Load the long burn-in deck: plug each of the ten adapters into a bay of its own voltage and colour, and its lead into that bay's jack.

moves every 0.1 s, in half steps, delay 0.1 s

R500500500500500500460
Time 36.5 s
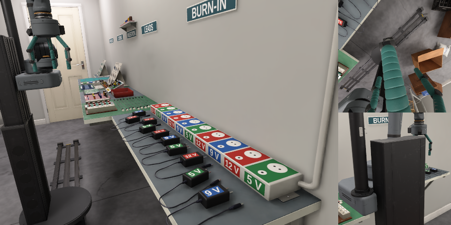C516 R378515489500600499539499408128e346425536

R500500500500500500460
R500500500500500500460
R500500500500500500460
R500500500500500500460
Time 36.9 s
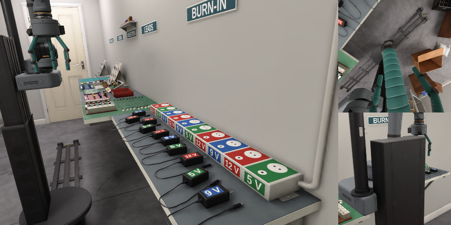C516 R378515489500600499539499408109e346425536

R500500500500500500460
R500500500500500500463
hold
hold
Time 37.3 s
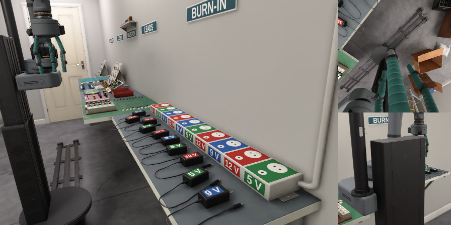C516 R378515489500600499539499408073e346425536

hold
hold
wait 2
R503500501
R509500504502504499500
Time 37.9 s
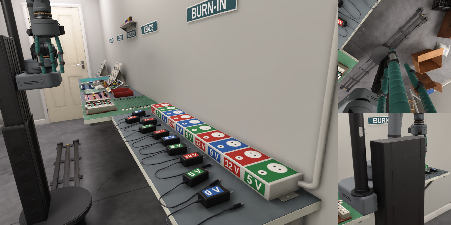C516 R378515489500600499539499408063e346425536

R518500508501506497500
R529500511502510496500e520502507
R537498516504512495500e530502508
R545498522504516495500e531502510
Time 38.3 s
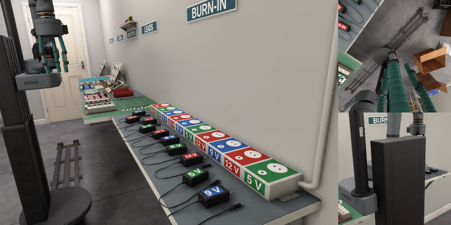C516 R384515492503600502533501406063e350426537

R552498526506520494500e532502512
R556500530508522493500e537504513
R562498536508522493500e538504518
R568498542509524492500e538506522
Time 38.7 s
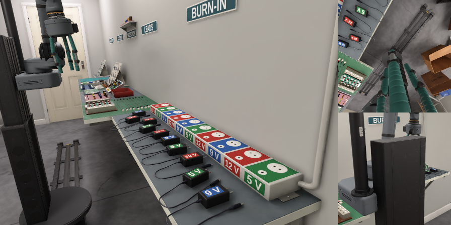C516 R396515498508600506518505402063e357426540

R568498546509528492500e537508525
R567498549511530491500e535508528
R568496553513530490500e534508531
R565496557514530492500e532510535
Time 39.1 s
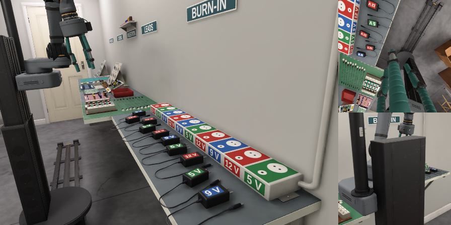C516 R411514509516598512496513401063e365428546

R560496560515532494500e525512536
R556496562517532493500e520514539
R552496562518530492500e515514538
R545496562518530492500e508514537
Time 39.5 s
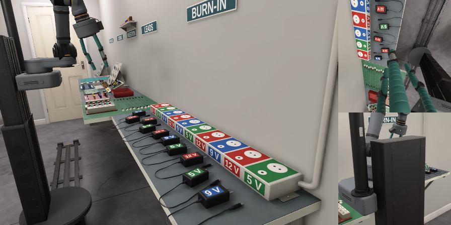C516 R423513522525595520474526407063e370431554

R537496560518530494500e503516537
R530496556518530494500e496516537
R526496554519528494500e491520533
R520494551519526496500e491518528
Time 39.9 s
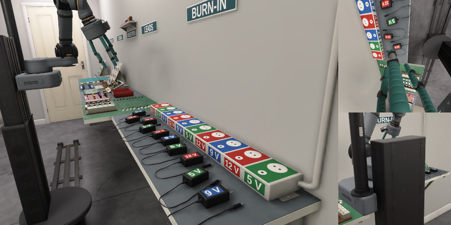C516 R430513535534590526456540420063e370435561

R514494545519524496500
R511496540519522496500e481516520
R507496533517520497500e480524518
R502496531515518498500e482520513
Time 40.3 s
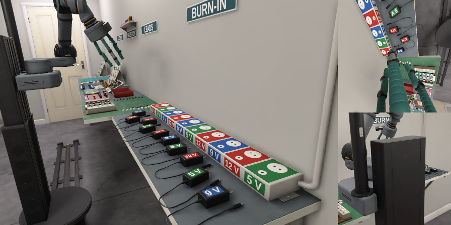C516 R433512543541585532444551435063e367439566

R501496525515516498500e481512511
R500498521513514499500e485512506
R500496516511512498500e483512507
R500498512508508498500e485508506
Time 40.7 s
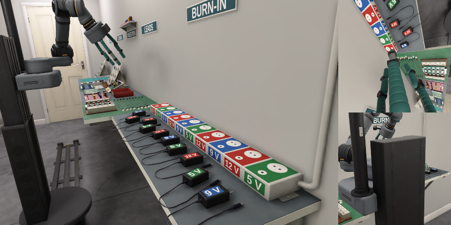C516 R433511548546581536438558447063e363441568

R499498510506506499500e491510501
R499498505504504500500
R499500503503502501500
hold
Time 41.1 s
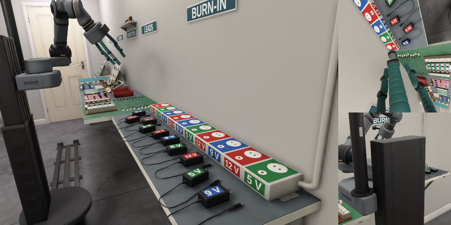C516 R433510550548580537437560451063e361442568

hold
hold
R499502498
R500508500e500506500
R500516500e498516501
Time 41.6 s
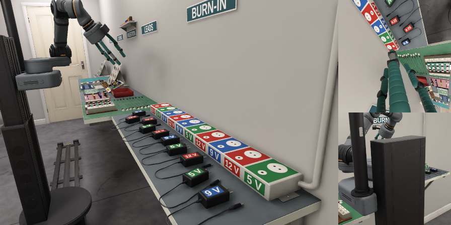C516 R433511550548580537437560451063e361443568

R500524500e498526501
R500532500e500534500
R500540500e500538500
R500548500e500540500
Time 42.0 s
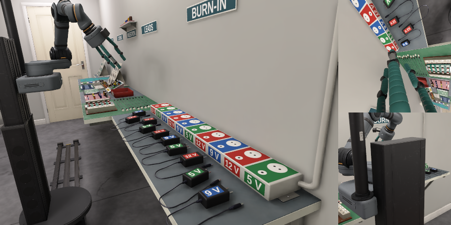C516 R433517550548580537437560451063e361450568

R500548500e500542500
R501544502e500542500
R501538502e498538501
R500534500e498534501
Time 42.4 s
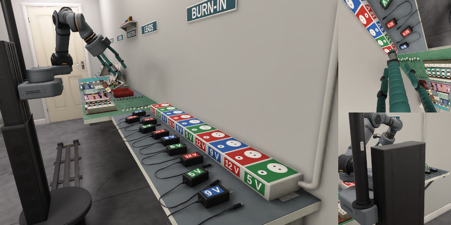C516 R433527550548580537437560451063e361459568

R499534498e500534500
R499534498e501536502
R500542500e501542502
R501546502e500544500
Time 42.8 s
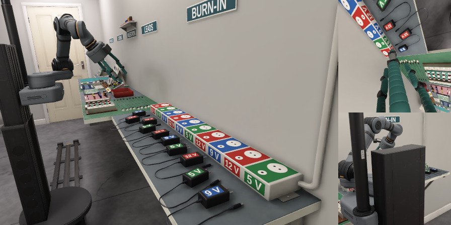C516 R433535550548580537437560451063e361467568

R501538502e498540501
R500534500e498536501
R500536500e500534500
R500534500e500532500
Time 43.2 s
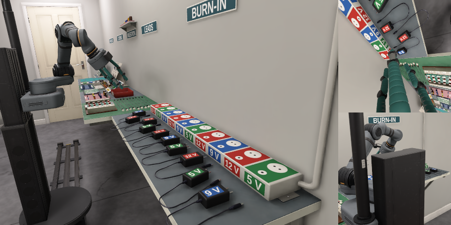C516 R433543550548580537437560451063e361475568

R500532500e500532500
R499530498e499532503
R499538498e500538500
R500542500e500542500
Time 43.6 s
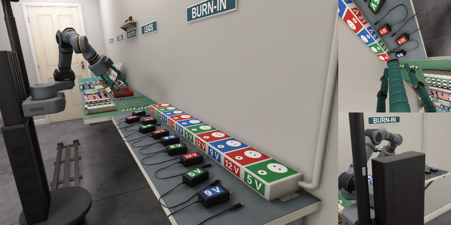C516 R433551549548580537437560451063e361483568

R501540502e498542501
R501536502e499538503
R500540500e500538500
R499538498e500538500
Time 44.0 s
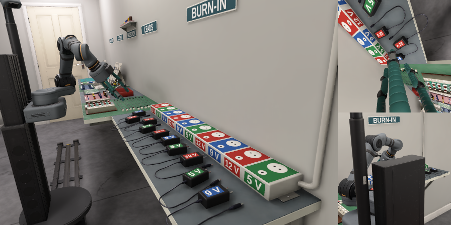C516 R433559550548580537437560451063e361492568

R500538500e498540501
R500538500e500538500
R500538500e500536500
R500536500e498536501
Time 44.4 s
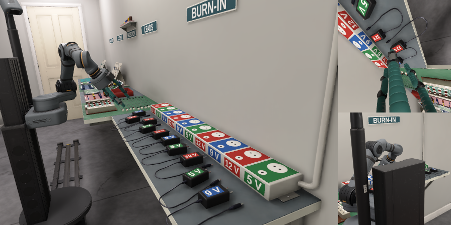C516 R433568550548580537437560451063e361500568

R500534500e499534503
R500530500e499536503
R500522500e499532503
R500510500e499514503
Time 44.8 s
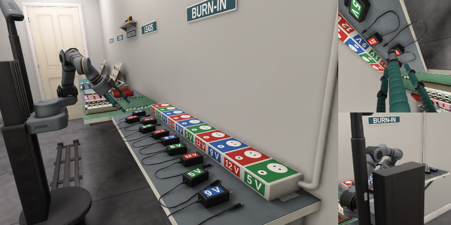C516 R433575550548580537437560451063e361507568

Re500504500
hold
hold
hold
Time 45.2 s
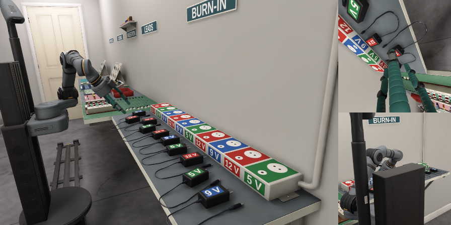C516 R433576550548580537437560451063e361508568

R509524508
R520548519
R527562526
R527562526
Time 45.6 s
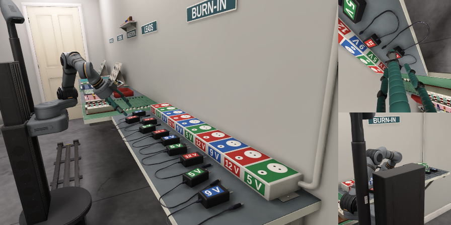C516 R436582552547580537437560451063e364511568

R524552521
R521538516498500501460
R512520509498500501460
R505506504499502498460
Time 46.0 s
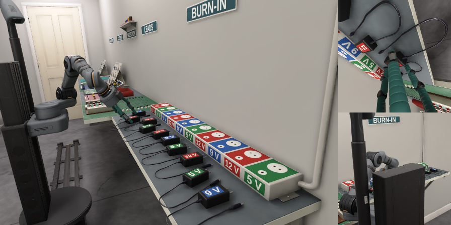C516 R441592556547580537437560451059e367514569

R498500501499502498460
R497498499500500500460
R499500498500500500460
R502500499500500500460
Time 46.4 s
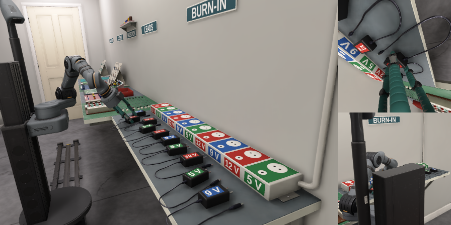C516 R441592557548580536437560451050e366514569

R500500500
hold
hold
hold
hold
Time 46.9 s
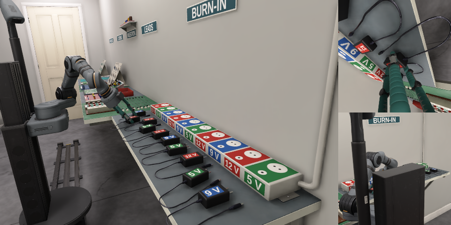C516 R441593557548580536437560451049e366514569

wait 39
R500498500
R500492500
R500470500499498498500
R501444502494492494500
R502424503484472484500
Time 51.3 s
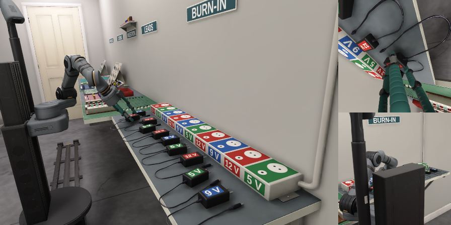C516 R441586557548580536439560449049e365511570

R503416505471454473500
R503418505463442464500
R504424507458436459500e479492512
R504428507454434457500
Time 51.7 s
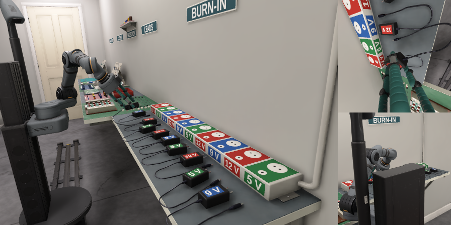C516 R441568558553577535482551416049e361507573

R506432510453436458500
R510438522450434457500
R516450537447434456500
R523464549446436457500
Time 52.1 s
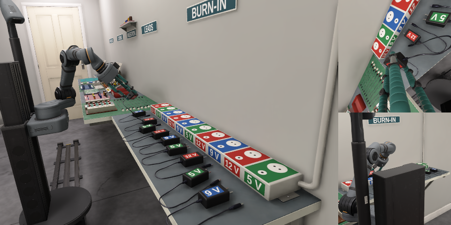C516 R444555563559572535538513408049e357505577

R526472557444440458500
R526476561444440458500
R526478561444440458500
R528478560442442459500
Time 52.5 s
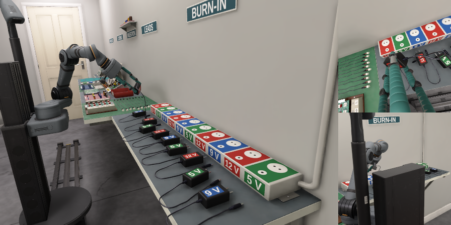C516 R449550576565568534571462440049e353504584

R529478562440444460500e483508526
R534478563442448459500
R542484566444452463500
R557502564450458469500
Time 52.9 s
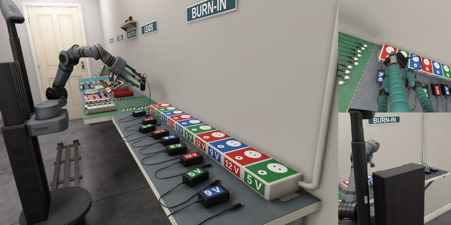C516 R457545589571563532568427495049e352506590

R570524561459466473500
R571558542474478483500
R567586524488490491500
R565588513
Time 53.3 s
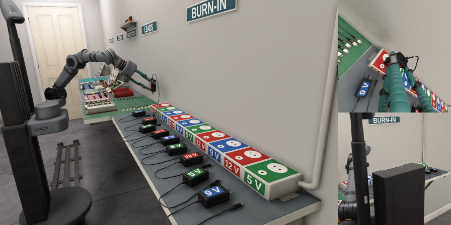C516 R472556599573561532556421523049e362515593

R560576512499500498500
R552550510
R543528507
R525512504502502499500
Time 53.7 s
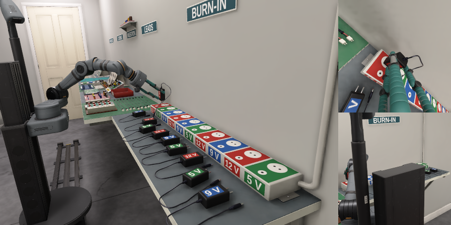C516 R483568602573561532556421525049e373523594

hold
hold
hold
R499502498500500500500
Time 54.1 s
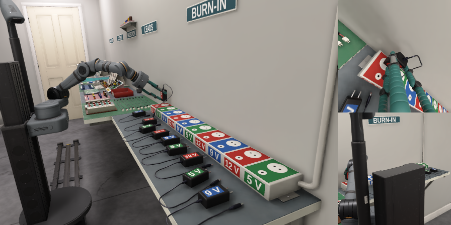C516 R484568602573560532555420524049e373524594

hold
hold
hold
hold
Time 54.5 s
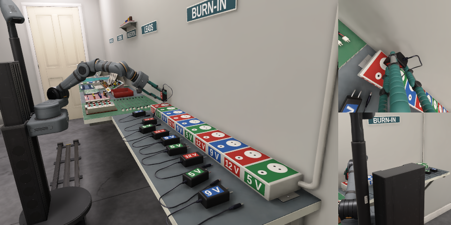C516 R484569602573560532555420524049e373524594

hold
hold
hold
hold
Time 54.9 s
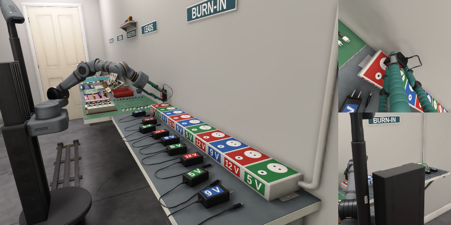C516 R484569602573560532555420524049e373524594

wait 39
R503500501
R506500503499500498500
R508502502496500498500
R505504501
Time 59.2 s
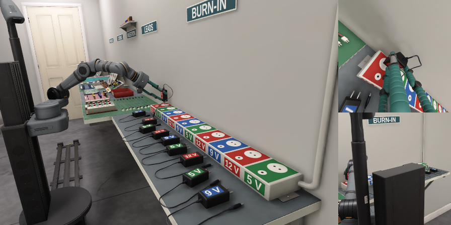C516 R485569602574560531555420525049e374525594

hold
R500502500
R500504500
R500510500
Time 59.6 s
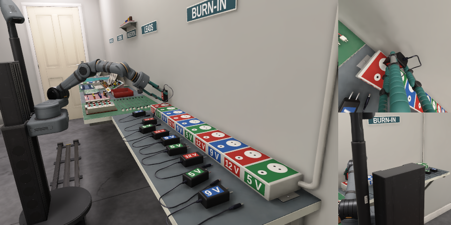C516 R486570602574560531554420525049e374525594

R500514500
R498518501
R500522500
R500522500
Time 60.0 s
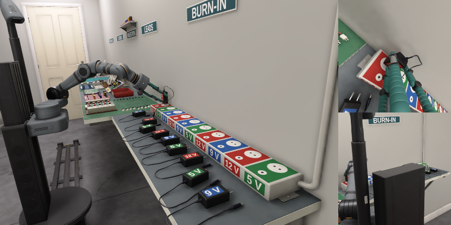C516 R485572602574559531554419525049e373526594

R500530500500500504500
R500536500500500507500
R500534500500500507500
R498542501499500510500
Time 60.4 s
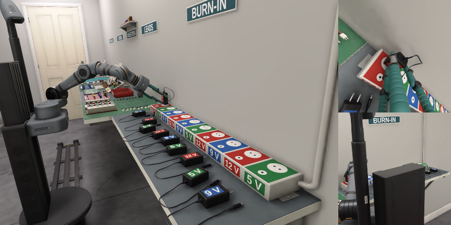C516 R485574602575559531553419524049e374528594

R498550501
R498556501498498513500
R497562502499498514500
hold
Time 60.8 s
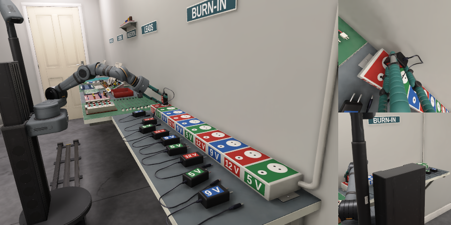C516 R485576602574559532554419524050e374529593

R497546502
R498522501498500508500
R501502502499500503500
R501500502
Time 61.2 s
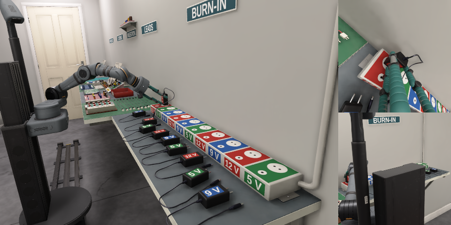C516 R485576602574559532553419524049e373529593

R501498502
hold
hold
hold
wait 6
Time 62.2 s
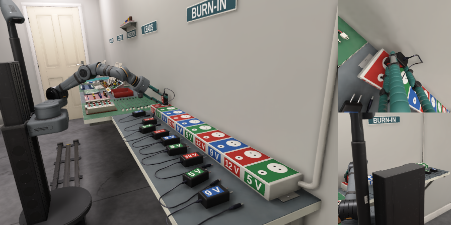C516 R486576603574560532554420524049e374528594

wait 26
R500500500500500500512
hold
hold
hold
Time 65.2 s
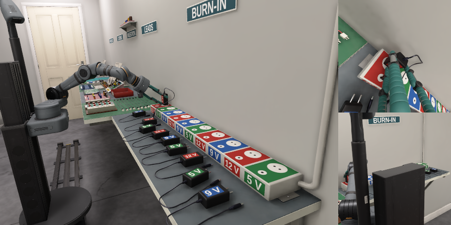C516 R486575603574560532554420524061e374528594

R499500498
R484488493503502501500
R466474485508506502463
R460470479531526514500
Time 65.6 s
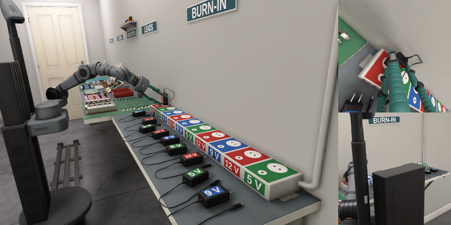C516 R483574602574559532555420522061e370526593

R467480479560548528500
R479490480575560533500
R483498478580564535500
R485502478581564537500
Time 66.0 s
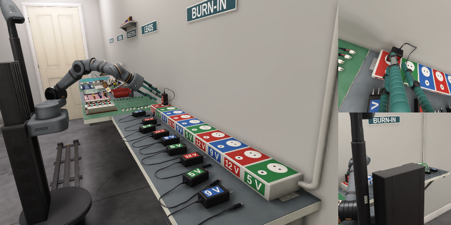C516 R477570597574559532567434466034e366518591

R488506479581564536500
R489510476573566539500
R487512473566566543500
R485516470542562550500
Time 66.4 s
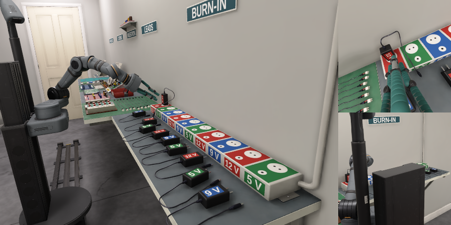C516 R474571592573562530546488412024e366513590

R484522463514556557500
R483522462488542555500
R483520459471528554500
R483518459462520554500
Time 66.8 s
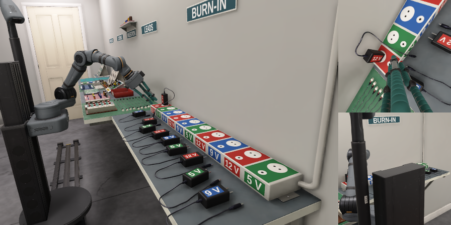C516 R470576585553584510511505401024e377507594

R489520460461518552500
R494520466466516545500e607554505
R502520476475512533500
R507520489484506521500
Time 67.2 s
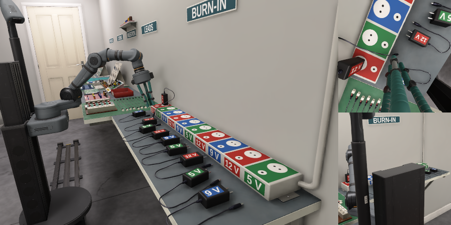C516 R468579577519596482500481402024e397516595

hold
hold
R500498500
hold
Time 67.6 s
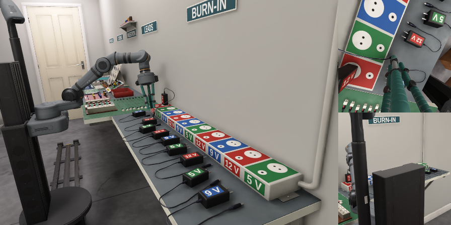C516 R469581576513596477500477403024e401518594

hold
hold
hold
R504522500504502500500
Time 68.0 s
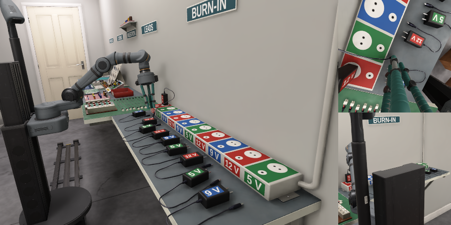C516 R469581576513596477500477403024e401518594

R509544495506504499500
R508550491
R506540494502500499476
R502522496
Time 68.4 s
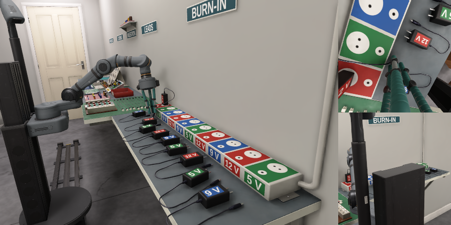C516 R471591575513597480498480402024e402522593

hold
hold
hold
hold
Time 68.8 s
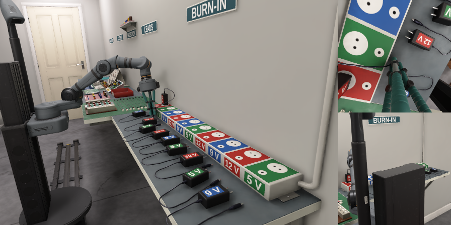C516 R471592575513597480499480402012e402522593

hold
hold
R500496500502500499500
R499476503508502491500
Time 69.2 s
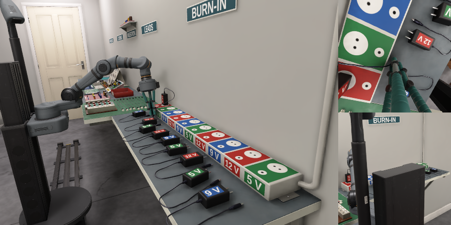C516 R471591575514597480498480402011e402522593

R495452507516502484500
R492440514527502475500
R493442520533502469500
R497452534535502468500e424470495
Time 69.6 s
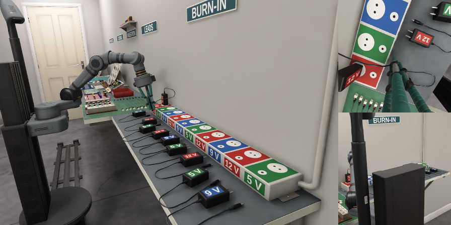C516 R470580577531595497495499400011e389513591

R500462553534502471500e437484504
R506478570532502475500
R510490577526502478500
R516502564519502485500
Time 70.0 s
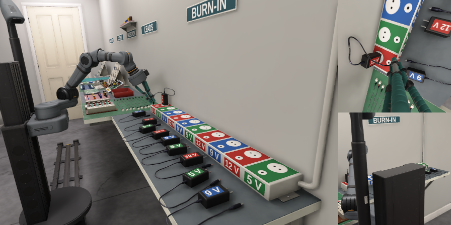C516 R471575591549585518496523403011e378510593

R521510545511500491500
R517510522
hold
R499498503502500499500
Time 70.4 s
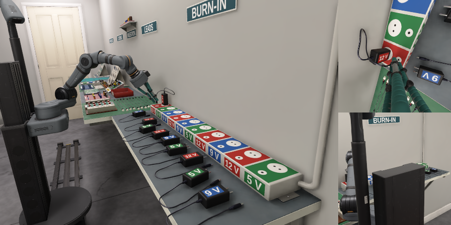C516 R474576597552582522497528404011e378512595

hold
R500502500
hold
hold
R500502500
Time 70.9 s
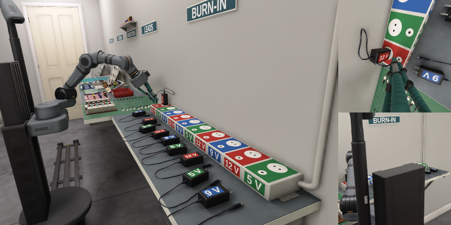C516 R474576598552582523497529404011e378512595

R500510500498500504500
R499518498498500508500
R501518497
R501516497499500503500
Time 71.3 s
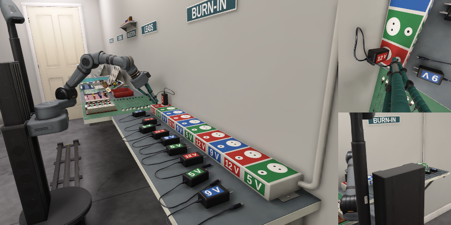C516 R474579597549584522496527404011e380513594

R498516501499500503500
R497522502
R497530502499500505500
R496534500500500507500
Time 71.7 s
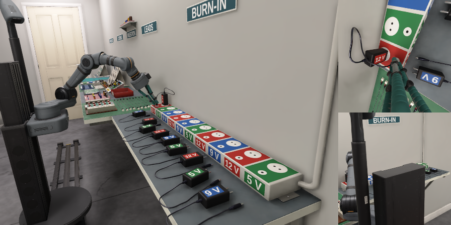C516 R474580597550584522496527404011e380513595

R496540500499500510500
R497540502501500509500
R496542500
R496540500
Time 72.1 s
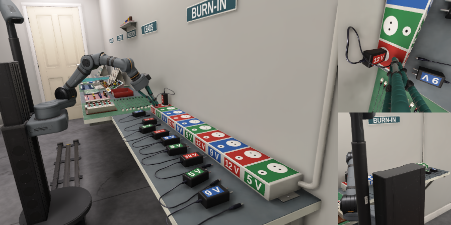C516 R474582597550584522496528404012e381514594

R498522501498498508500
R500504500499500503500
R500502500
R500500500
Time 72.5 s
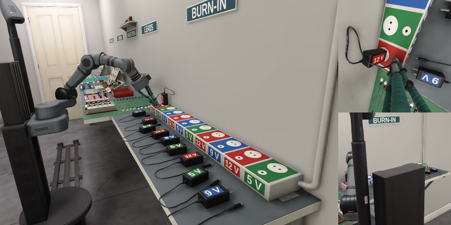C516 R474582597549584522495528404011e380513594

hold
hold
R500500500500500500512
hold
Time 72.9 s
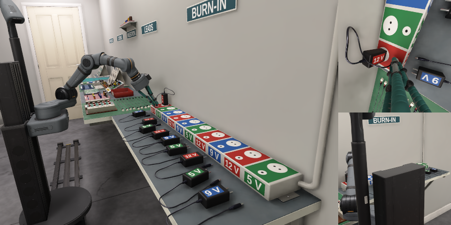C516 R474582597549584522495528404012e380513594

hold
hold
hold
hold
R495492499500500500540
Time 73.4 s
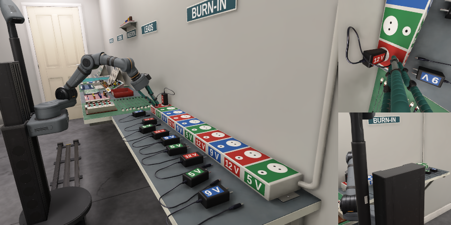C516 R474581597549584522495528404023e380513594

R482472492
R469454486
R456446479
R454454480
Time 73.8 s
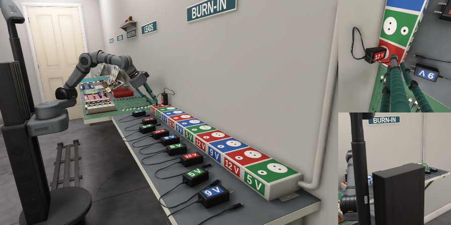C516 R469575595549584522495528404041e374508594

R460470482
R472484488
R488494495
hold
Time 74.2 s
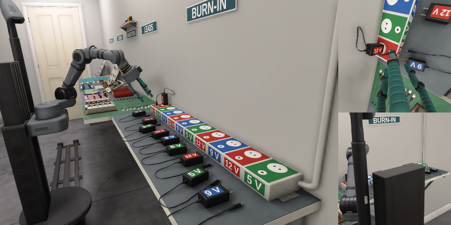C516 R461568592549584522495528404064e369504594

hold
hold
R496502498
R486506487506508503500
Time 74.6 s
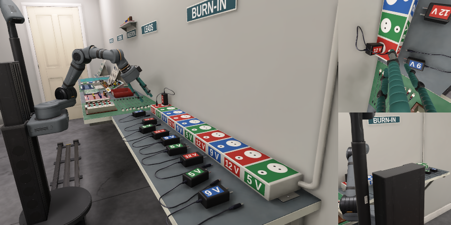C516 R461569592549584522495528404064e369504594

R467512471515520510500
R445518456525532516500
R426522448535542517500
R416522449540548518500e457476474
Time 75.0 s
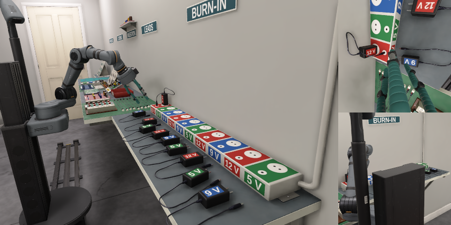C516 R452572584547585525476540412064e363502589

R417518456540550518500e462472478
R424514465539548517500e465476483
R437510479534542515500
R456506488525530511500
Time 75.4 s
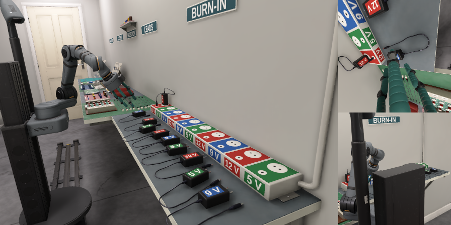C516 R435575576548581533443558442064e354497586

R479504496513514506500
R495502499504504502500
hold
hold
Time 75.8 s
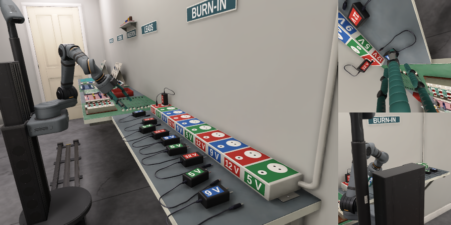C516 R430576575549580535435561454064e353497586

R500500500 B500498500
B500491500
B500479500
B500467500
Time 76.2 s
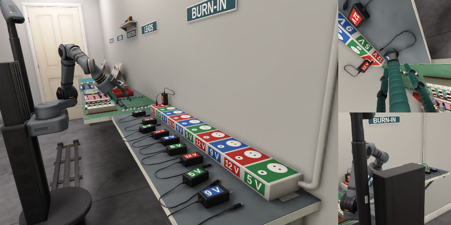C516 R431576573549580535435560453064e354497582

B500456500
B500448500
B501441500
B501437500
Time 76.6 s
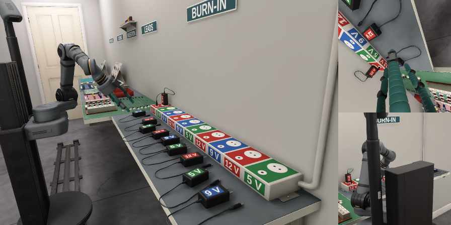C516 R439576554549580535435560453064e363497562

B500435500
B500436499
B500440499
B500447500
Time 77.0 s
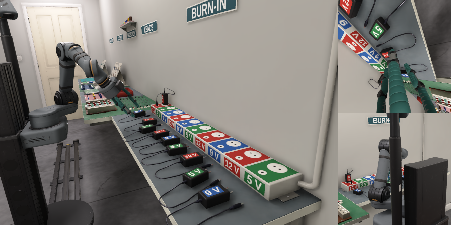C516 R450576528549580535435560453064e374497536

B500455500
B500464500
B501476500
B501488500
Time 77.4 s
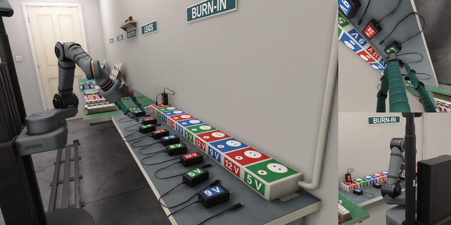C516 R458576511549580536435560453064e381497521

hold
hold
hold
hold
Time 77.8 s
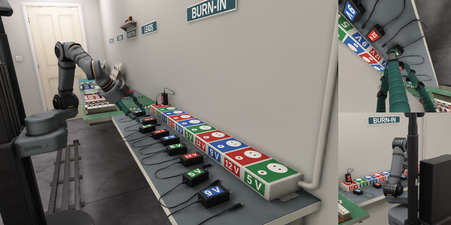C516 R458576510549580535435560453064e381497521

hold
hold
R501504502
R510522506
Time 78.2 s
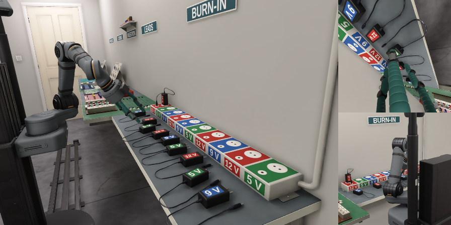C516 R459576510549580535435560453064e381497521

R520542511
R529556518
R530558520
R526548517
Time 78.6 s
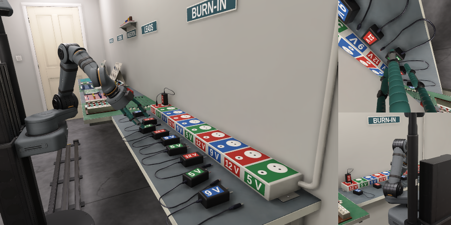C516 R464587513548580536435560453064e387500519

R520534514499500498460
R511518507499500498460
R502506503498500501460
R500500500500500500460
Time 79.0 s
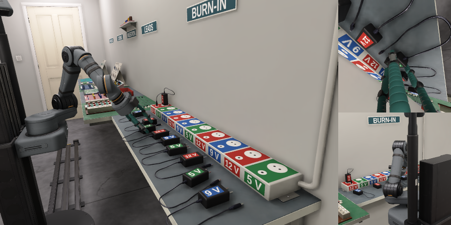C516 R467592515548580535435560453052e390502518

R500500500500500500460
R499500498500502500460
R500500500500500500460
R500500500500500500460
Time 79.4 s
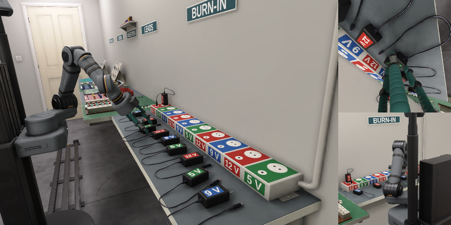C516 R467592515549580535435560453050e390502518

hold
hold
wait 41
R500498500
R500492500
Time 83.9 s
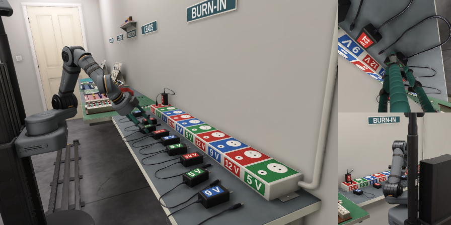C516 R467592515549580535435560453049e390502518

R500466500499498498500
R500440500494492494500
R499418503484474484500
R502408508473456474500
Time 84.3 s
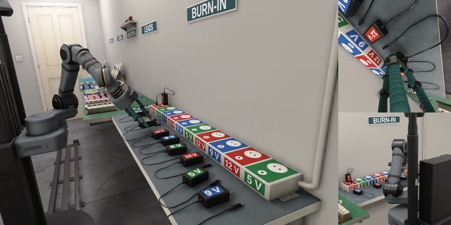C516 R467580515550579535443560444049e386499522

R503408510463444468500
R503410510458438464500
R503414510457438462500
R504414507456438460500
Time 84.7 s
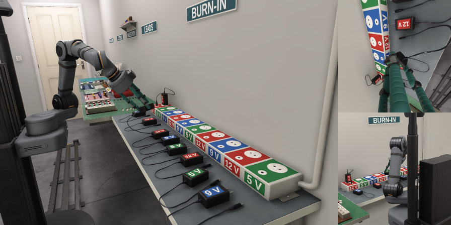C516 R467560517555576534490546412049e379495526

R502414508455438461500
R503414510452440461500
R503414512450440462500
R500420521450440462500
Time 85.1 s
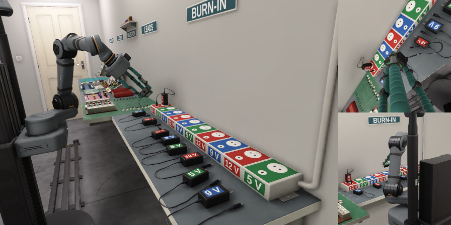C516 R468541520561572534541508409049e375493529

R498442545451444463500
R493466576453450467500
R488484599456454468500
R488494606460458470500
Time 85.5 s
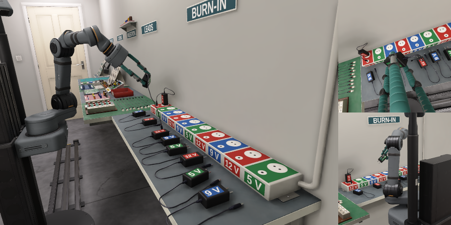C516 R467533534565568533569465437049e367492536

R488498606459462473500
R487498605460462475500
R486498596464466477500
R490500582467470480500
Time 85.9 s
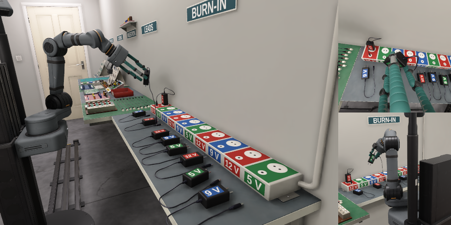C516 R464532557569565532572437472049e355491543

R493500564475476484500
R495500547484482488500
R496500525492490493500
hold
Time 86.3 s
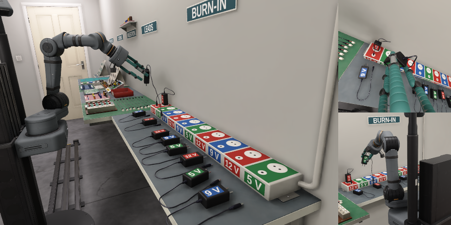C516 R463532567571563532569428492049e352491544

hold
hold
hold
hold
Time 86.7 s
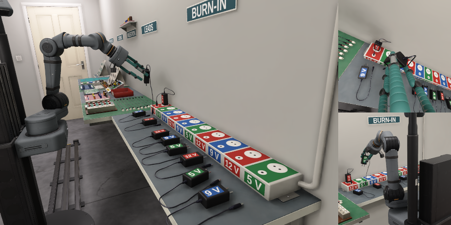C516 R463532567570563533569428491049e352491544

hold
hold
hold
hold
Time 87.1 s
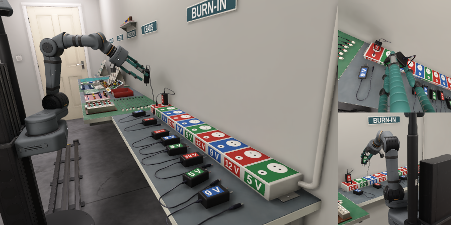C516 R463532567570563533569428491049e352491544

hold
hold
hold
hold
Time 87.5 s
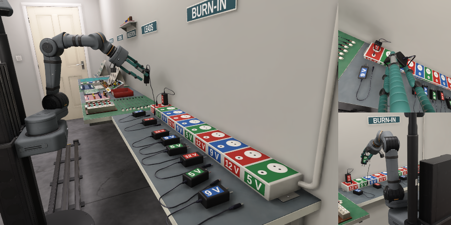C516 R463532567570563533569428491049e352491544

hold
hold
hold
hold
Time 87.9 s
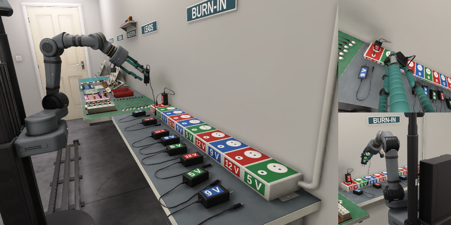C516 R463532567570563533569428491049e352491544

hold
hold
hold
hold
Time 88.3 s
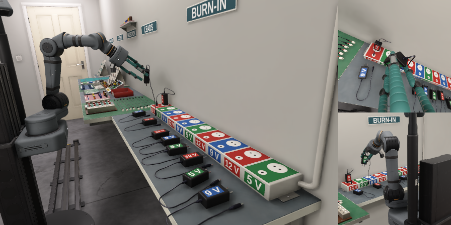C516 R463532567570563533569428491049e352491544

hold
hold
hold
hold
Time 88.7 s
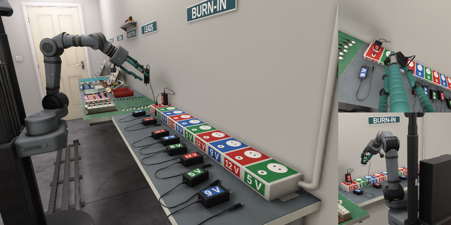C516 R463532567570563533569428491049e352491544

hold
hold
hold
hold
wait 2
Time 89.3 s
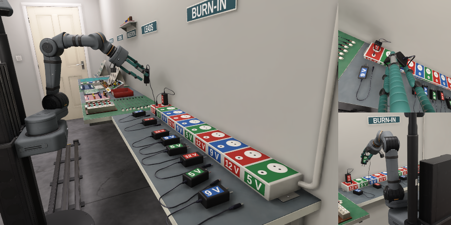C516 R463532567570563533569428491049e352491544

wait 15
R492508523
R484522544499500498500
R484550544495498496500
R493574527493494495500
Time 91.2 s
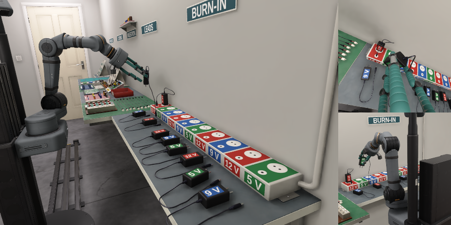C516 R460538574571563532568427493049e349491545

R513584511491492496500
R533580504487490494500
R556566505486488492500
R571552507485486490500
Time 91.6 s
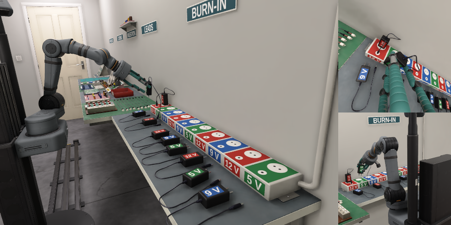C516 R467555576572562532564424504049e358493546

R580546507484486488500
R581544509484486488500
R578536508487488489500
R576530507489490493500
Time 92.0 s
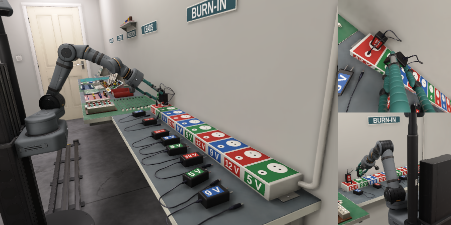C516 R484565578573561532558421520049e375500548

R565520504494494494500
R550508506498498497500
R525500504
hold
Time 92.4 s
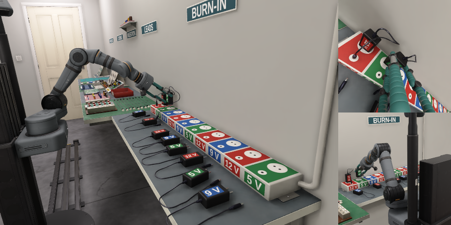C516 R495568579573561531556421524049e385504549

R502496499
hold
Re492522502
hold
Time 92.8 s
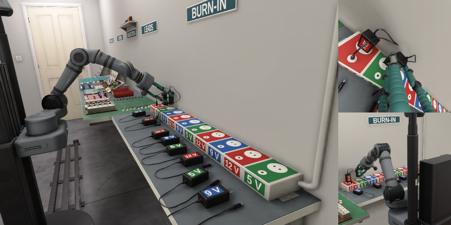C516 R495568579573561532556420524049e385506549

hold
hold
hold
hold
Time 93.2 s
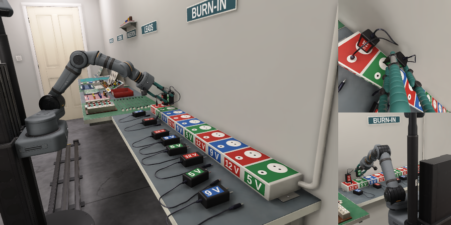C516 R495568579573560532556420524049e384507549

R498500501
R499500503
hold
hold
hold
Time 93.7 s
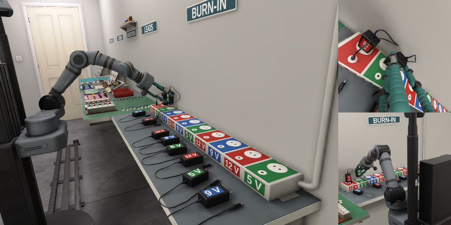C516 R495568579573560532556420524049e384507549

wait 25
R500502500499498498500
R503506501498498497500
R503508501496498498500
R502506499
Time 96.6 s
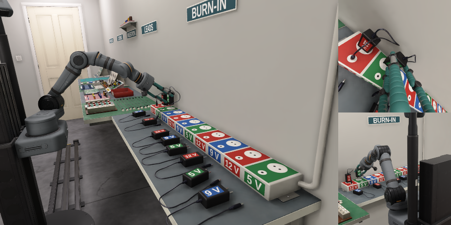C516 R495569579574560532554420526049e384508549

R500506500
R500510500
R500514500
R500518500
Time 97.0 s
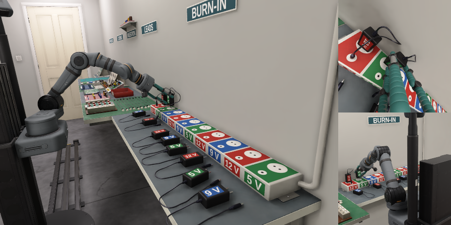C516 R495571579574560532554420526049e385510549

R500520500
R500524500
R500530500498500504500
R500532500499500505500
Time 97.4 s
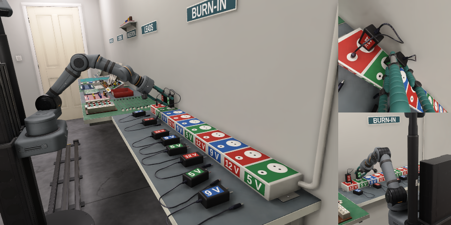C516 R495573579574559531553420526049e385512550

R498534501500500507500
R498542501499500510500
R497548502
R495556503498498513500
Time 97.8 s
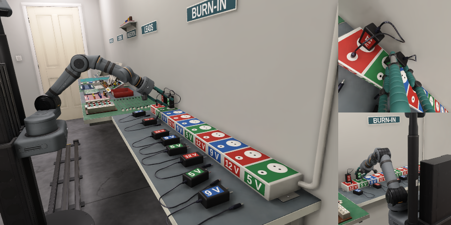C516 R495574579574559532553419525050e385513549

R495556503496498514500
R493554504
R493542504497500511500
R497518502500500507500
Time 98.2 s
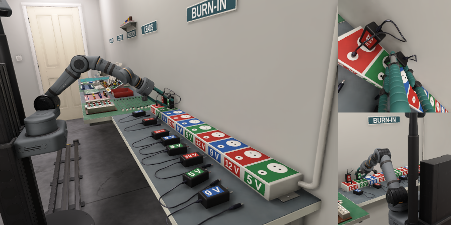C516 R495575579574559532553419525050e385513549

R499502503499500503500
hold
R498500501
hold
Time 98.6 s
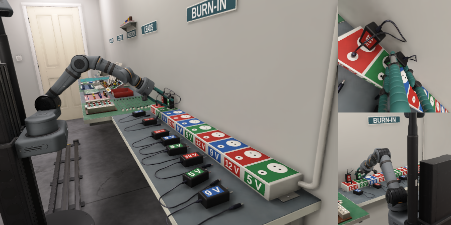C516 R495575579574559531554420525049e384513549

hold
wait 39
R498500501501500502512
hold
hold
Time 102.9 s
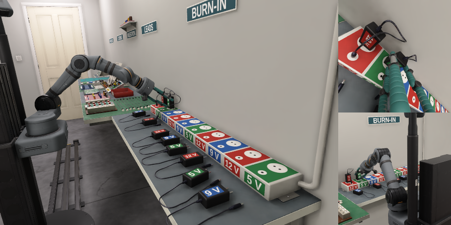C516 R495575580574560532554420525053e385512550

hold
R498498497
R483488491504502502500
R469476486508508509462
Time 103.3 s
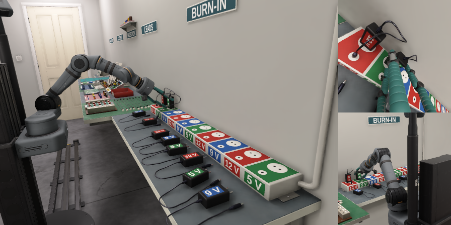C516 R494575579573560532555420525061e383511549

R466474485519524526500
R471484486531540542500
R478494482535550549500
R478498478533556550500
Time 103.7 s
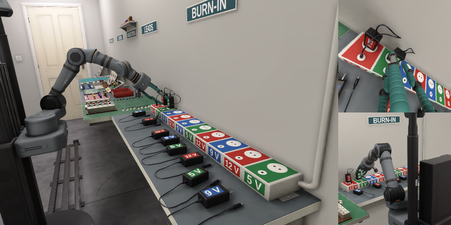C516 R487570577566570528573432498042e383501549

R478500478532560551500
R480504477531568554500
R482506476529576555500
R481508474526584552500
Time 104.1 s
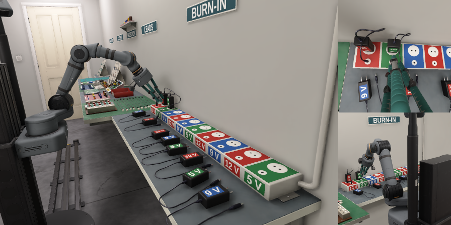C516 R482570572547586520579468447023e391501548

R481510474520586551500
R482512473514586548500
R484512472507586544500
R483512475501580538500
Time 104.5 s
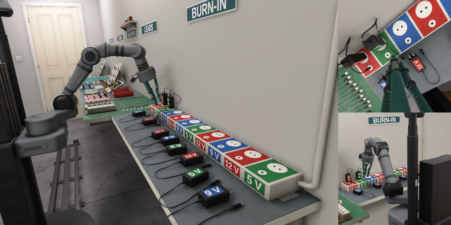C516 R478572566523597509535500406023e406506548

R488514479499568531500
R499520487498546520500
R505524493498526513500
R503516498500510504500
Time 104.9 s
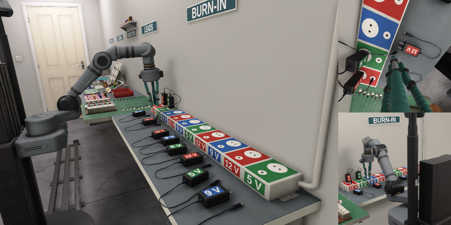C516 R477576562506600502491502400023e417512548

R502504499500502500500
hold
hold
hold
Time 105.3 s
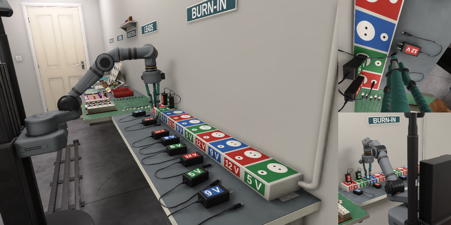C516 R477577562505600502488502401023e417513548

hold
R501518497496492500500
R501538497491484501500
R501548497489482502500
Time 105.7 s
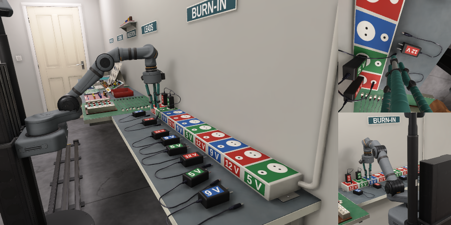C516 R477580561504600500492500400023e417514549

R501548497492486502500
R502542496496492500500
R502532496497498499476
R500518500
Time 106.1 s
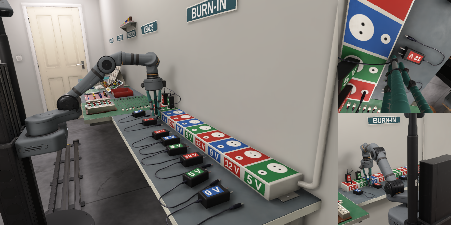C516 R478590561504600495501495400023e418516551

R500506500500500500500
hold
hold
hold
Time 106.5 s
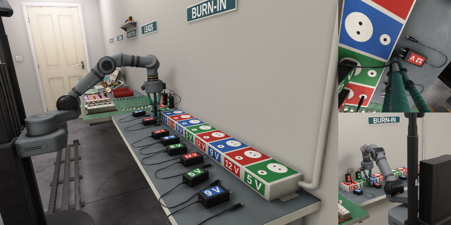C516 R478591561504600495501495400013e418516551

hold
hold
R500496500502500499500
R498478501508498493500e477488497
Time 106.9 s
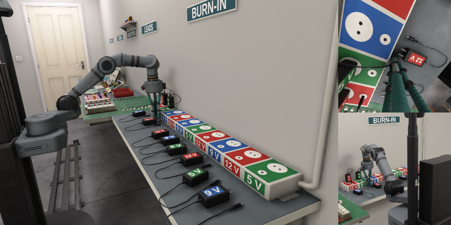C516 R478591561504600495501495400011e417516551

R497460502513494486500
R494450506521490476500
R496452509527486471500
R500456516530486469500
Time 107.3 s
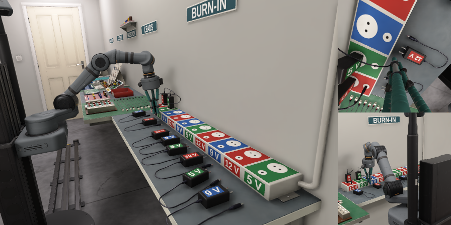C516 R477583562517598508507507400011e404508547

R506464527531486466500
R515476538528488468500
R522488545522490471500
R528500541518494478500
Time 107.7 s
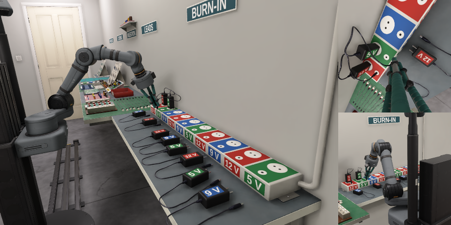C516 R479576568537588530521524405011e392504545

R526510529511496487500
R518508515
hold
hold
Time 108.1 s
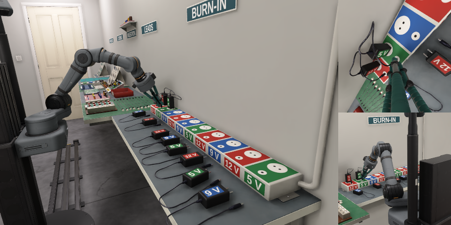C516 R483577573544582537526528408011e393506545

hold
hold
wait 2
R501502502
R505506504501500502500
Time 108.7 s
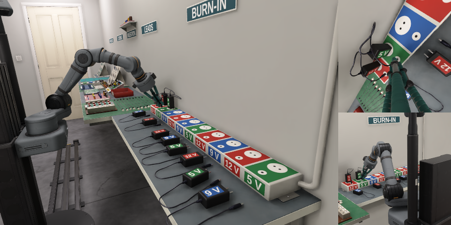C516 R483577573544582537526528408011e393506545

R505506504502500503500
R503506501
R500506500
R500510500
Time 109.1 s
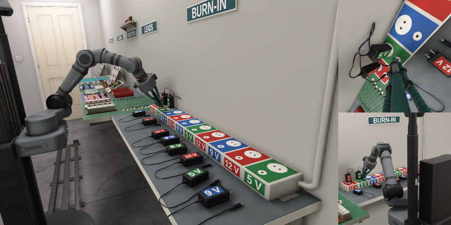C516 R484578574542582538525530408011e395507545

R500514500
R499518498499500503500
R497524499
R497530502499500505500
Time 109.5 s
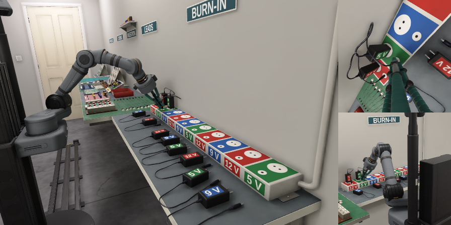C516 R484580574543582538525530408011e395507545

R495536503497500506500
R495542503496498509500
R492538502496498509500
R492540502
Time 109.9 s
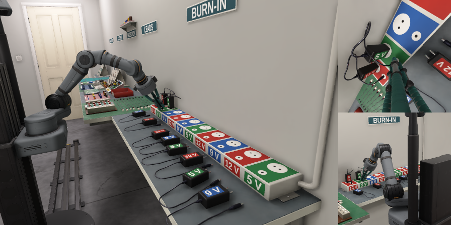C516 R484581574543582538525530408011e396508545

R495530503498500508500
R498510504498500504500
R499502503498498501500
R499500503
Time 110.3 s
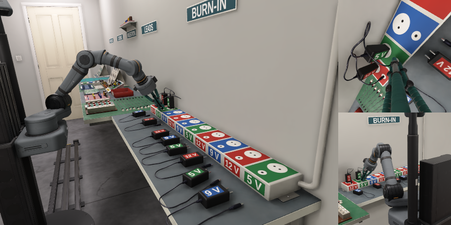C516 R484581574543582538525529408011e395508545

hold
hold
R499500503500500500513
hold
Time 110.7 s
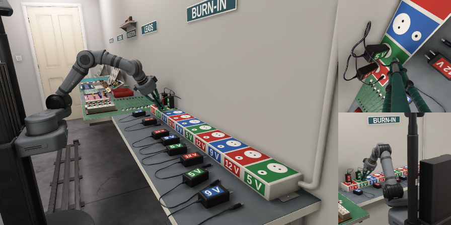C516 R484581574542582538525529408013e395508545

hold
hold
hold
hold
R493490495
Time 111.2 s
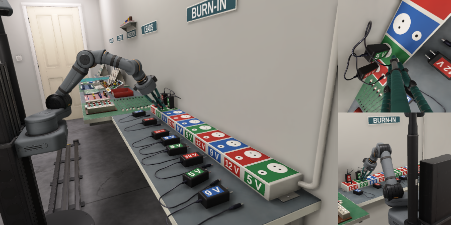C516 R484581574543582538525529408023e395507545

R479468487
R453456486502502499539
R420460498501502497500
R403476512504512500500
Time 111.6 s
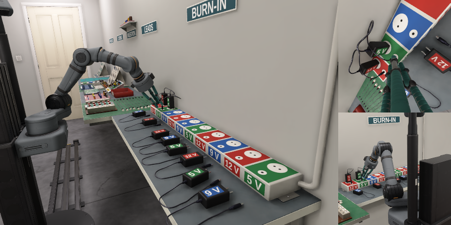C516 R476575572543582538525530408028e384501544

R403492524512530505500
R410500524522546515500
R419502524532558523500
R429504520537564527500
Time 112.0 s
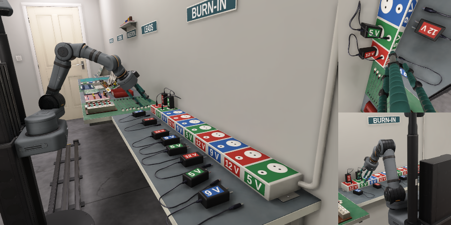C516 R456572577548579537499543410062e362495546

R431506521539566531500
R438512520539564531500
R451522519535560528500
R472534516526546522500
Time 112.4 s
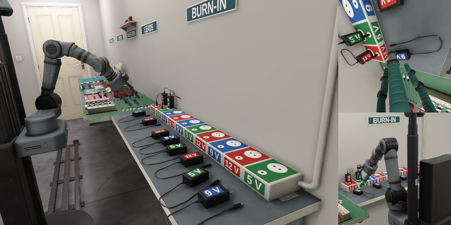C516 R442574581549579536450560438063e351492546

R489542513515526514500
R500534507506510506500
R502516503
hold
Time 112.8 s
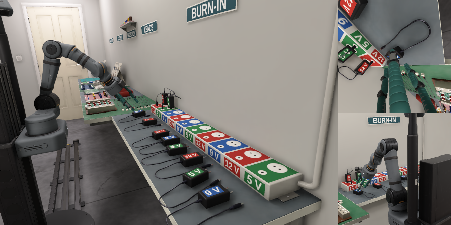C516 R440582584549579536435561455063e353493547

hold
hold
hold
hold
R516522507
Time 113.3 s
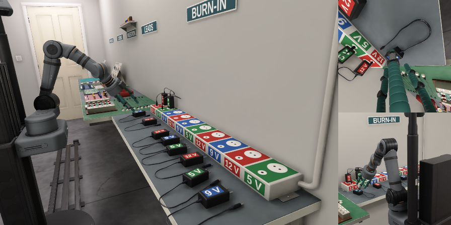C516 R440582584549579536435561454063e353493547

R531542517
R531548521
R523538517500500500460
R511520507499500498460
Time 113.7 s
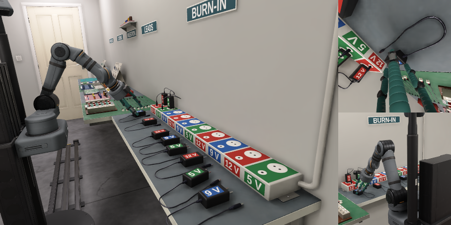C516 R446591587549580536435560454063e363498550

R504506502499500498460
R498500501500500500460
R498500501500500500460
R501500502500500500460
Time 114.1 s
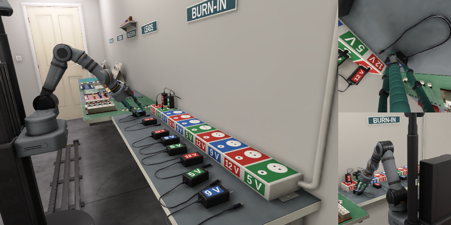C516 R446592587549580535435560454050e363498550

R500500500500500500460
R500500500500500500460
hold
hold
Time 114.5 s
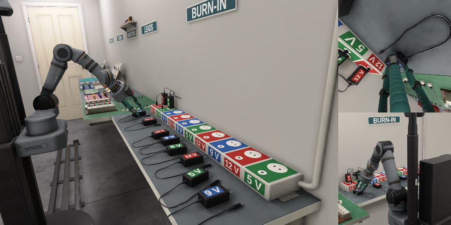C516 R446592588549580535435560454049e363498550

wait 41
R500498500
R500492500
R500466500499496498500
R502438499495490496500
R503416494484474484500
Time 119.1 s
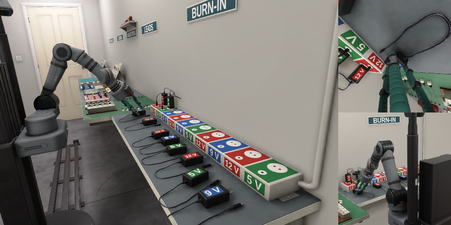C516 R446586588549579536437561452049e361495550

R507406492471456473500
R507404492461442465500
R508410491457436462500
R509414492455436461500
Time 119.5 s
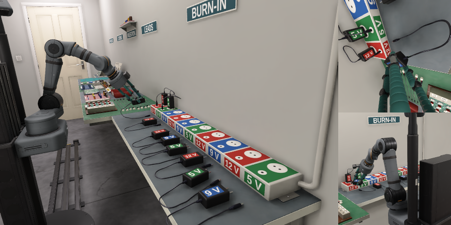C516 R447567586553577535472555422049e352492547

R509412492455438461500
R507412492455438461500
R508410491452438461500
R511414487449440460500
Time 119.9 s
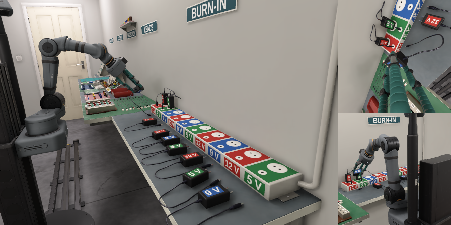C516 R449547584559573535526524406049e347490546

R515422482447440461500
R530446455451444463500
R546472427455450466500
R557490411456454468500
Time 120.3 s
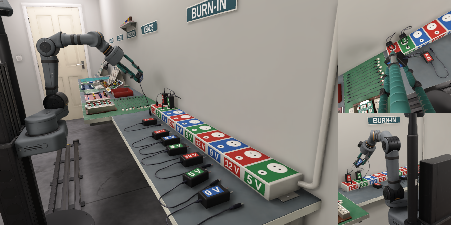C516 R453533577564569534563478426049e349490544

R559496406456456468500
R557500407457458469500e550506490
R558500404455458470500e554510485
R556500405455460470500
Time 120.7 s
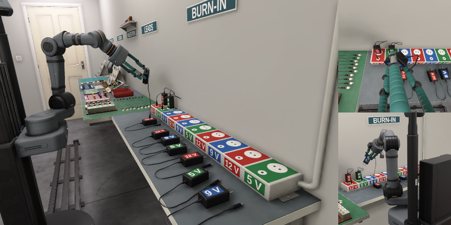C516 R466532556568565534573444462049e360491541

R557506407454462469500
R553526416452460470500
R550550434453462471500
R556576477466474478500
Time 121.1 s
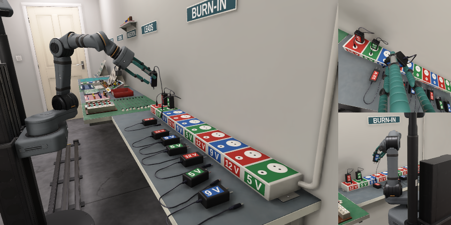C516 R478536537571562534563423507049e372493535

R562592524480486486500
R564596555
R564592567e551554512
R564580567497502499500e550556519
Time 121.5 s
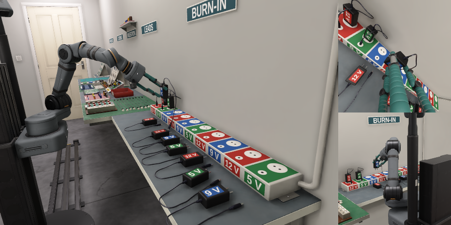C516 R491555542573560533556420522049e384503534

R558564564e547560521
R545540555e535548521
R534522543e527526519
R519508526
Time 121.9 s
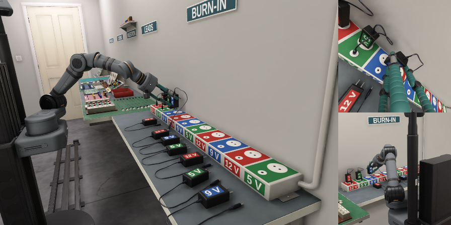C516 R503568554573560532556420523049e392513538

R507500512
hold
hold
hold
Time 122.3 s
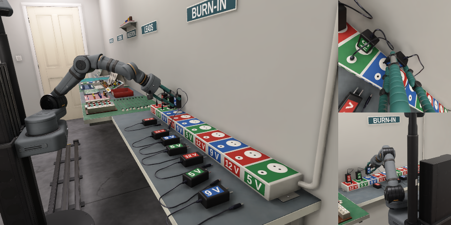C516 R505568556573560532555420523049e393513539

hold
hold
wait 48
R500504500499498498500
R498510501496498498500
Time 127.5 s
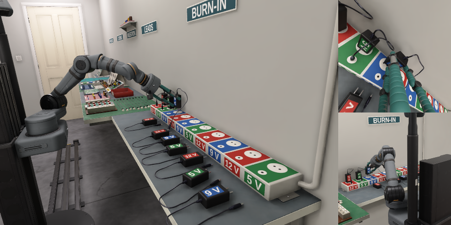C516 R505569556573560532555420523049e393514539

R498514501
R500516500
R500516500
R500518500
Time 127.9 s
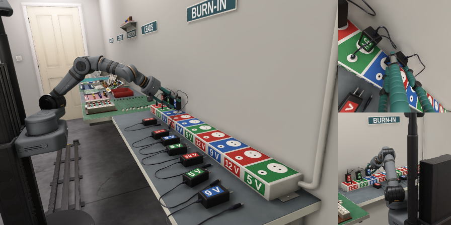C516 R505572556574560532554420524049e393515539

R500520500
R500526500499500503500
R500528500499500505500
R498530501500498507500
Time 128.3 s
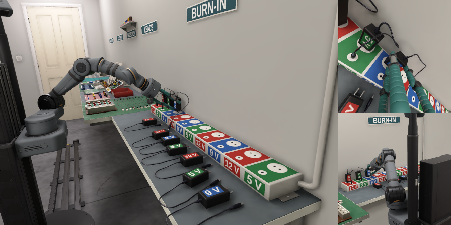C516 R505574556574559532554419524049e393517539

R498536501498498508500
R497542502499500510500
R497544502499500510500
R497550502498498513500
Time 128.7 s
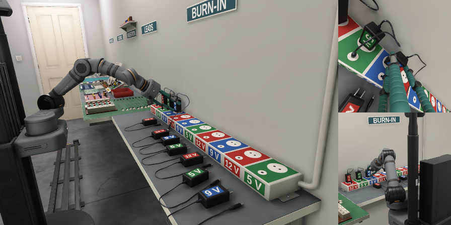C516 R505575556574559532554419524050e394518538

R497554502
hold
R498534501499500510500
R501510502499500505500
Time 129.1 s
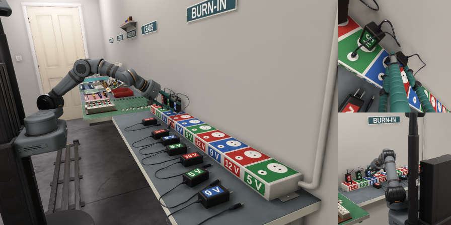C516 R505575556574559532554419524050e394518538

R501502502499500503500
hold
hold
hold
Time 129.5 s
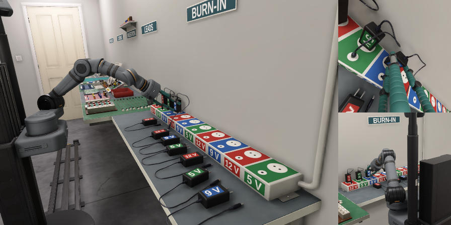C516 R505575556574559532554419524049e393518538

hold
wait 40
R501502502500500500512
hold
hold
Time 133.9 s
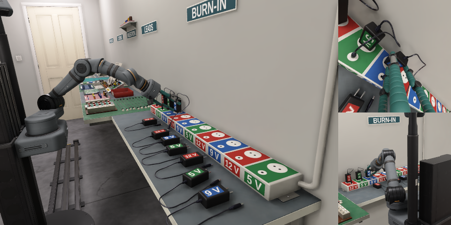C516 R505576556574559532554420524052e393518539

hold
hold
hold
R489490493
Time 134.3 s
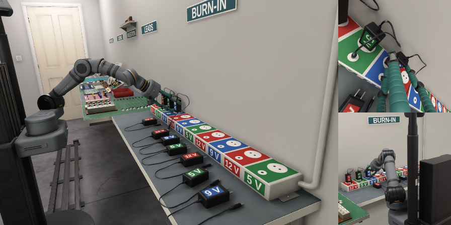C516 R505576557574559532554420524061e393518539

R468474484e469486490
R457470474508514514462e467466496
R461478465524536537500e495444503
R473496458532556551500e520446507
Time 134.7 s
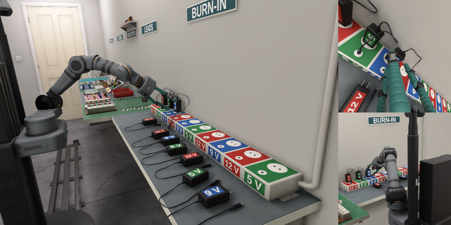C516 R497570552570565528566425510055e388510538

R484510449532566555500e534468503
R489514449530572552500
R493518448526578550500
R496520449523584547500
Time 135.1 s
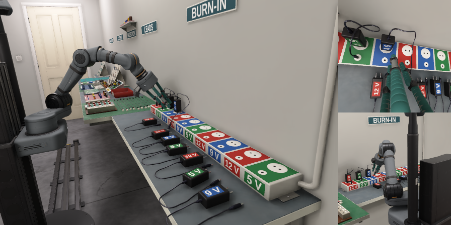C516 R494573541552584513579458457023e397506538

R495516447518586543500
R493516448513586539500
R495516447508588534500e580536486
R495518447501586530500
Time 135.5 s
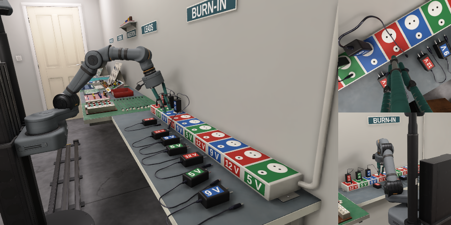C516 R493576530528596496543484411023e414511536

R495520447498578524500
R500522456497558515500
R512528468498532508500
R515524482
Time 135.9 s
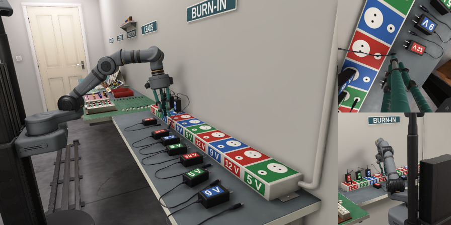C516 R494581520512598486503485401023e427518532

R509514492
hold
R500498500500500500500
hold
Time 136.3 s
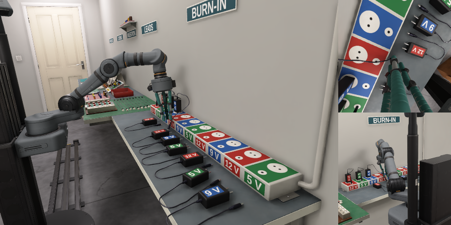C516 R495582519511598486502485401023e428519531

hold
R499500503
hold
hold
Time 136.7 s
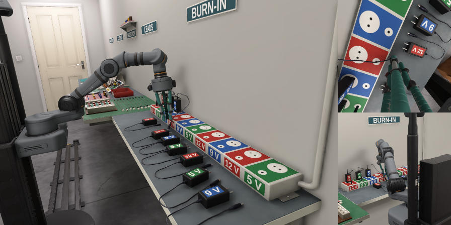C516 R495582520511598485502485401023e428519532

R502520499501500497500
R503538498
R502540496
R504532495500500500476
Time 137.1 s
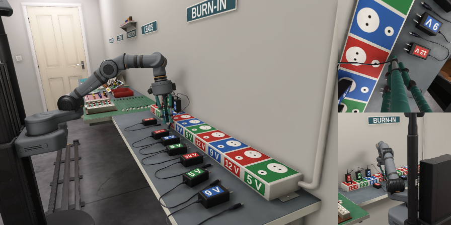C516 R495589519512598486502485401023e428521532

R501518497
hold
R500500500
hold
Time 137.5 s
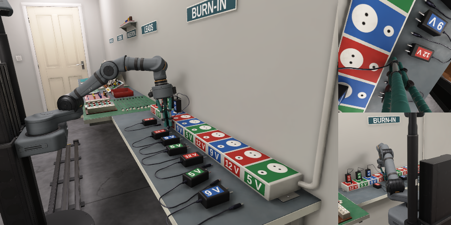C516 R495591519512598486502486401013e428522532

hold
hold
hold
R500496500502498499500
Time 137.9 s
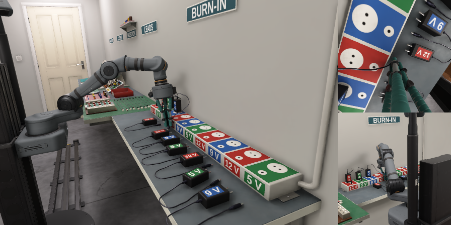C516 R496591519512598486502486401012e428522532

R498478504508496493500
R493458508516494488500
R489448518527490482500e451468482
R490452527534486478500e442472480
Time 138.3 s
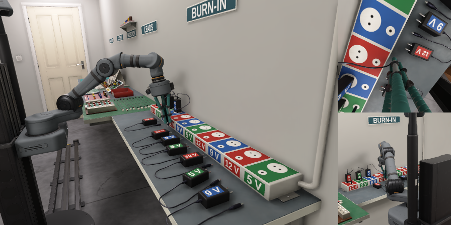C516 R494584521521598498507497400011e421516530

R490458536534486476500
R490464547530486476500
R492476567526488481500
R494488582522492483500
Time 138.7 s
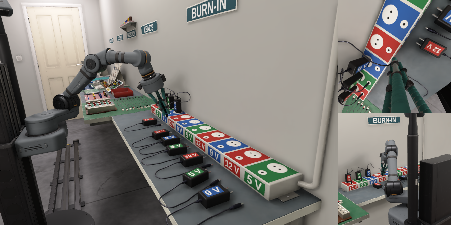C516 R492576531536590523518517403011e409512529

R494496586520494486500
R496498581516494488500
R505504561511494491500
R515512542508496493500
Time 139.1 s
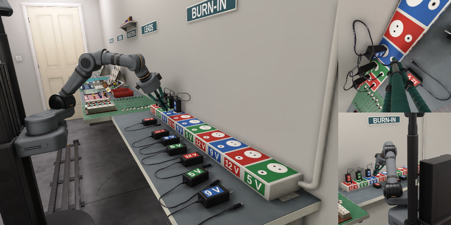C516 R492576548543583535524527407011e403512533

R513510523
hold
hold
hold
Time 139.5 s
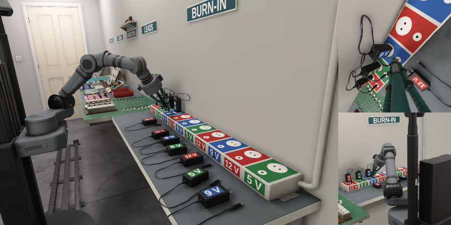C516 R494577551544582537526528407011e403513534

hold
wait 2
R500502500501500502500
R500506500503500505500
R502510499503500505500
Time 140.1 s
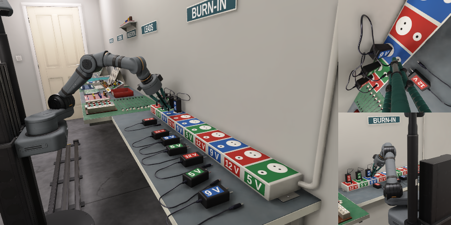C516 R494577551543582537525529408011e404513534

R501512497502500503500
R500514500
R498518501501500502500
R497524499499500503500
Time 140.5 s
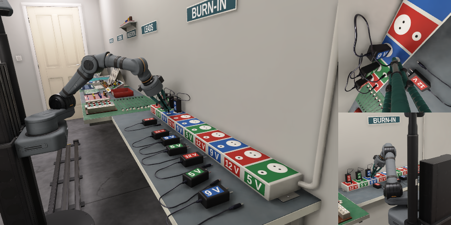C516 R494579551542582539525531408011e406514533

R497530499499500505500
R496536500498500508500
R497542502
R495544503497500511500
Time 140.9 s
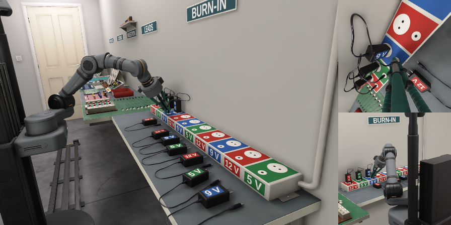C516 R494581550542582539524531408011e406515533

hold
R497530502498498508500
R499512503499498503500
R501502502498500501500
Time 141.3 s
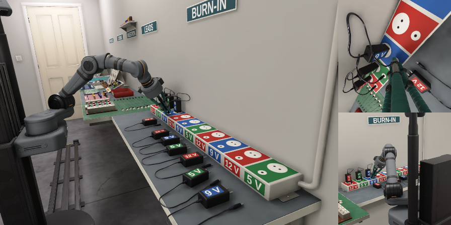C516 R494581550541582540525532408011e406515533

R501500502
R501500502500500500500
hold
hold
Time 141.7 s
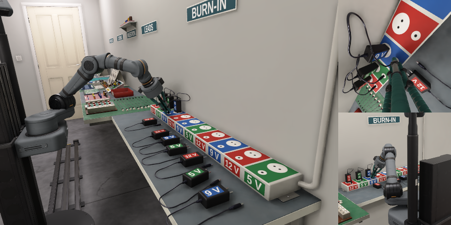C516 R494581550541582539524531408011e406514533

R501500502500500500513
hold
hold
hold
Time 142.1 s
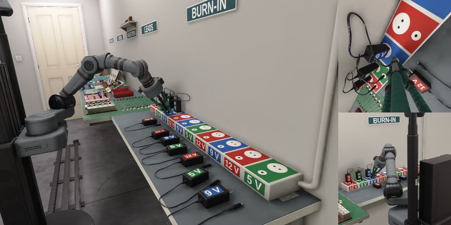C516 R494581551541582539524531408021e406514533

hold
hold
R492488493
R477466481
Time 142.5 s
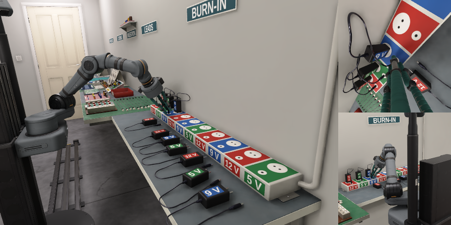C516 R493580550541582539524531408024e405514533

R454454473506514503540
R434462473517542513500
R424480479524564521500
R425496486529574522500
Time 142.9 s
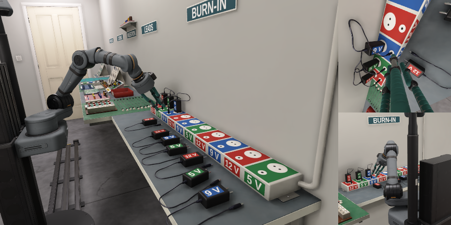C516 R480573545545581536496542410041e390505533

R426504487532580523500
R426504487534580522500
R431512489534578519500
R444522491534570515500
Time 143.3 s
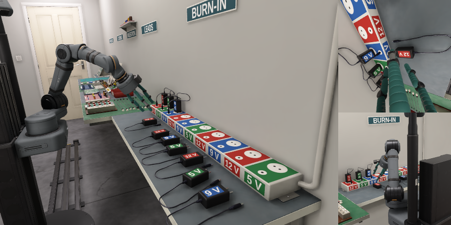C516 R465574542553580528443558442064e371498536

R465534495526554513500
R486544499514530508500
R499538503505512504500
R501520502
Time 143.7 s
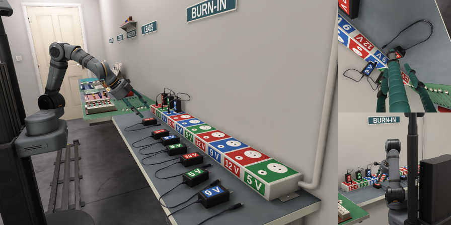C516 R460582542556579524427561468064e367497537

hold
hold
hold
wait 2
R516522507
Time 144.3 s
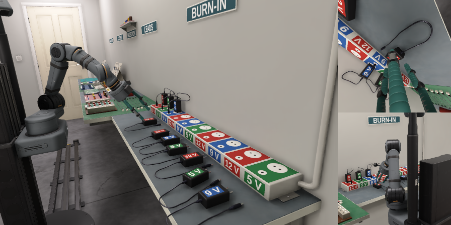C516 R460582542556580524427560468064e368497537

R529542514
R531546514
R525536511502498499460
R513520506502498499460
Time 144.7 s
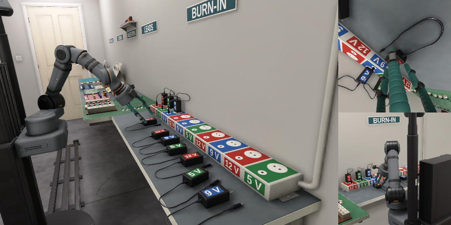C516 R466590544555580524427560468064e376502536

R505506501500500500460
R500498500500500500460
R497498499500500500460
R499500498500500500460
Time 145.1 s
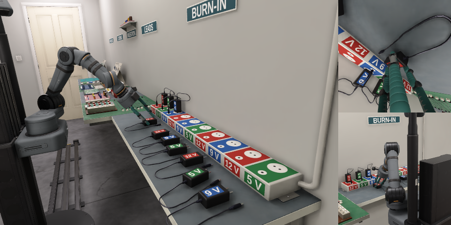C516 R467592545555580525427560468050e377502536

R500500500500500500460
hold
hold
hold
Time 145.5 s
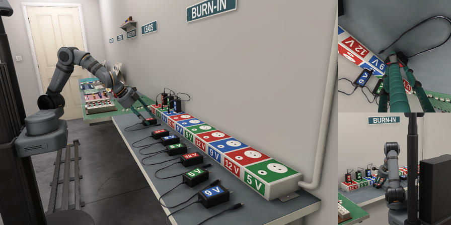C516 R467592545555580525427560468049e377502536

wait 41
R500498500
R500492500
R500468500499498498500
R500440500493492495500e473484506
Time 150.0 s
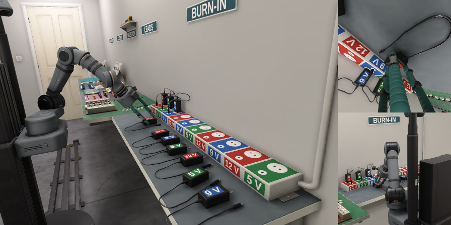C516 R467589545555580525427561467049e375501536

R502418499481472488500
R503406498467452480500
R504406495459440473500
R505414497455434470500
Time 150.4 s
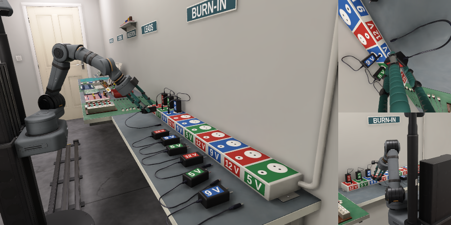C516 R467570544558577525451558435049e368497538

R503414498452432470500
R505414497451434471500
R505416497450434469500
R505416497449434467500
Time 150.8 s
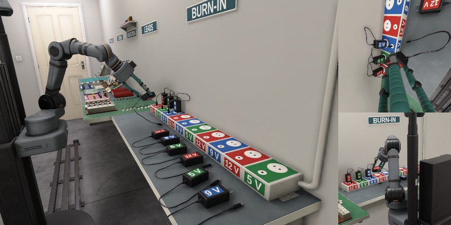C516 R468551544562574527504532405049e365495538

R506416494448436465500
R508420491446436466500
R518438476443434466500
R530462460442434464500
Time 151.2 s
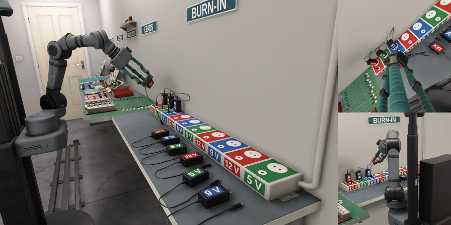C516 R470534541566570529552486416049e366495537

R541484444441436462500e539522468
R544494436441438462500e544528461
R539498440446446466500
R536500447452454470500
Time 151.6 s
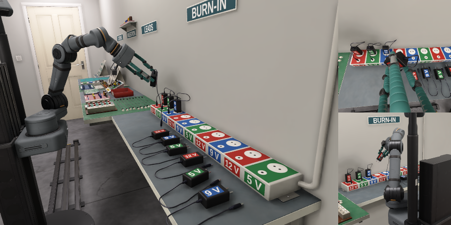C516 R478532528570565531571442461049e375500529

R527500459461464476500
R520500470472474484500
R510500485485488490500
R504500495495496496500
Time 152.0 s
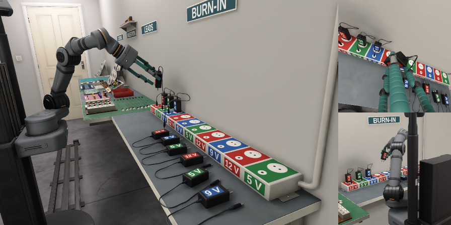C516 R483532521571563531568428489049e380503525

hold
hold
hold
hold
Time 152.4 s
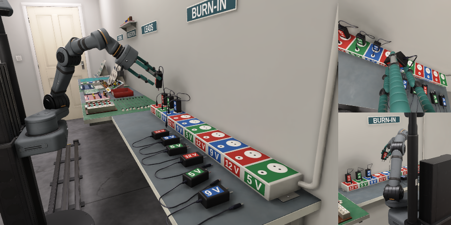C516 R483532521571563531568427490049e380503525

hold
hold
hold
hold
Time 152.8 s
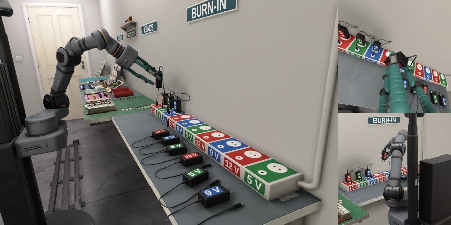C516 R483532521571563531568427490049e380503525

hold
hold
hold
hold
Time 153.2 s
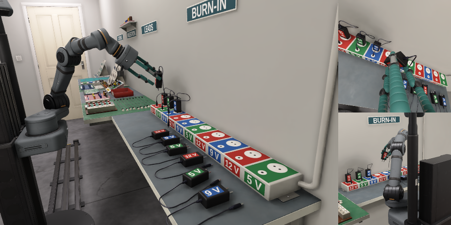C516 R483532521571563531568427490049e380503525

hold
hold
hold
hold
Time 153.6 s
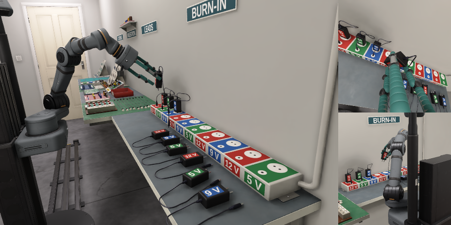C516 R483532521571563531568427490049e380503525

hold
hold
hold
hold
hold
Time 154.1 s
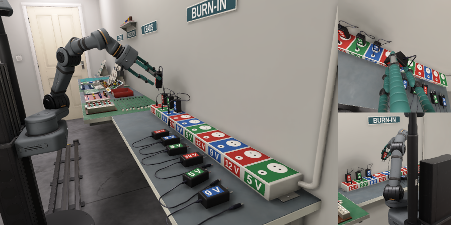C516 R483532521571563531568427490049e380503525

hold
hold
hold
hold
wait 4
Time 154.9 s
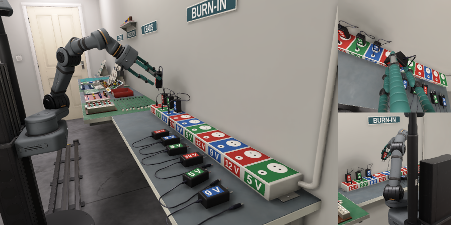C516 R483532521571563531568427490049e380503525

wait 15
R491508524
R484524544
R485550541496498498500
R493574525491494496500
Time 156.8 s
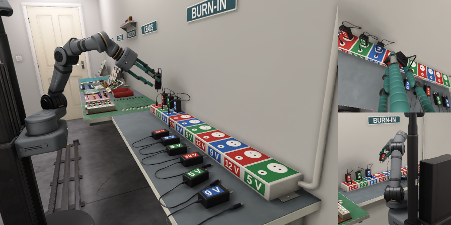C516 R481538528572562531567427491049e375502528

R513584511490490494500
R534578506487488494500
R557566506484488493500
R573552511483486491500
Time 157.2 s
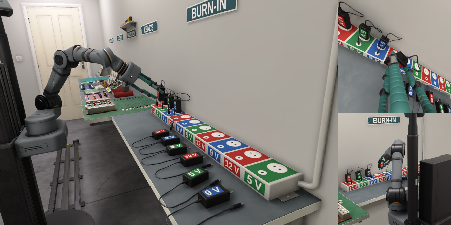C516 R487555530572562532564424504049e379508527

R579546510484486488500
R580544507484486488500
R577538506485488490500
R576532507488490491500
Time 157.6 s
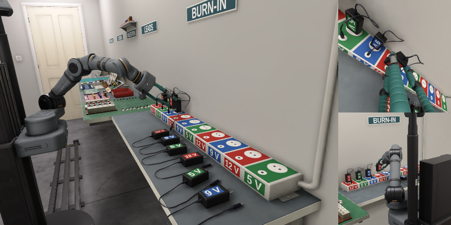C516 R504565532572561532558421520049e395519527

R564520507493494492500
R546510504
R524502502
R509498499
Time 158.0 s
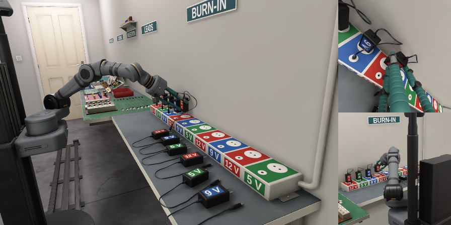C516 R515568533573560532555420524049e404524527

hold
hold
hold
hold
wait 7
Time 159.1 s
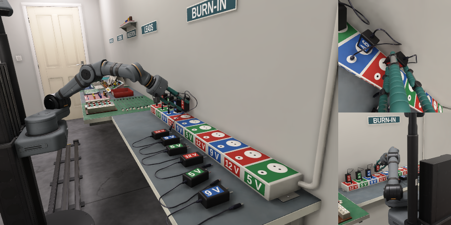C516 R515568533573560532555420524049e404524527

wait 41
R501504502497500499500
R499508503495500499500
R499510503496500498500
R500508500
R501510497
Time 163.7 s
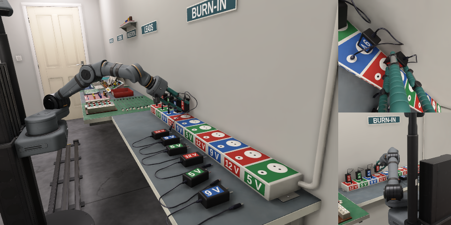C516 R515570534574560531554420526049e404525527

R500514500
R498516501
R500518500
R500520500
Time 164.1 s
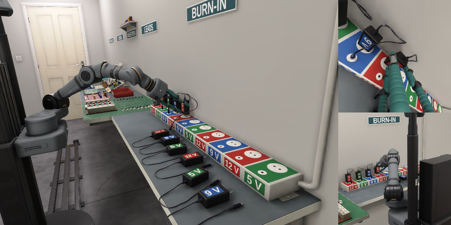C516 R515572533574559531554420526049e403526527

R500526500499500503500
R501532502499500505500
R500530500500500507500
R500538500
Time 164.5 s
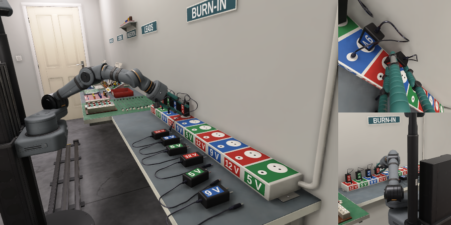C516 R515574533575559531554419525049e404528527

R498546501499500510500
R498552501498500513500
R498558501497498515500
R498554501
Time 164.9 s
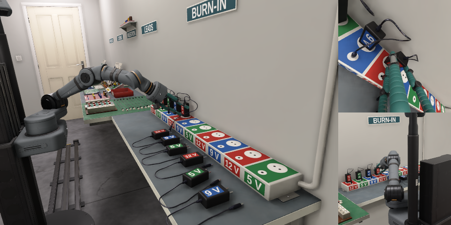C516 R515576533574559531554419525050e404528527

hold
R500534500499500510500
R501508502500500504500
R503502501499500503500
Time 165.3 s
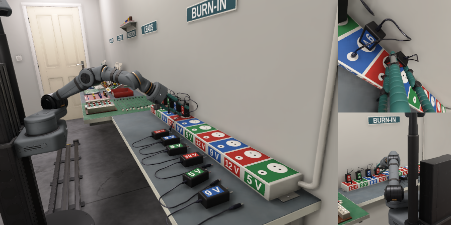C516 R515576533575559531553419524049e403528527

R501500502
hold
hold
hold
hold
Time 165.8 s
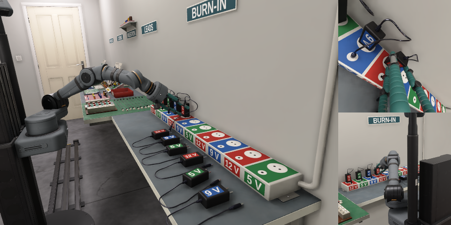C516 R515576533574560531554420525049e404528527

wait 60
R500500500500500500512
hold
hold
hold
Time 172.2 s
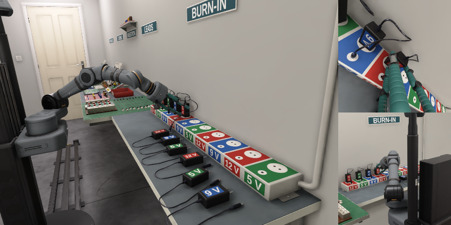C516 R515576534574560531554420525058e404528527

R498498497
R481486490503500501500
R462472483507506505460
R456470477527524523460
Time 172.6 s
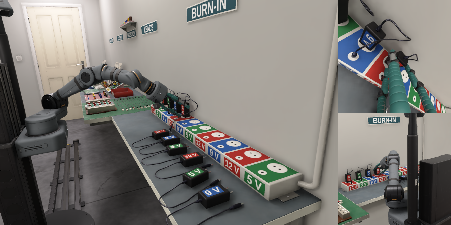C516 R512574532574560531555420523061e400525526

R461482476547542542460
R471498473555556551464
R471506470557562555500
R473510469554564554500
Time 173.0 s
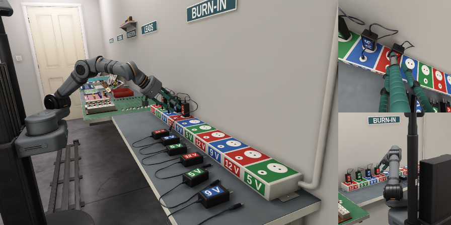C516 R504571527565570530576440475035e401516524

R478514469552568553500
R479514468547572554500
R478514469544572553500
R477516467539574551500
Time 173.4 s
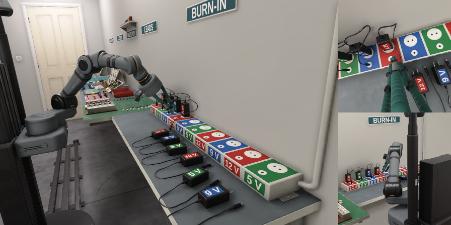C516 R499573520550581529563488423019e408513521

R478516466536576551500e535508477
R480514470529572546500
R485518474522564538500
R498522485514542524500
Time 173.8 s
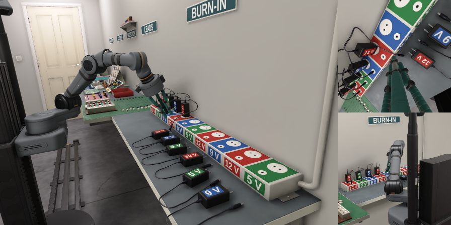C516 R494577513535590526510524404019e415514516

R510524494507522512500
R509516499503508505500
hold
hold
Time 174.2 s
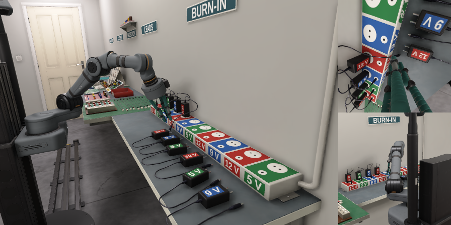C516 R495581512531592526493529405019e418516515

R500500500
hold
hold
hold
R503508505486500508504
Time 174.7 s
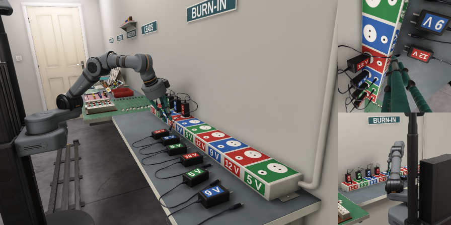C516 R495581512531591526493529405019e418516515

R505516509472500519500
R509520511463498524500
R508520507461498525500
R505522501465500523500
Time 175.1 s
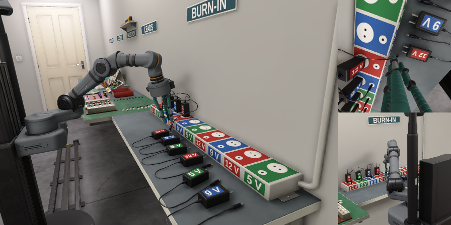C516 R497584514515599503491504400023e428518522

R503528498472500519500
R503532498483500510500
R503530498495500503476
R499518498
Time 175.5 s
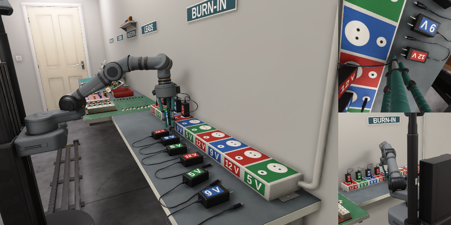C516 R498591513506599489491490401023e434523526

hold
hold
hold
hold
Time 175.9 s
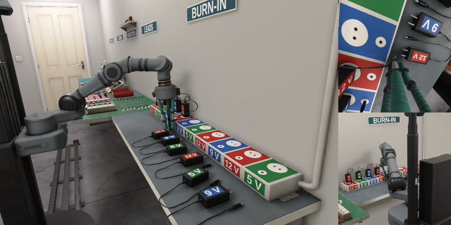C516 R497591513507599489491490401022e434523526

hold
hold
hold
hold
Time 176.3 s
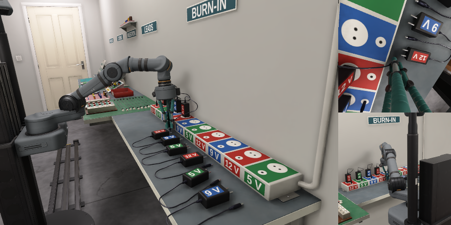C516 R497591513507599490491490401012e434523526

hold
hold
R500496500501500497500
R498476501508496493500
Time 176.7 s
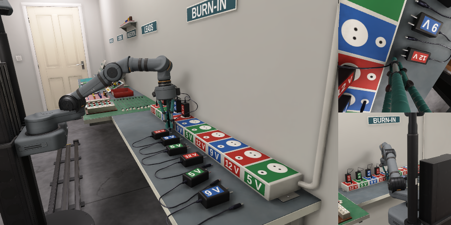C516 R497591513507599490491490401011e433523526

R496456505514490488500
R497448506523484480500
R497450511531480473500
R501456518533478469500e439474478
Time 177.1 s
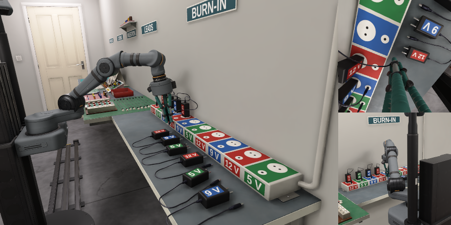C516 R497581515522597507502507400011e423515522

R507462528532478468500e446486483
R516474544529480470500e464498490
R524486553523484473500
R529502546516488479500
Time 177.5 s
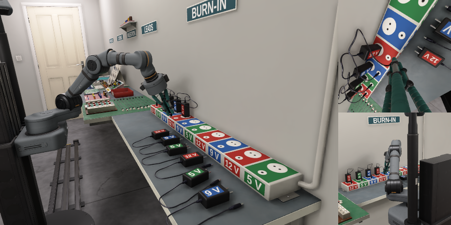C516 R500575523540586531521525405011e415514520

R528512532511494487500
R521508516
hold
hold
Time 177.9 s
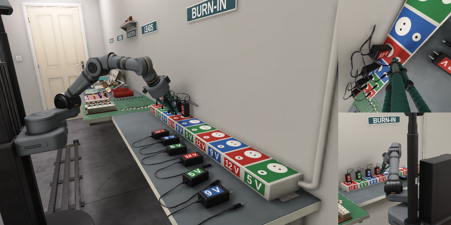C516 R504577527544582537525528407011e416516520

hold
hold
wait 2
R501504502
R499508503499498503500
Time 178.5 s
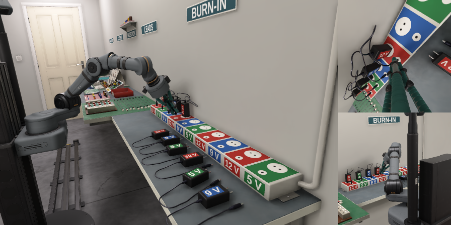C516 R504577527544582536525528407011e416516520

R498510504498498504500
R500508500499500503500
R500508500
R500510500
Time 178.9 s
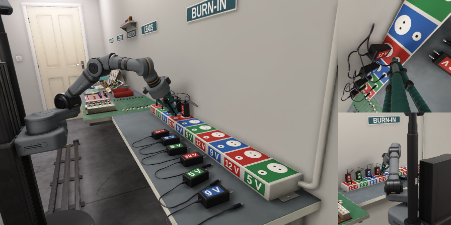C516 R504579528542583536525528407011e417517520

R498516501
R498518501499500503500
R498522501
R498526501499500505500
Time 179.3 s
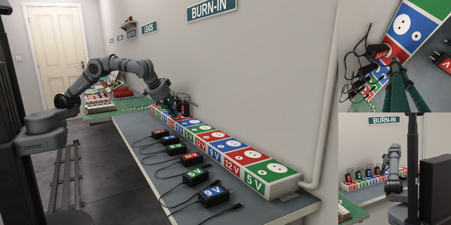C516 R504581528542583536525528407011e417518520

R496528500499500505500
R496534500498500508500
R496538500
R496540500
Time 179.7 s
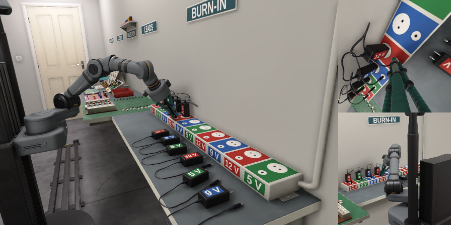C516 R504582528542583536525528407011e417518520

R497530502498500508500
R498512501498500504500
R500504500498500501500
R500502500
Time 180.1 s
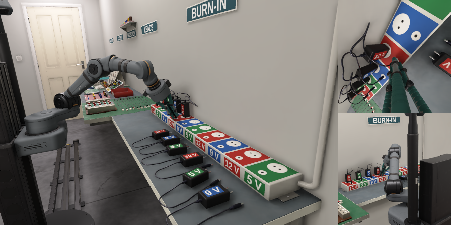C516 R504582528543583536524528407011e417518520

hold
hold
R500502500500500500513
hold
hold
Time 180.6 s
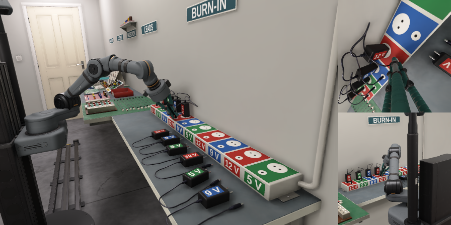C516 R504582528543583536524528407016e417518520

hold
hold
hold
R495490496
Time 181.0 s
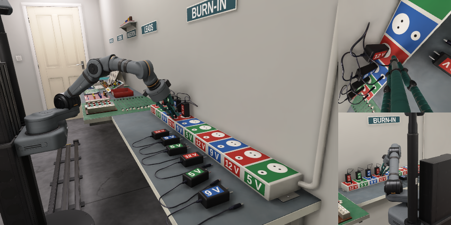C516 R503582528542583536524528407023e417518520

R483470487
R459454473498502497540
R431454461495506491500
R420468461499522494500
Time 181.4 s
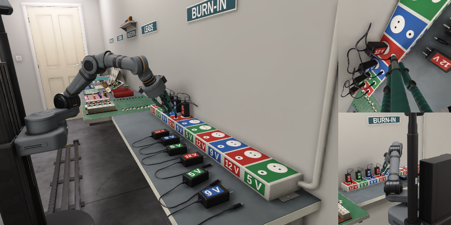C516 R495574522546582534523525406024e407511521

R424484465513546502500
R435494471527564510500
R443498473537572516500
R448500477543574522500
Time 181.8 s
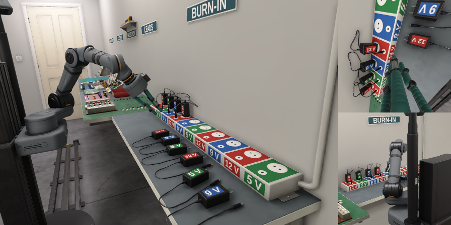C516 R480571515555579526482542411030e388503524

R451504480548574523500e462486501
R460510484548570523500
R471520489543564522500
R487532494533550518500
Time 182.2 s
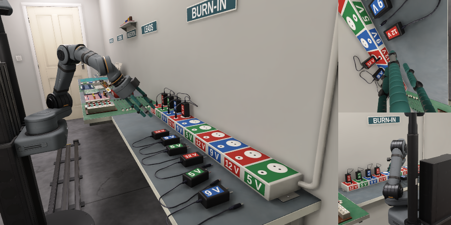C516 R471574512556579524436560452064e382500524

R499538498520530511500
R503530501510514506500
hold
hold
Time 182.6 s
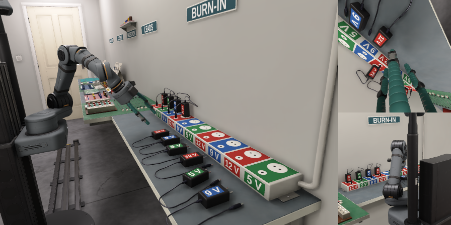C516 R471579512555580524427560469064e383501523

hold
B500497500
B500486500
B500471500
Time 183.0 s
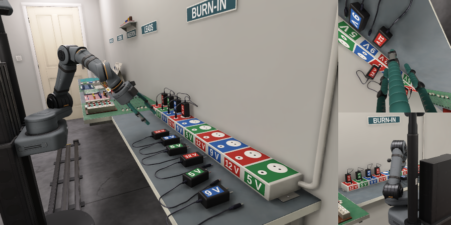C516 R472579510555580524427560468064e384501521

R501502495 B500457500
B500448500
B500443500
B500444500
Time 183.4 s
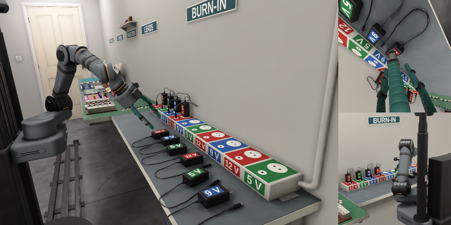C516 R480579490555580524427560469064e392501501

B501449500
B501458500
B500471500
B500486500
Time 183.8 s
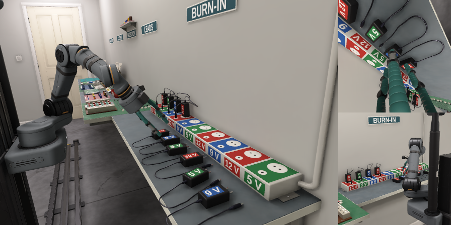C516 R488580472555580525427560469064e400501484

hold
hold
hold
hold
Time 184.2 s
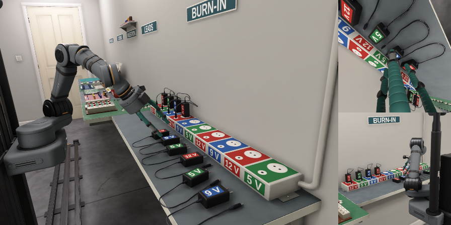C516 R488579472555580524427560468064e400501484

hold
hold
R509518504
R521534509
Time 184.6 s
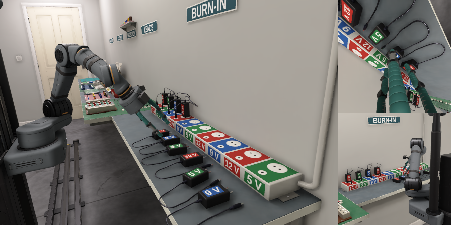C516 R489581472555580524427560469064e401502483

R529544511
R529544511499500498500
R524538509
R517526509499500498460
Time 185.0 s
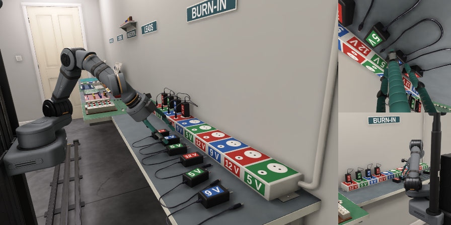C516 R495590475555580524427560468064e407506482

R510514506500500500460
R503504501500500500460
R499500498500502500460
R500500500500502500460
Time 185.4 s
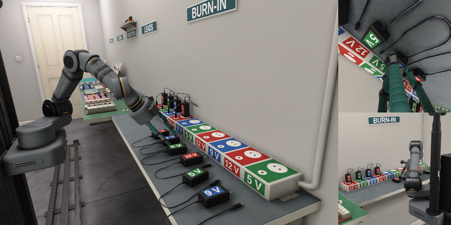C516 R496592475555580524427560468051e408507482

R500500500500500500460
R500500500500500500460
hold
hold
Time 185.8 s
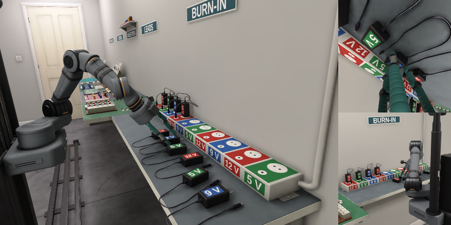C516 R496592475555580524427560469049e408507482

hold
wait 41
R500498500
R500492500
R500468500497496499500
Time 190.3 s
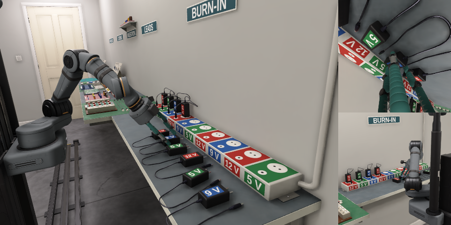C516 R496591475555580524427560469049e408507482

R500444500494490497500
R499426503481472488500
R501418502467452480500
R500422504457438474500
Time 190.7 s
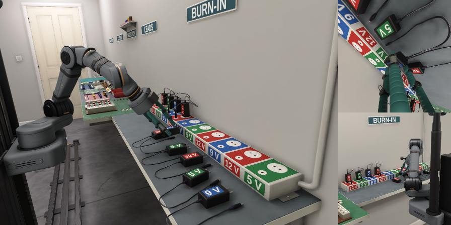C516 R496576476557579524441560446049e404502485

R500428504452430470500
R500432504451430468500
R501432506449430467500
R500440512444428467500
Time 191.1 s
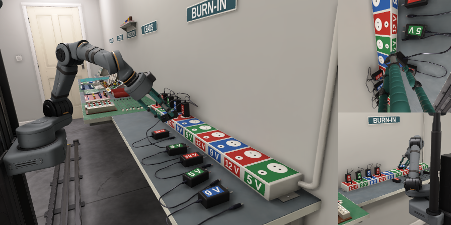C516 R496561477562574526492539408049e400500486

R498450520442428467500e481502507
R496462530440428463500
R493470536439428462500
R494472538437430463500
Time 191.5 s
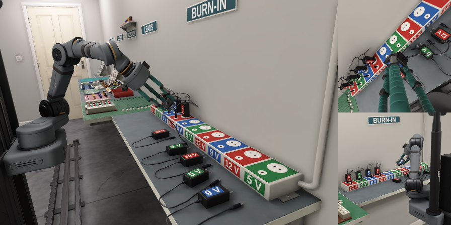C516 R495552483566570528547491412049e394500488

R494474538434430462500
R492476539434430462500
R495476540434432462500
R508478546434436462500
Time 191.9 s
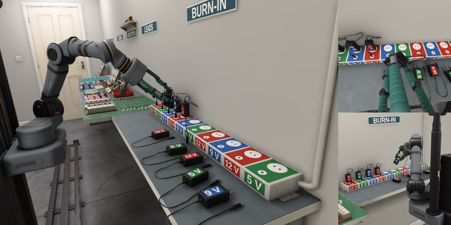C516 R494546491570565530571440463049e388499491

R521486553437440463500
R544512553447450468500
R563538549461464476500
R574566540478480485500
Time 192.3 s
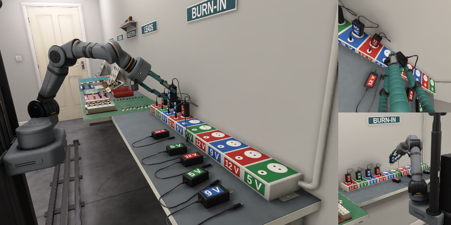C516 R503549502572561532559421518049e392504493

R575582530491492492500
R572580521
R567566519499500498500
R557544515
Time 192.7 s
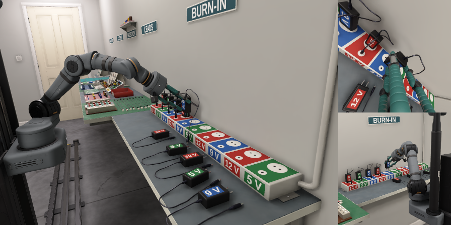C516 R519565508573561532556420524049e407515495

R544524512
R524510505
hold
hold
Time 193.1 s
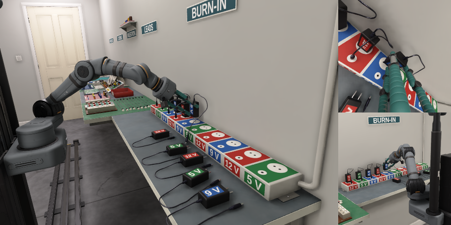C516 R525568510573560532555420524049e412518496

hold
hold
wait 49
R501500502
R502506503499500498500
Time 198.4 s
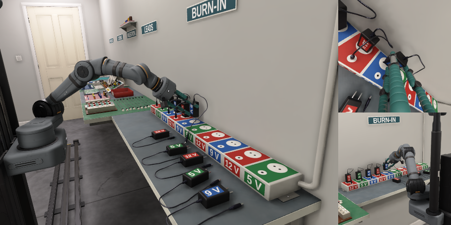C516 R525568510573560531555420524049e412518496

R502508503
R501506502
R500506500
R500510500
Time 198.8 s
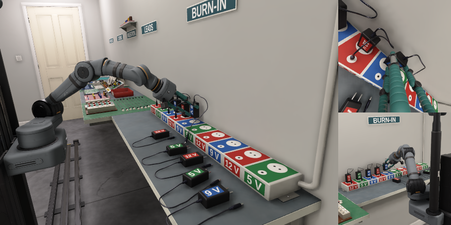C516 R525569510574560531555420524049e412519496

R500516500
R500518500
R500520500498498501500
R500522500
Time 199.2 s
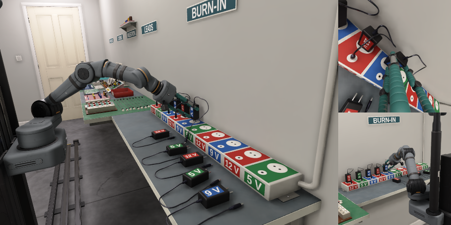C516 R525572510574560531554420524049e413521496

R500530500499500505500
R498530501
R498534501500500507500
R498542501499498510500
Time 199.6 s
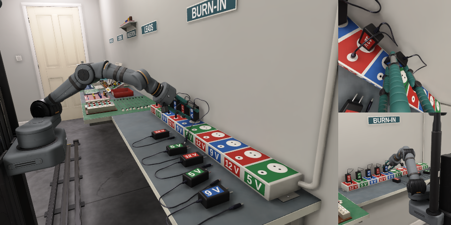C516 R525574510574559531554419524049e413522496

R498548501
R498550504497500511500
R497554502498500513500
R497556502
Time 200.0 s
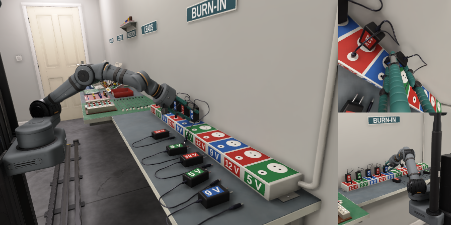C516 R525575510574559531554419524050e413523496

R498546501
R501522502500498507500
R501504502499500503500
R501500502
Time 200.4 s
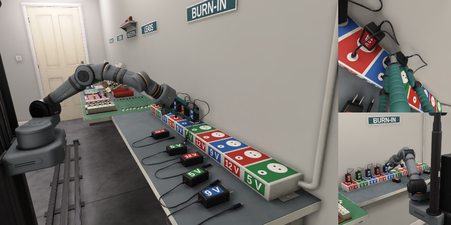C516 R525575510574559532554419524049e412523495

hold
hold
hold
hold
hold
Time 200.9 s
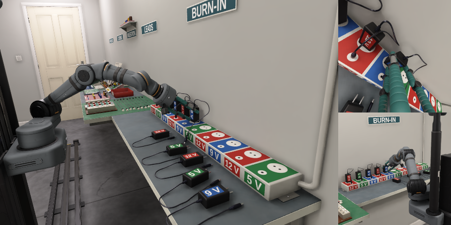C516 R525575511574560532555420524049e413522496

hold
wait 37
R500502500500498500512
hold
hold
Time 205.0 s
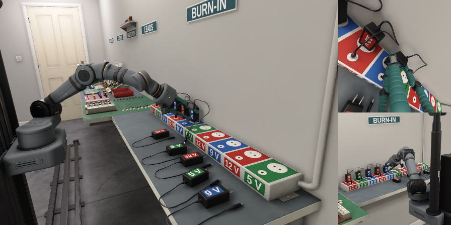C516 R525575511573560532554420525053e413523495

hold
R495494496
R480482489501502502500
R463470480506508506462
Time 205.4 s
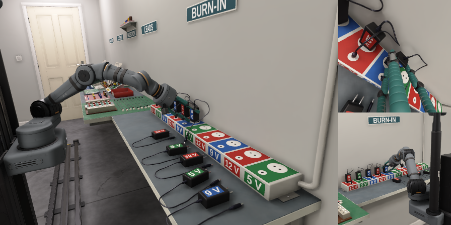C516 R524575510573560532555420525061e411521495

R457474469518530524500
R463488464530554540500
R476504458537568548500
R483514454537576548500
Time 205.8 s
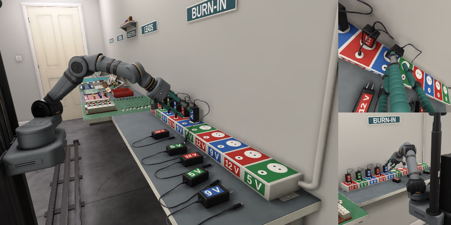C516 R516570504568569523572431494041e408509497

R486518452532580544500
R488518456529582539500
R490516455526586533500e546508504
R489518453522590531500e550518503
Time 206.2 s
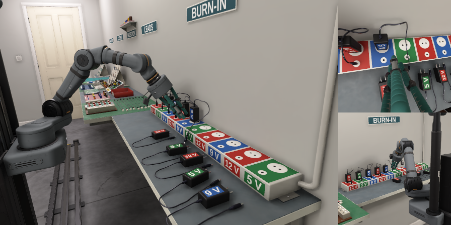C516 R513574494553585505567462436023e417507498

R489520453517590525500
R489520453512590521500
R492520454509582516500
R497520458506566510500
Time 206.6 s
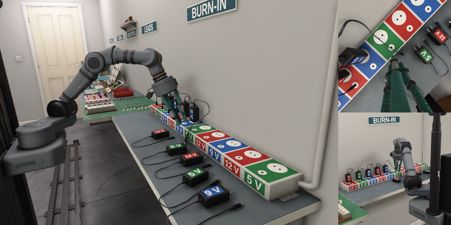C516 R510577484534593487517480403023e428512498

R507526468503542505500
R516526479499518503500
R511516491
hold
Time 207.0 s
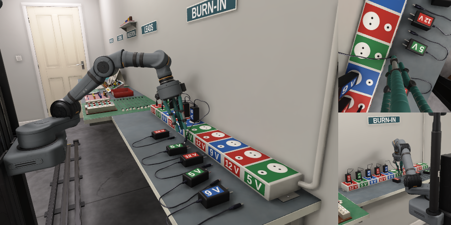C516 R512583478526595480491482402023e434516496

hold
R500500500
hold
hold
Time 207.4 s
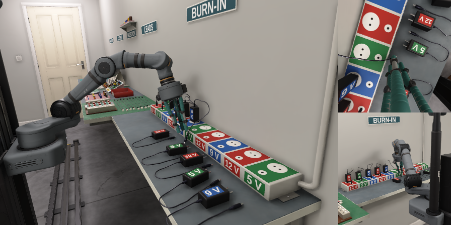C516 R512583478526594480491482402023e434516496

hold
R506508499501492513500
R511518496499484526500
R516528491499482531500
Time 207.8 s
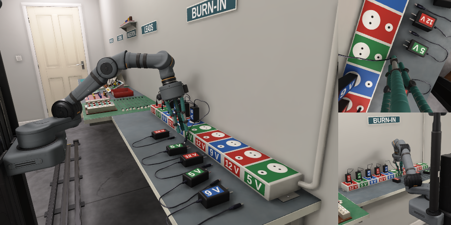C516 R513584477518596481499481402023e441518494

R508530493501484530500
R501528495501490518500
R501526495501496506476
R500514500
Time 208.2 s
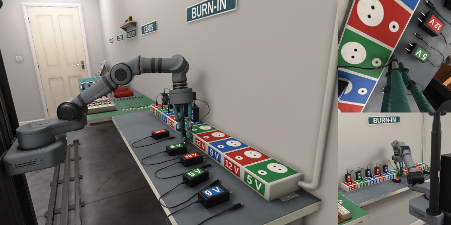C516 R515591476505598482509482402023e452523490

hold
R502502499
hold
hold
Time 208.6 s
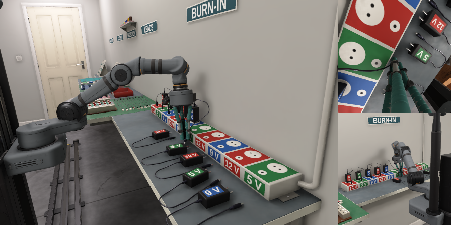C516 R515591476506598483509482402012e452523490

hold
hold
R500498500502500499500
R498480504508498493500
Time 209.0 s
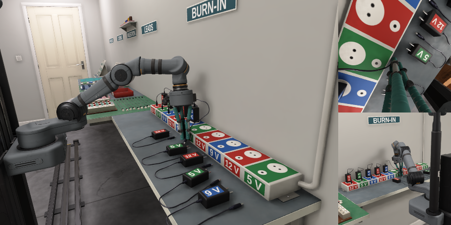C516 R515591476506598483509482402012e452523489

R495460507515496489500
R490450515525494483500
R490452522534490478500e439462482
R490456531534490476500
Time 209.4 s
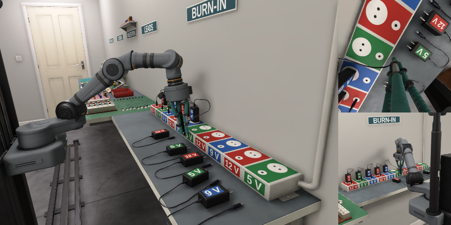C516 R513582479518598501513498401012e441515487

R492460542533492477500
R494474561528494481500
R495488575523494484500
R496496581518494487500
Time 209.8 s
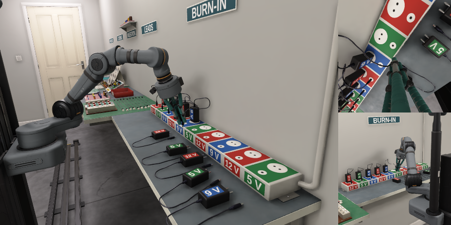C516 R511576491532592523519517403012e430511488

R498498577516496488500
R508504558513498490500
R518510538509498495500
R514510520
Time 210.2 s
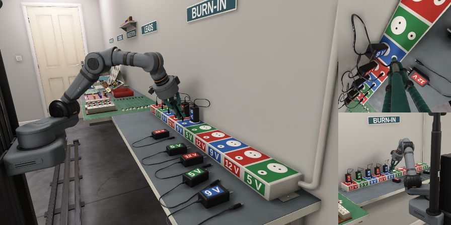C516 R513577504538587532523524406012e427511492

R506504506502500499500
hold
hold
hold
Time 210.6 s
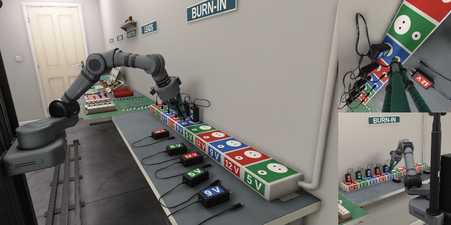C516 R514577505538586532523525406012e427512492

hold
hold
hold
R501504497499500503500
R501508497499500505500
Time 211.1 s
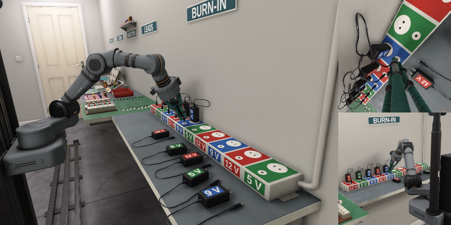C516 R514578505538587532523525406012e428512492

R502510499
R500512500
R498516501
R497520499499500503500
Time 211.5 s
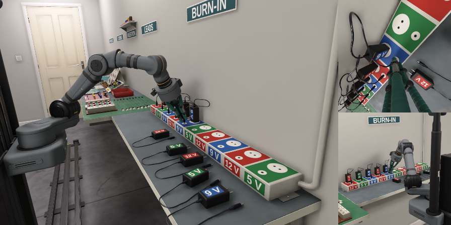C516 R514580505537587532523525406012e429513492

R497524499499500505500
R496528498
R495530499500500507500
R495534499498500508500
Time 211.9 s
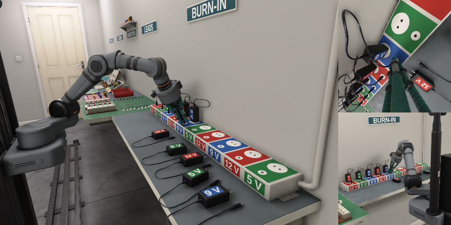C516 R514581505537587533523526406012e429513492

R496536500
R496534500
R497520499497500506500
R500504500499500503500
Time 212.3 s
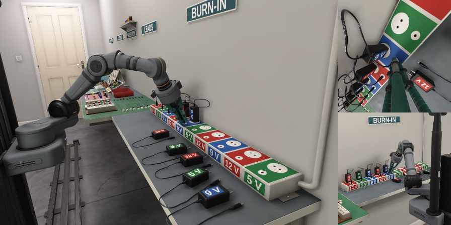C516 R514581505537587532523525406012e429513492

R500502500
hold
R500500500
hold
R500500500500500500512
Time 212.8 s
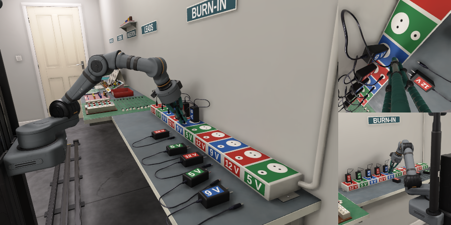C516 R514581505536587532522525406012e429513492

hold
hold
hold
R499498498500500500540
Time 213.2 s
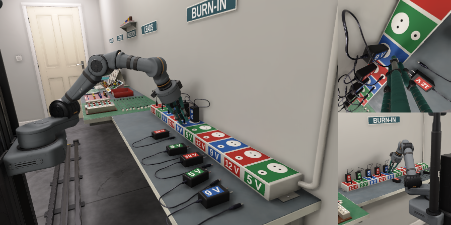C516 R514581505536587532522525406023e429513492

R491482492
R481462483
R468448477
R462446474
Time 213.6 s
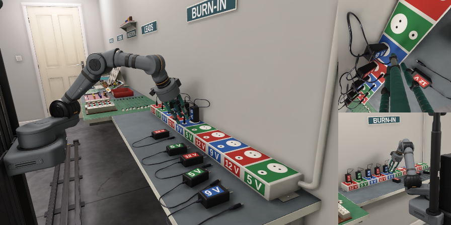C516 R511576502537587532522525406047e425509490

R461460476
R467476480
R481490490
hold
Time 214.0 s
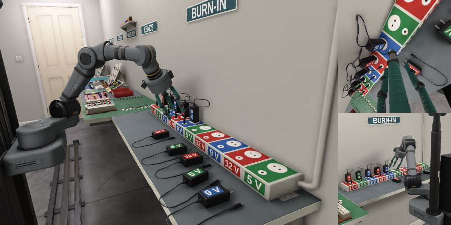C516 R503568498537587532522525406064e419504489

hold
hold
hold
R498500501500502500500
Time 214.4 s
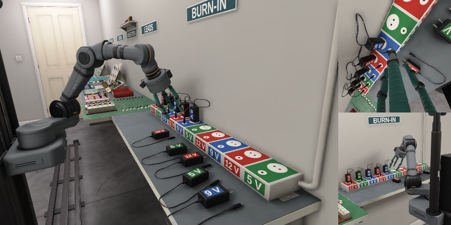C516 R503568498536587532522525406064e420504489

R494500506504508502500
R487498510509518504500
R481498511514528504500e462480510
R471500514516538504500e451472515
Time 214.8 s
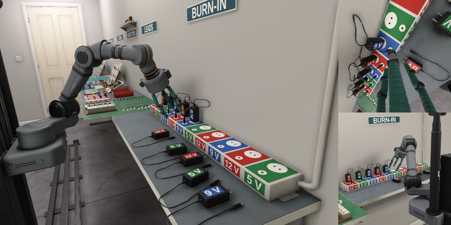C516 R501568500539586533510532406064e415502491

R465502516520546507500e447474517
R459504517524554509500e438474520
R452506514527558510500e433474520
R447510508527560510500e429476520
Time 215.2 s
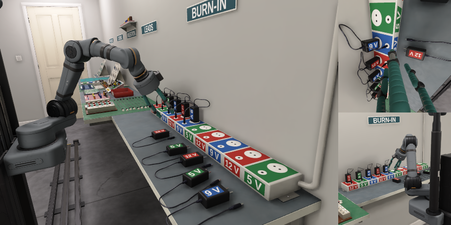C516 R492569503547583531472548417064e401496495

R443514505528562512500e430474522
R441518502528560512500
R441520497525556511500
R444518495521550509500
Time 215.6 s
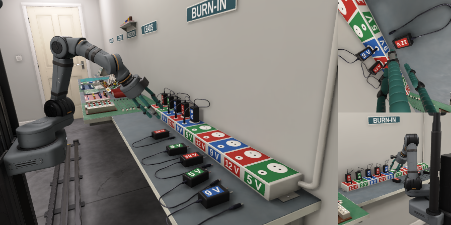C516 R479572503554580526437559449064e386492499

R450518494516542507500
R462516494513532506500
R476510495507520505500
R489506497
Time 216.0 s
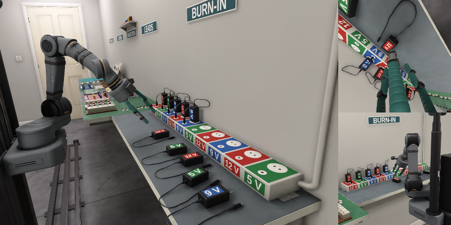C516 R471575502557579520425561473064e377490501

hold
hold
R500500500500500500500
R500500500
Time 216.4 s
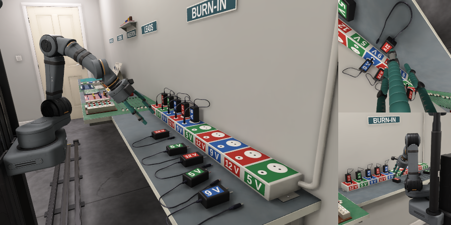C516 R470575502557580520425560474064e377490501

B500497500
B500487500
B500473500
B500459500
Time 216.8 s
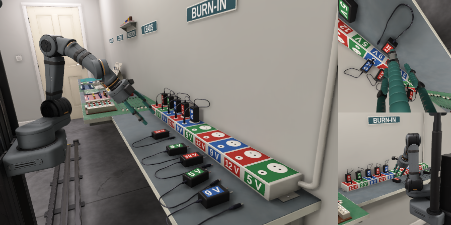C516 R472575497557580519425560474064e379490496

B500449499
B500442499
B501439500
B501438500
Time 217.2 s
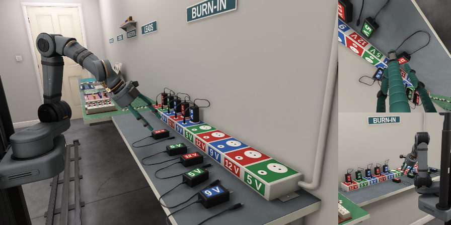C516 R482575475557580519425560474064e389490474

B500441499
B500448499
B500458500
B500469500
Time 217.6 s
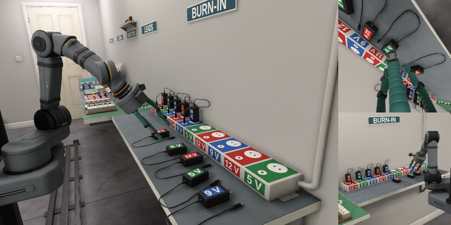C516 R492575453557580520425560474064e398490452

B501482500
hold
hold
hold
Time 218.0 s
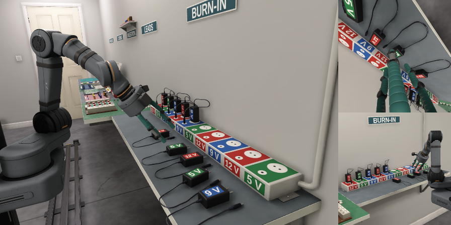C516 R494575449557580520425560474064e400490448

hold
hold
hold
hold
R512522505
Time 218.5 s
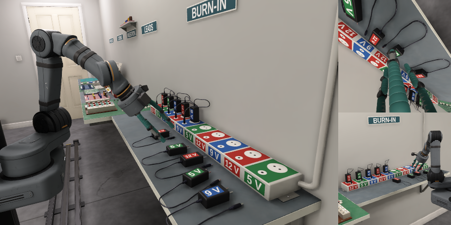C516 R493575449557580519425560474064e400490449

R524546509
R533560513
R535558512
R529548511
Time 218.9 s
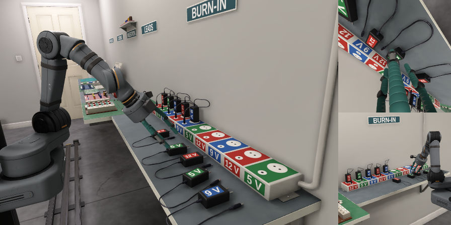C516 R499585451557580519424560474064e411494447

R524536509502500499460
R513518506501500497460
R504506502499500498460
R500498500500500500460
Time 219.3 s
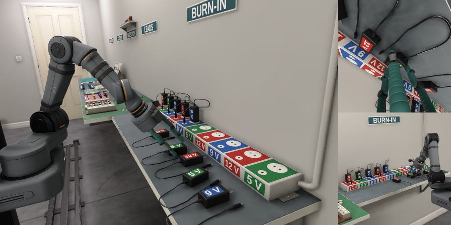C516 R503592453557580520425560474053e415496447

R500498500500500500460
R500500500500500500460
R500500500500500500460
R500500500
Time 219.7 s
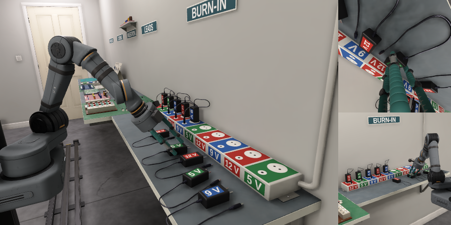C516 R503592452557580520425560474050e415496446

hold
hold
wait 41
R500498500
R500492500
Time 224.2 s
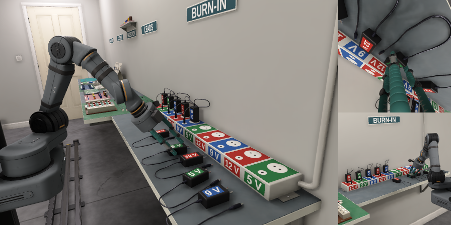C516 R503592453557580520425560474049e415496446

R500468500499496498500
R501444502494490497500
R501426502481470490500
R501420502467450482500
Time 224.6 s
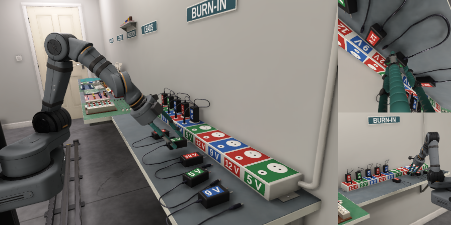C516 R503581453558579520430561462049e410493448

R499422503456436477500
R500428504452430473500
R503432505449428472500
R503432505446428471500
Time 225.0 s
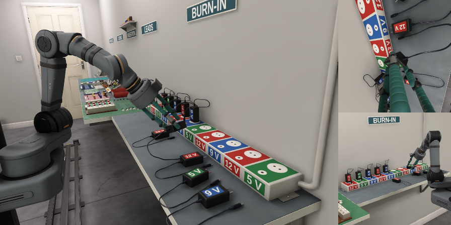C516 R503565454562575523473547416049e403491449

R502440511445428469500
R500450521441426467500
R502462531439426466500
R502468536438426464500
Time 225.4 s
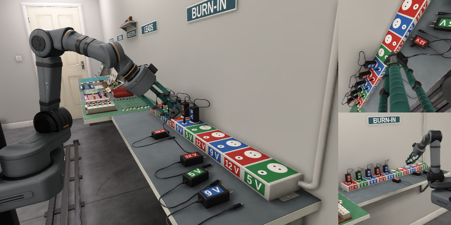C516 R503553458566571525531505405049e398490450

R500474539436426465500
R500476539435428464500
R501474541434428462500
R504474542434430462500
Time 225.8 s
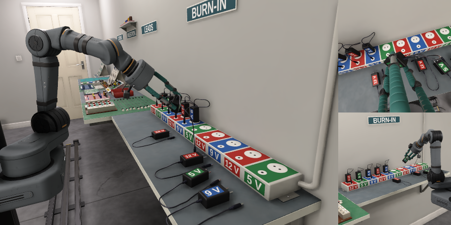C516 R504548466569566528568452445049e394490451

R513478546434434462500
R526486549437438463500
R546508554447448468500e536516509
R562532552460462475500e559524514
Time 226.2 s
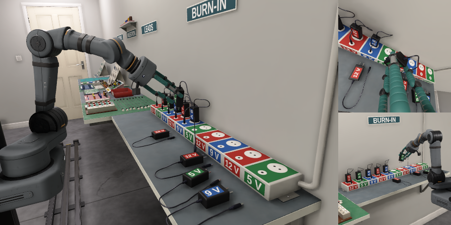C516 R509546477572562531563423507049e398491453

R572562541475478485500e574532515
R574582528491490492500
R573584522498496497500
R566568517
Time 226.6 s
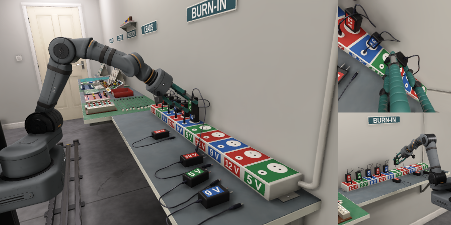C516 R525561485573560532556420524049e415499456

R553544515
R544524512
R526510506
hold
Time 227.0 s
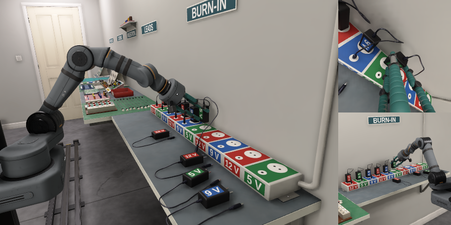C516 R535568488573561532556420524049e425505457

hold
hold
hold
hold
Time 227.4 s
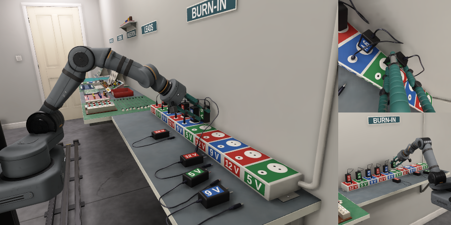C516 R535568487573560532555420523049e425505457

hold
hold
hold
hold
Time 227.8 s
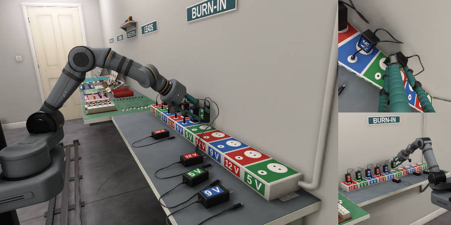C516 R535568487573560532555420523049e425505457

hold
hold
hold
hold
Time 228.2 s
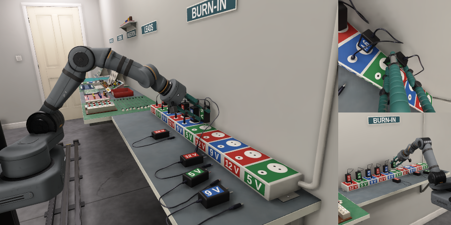C516 R535568487573560532555420523049e425505457

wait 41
R500500500499500498500
R503506501496498498500
R504508502
R502508503
R499506503
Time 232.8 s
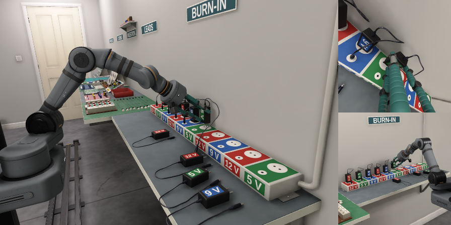C516 R535569488574560531555420525049e425506458

R500510500
R500514500
R502516499
R500520500
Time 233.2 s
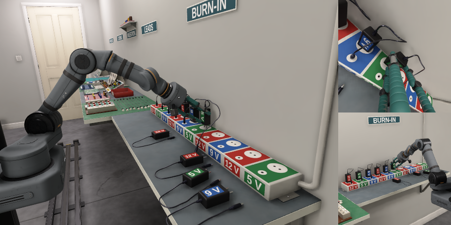C516 R535572488574560532554420525049e426508458

R500522500498500501500
R500528500498500504500
R500534500499500505500
R498532501500500507500
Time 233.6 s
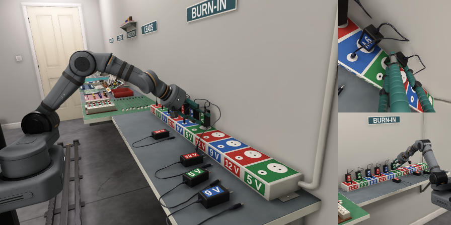C516 R535574488574560532554420525049e426509458

R496538500498500508500
R496546500497498511500
R496554500498498513500
R495558503
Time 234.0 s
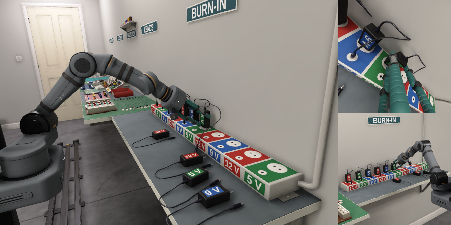C516 R535574488574559532553419524049e426511458

R495558503496498514500
R496544505
R499522503500500507500
R499504503501500502500
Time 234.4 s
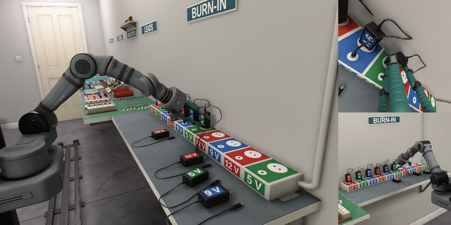C516 R535575488574559532554419525049e426511458

R499500503
hold
hold
hold
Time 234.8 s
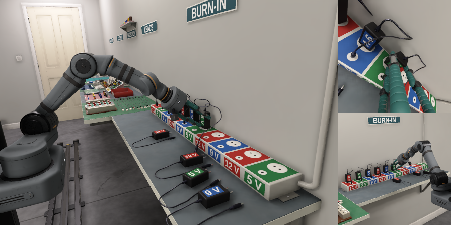C516 R535575488574559532554420524049e426510458

hold
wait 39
R499500503500498500512
hold
hold
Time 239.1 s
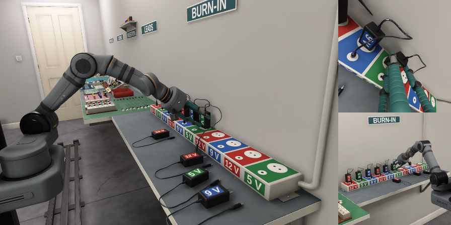C516 R535575488573560533554420525054e426511458

hold
hold
R489490493501502502500
R469476483501502502462
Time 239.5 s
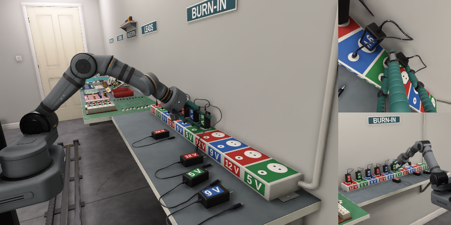C516 R535575488573560533554420525061e425510457

R462474478505510509500e468468493
R471484478509524520500
R480494482512534528500
R485502479512536532500
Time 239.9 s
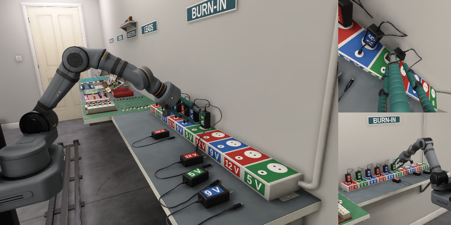C516 R528570484571565527564424513045e421500457

R487502473514540531500
R491506468513546530500
R493510472511550531500
R493514465510562533500
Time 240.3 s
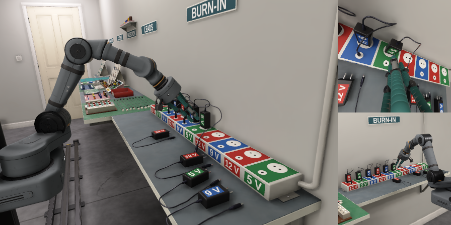C516 R525571479561578514579441484023e425499459

R492518458511574535500
R491520457507584533500e564538523
R493520456504588530500
R490520455500590523500
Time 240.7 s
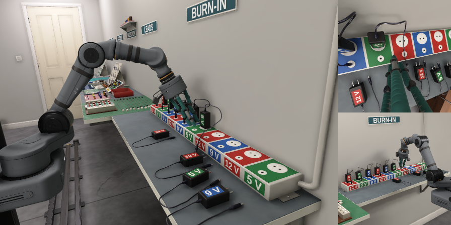C516 R523575470541591490568463437023e439506463

R491522452495588519500
R492522454490580515500
R496524458487568510500
R503528466491544505500
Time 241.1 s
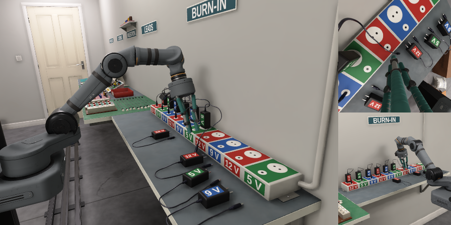C516 R522579460516593468523465409023e456516465

R511528475497520502500
R510520485
hold
hold
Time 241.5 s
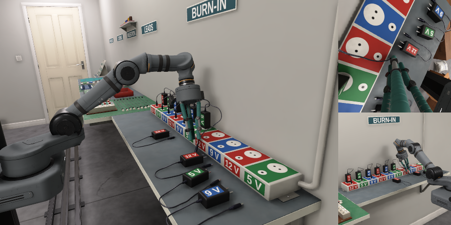C516 R523584455509593464509463408023e461519464

hold
hold
R500518496
R501536490
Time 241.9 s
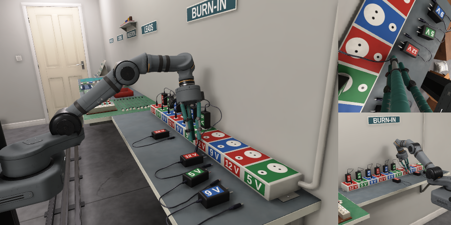C516 R523584455509593464510463408023e460520464

R503538489502498499500
R503530489502498499476
R500514493
hold
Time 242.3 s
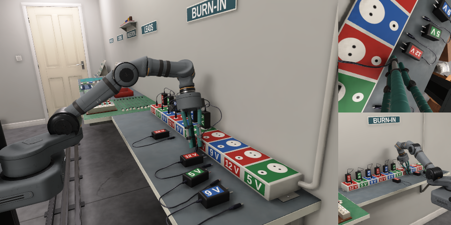C516 R524592453510593464510463407021e460521463

hold
hold
hold
hold
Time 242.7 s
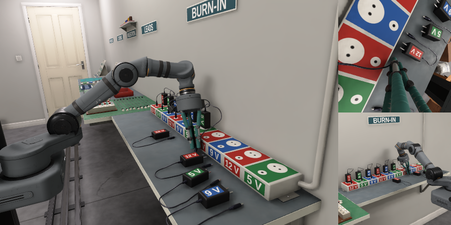C516 R524592453510593464510463407012e460521463

hold
R500498500502500499500
R498480504510498497500e483486491
R493458508521496492500e466470481
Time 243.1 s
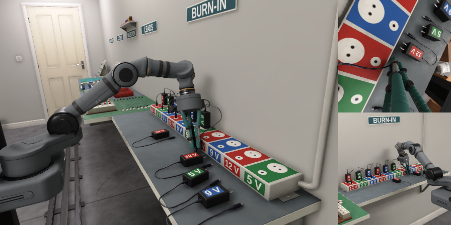C516 R524591453510593466510465407012e458519462

R492450514533494485500
R491454521541490483500
R493456527545490481500
R492460535545490481500
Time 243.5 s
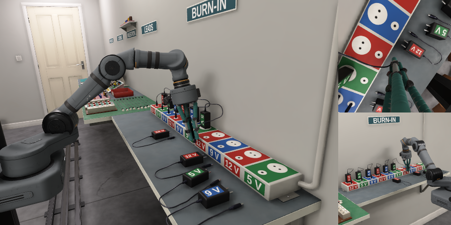C516 R522581457522597491514488402012e445510455

R494472554538492482500
R499486574533492485500
R501494585530494487500
R502496580526494489500
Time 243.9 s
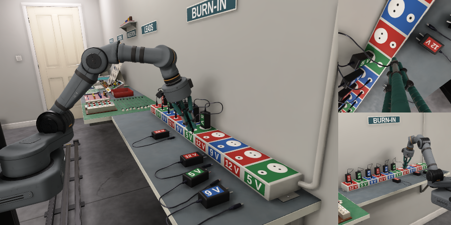C516 R521576469534592520520513403012e437506453

R508504562520496491500
R518512543513498495500
R515510521
R504504507502498499500
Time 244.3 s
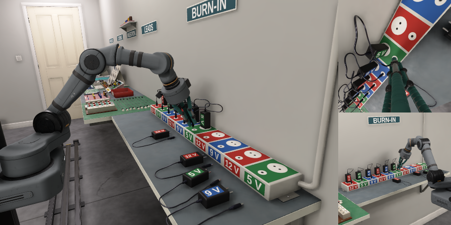C516 R524577481538587532523524406012e437508455

hold
hold
hold
hold
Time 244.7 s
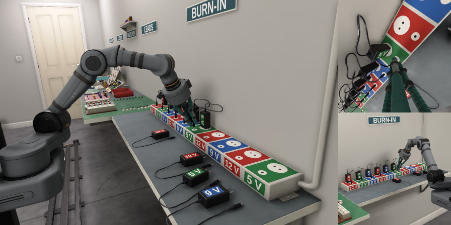C516 R524577482538587532524525406012e437508455

hold
hold
R502502503498500501500
R503504505497500502500
hold
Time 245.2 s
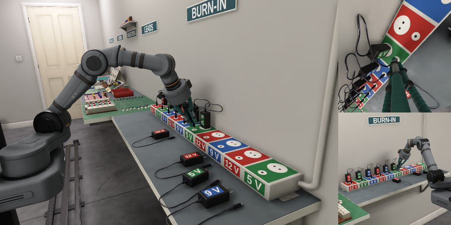C516 R524578482537587531524523406012e438509455

R500504500498500501500
R499508498
R500512500
R500516500
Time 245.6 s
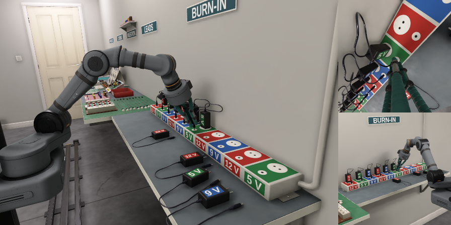C516 R524579482537588531524523406012e438509456

R497520499499500503500
R497526499
R496532500497500506500
R496538500496500509500
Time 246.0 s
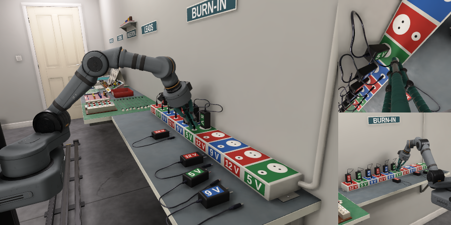C516 R524580482538587531524523406012e438509455

R496542500
R494538501498500508500
R494536501
R498520501497500506500
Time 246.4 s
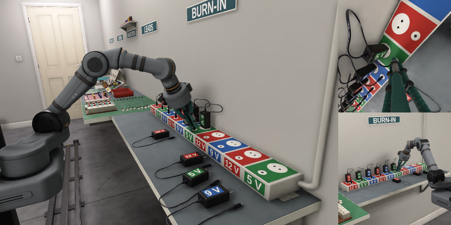C516 R524581482538587531523524406012e438510455

R501504502498500501500
R501500502
hold
hold
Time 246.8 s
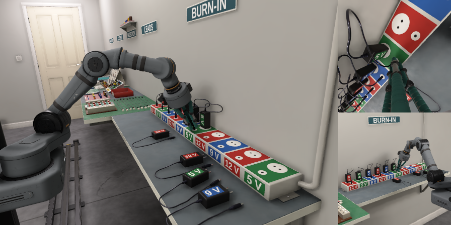C516 R524581482537588530523523405012e438510456

R501500502500500500512
hold
hold
hold
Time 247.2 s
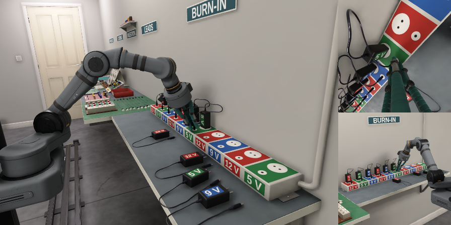C516 R524581482537588530523523405022e438509456

hold
hold
R493488495
R479462487
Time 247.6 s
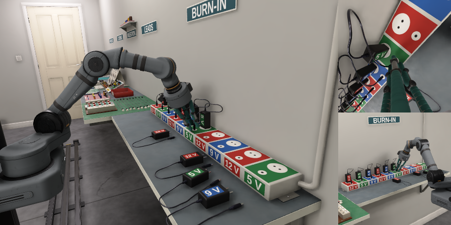C516 R524580482537588530523523405024e438509455

R450450490500500496540
R416460503501502490500
R397478518506516490500
R398494524516538495500
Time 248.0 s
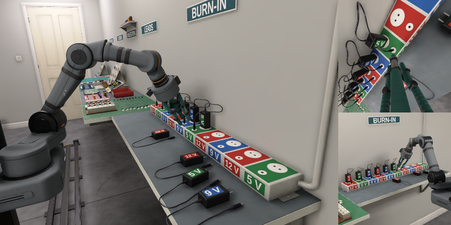C516 R508572483544584531520524405039e417500455

R410504524527556503500
R423506522537566511500
R428504519542572520500
R430504520545574525500
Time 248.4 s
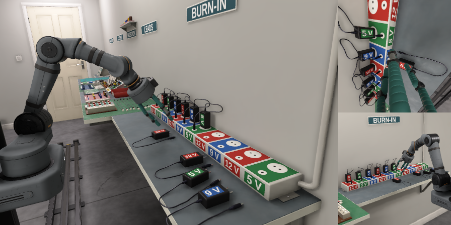C516 R490572487553580529474548416064e396494455

R436512521546570527500
R448524518543564526500
R469536514533552520500
R490542510519530512500
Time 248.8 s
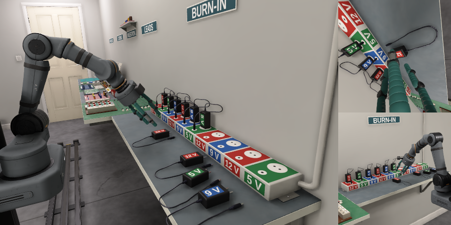C516 R479577491553580529434560456064e389493455

R500536507508514507500
hold
hold
hold
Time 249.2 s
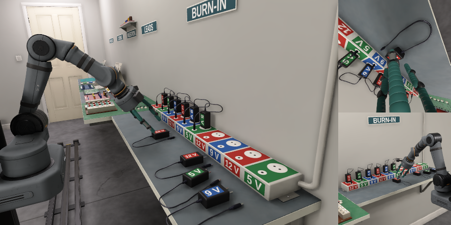C516 R479582492553580529429560463064e391493456

hold
hold
hold
R514524508
R528544516501500497500
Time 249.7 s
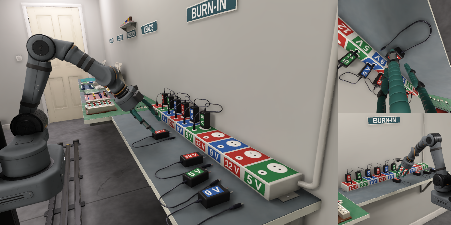C516 R480583493553580529429560462064e392494457

R532548519
R524536514499500498460
R513520506500500500460
R505506501502500499460
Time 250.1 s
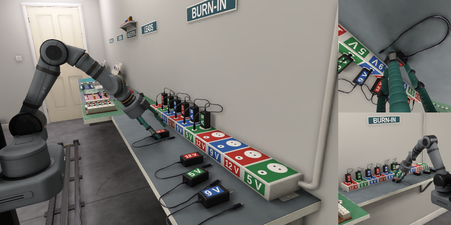C516 R485592496553580528430560462057e400498460

R500500500502500499460
R498500501500500500460
R501500502500500500460
R500498500500500500460
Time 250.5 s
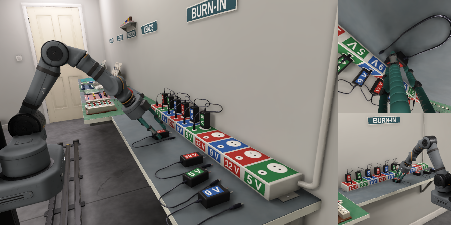C516 R485592496553580529430561463050e400499460

hold
R500500500
hold
hold
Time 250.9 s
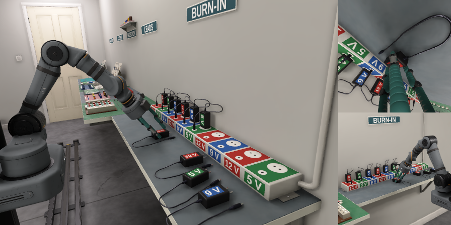C516 R485592496553580529430561463049e400499460

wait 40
R500498500
R500492500
R500468500499498498500
R502440499494492497500
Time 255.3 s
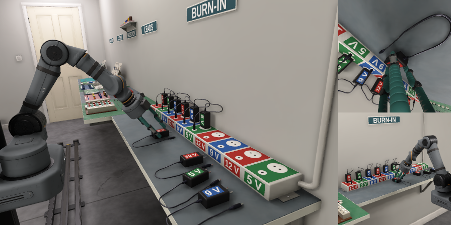C516 R485589496554579529431561462049e399497459

R502418496481474488500
R506408494469454479500
R506408494461442472500
R506414494456436468500
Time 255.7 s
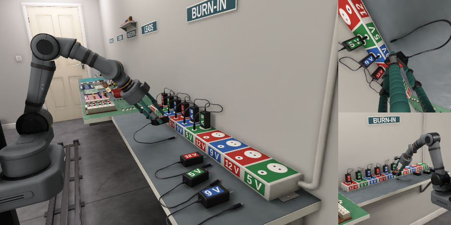C516 R486570495556577529455558432049e391492457

R507414496453434467500
R508414493453436467500
R508414493450436466500
R509416495450436466500
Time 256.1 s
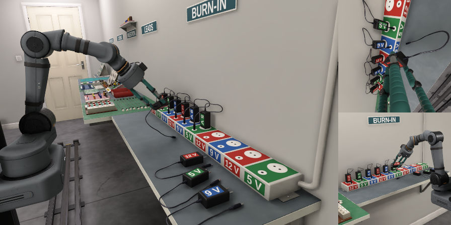C516 R487551493561574530508532405049e386490455

R509414495448436466500
R511420487448438466500
R526440464449442467500
R540464442451446468500
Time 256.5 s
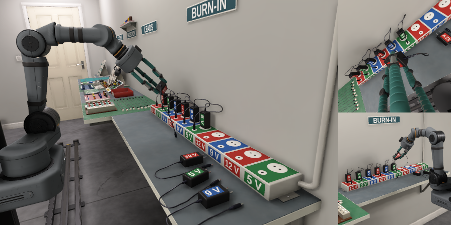C516 R490534489565570530553487416049e385490453

R553484423455448471500
R557496411456452472500
R558500409456456472500
R557500411456458472500
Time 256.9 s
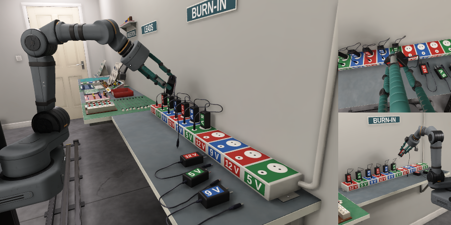C516 R502532471568566532571451450049e393489451

R551500417460462475500
R544500428464468477500
R535500445471474482500
R524500461479482487500
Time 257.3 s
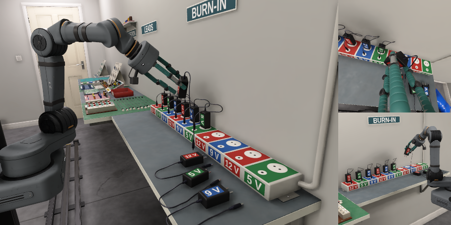C516 R511532456570564532570431483049e403490448

R513500479489492493500
R503498494496498498500
hold
Re497526488
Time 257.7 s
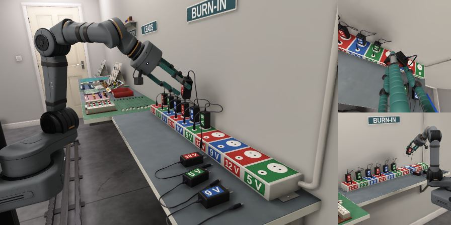C516 R513532453571563531569428490049e404490447

hold
hold
hold
hold
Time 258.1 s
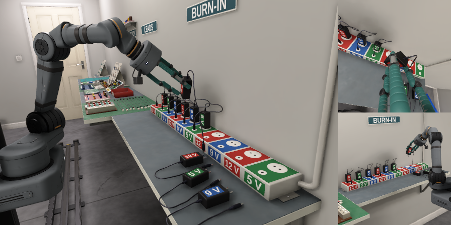C516 R513532453571563531568428490049e404493446

hold
hold
R500500500
hold
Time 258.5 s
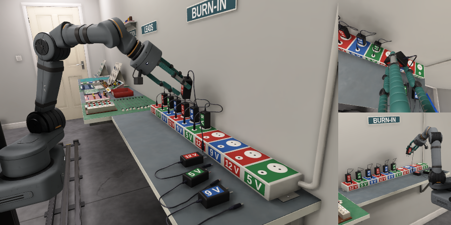C516 R513532453571563531568428490049e404493446

hold
hold
hold
hold
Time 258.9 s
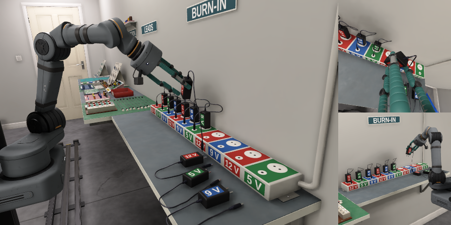C516 R513532453571563531569428490049e404493446

hold
hold
hold
hold
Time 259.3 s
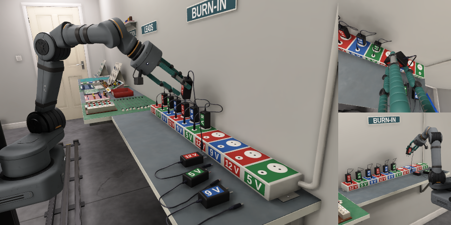C516 R513532453571563531569428490049e404493446

hold
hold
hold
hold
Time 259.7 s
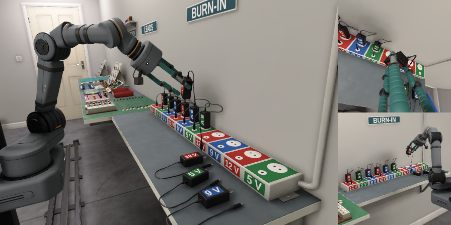C516 R513532453571563531569428490049e404493446

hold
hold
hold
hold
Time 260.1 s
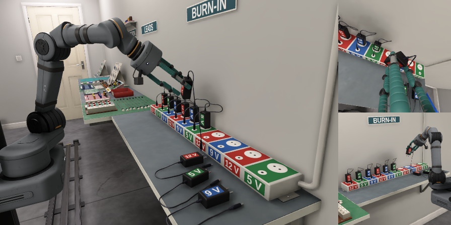C516 R513532453571563531569428490049e404493446

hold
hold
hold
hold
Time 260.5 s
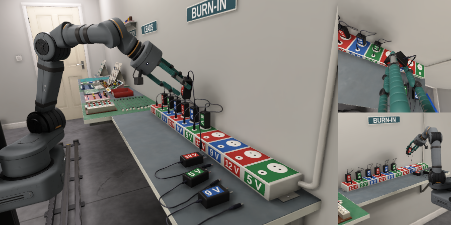C516 R513532453571563531569428490049e404493446

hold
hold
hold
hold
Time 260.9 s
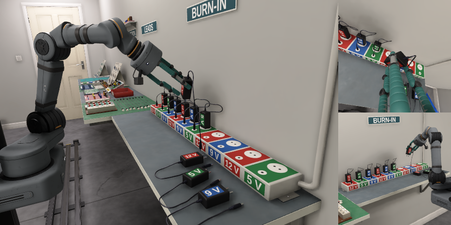C516 R513532453571563531569428490049e404493446

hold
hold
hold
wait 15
R488508523
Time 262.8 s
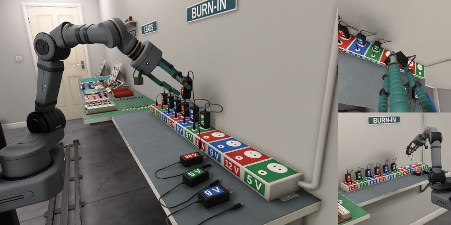C516 R513532453571563531569428490049e404493446

R476520546
R476546546496498498500
R485572534493494495500
R509584516490490494500
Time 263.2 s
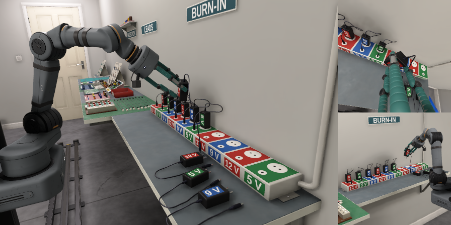C516 R509540461571563531568427492049e398493448

R531580505487488494500
R556568505486488492500
R576554504485486490500
R585546506482486489500
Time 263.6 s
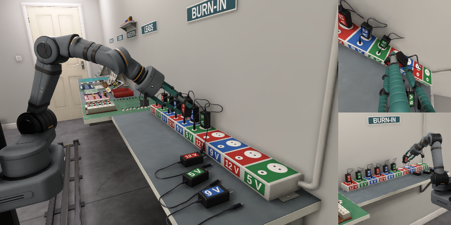C516 R518556463572562532564423505049e410499447

R586544505484486488500
R583540507487488489500
R579534505488490491500
R568522502492494493500
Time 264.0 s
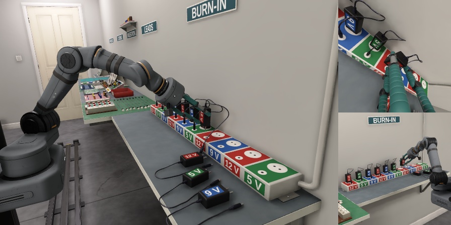C516 R536566464572561532558421520049e427508447

R552510502
R529500502
hold
hold
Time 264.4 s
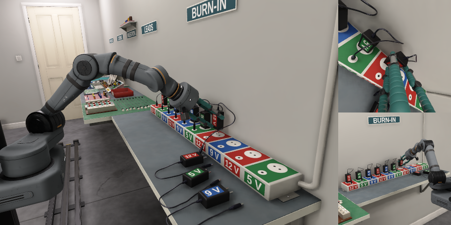C516 R545569465573561531556421524049e433512447

hold
hold
hold
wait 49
R500504500499498498500
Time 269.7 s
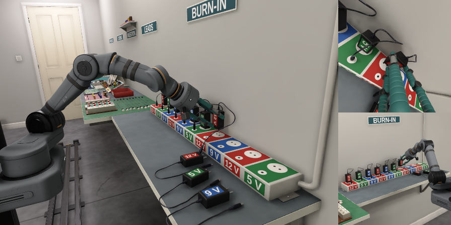C516 R545568465573560531556420524049e433512447

R500510500496498498500
R499514498495498496500
R500516500
R500516500
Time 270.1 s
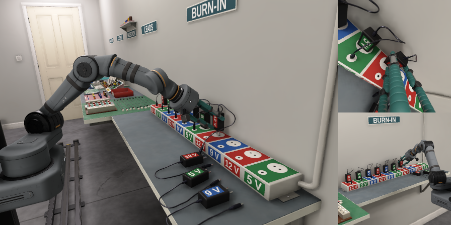C516 R545571465574560531554420526049e433513447

R500518500
R500520500
R500522500499500503500
R500528500
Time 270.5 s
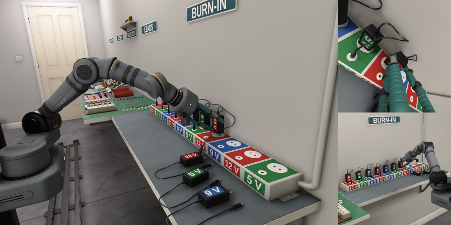C516 R545574465574559531553420526049e433515447

R498528501499500505500
R498534501500500507500
R498540501499498510500
R497542502499498510500
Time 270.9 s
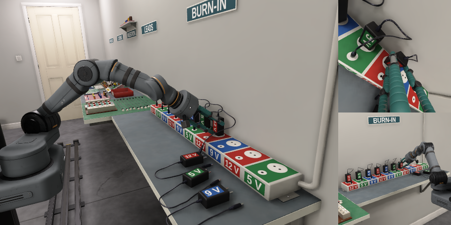C516 R545576465574559531553419526049e434517447

R496548500498500513500
R495552503
R495554503
R495542503497498511500
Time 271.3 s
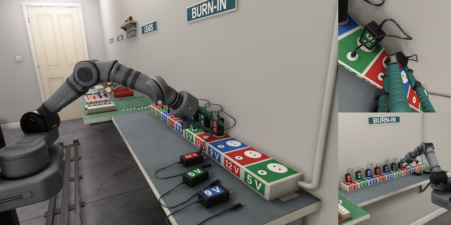C516 R545576465575558532553419525050e434517447

R499518503497500506500
R499504503498500504500
R501502502
hold
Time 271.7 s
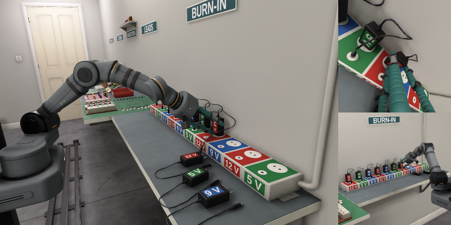C516 R545576465574559531553419525049e433517447

hold
hold
hold
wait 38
R498502501500498500512
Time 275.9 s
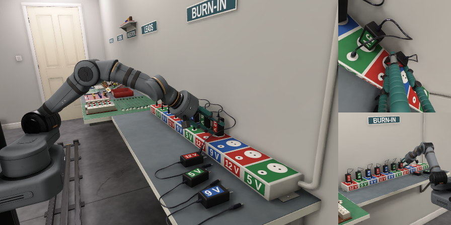C516 R545576465574559531554420525049e434516447

hold
hold
R502498499
R499498498
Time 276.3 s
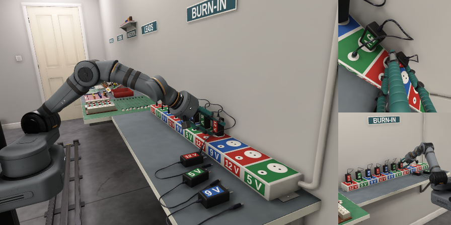C516 R545576465574559532553420526061e433517447

R486488492502504503500
R470476485504508507463e473476497
R462476483516524523500e481458504
R465482483530544543500e500446512
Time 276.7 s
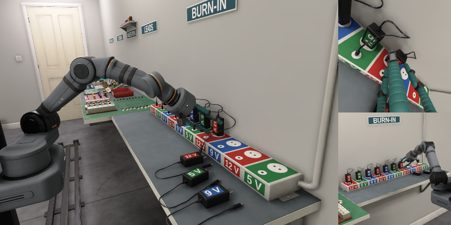C516 R539572463572563529561423516057e430511447

R473494481533558553500
R475502477531564554500e530462508
R476504475530570552500e539478503
R478510474526576549500
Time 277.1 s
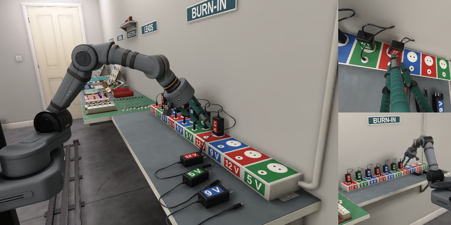C516 R533571459555582517581453466024e435503449

R479514473523582547500
R479514473519586545500
R479516473512588541500
R479518473508590537500
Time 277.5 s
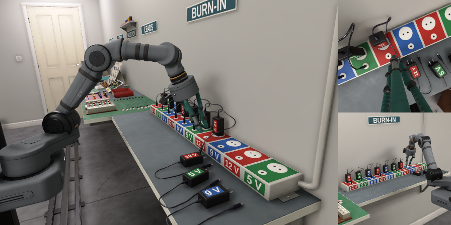C516 R529574453532595502553485416024e447506449

R480518474503586533500
R483516475497578527500
R492520482495558519500
R500526488497536511500
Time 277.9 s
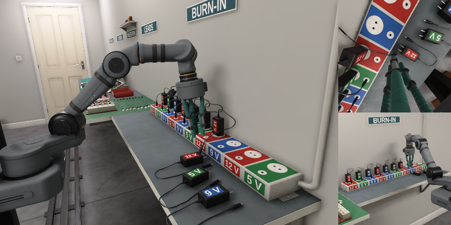C516 R525578448510599490501490401024e460512449

R505522493499516505500
R502510496
R500502500500500500500
hold
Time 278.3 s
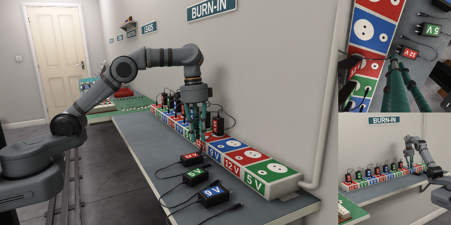C516 R526581447507599489494489401024e463515449

hold
hold
R504524500
R507544500502500499500e503522505
R507548500
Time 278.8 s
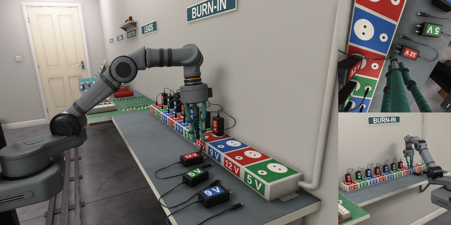C516 R526584447507599489494489401024e463517449

R503538498500500500476
R501522497
hold
hold
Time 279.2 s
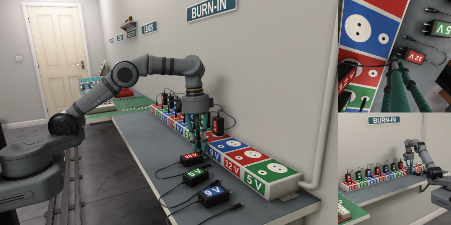C516 R527591446507599489494490401015e464519450

hold
hold
hold
hold
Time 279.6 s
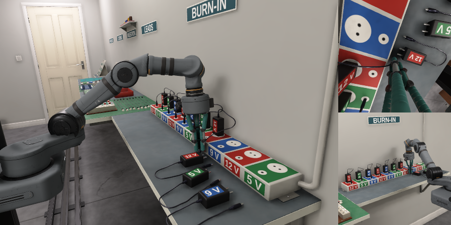C516 R527591446507599489494490401012e464519450

R498496501502498499500
R498478501508496493500
R498458504515492486500
R496450505523486480500
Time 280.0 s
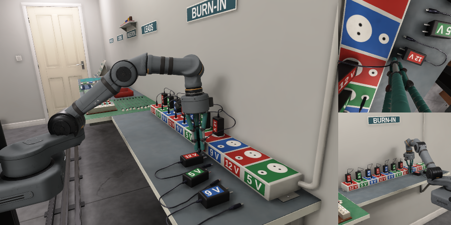C516 R527588447510599493496494400011e459515448

R497454511531482473500
R501458518533480469500
R505462525532480468500
R517474537529482470500
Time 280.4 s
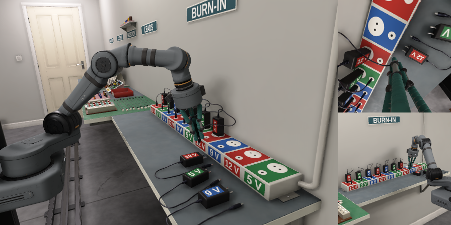C516 R527578450530594518511515402011e445508443

R524488546526486473500
R530502543518490480500
R529510530511494487500e507522500
R518508515
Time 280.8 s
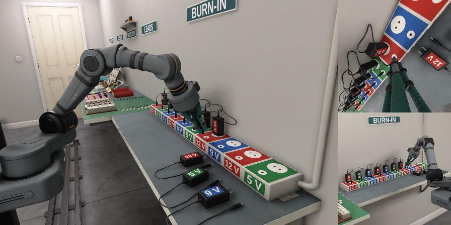C516 R532576458543583535524527407011e443510442

hold
R500500500
hold
hold
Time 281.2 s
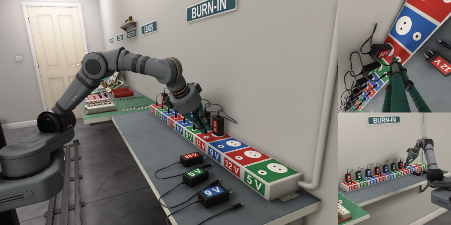C516 R533577459544582537525528407011e443510442

hold
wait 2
R501504502498500504500
R503506501497500506500
hold
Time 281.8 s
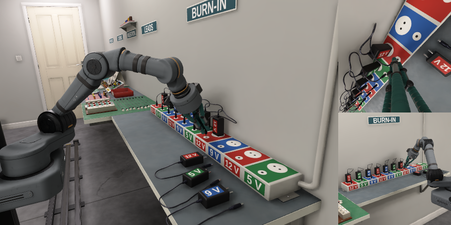C516 R534578459542584536525527407011e445511442

R500506500
R498508501
R498514501
R500518500
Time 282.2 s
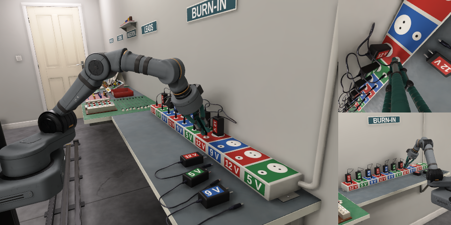C516 R534579459542583536525527407011e445511442

R497524499499500503500
R496530500500500507500
R496534500498500508500
R494542501496498509500
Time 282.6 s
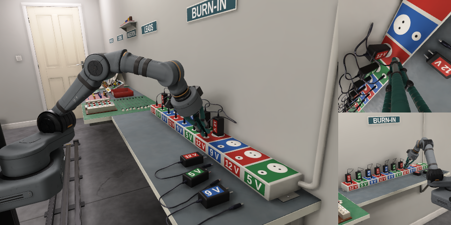C516 R534581459542583536524528407011e445512442

R496538505498498508500
R495538503
R497530502498500508500
R499512503498500504500
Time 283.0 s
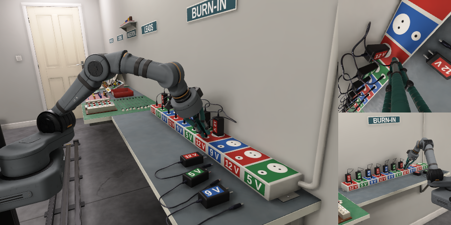C516 R534581459542583536525528407011e445512442

R501502502499500503500
hold
R501500502500500500500
hold
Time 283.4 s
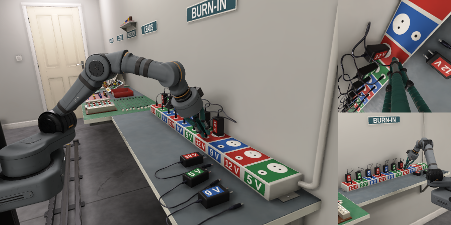C516 R534581459542583536524528407011e445512442

hold
R501500502500500500513
hold
hold
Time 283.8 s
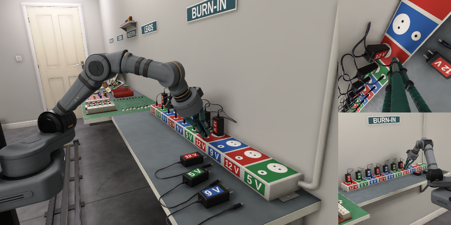C516 R534581459542584536524528407017e445512442

hold
R499502498
hold
R494490494500500500540
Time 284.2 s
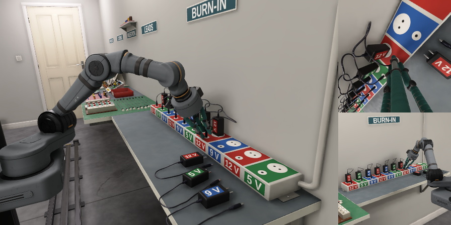C516 R534581459542583536524528407024e445512442

R485472486
R473454477
R461448472
R456456472
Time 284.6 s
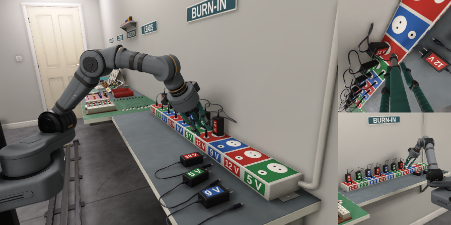C516 R528572455542583536524528407045e440507441

R461470476
R473484486
hold
R498500501
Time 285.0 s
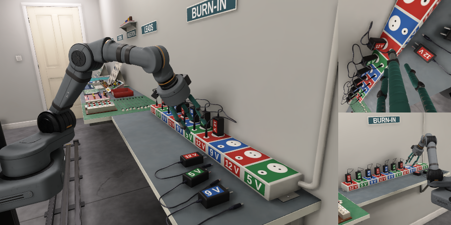C516 R522568451542583536524528407064e434503440

hold
R500500500
R499500498
R496502489504508502500
R488504472511522507500
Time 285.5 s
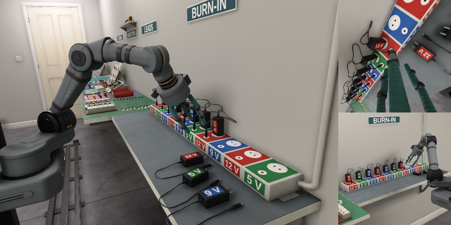C516 R522568451542583536524528407064e434503440

R478504455518536511500
R469506439522550515500e469480483
R461508433529560518500e467470482
R453512428532566519500e465468483
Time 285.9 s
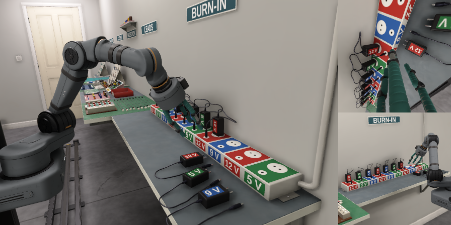C516 R517569440546582535491543410064e428499436

R448516431533570520500e460472491
R443518438533570518500e460476495
R446518446531564517500
R453518458525554515500
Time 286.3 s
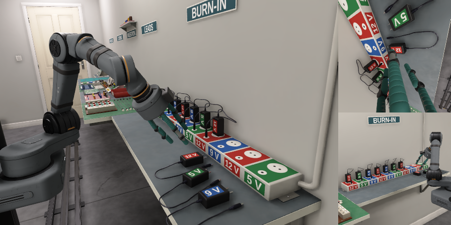C516 R505573426553580530445559441064e419494435

R462516471519542512500
R477510484511526507500
R489504493
R498502497501502502500
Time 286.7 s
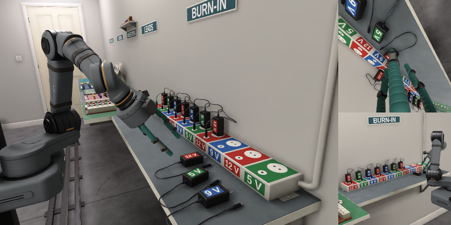C516 R498575420555580525428560466064e416493435

hold
R501500502
hold
B500496500
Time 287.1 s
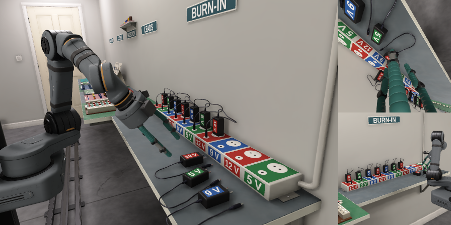C516 R498575420555580526427560467064e416493435

B500484500
B500469500
B500456500
B500447500
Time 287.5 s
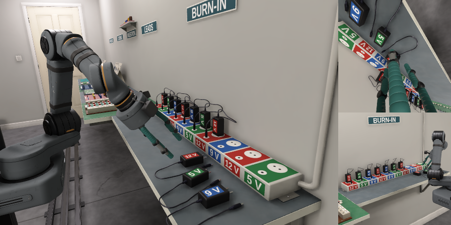C516 R501575412555580525427560466064e420493425

B501442500
B501440500
B500443500
B500449500
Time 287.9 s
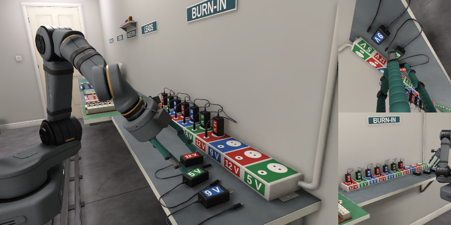C516 R512576389554580525427560466064e431493401

B501460500
B501473500
B500487500
hold
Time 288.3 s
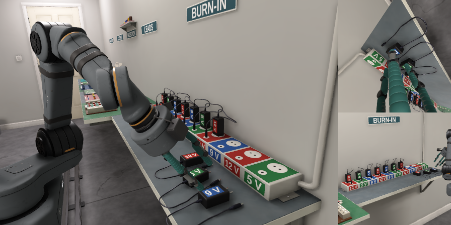C516 R518576374554580526427560467064e436493389

hold
hold
hold
hold
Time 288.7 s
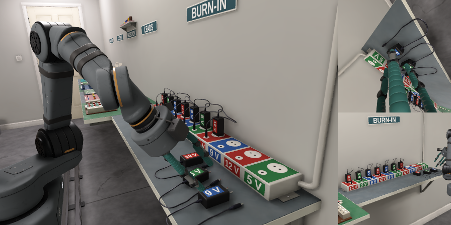C516 R518575375554580526427560466064e436493389

hold
R509524504
R521546509
R529558511
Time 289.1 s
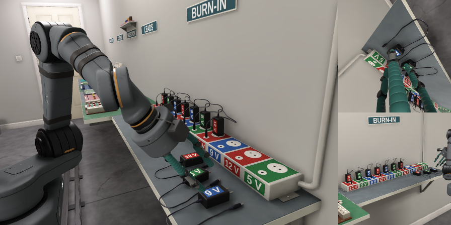C516 R519579375554580526427560466064e439494388

R530558512
R527550514499500498500
R522536510499500498460
R513518506499500498460
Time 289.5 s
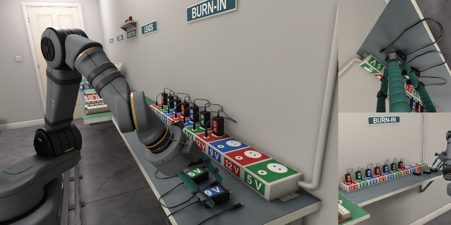C516 R526590377554580526428560466064e446498385

R504506502500500500460
R498500501500500500460
R500498500500502500460
R500498500500502500460
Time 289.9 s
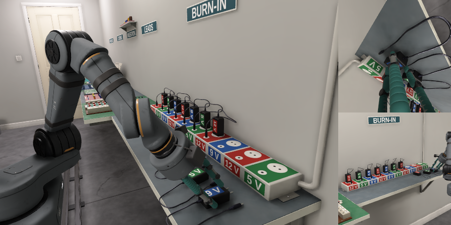C516 R527592378554580526428560466050e446498385

R500500500500500500460
hold
hold
hold
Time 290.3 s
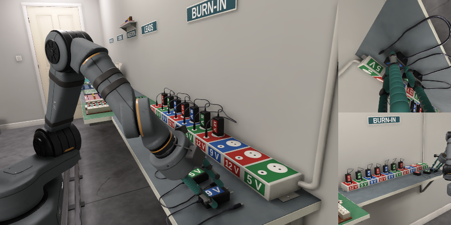C516 R527592378555580525427560466049e446498385

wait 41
R500498500
R500492500
R500468500497498499500
R499442503494490497500
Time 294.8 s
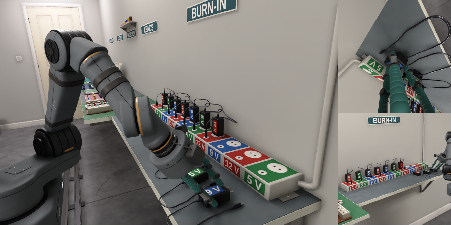C516 R527589378555580525428560466049e445497386

R500422504481472488500
R501412506469452479500
R501412509461440472500
R502418511455434471500
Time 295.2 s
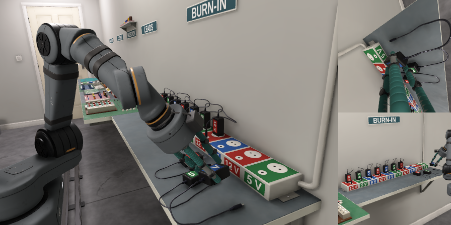C516 R527571379558578526452558434049e438493390

R502420511452432470500
R501422513451432468500
R499432526449432467500
R497444543448432466500
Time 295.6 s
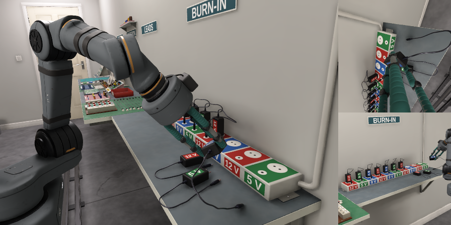C516 R527554383561574528505531405049e432491394

R497464562448436466500
R496480576449440467500
R494488585447440468500
R493488587447440468500
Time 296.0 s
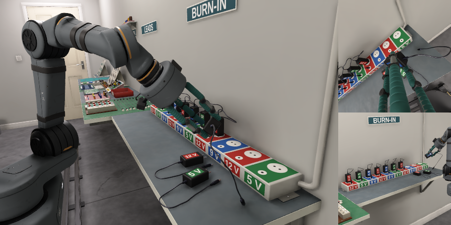C516 R526548398566570529552486416049e424490400

R494488585447444468500
R494488585447444468500
R492488586447444468500
R496488585447446468500
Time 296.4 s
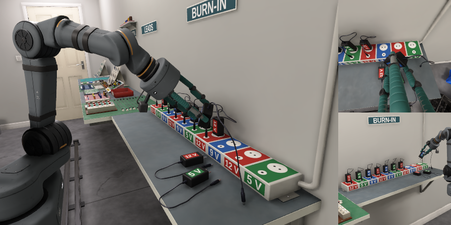C516 R525546417569566530572444458049e416490404

R508486586447448468500
R522488586450452469500
R542506580456458472500
R556530569464466477500e553522520
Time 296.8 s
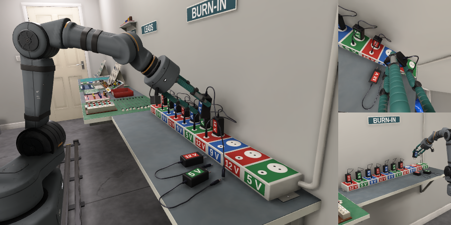C516 R529545436572562531563423509049e418491407

R570564540479480487500
R573588513493492492500
R573586499500498496500
R569572495499500498500
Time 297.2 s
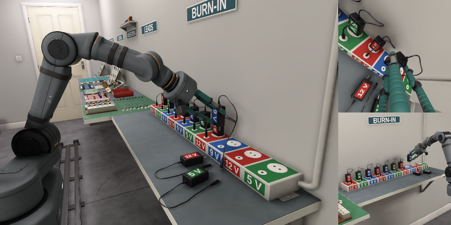C516 R545561441573560532555420524049e434499411

R559548498
R550528499
R529512497
hold
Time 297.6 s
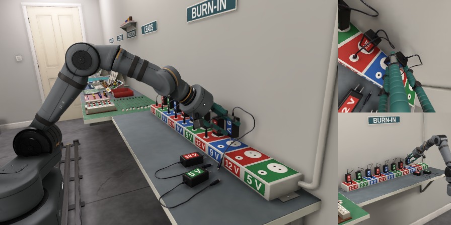C516 R555568442573561532555421525049e445504412

hold
hold
hold
hold
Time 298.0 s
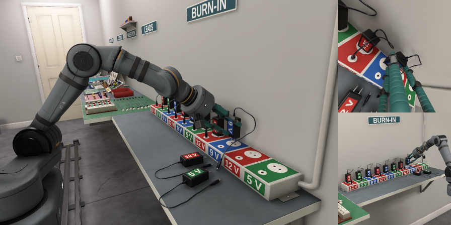C516 R555568442573560532555420524049e445505411

hold
hold
hold
hold
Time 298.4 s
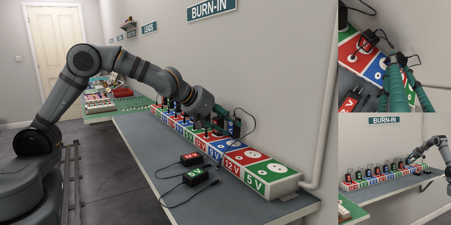C516 R555568441573560532555420524049e445505411

hold
hold
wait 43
R501502502499500498500
R502506503
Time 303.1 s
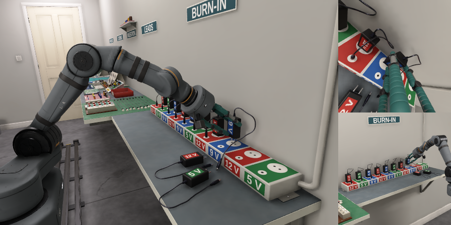C516 R555568441573560532555420524049e445505412

R501508502499500498500
R501506502
R500506500
R500510500
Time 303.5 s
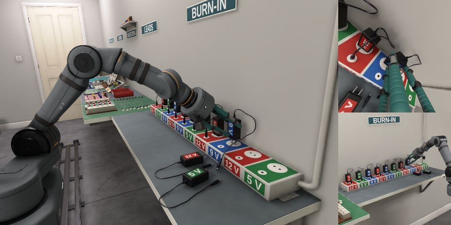C516 R555569442574560531555420525049e445506412

R500514500
R500518500
R500520500
R500524500
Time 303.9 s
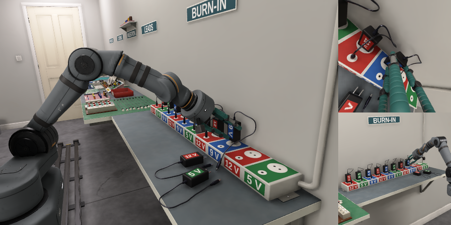C516 R555572442574559532554420524049e445508412

R500526500498500504500
R498526501499500505500
R498534501500498507500
R496540500498498508500
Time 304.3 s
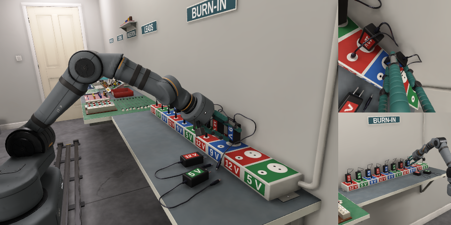C516 R555574442574559532554419524049e446510412

R497546502497500511500
R497548502497500511500
R495552503498498513500
hold
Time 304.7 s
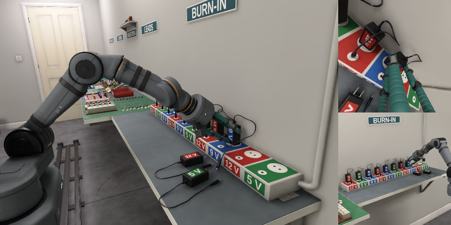C516 R555575442574559532554419525050e446511412

R497536502499498510500
R499512503500500504500
R499502503501500502500
hold
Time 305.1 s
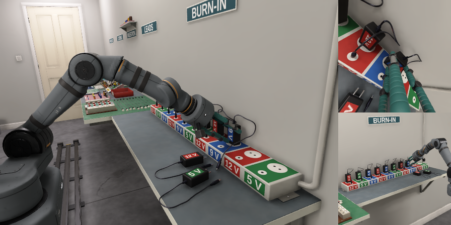C516 R555575442574559532554419525049e445511412

R501500502
hold
hold
hold
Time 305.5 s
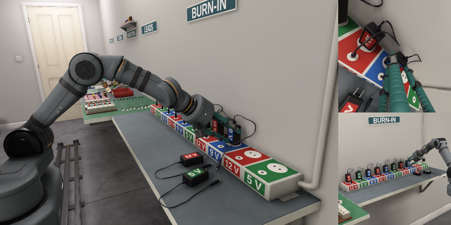C516 R555575442574559532554419525049e445510412

hold
hold
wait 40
R498502501500500500512
hold
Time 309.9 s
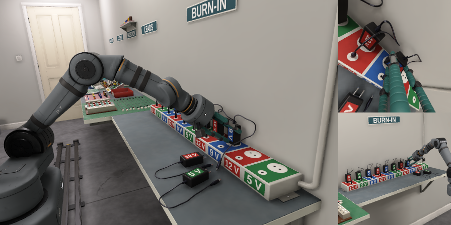C516 R555575442574559532554420525051e445510412

R500500500
hold
R495496496501500502500
R478482490502502503500
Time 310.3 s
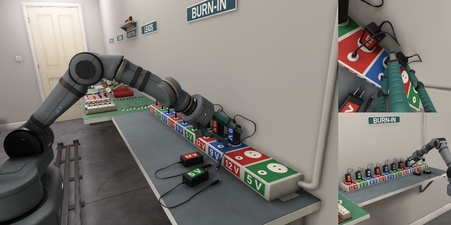C516 R554575442574560532554420525061e445510412

R465474483508508509462
R467478482517522525500
R474490483523534540500e506450499
R481500479526544545500
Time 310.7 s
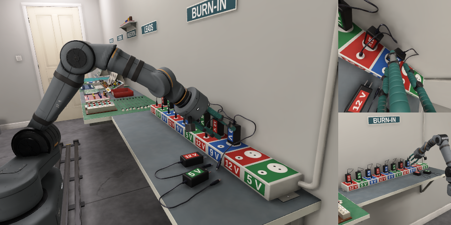C516 R548570439568568529569428507049e442500411

R480502474524550546500
R482506473524554546500
R487512473524564549500
R486516471523572551500
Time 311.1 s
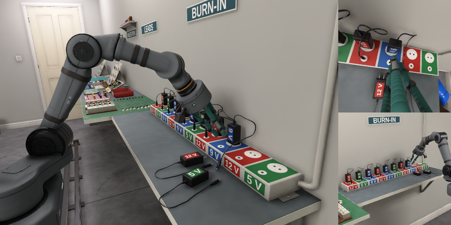C516 R544571433551584518583458463023e449499411

R486518469518578552500
R488520468513582550500
R488520468507586544500
R485520467501586541500
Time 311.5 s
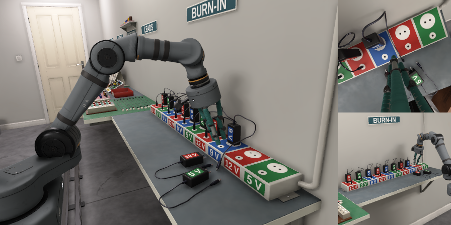C516 R541575426524597504553490416023e465505411

R486520469496578537500
R490522471494570529500
R500526479495550519500
R506530487497526511500
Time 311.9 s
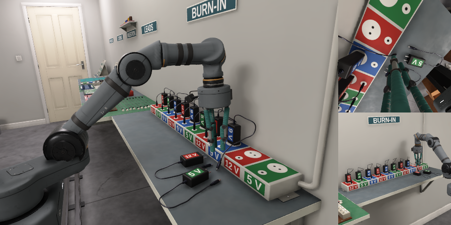C516 R539580420502600494507494400023e480514410

R507522492
R502510496498502501500
hold
hold
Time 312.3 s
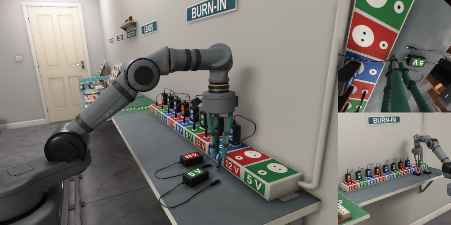C516 R540583419500600493502493400023e483516410

hold
hold
hold
R500518500502500499500
R502538499
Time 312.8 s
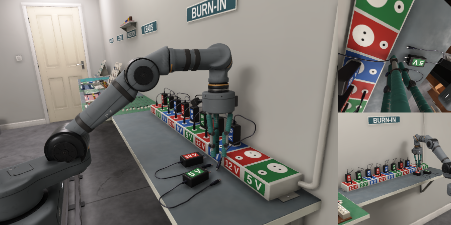C516 R540584419500600493502493400023e483516410

R500542500e495516507
R500532500502500499476
R500518500
hold
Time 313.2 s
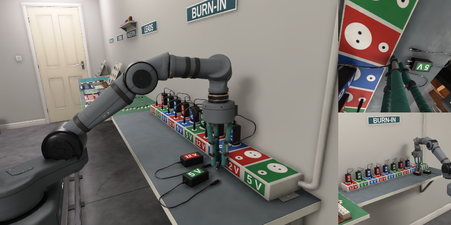C516 R540591419501600494502494400018e482518411

hold
hold
hold
hold
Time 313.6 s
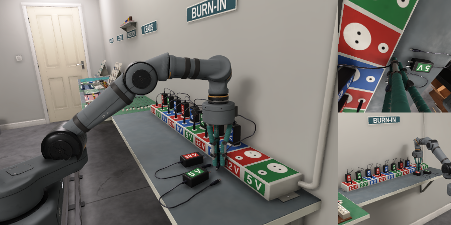C516 R540591419501600494502494400012e482518411

hold
R500496500
R498478501506496494500
R495458503513494486500
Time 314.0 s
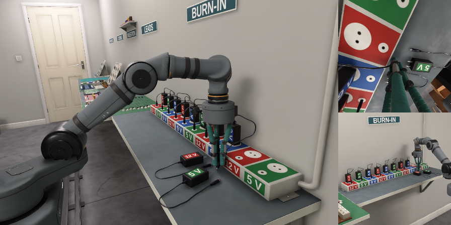C516 R540590419503600496504496400012e480517411

R492446507522490478500
R495448515528488472500
R499458526529488470500
R503466540526488469500
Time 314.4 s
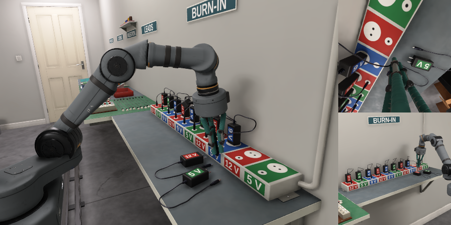C516 R539579422522596516513513402012e464507407

R509476555523490473500
R515488561521492476500
R521504552513494483500
R524510537507496489500
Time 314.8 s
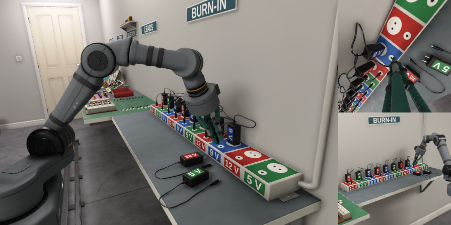C516 R542576434537588531522524405012e456505408

R517510520504498495500
hold
hold
hold
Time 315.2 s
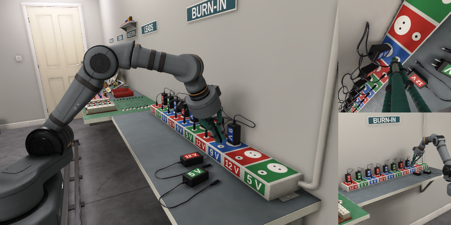C516 R544577436538586533524525406012e457506408

hold
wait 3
R503504501498500501500
R503506501
hold
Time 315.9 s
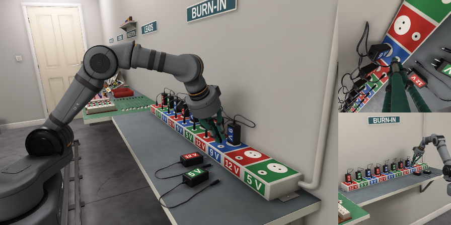C516 R544578436538587532524524406012e458507409

R500504500
R500510500
R500516500
R500518500499500503500
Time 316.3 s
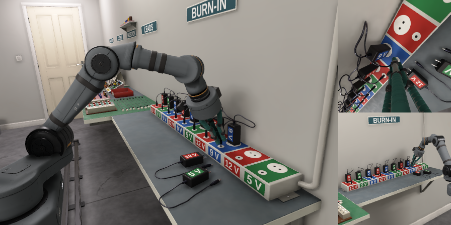C516 R544579436538587532524524406012e458507409

R497522499
R497528499497500506500
R496534500
R496542500496498509500
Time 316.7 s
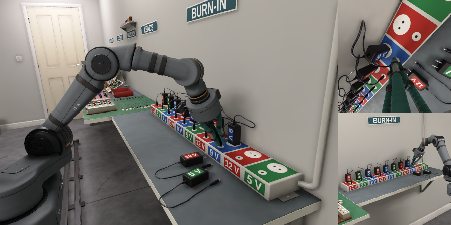C516 R544580437538587532524525406012e459508409

R493540500
R494538501496500509500
R496528500498500508500
R498510501499500503500
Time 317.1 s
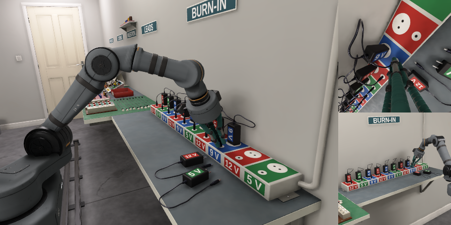C516 R544581437538587532524525406012e459508409

R501502502
R501500502498500501500
hold
hold
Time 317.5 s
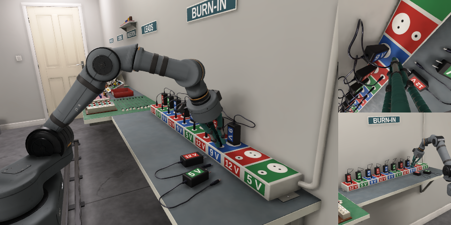C516 R544581437537587532523525406011e459508409

R500500500502500499512
hold
hold
hold
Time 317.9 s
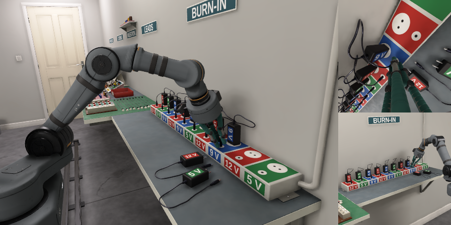C516 R544581437538587533523525406022e458507409

hold
hold
R493488495
R478462485
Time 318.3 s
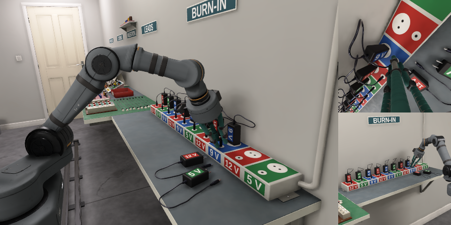C516 R544580436537587533524525406024e458507408

R456450477506516503540
R435460475517544509500
R422480481526566513500
R419496484532578516500
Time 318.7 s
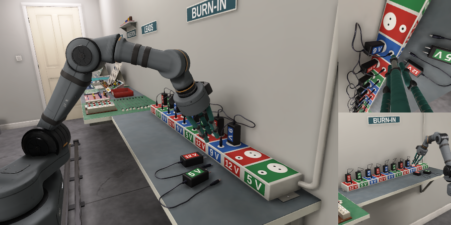C516 R531572431543585531495537407035e441499407

R422504485535582517500
R425506486537582516500
R430512487539578515500
R441522490538572513500
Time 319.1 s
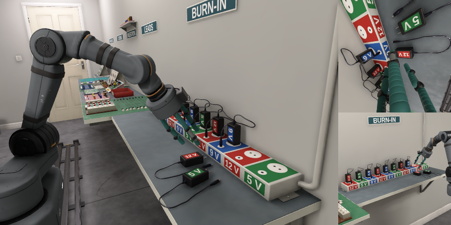C516 R515573429552581527442557441064e421494407

R462534494528556509500
R487544501516530504500
R499538503506512503500
R502520499
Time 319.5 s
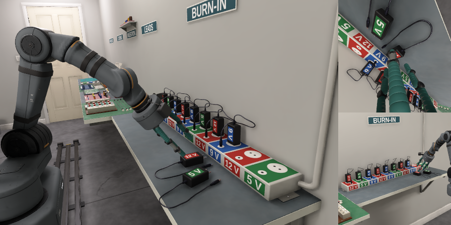C516 R510581428556579524427561469064e417494407

R500504500
hold
R500500500500500500500
hold
hold
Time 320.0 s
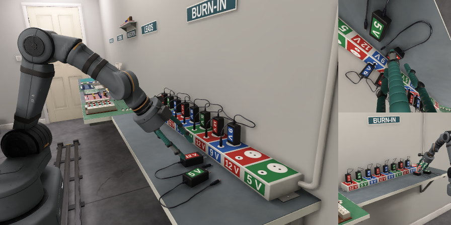C516 R510582428556579524427561469064e418494407

hold
R516522507
R529544513
R532548516
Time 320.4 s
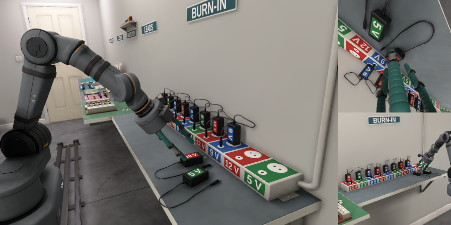C516 R513587429555580524427560469064e423496407

R528536512499500498460
R515518505499500498460
R504506502500500500460
R500500500500500500460
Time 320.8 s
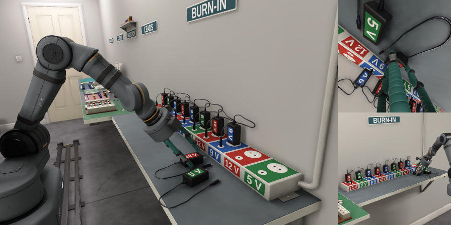C516 R517592431555580524427560468052e428499408

R500500500500500500460
R500500500500500500460
R500500500500500500460
R500500500500500500460
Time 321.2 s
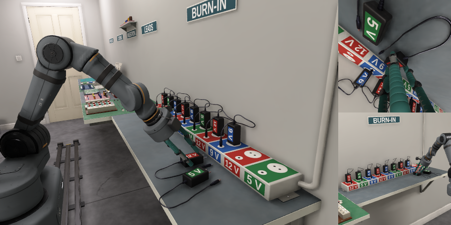C516 R517592431555580524427560468050e428499408

hold
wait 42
R500498500
R500492500
R500468500499498498500
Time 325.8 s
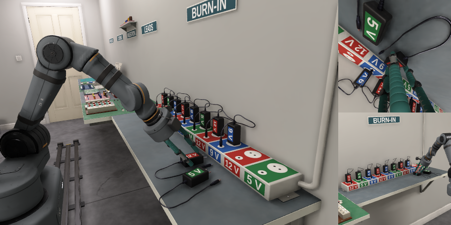C516 R517591431555580524427560468049e427498409

R500444500495492496500
R501424497483474491500
R502410496471456482500
R504408495463442475500
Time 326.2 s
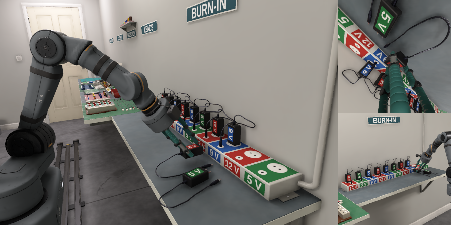C516 R517578431557579524436561453049e421493408

R505416497456438472500
R507418496453436472500
R505418497453436472500
R504418495452436470500
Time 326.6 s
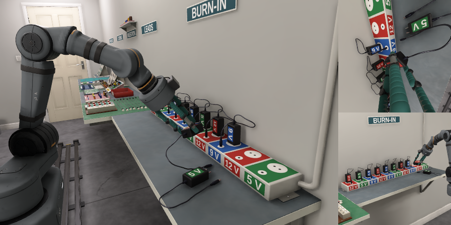C516 R517559430560575526479547414049e415491407

R505420497452436470500
R505420497450438469500
R508420493449438467500
R512432481447438468500
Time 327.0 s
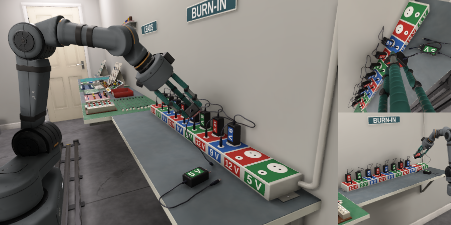C516 R518542429564571528530510405049e412490406

R523446468446438467500e516506491
R536470451446440467500e527510487
R541488435445442465500
R547498429445444465500
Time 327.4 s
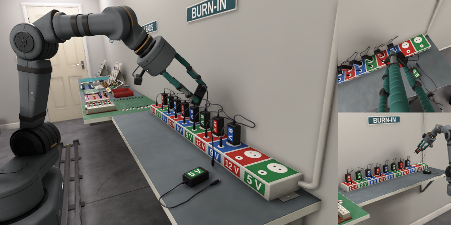C516 R524532421568567530565464433049e417492404

R548502428446446467500
R545502430444446468500
R543508431443448466500
R543534443446452467500
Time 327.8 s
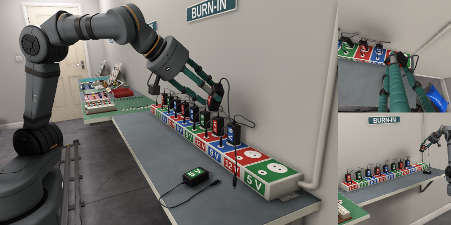C516 R534532405571563531570430485049e427494398

R543562463453460472500
R552580502470474480500
R562588538485488490500
R566592559
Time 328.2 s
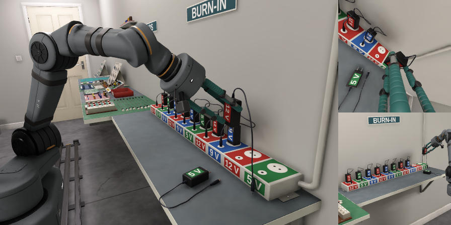C516 R545546400573560533555420522049e436501395

R565588564
R560574560
R554558557
R543536547
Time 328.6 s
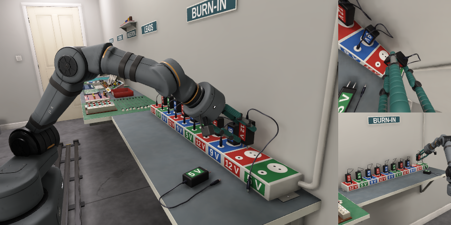C516 R559564412573560532555420524049e449510399

R535520537
R518508522
R506502510
hold
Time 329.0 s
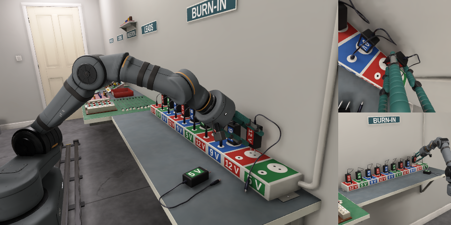C516 R565568418573560532555420524049e453512401

hold
hold
hold
hold
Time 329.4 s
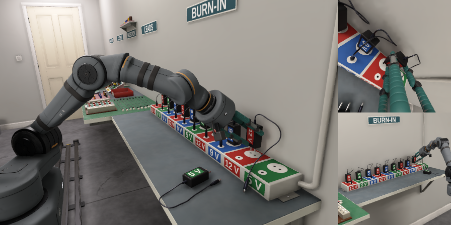C516 R565568419574560532555420524049e453512401

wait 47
R500502500
R499508498497500499500
R499514498495500499500
R500516500
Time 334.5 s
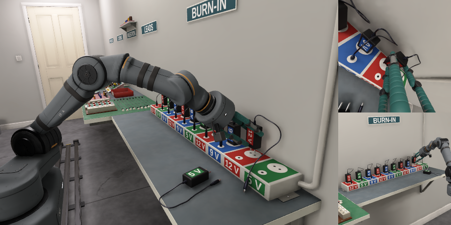C516 R565569419574560531554420525049e453513401

R502516499
R500518500
R499518498
R500522500
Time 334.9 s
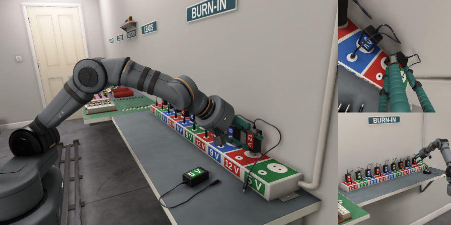C516 R565572419574559531554419525049e453515401

R500528500499500505500
R500528500
R498532501500500507500
R497538499
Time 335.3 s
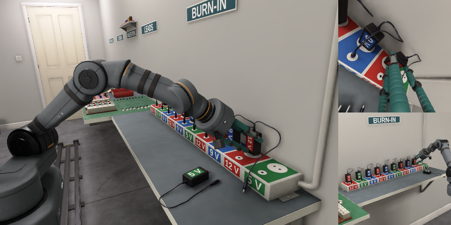C516 R565574419574559531554419525049e453516401

R498546501497498511500
R498548501497498511500
R497552502496500514500
R495554503499500514500
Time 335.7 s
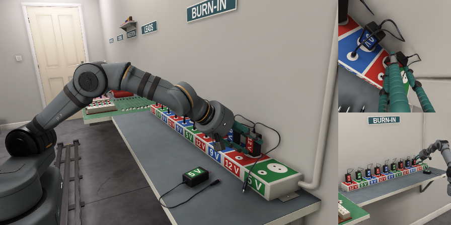C516 R565575419574559532553419525050e454517401

R498546504
R499522503498500508500
R501504502499500503500
R501500502
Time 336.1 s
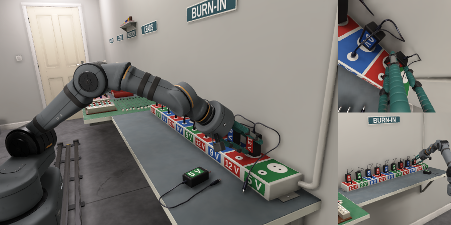C516 R565575419574559532553419524049e453517401

hold
hold
hold
hold
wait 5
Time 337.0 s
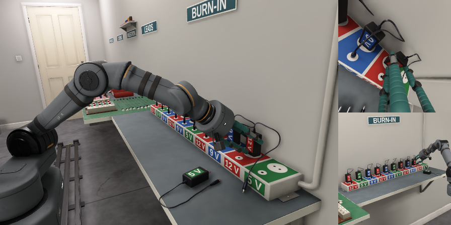C516 R565575419574559532554420525049e453516401

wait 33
R500500500500498500512
hold
hold
R500500500
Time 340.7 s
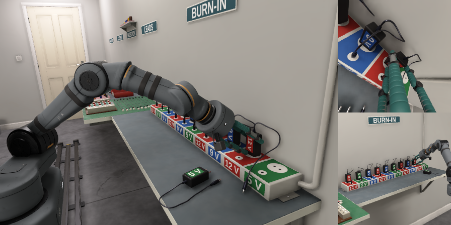C516 R565575419574559532554420525062e454517401

hold
R487490494501502502500
R468476484502504503462e466482494
R458472476510520517500e470460501
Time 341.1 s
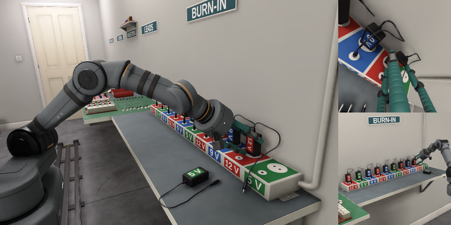C516 R562573418573560532555420524060e450515400

R462480474523540540500e494440510
R474496471529556550500e520442514
R482508464528564553500
R484510461526570549500
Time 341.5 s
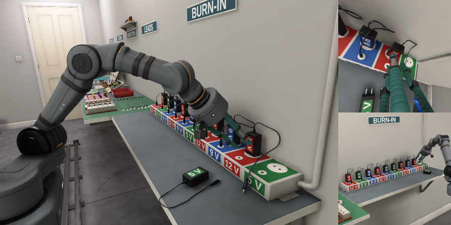C516 R555571412561577520579441484028e452504402

R489516460523576547500
R490518459517582546500
R490518459513586543500
R489518458510588538500
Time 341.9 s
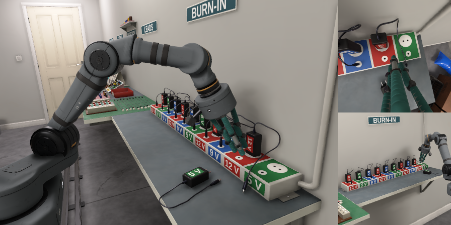C516 R552574403539592502567473431023e465505403

R489518458503588533500
R490518459497584527500
R493520460494578522500e577546492
R499524466495558515500e564544491
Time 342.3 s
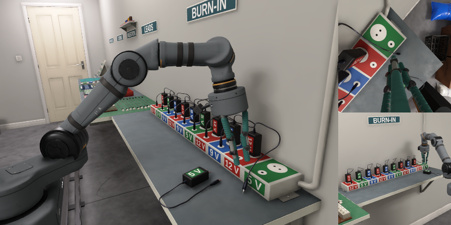C516 R550578394515598485518482403023e481513402

R509528476496534509500
R511524487
R506514494500502500500
hold
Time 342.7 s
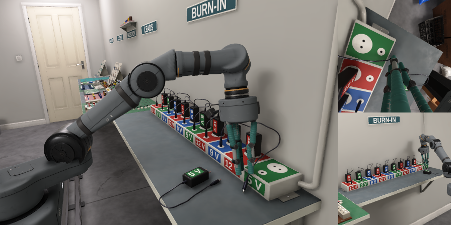C516 R552583390508598481503481402023e488519400

hold
R500500500500500500500
hold
hold
R501518497505502497500
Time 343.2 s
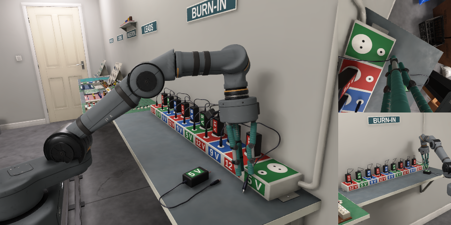C516 R552583391508598481503481402023e488519400

R501536495508504493500
R502540492
R502532496502500499476
R503518498
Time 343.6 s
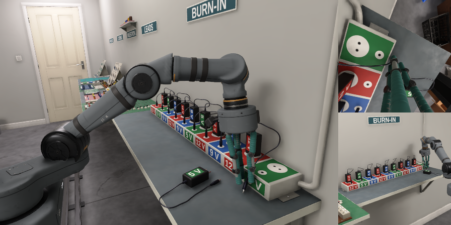C516 R552590390510598485501484401023e486520400

R501506497
hold
hold
hold
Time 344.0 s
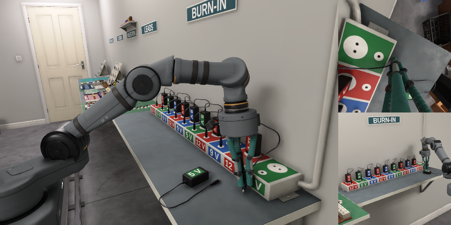C516 R552591389510598485501484401012e486520400

hold
hold
R500496500502500499500
R498480501506498494500
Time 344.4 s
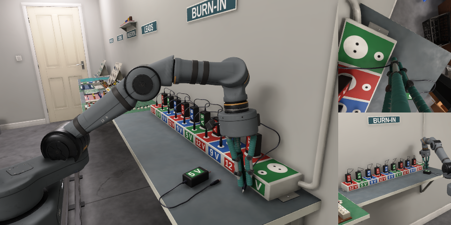C516 R552591389511598485501485401012e486520399

R496462505515494489500
R493454511523490484500
R493454516530486480500
R494456522534486475500
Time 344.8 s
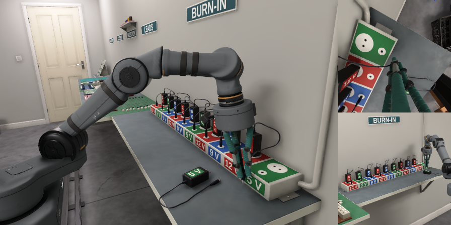C516 R551582391522598502507500400012e476513396

R494460529533486474500
R497472546528488477500e449488495
R502484563526490480500e465498504
R504494571522490482500e471502510
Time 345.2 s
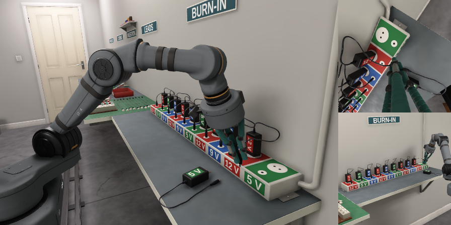C516 R550576401537589525518520404012e465509394

R506496566519492484500e475506512
R511504551515494489500
R518510536508496493500
R515510517
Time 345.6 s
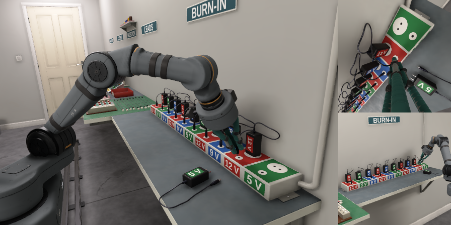C516 R553576412543582536525528407012e463511396

R506504506502500499500
R500498500
hold
hold
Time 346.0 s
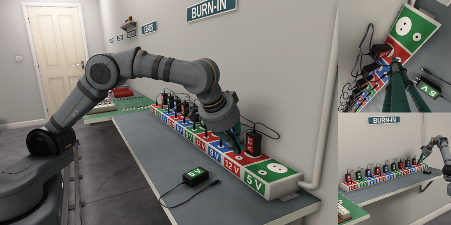C516 R554577413544582537525528407012e463512396

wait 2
R500502500501500502500
R501506502500500504500
R502506503500500504500
R501506502
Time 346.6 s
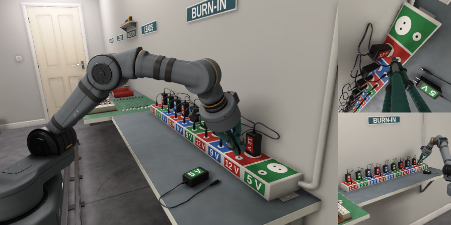C516 R554578413542583537524529407012e465512396

R498506501
R500510500
R500514500
R498518501499500503500
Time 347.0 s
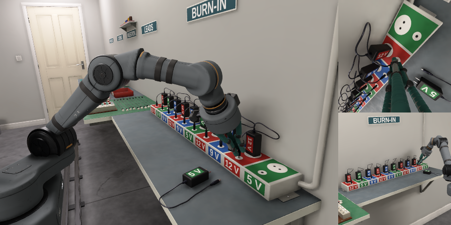C516 R554579413542583537525529408012e465513396

R497522499499500505500
R496528500
R496534500500500507500
R496536500498500508500
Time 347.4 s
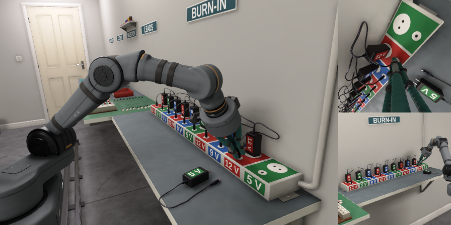C516 R554581413542583538524530408012e466514396

R496538500
R496540500
R496530500498498508500
R498512501499498505500
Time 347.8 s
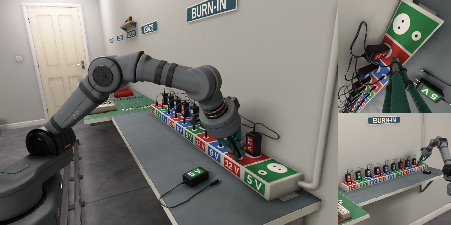C516 R554581413542582538524530408012e466514396

R500502500499500503500
R500500500
R500500500500500500500
hold
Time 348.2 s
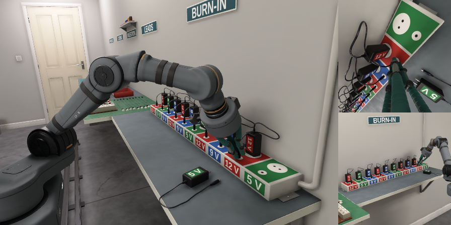C516 R554581413542583538524530408012e466513396

hold
R500500500500500500512
hold
hold
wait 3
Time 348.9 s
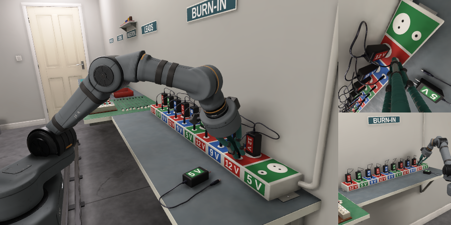C516 R554581413542583538524530408014e465513396

hold
hold
R493490495
R479466484
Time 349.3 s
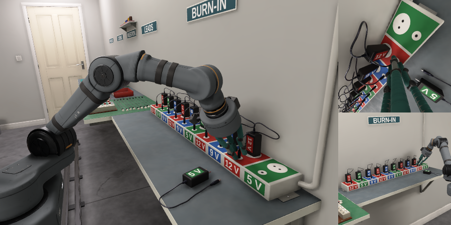C516 R553580413542583538524530408023e465513396

R452452477499500498540
R418458478
R398472488504510500500
R395486494512524505500
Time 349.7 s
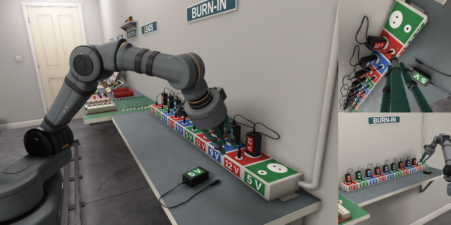C516 R538572409544582537522531407037e449504396

R399494497521540513500
R408498498531556521500
R417500497535564528500
R422500497537564532500
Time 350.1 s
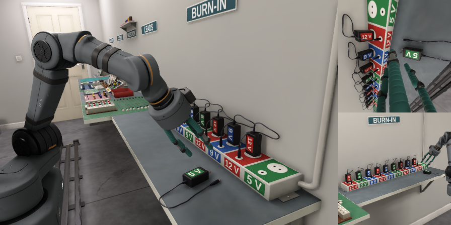C516 R518571408548579537482550415064e428496397

R430508499538564533500
R442520504537560532500
R464532505527546523500
R485542506515526514500
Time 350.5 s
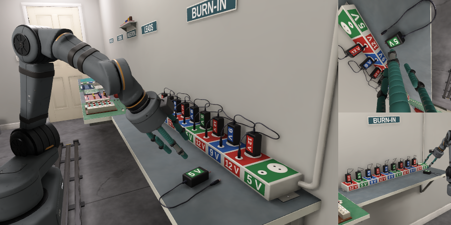C516 R506574408548579537441561447064e419493399

R499534505506510506500
R501516502
R498504501
hold
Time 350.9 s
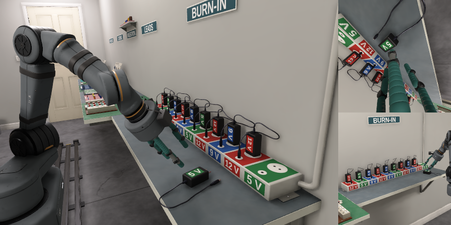C516 R505579409548580537437560452064e420493399

hold
hold
hold
B500491500
B500477500
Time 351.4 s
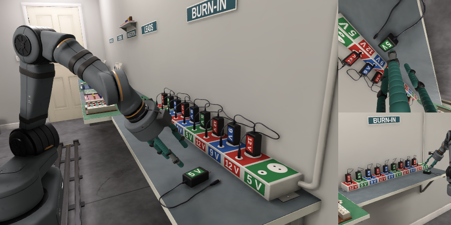C516 R505579409548580537437560451064e421493398

R501500495501500502500 B500466500
B500467500
B500480500
hold
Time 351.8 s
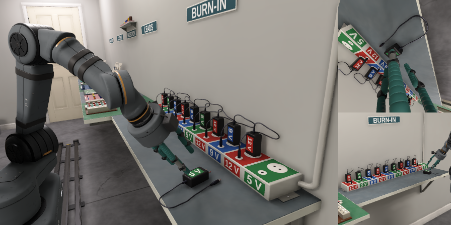C516 R511579396547580537436560452064e426493386

hold
hold
hold
hold
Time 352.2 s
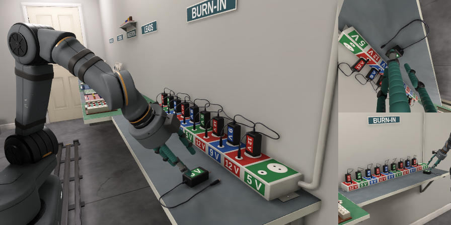C516 R510579397547580537436560451064e426493387

hold
R508518507
R519536512
R525546515499500498500
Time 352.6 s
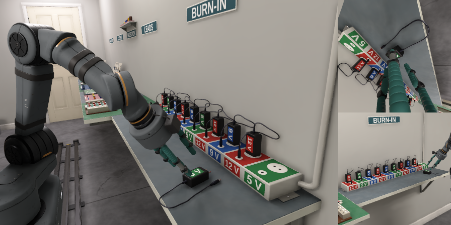C516 R512581398547580537436560452064e429494386

R526546517
R521538516
R516528512500502500460
R508514507500502500460
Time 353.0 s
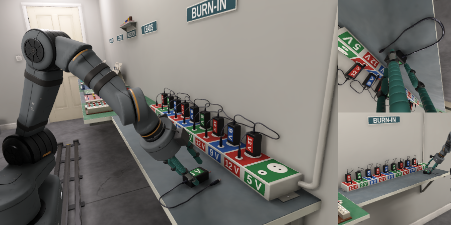C516 R517591401548580537437560451064e435498386

R504504502499500498460
R500500500499500498460
R500500500500500500460
R500500500500500500460
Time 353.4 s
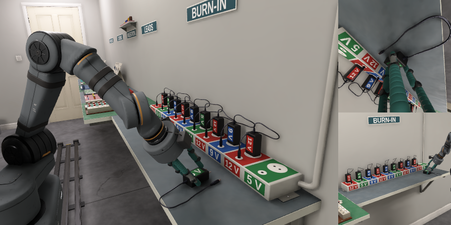C516 R518592402548580536437560452050e436498386

R500500500500500500460
hold
hold
hold
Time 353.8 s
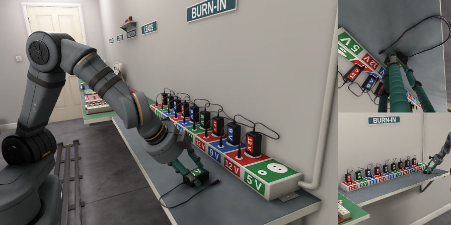C516 R518592402548580536436560451049e436498386

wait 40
R500498500
hold
R500492500
R500468500499498498500
R502442499495492496500
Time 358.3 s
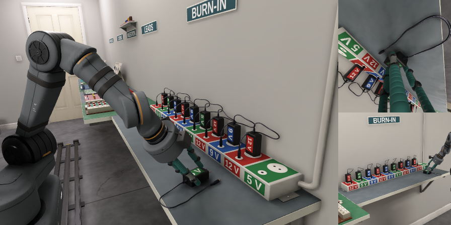C516 R517590402548580536437560451049e434497386

R503420498485476486500
R506408499473458474500
R506406499464444466500
R506412499460440463500
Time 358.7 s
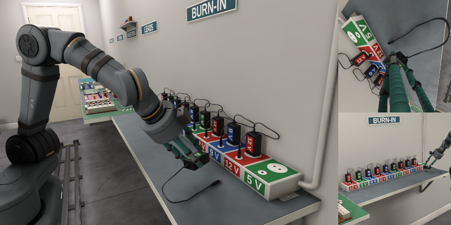C516 R518572401551578535459558430049e426493389

R508414498459438461500
R508416498456440461500
R508416498455440462500
R507414500452440461500
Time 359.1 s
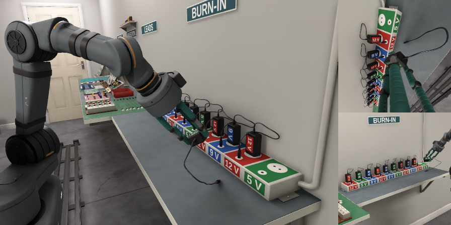C516 R520553401557575535512535407049e421491390

R508414498452442461500
R512420493452442461500
R528440481446440459500e516508488
R547464466445440460500
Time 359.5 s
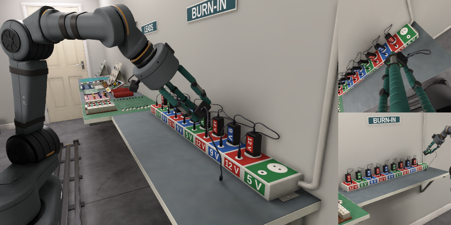C516 R522535400562570534556490418049e421492389

R560484456446442459500
R566494450446446459500
R561498453449452465500
R551498461457460470500
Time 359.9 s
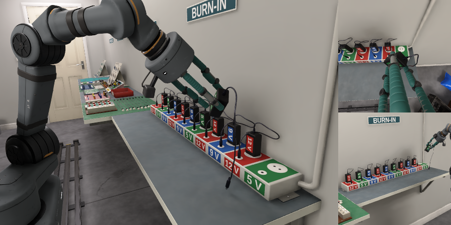C516 R535532390567566534574445460049e432495384

R540500470464470474500
R528500477473478481500
R514500487
R504500495496498498500
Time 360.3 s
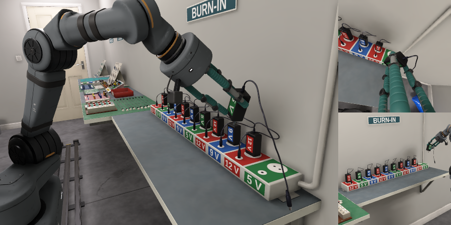C516 R542532384570563532569428491049e437498382

R500500500
hold
hold
hold
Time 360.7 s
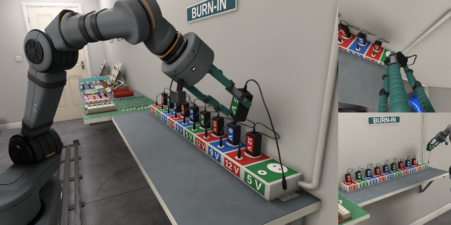C516 R543532384570563532569428492049e437498382

hold
hold
hold
hold
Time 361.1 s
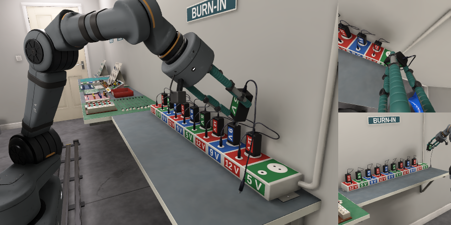C516 R543532384570563532569428492049e437498382

hold
hold
hold
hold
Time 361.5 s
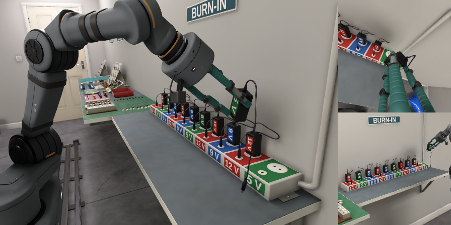C516 R543532384570563532569428492049e437498382

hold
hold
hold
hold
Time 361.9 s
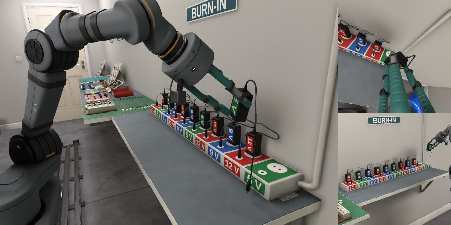C516 R543532384570563532569428492049e437498382

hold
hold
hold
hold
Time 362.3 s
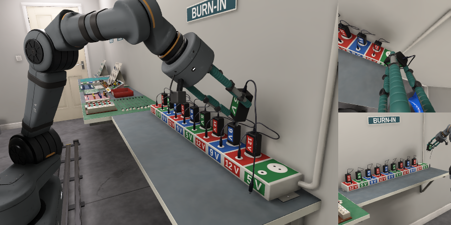C516 R543532384570563532569428492049e437498382

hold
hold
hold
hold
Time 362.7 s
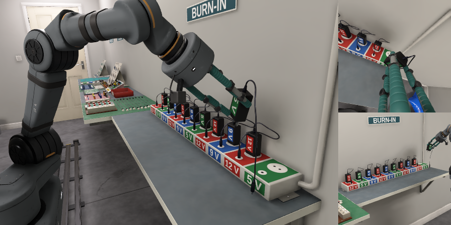C516 R543532384570563532569428492049e437498382

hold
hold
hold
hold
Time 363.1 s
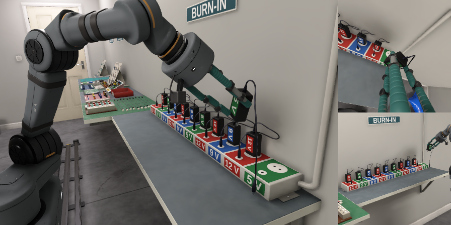C516 R543532384570563532569428492049e437498382

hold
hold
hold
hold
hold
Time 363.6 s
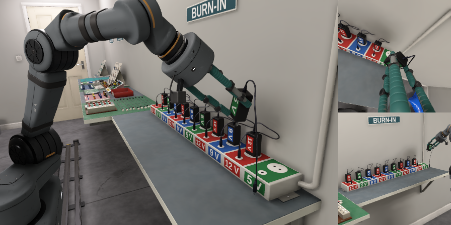C516 R543532384570563532569428492049e437498382

R496516525499498498500
R494538545
R494568538495496496500
R506588518490492494500
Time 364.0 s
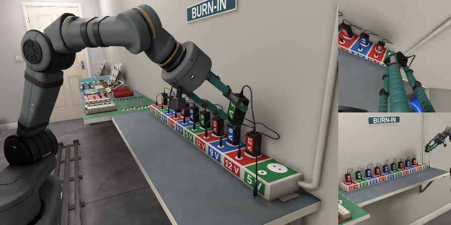C516 R542540391571563533568426494049e433498384

R534588506486490492500
R561574509483488491500
R578564515482484489500e569554495
R586556513481484488500
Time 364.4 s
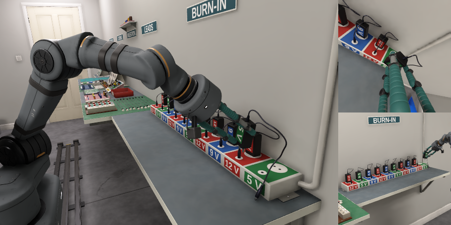C516 R553558393571562532563423510049e443506382

R588550512483486487500
R585542511486490487500
R571530510491494492500
R554514506495496496500
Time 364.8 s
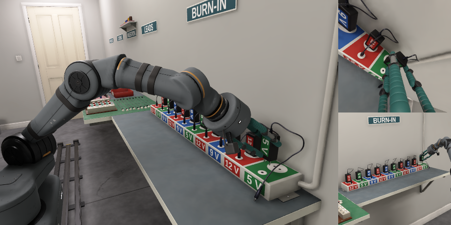C516 R570568395573561532556421523049e459517383

R530502504
R512498500
hold
hold
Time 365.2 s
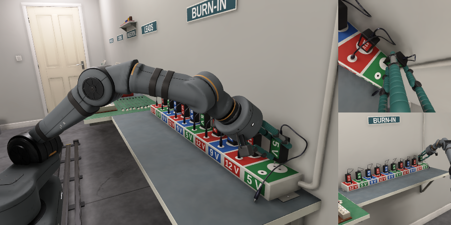C516 R574568395573560532555420524049e463519383

hold
hold
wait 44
R499504503499500498500
R500508504498500497500
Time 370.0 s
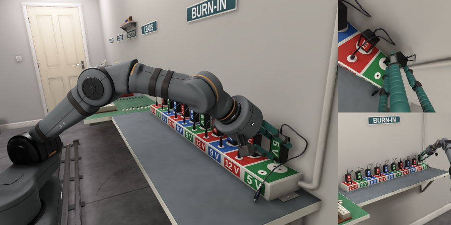C516 R574568395573560532555420524049e463519383

R500508504498502497500
R501504502
R500508500
R500514500
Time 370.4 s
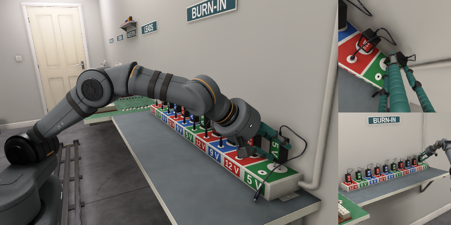C516 R575570396574559531554420525049e462520384

R500516500
R500518500
R500520500498498501500
R500526500499498503500
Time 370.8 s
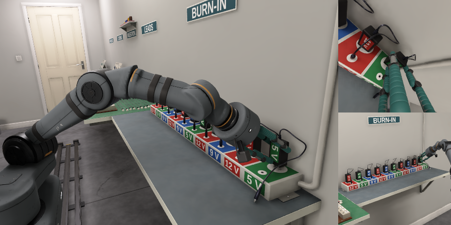C516 R574572396575559531553419525049e462521383

R500534500500500507500
R498532501
R498538501498500508500
R498544501499500510500
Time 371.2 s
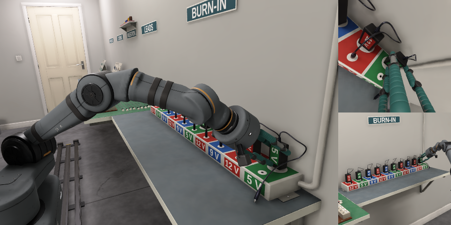C516 R574574396575558531553419524049e462523383

R498552501498500513500
R497560502497498515500
R498554504
R498554504499498514500
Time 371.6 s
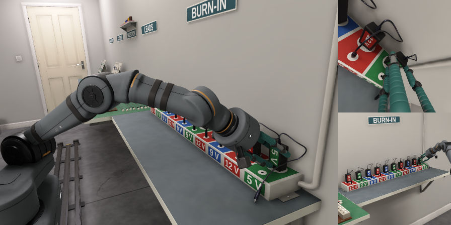C516 R574575396575559532553419524050e463523383

R499536503499500510500
R501512502499500505500
R501502502499500503500
hold
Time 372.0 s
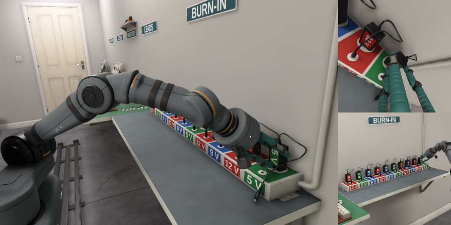C516 R575575396574559532554419524049e462523383

hold
hold
hold
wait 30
R501500502500500500512
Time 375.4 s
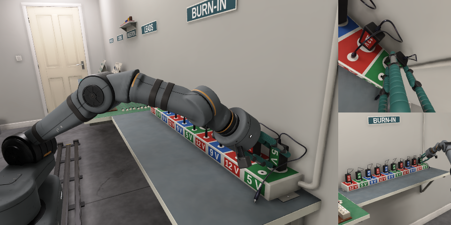C516 R575575396574559532554419524049e462523383

hold
hold
hold
R493494495501502502500
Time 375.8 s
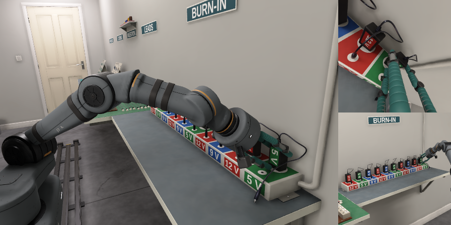C516 R575575396574559532554419524061e462523383

R474482487505506509500
R461472481514520520462
R462478478525540539500
R467492482533558553500
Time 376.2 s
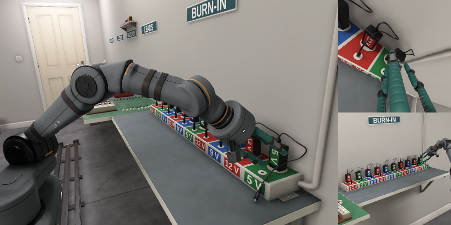C516 R568571393569567527568427506055e460514384

R474504478536570558500
R474508476533578557500
R477512472528586556500
R477518472523592551500
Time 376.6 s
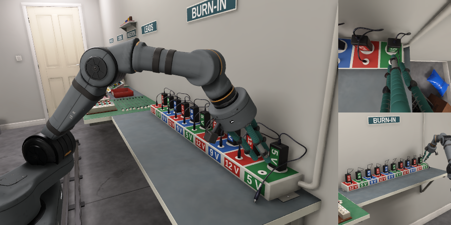C516 R562572388548587512577464447023e468508386

R477522469516598548500
R477522469512602544500
R480522470503598537500
R482524473498590532500
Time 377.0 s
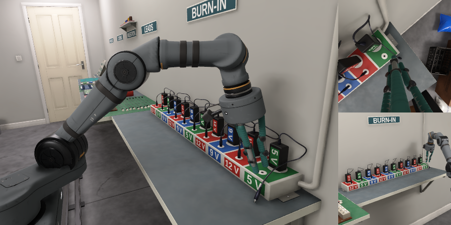C516 R557576382521598495527489404023e483513386

R491526480496566521500
R501530486497538511500
R505522493499516505500
R503508498498504501500
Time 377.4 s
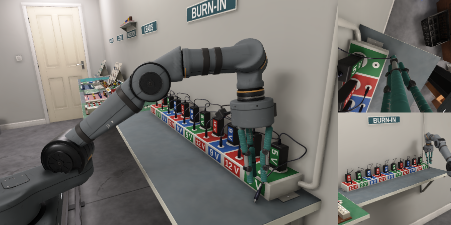C516 R557582379507599488494488401023e493518385

hold
hold
hold
hold
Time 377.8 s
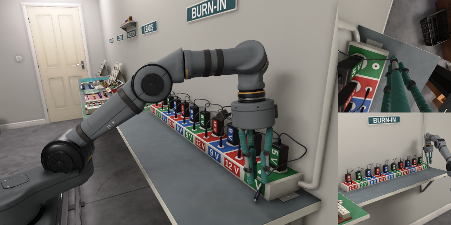C516 R557582379507599487494488401023e493519386

hold
R501520497509494504500
R501538495516488504500
R504546491514490504500
R501538497505496501476
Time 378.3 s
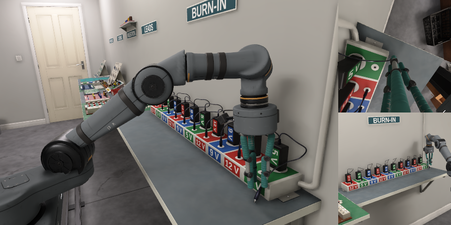C516 R557587378506600495500495400023e494520382

R499522503
hold
hold
R501500497
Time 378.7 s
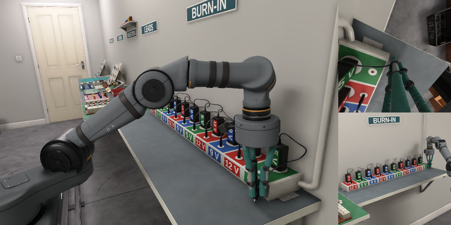C516 R557591378505600496501496400013e494521382

hold
hold
hold
R500496500502500499500
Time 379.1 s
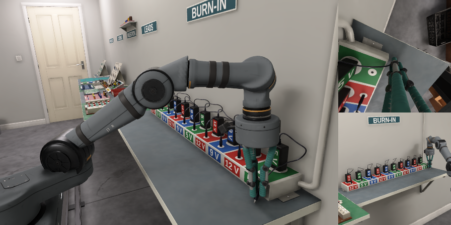C516 R557591378505600496501496400012e494521382

R498478501506496494500
R497458502514494487500e469478490
R494450506522490478500
R497452511528488472500
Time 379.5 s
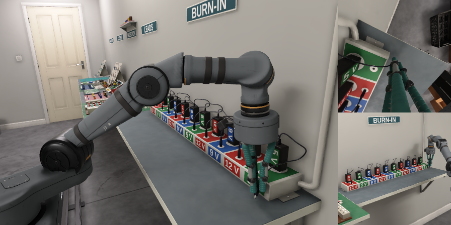C516 R557585378512599504504503400011e487517380

R503456517529486470500
R510462524529486467500
R517476537528488468500
R523488544522490471500
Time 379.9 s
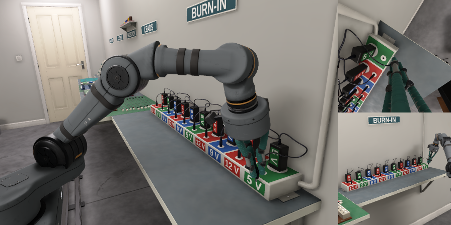C516 R558576382533590526517522404011e475512377

R530502540516494479500
R529510530509496488500
R518508515
hold
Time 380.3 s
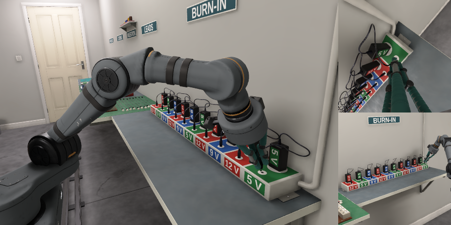C516 R563577390543582537525528407011e474515378

hold
hold
hold
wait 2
R500502500503500501500
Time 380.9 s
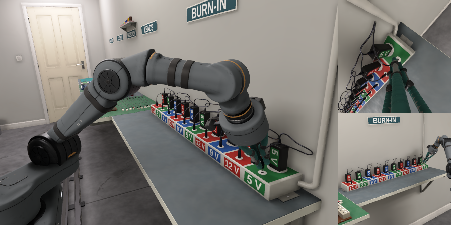C516 R563577390543582537525528407011e474515378

R503504501508500502500
R503506501509500504500
R503504501
R500506500
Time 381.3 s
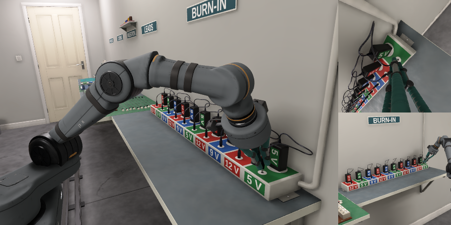C516 R564578390542581541525533409011e476516376

R500508500
R500514500
R499518498499500503500
R497524499
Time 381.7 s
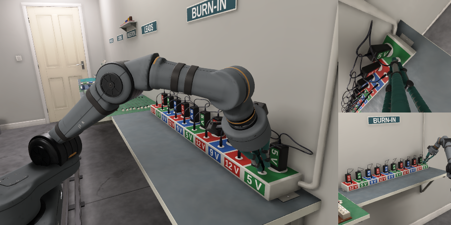C516 R564579390542581541525533409011e476516376

R496530500499500505500
R496534500
R497542502496498509500
R498542504497498511500
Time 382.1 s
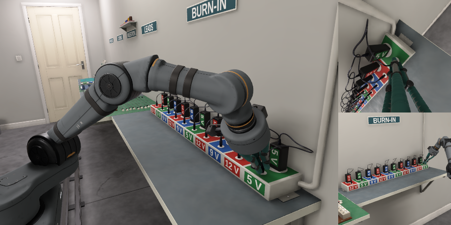C516 R564581390542581541525534409011e477517376

R497538502
R497528502500500507500
R499512503499500503500
R501502502498500501500
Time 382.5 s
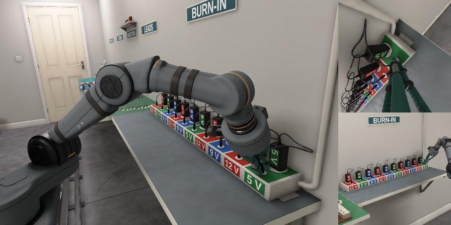C516 R564581390542580542525534409011e476517376

R501500502
hold
hold
R501500502500500500513
hold
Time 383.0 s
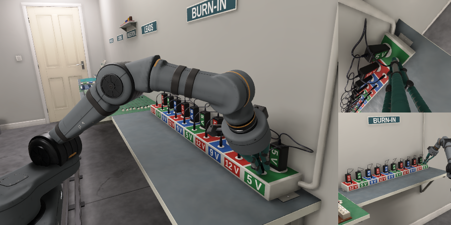C516 R564581390542581541524534409011e477517376

hold
hold
hold
hold
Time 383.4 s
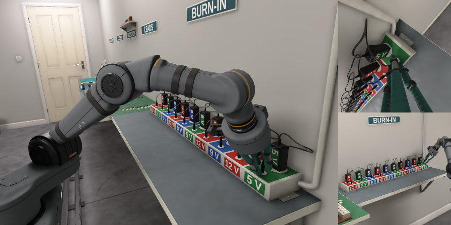C516 R564581390542581541524534409024e477517376

R494492494
R484470484
R466450469500500500540
R445438458500500500540
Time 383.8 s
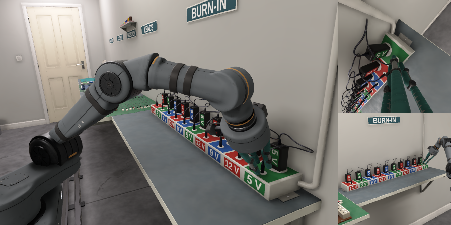C516 R561577388542581541524534409024e473513375

R430438455500498500540
R418444455500498500540
R418452458501500502534
R425458463501500502500
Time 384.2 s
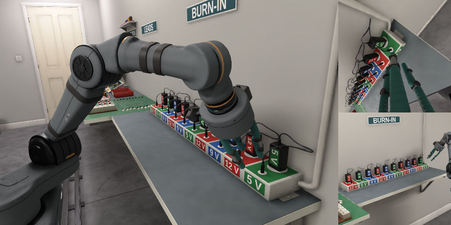C516 R546564378543580541525534409054e459503373

R437466467
R453476474
R470486485
R487494494
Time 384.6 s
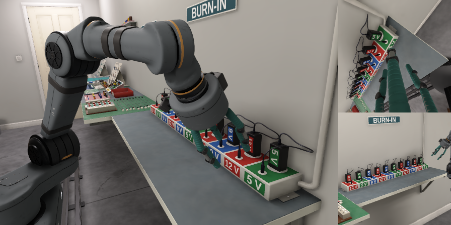C516 R533557372543580541524534409075e452499373

hold
hold
hold
hold
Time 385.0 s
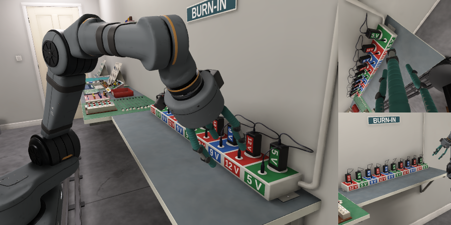C516 R533557371542581542524534409075e452499372

hold
R502502499
hold
hold
hold
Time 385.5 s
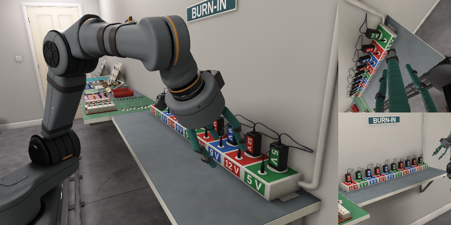C516 R533557371542581542524534409075e452499372

hold
hold
hold
hold
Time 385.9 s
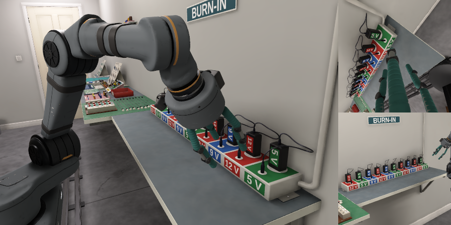C516 R533557371542581542524534409075e452499372

hold
hold
hold
hold
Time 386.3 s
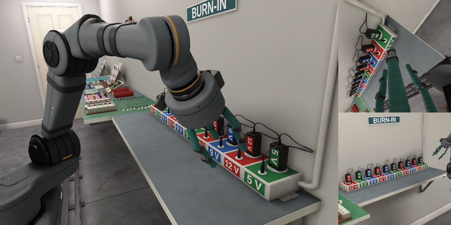C516 R533557371542581542524534409075e452499372

done
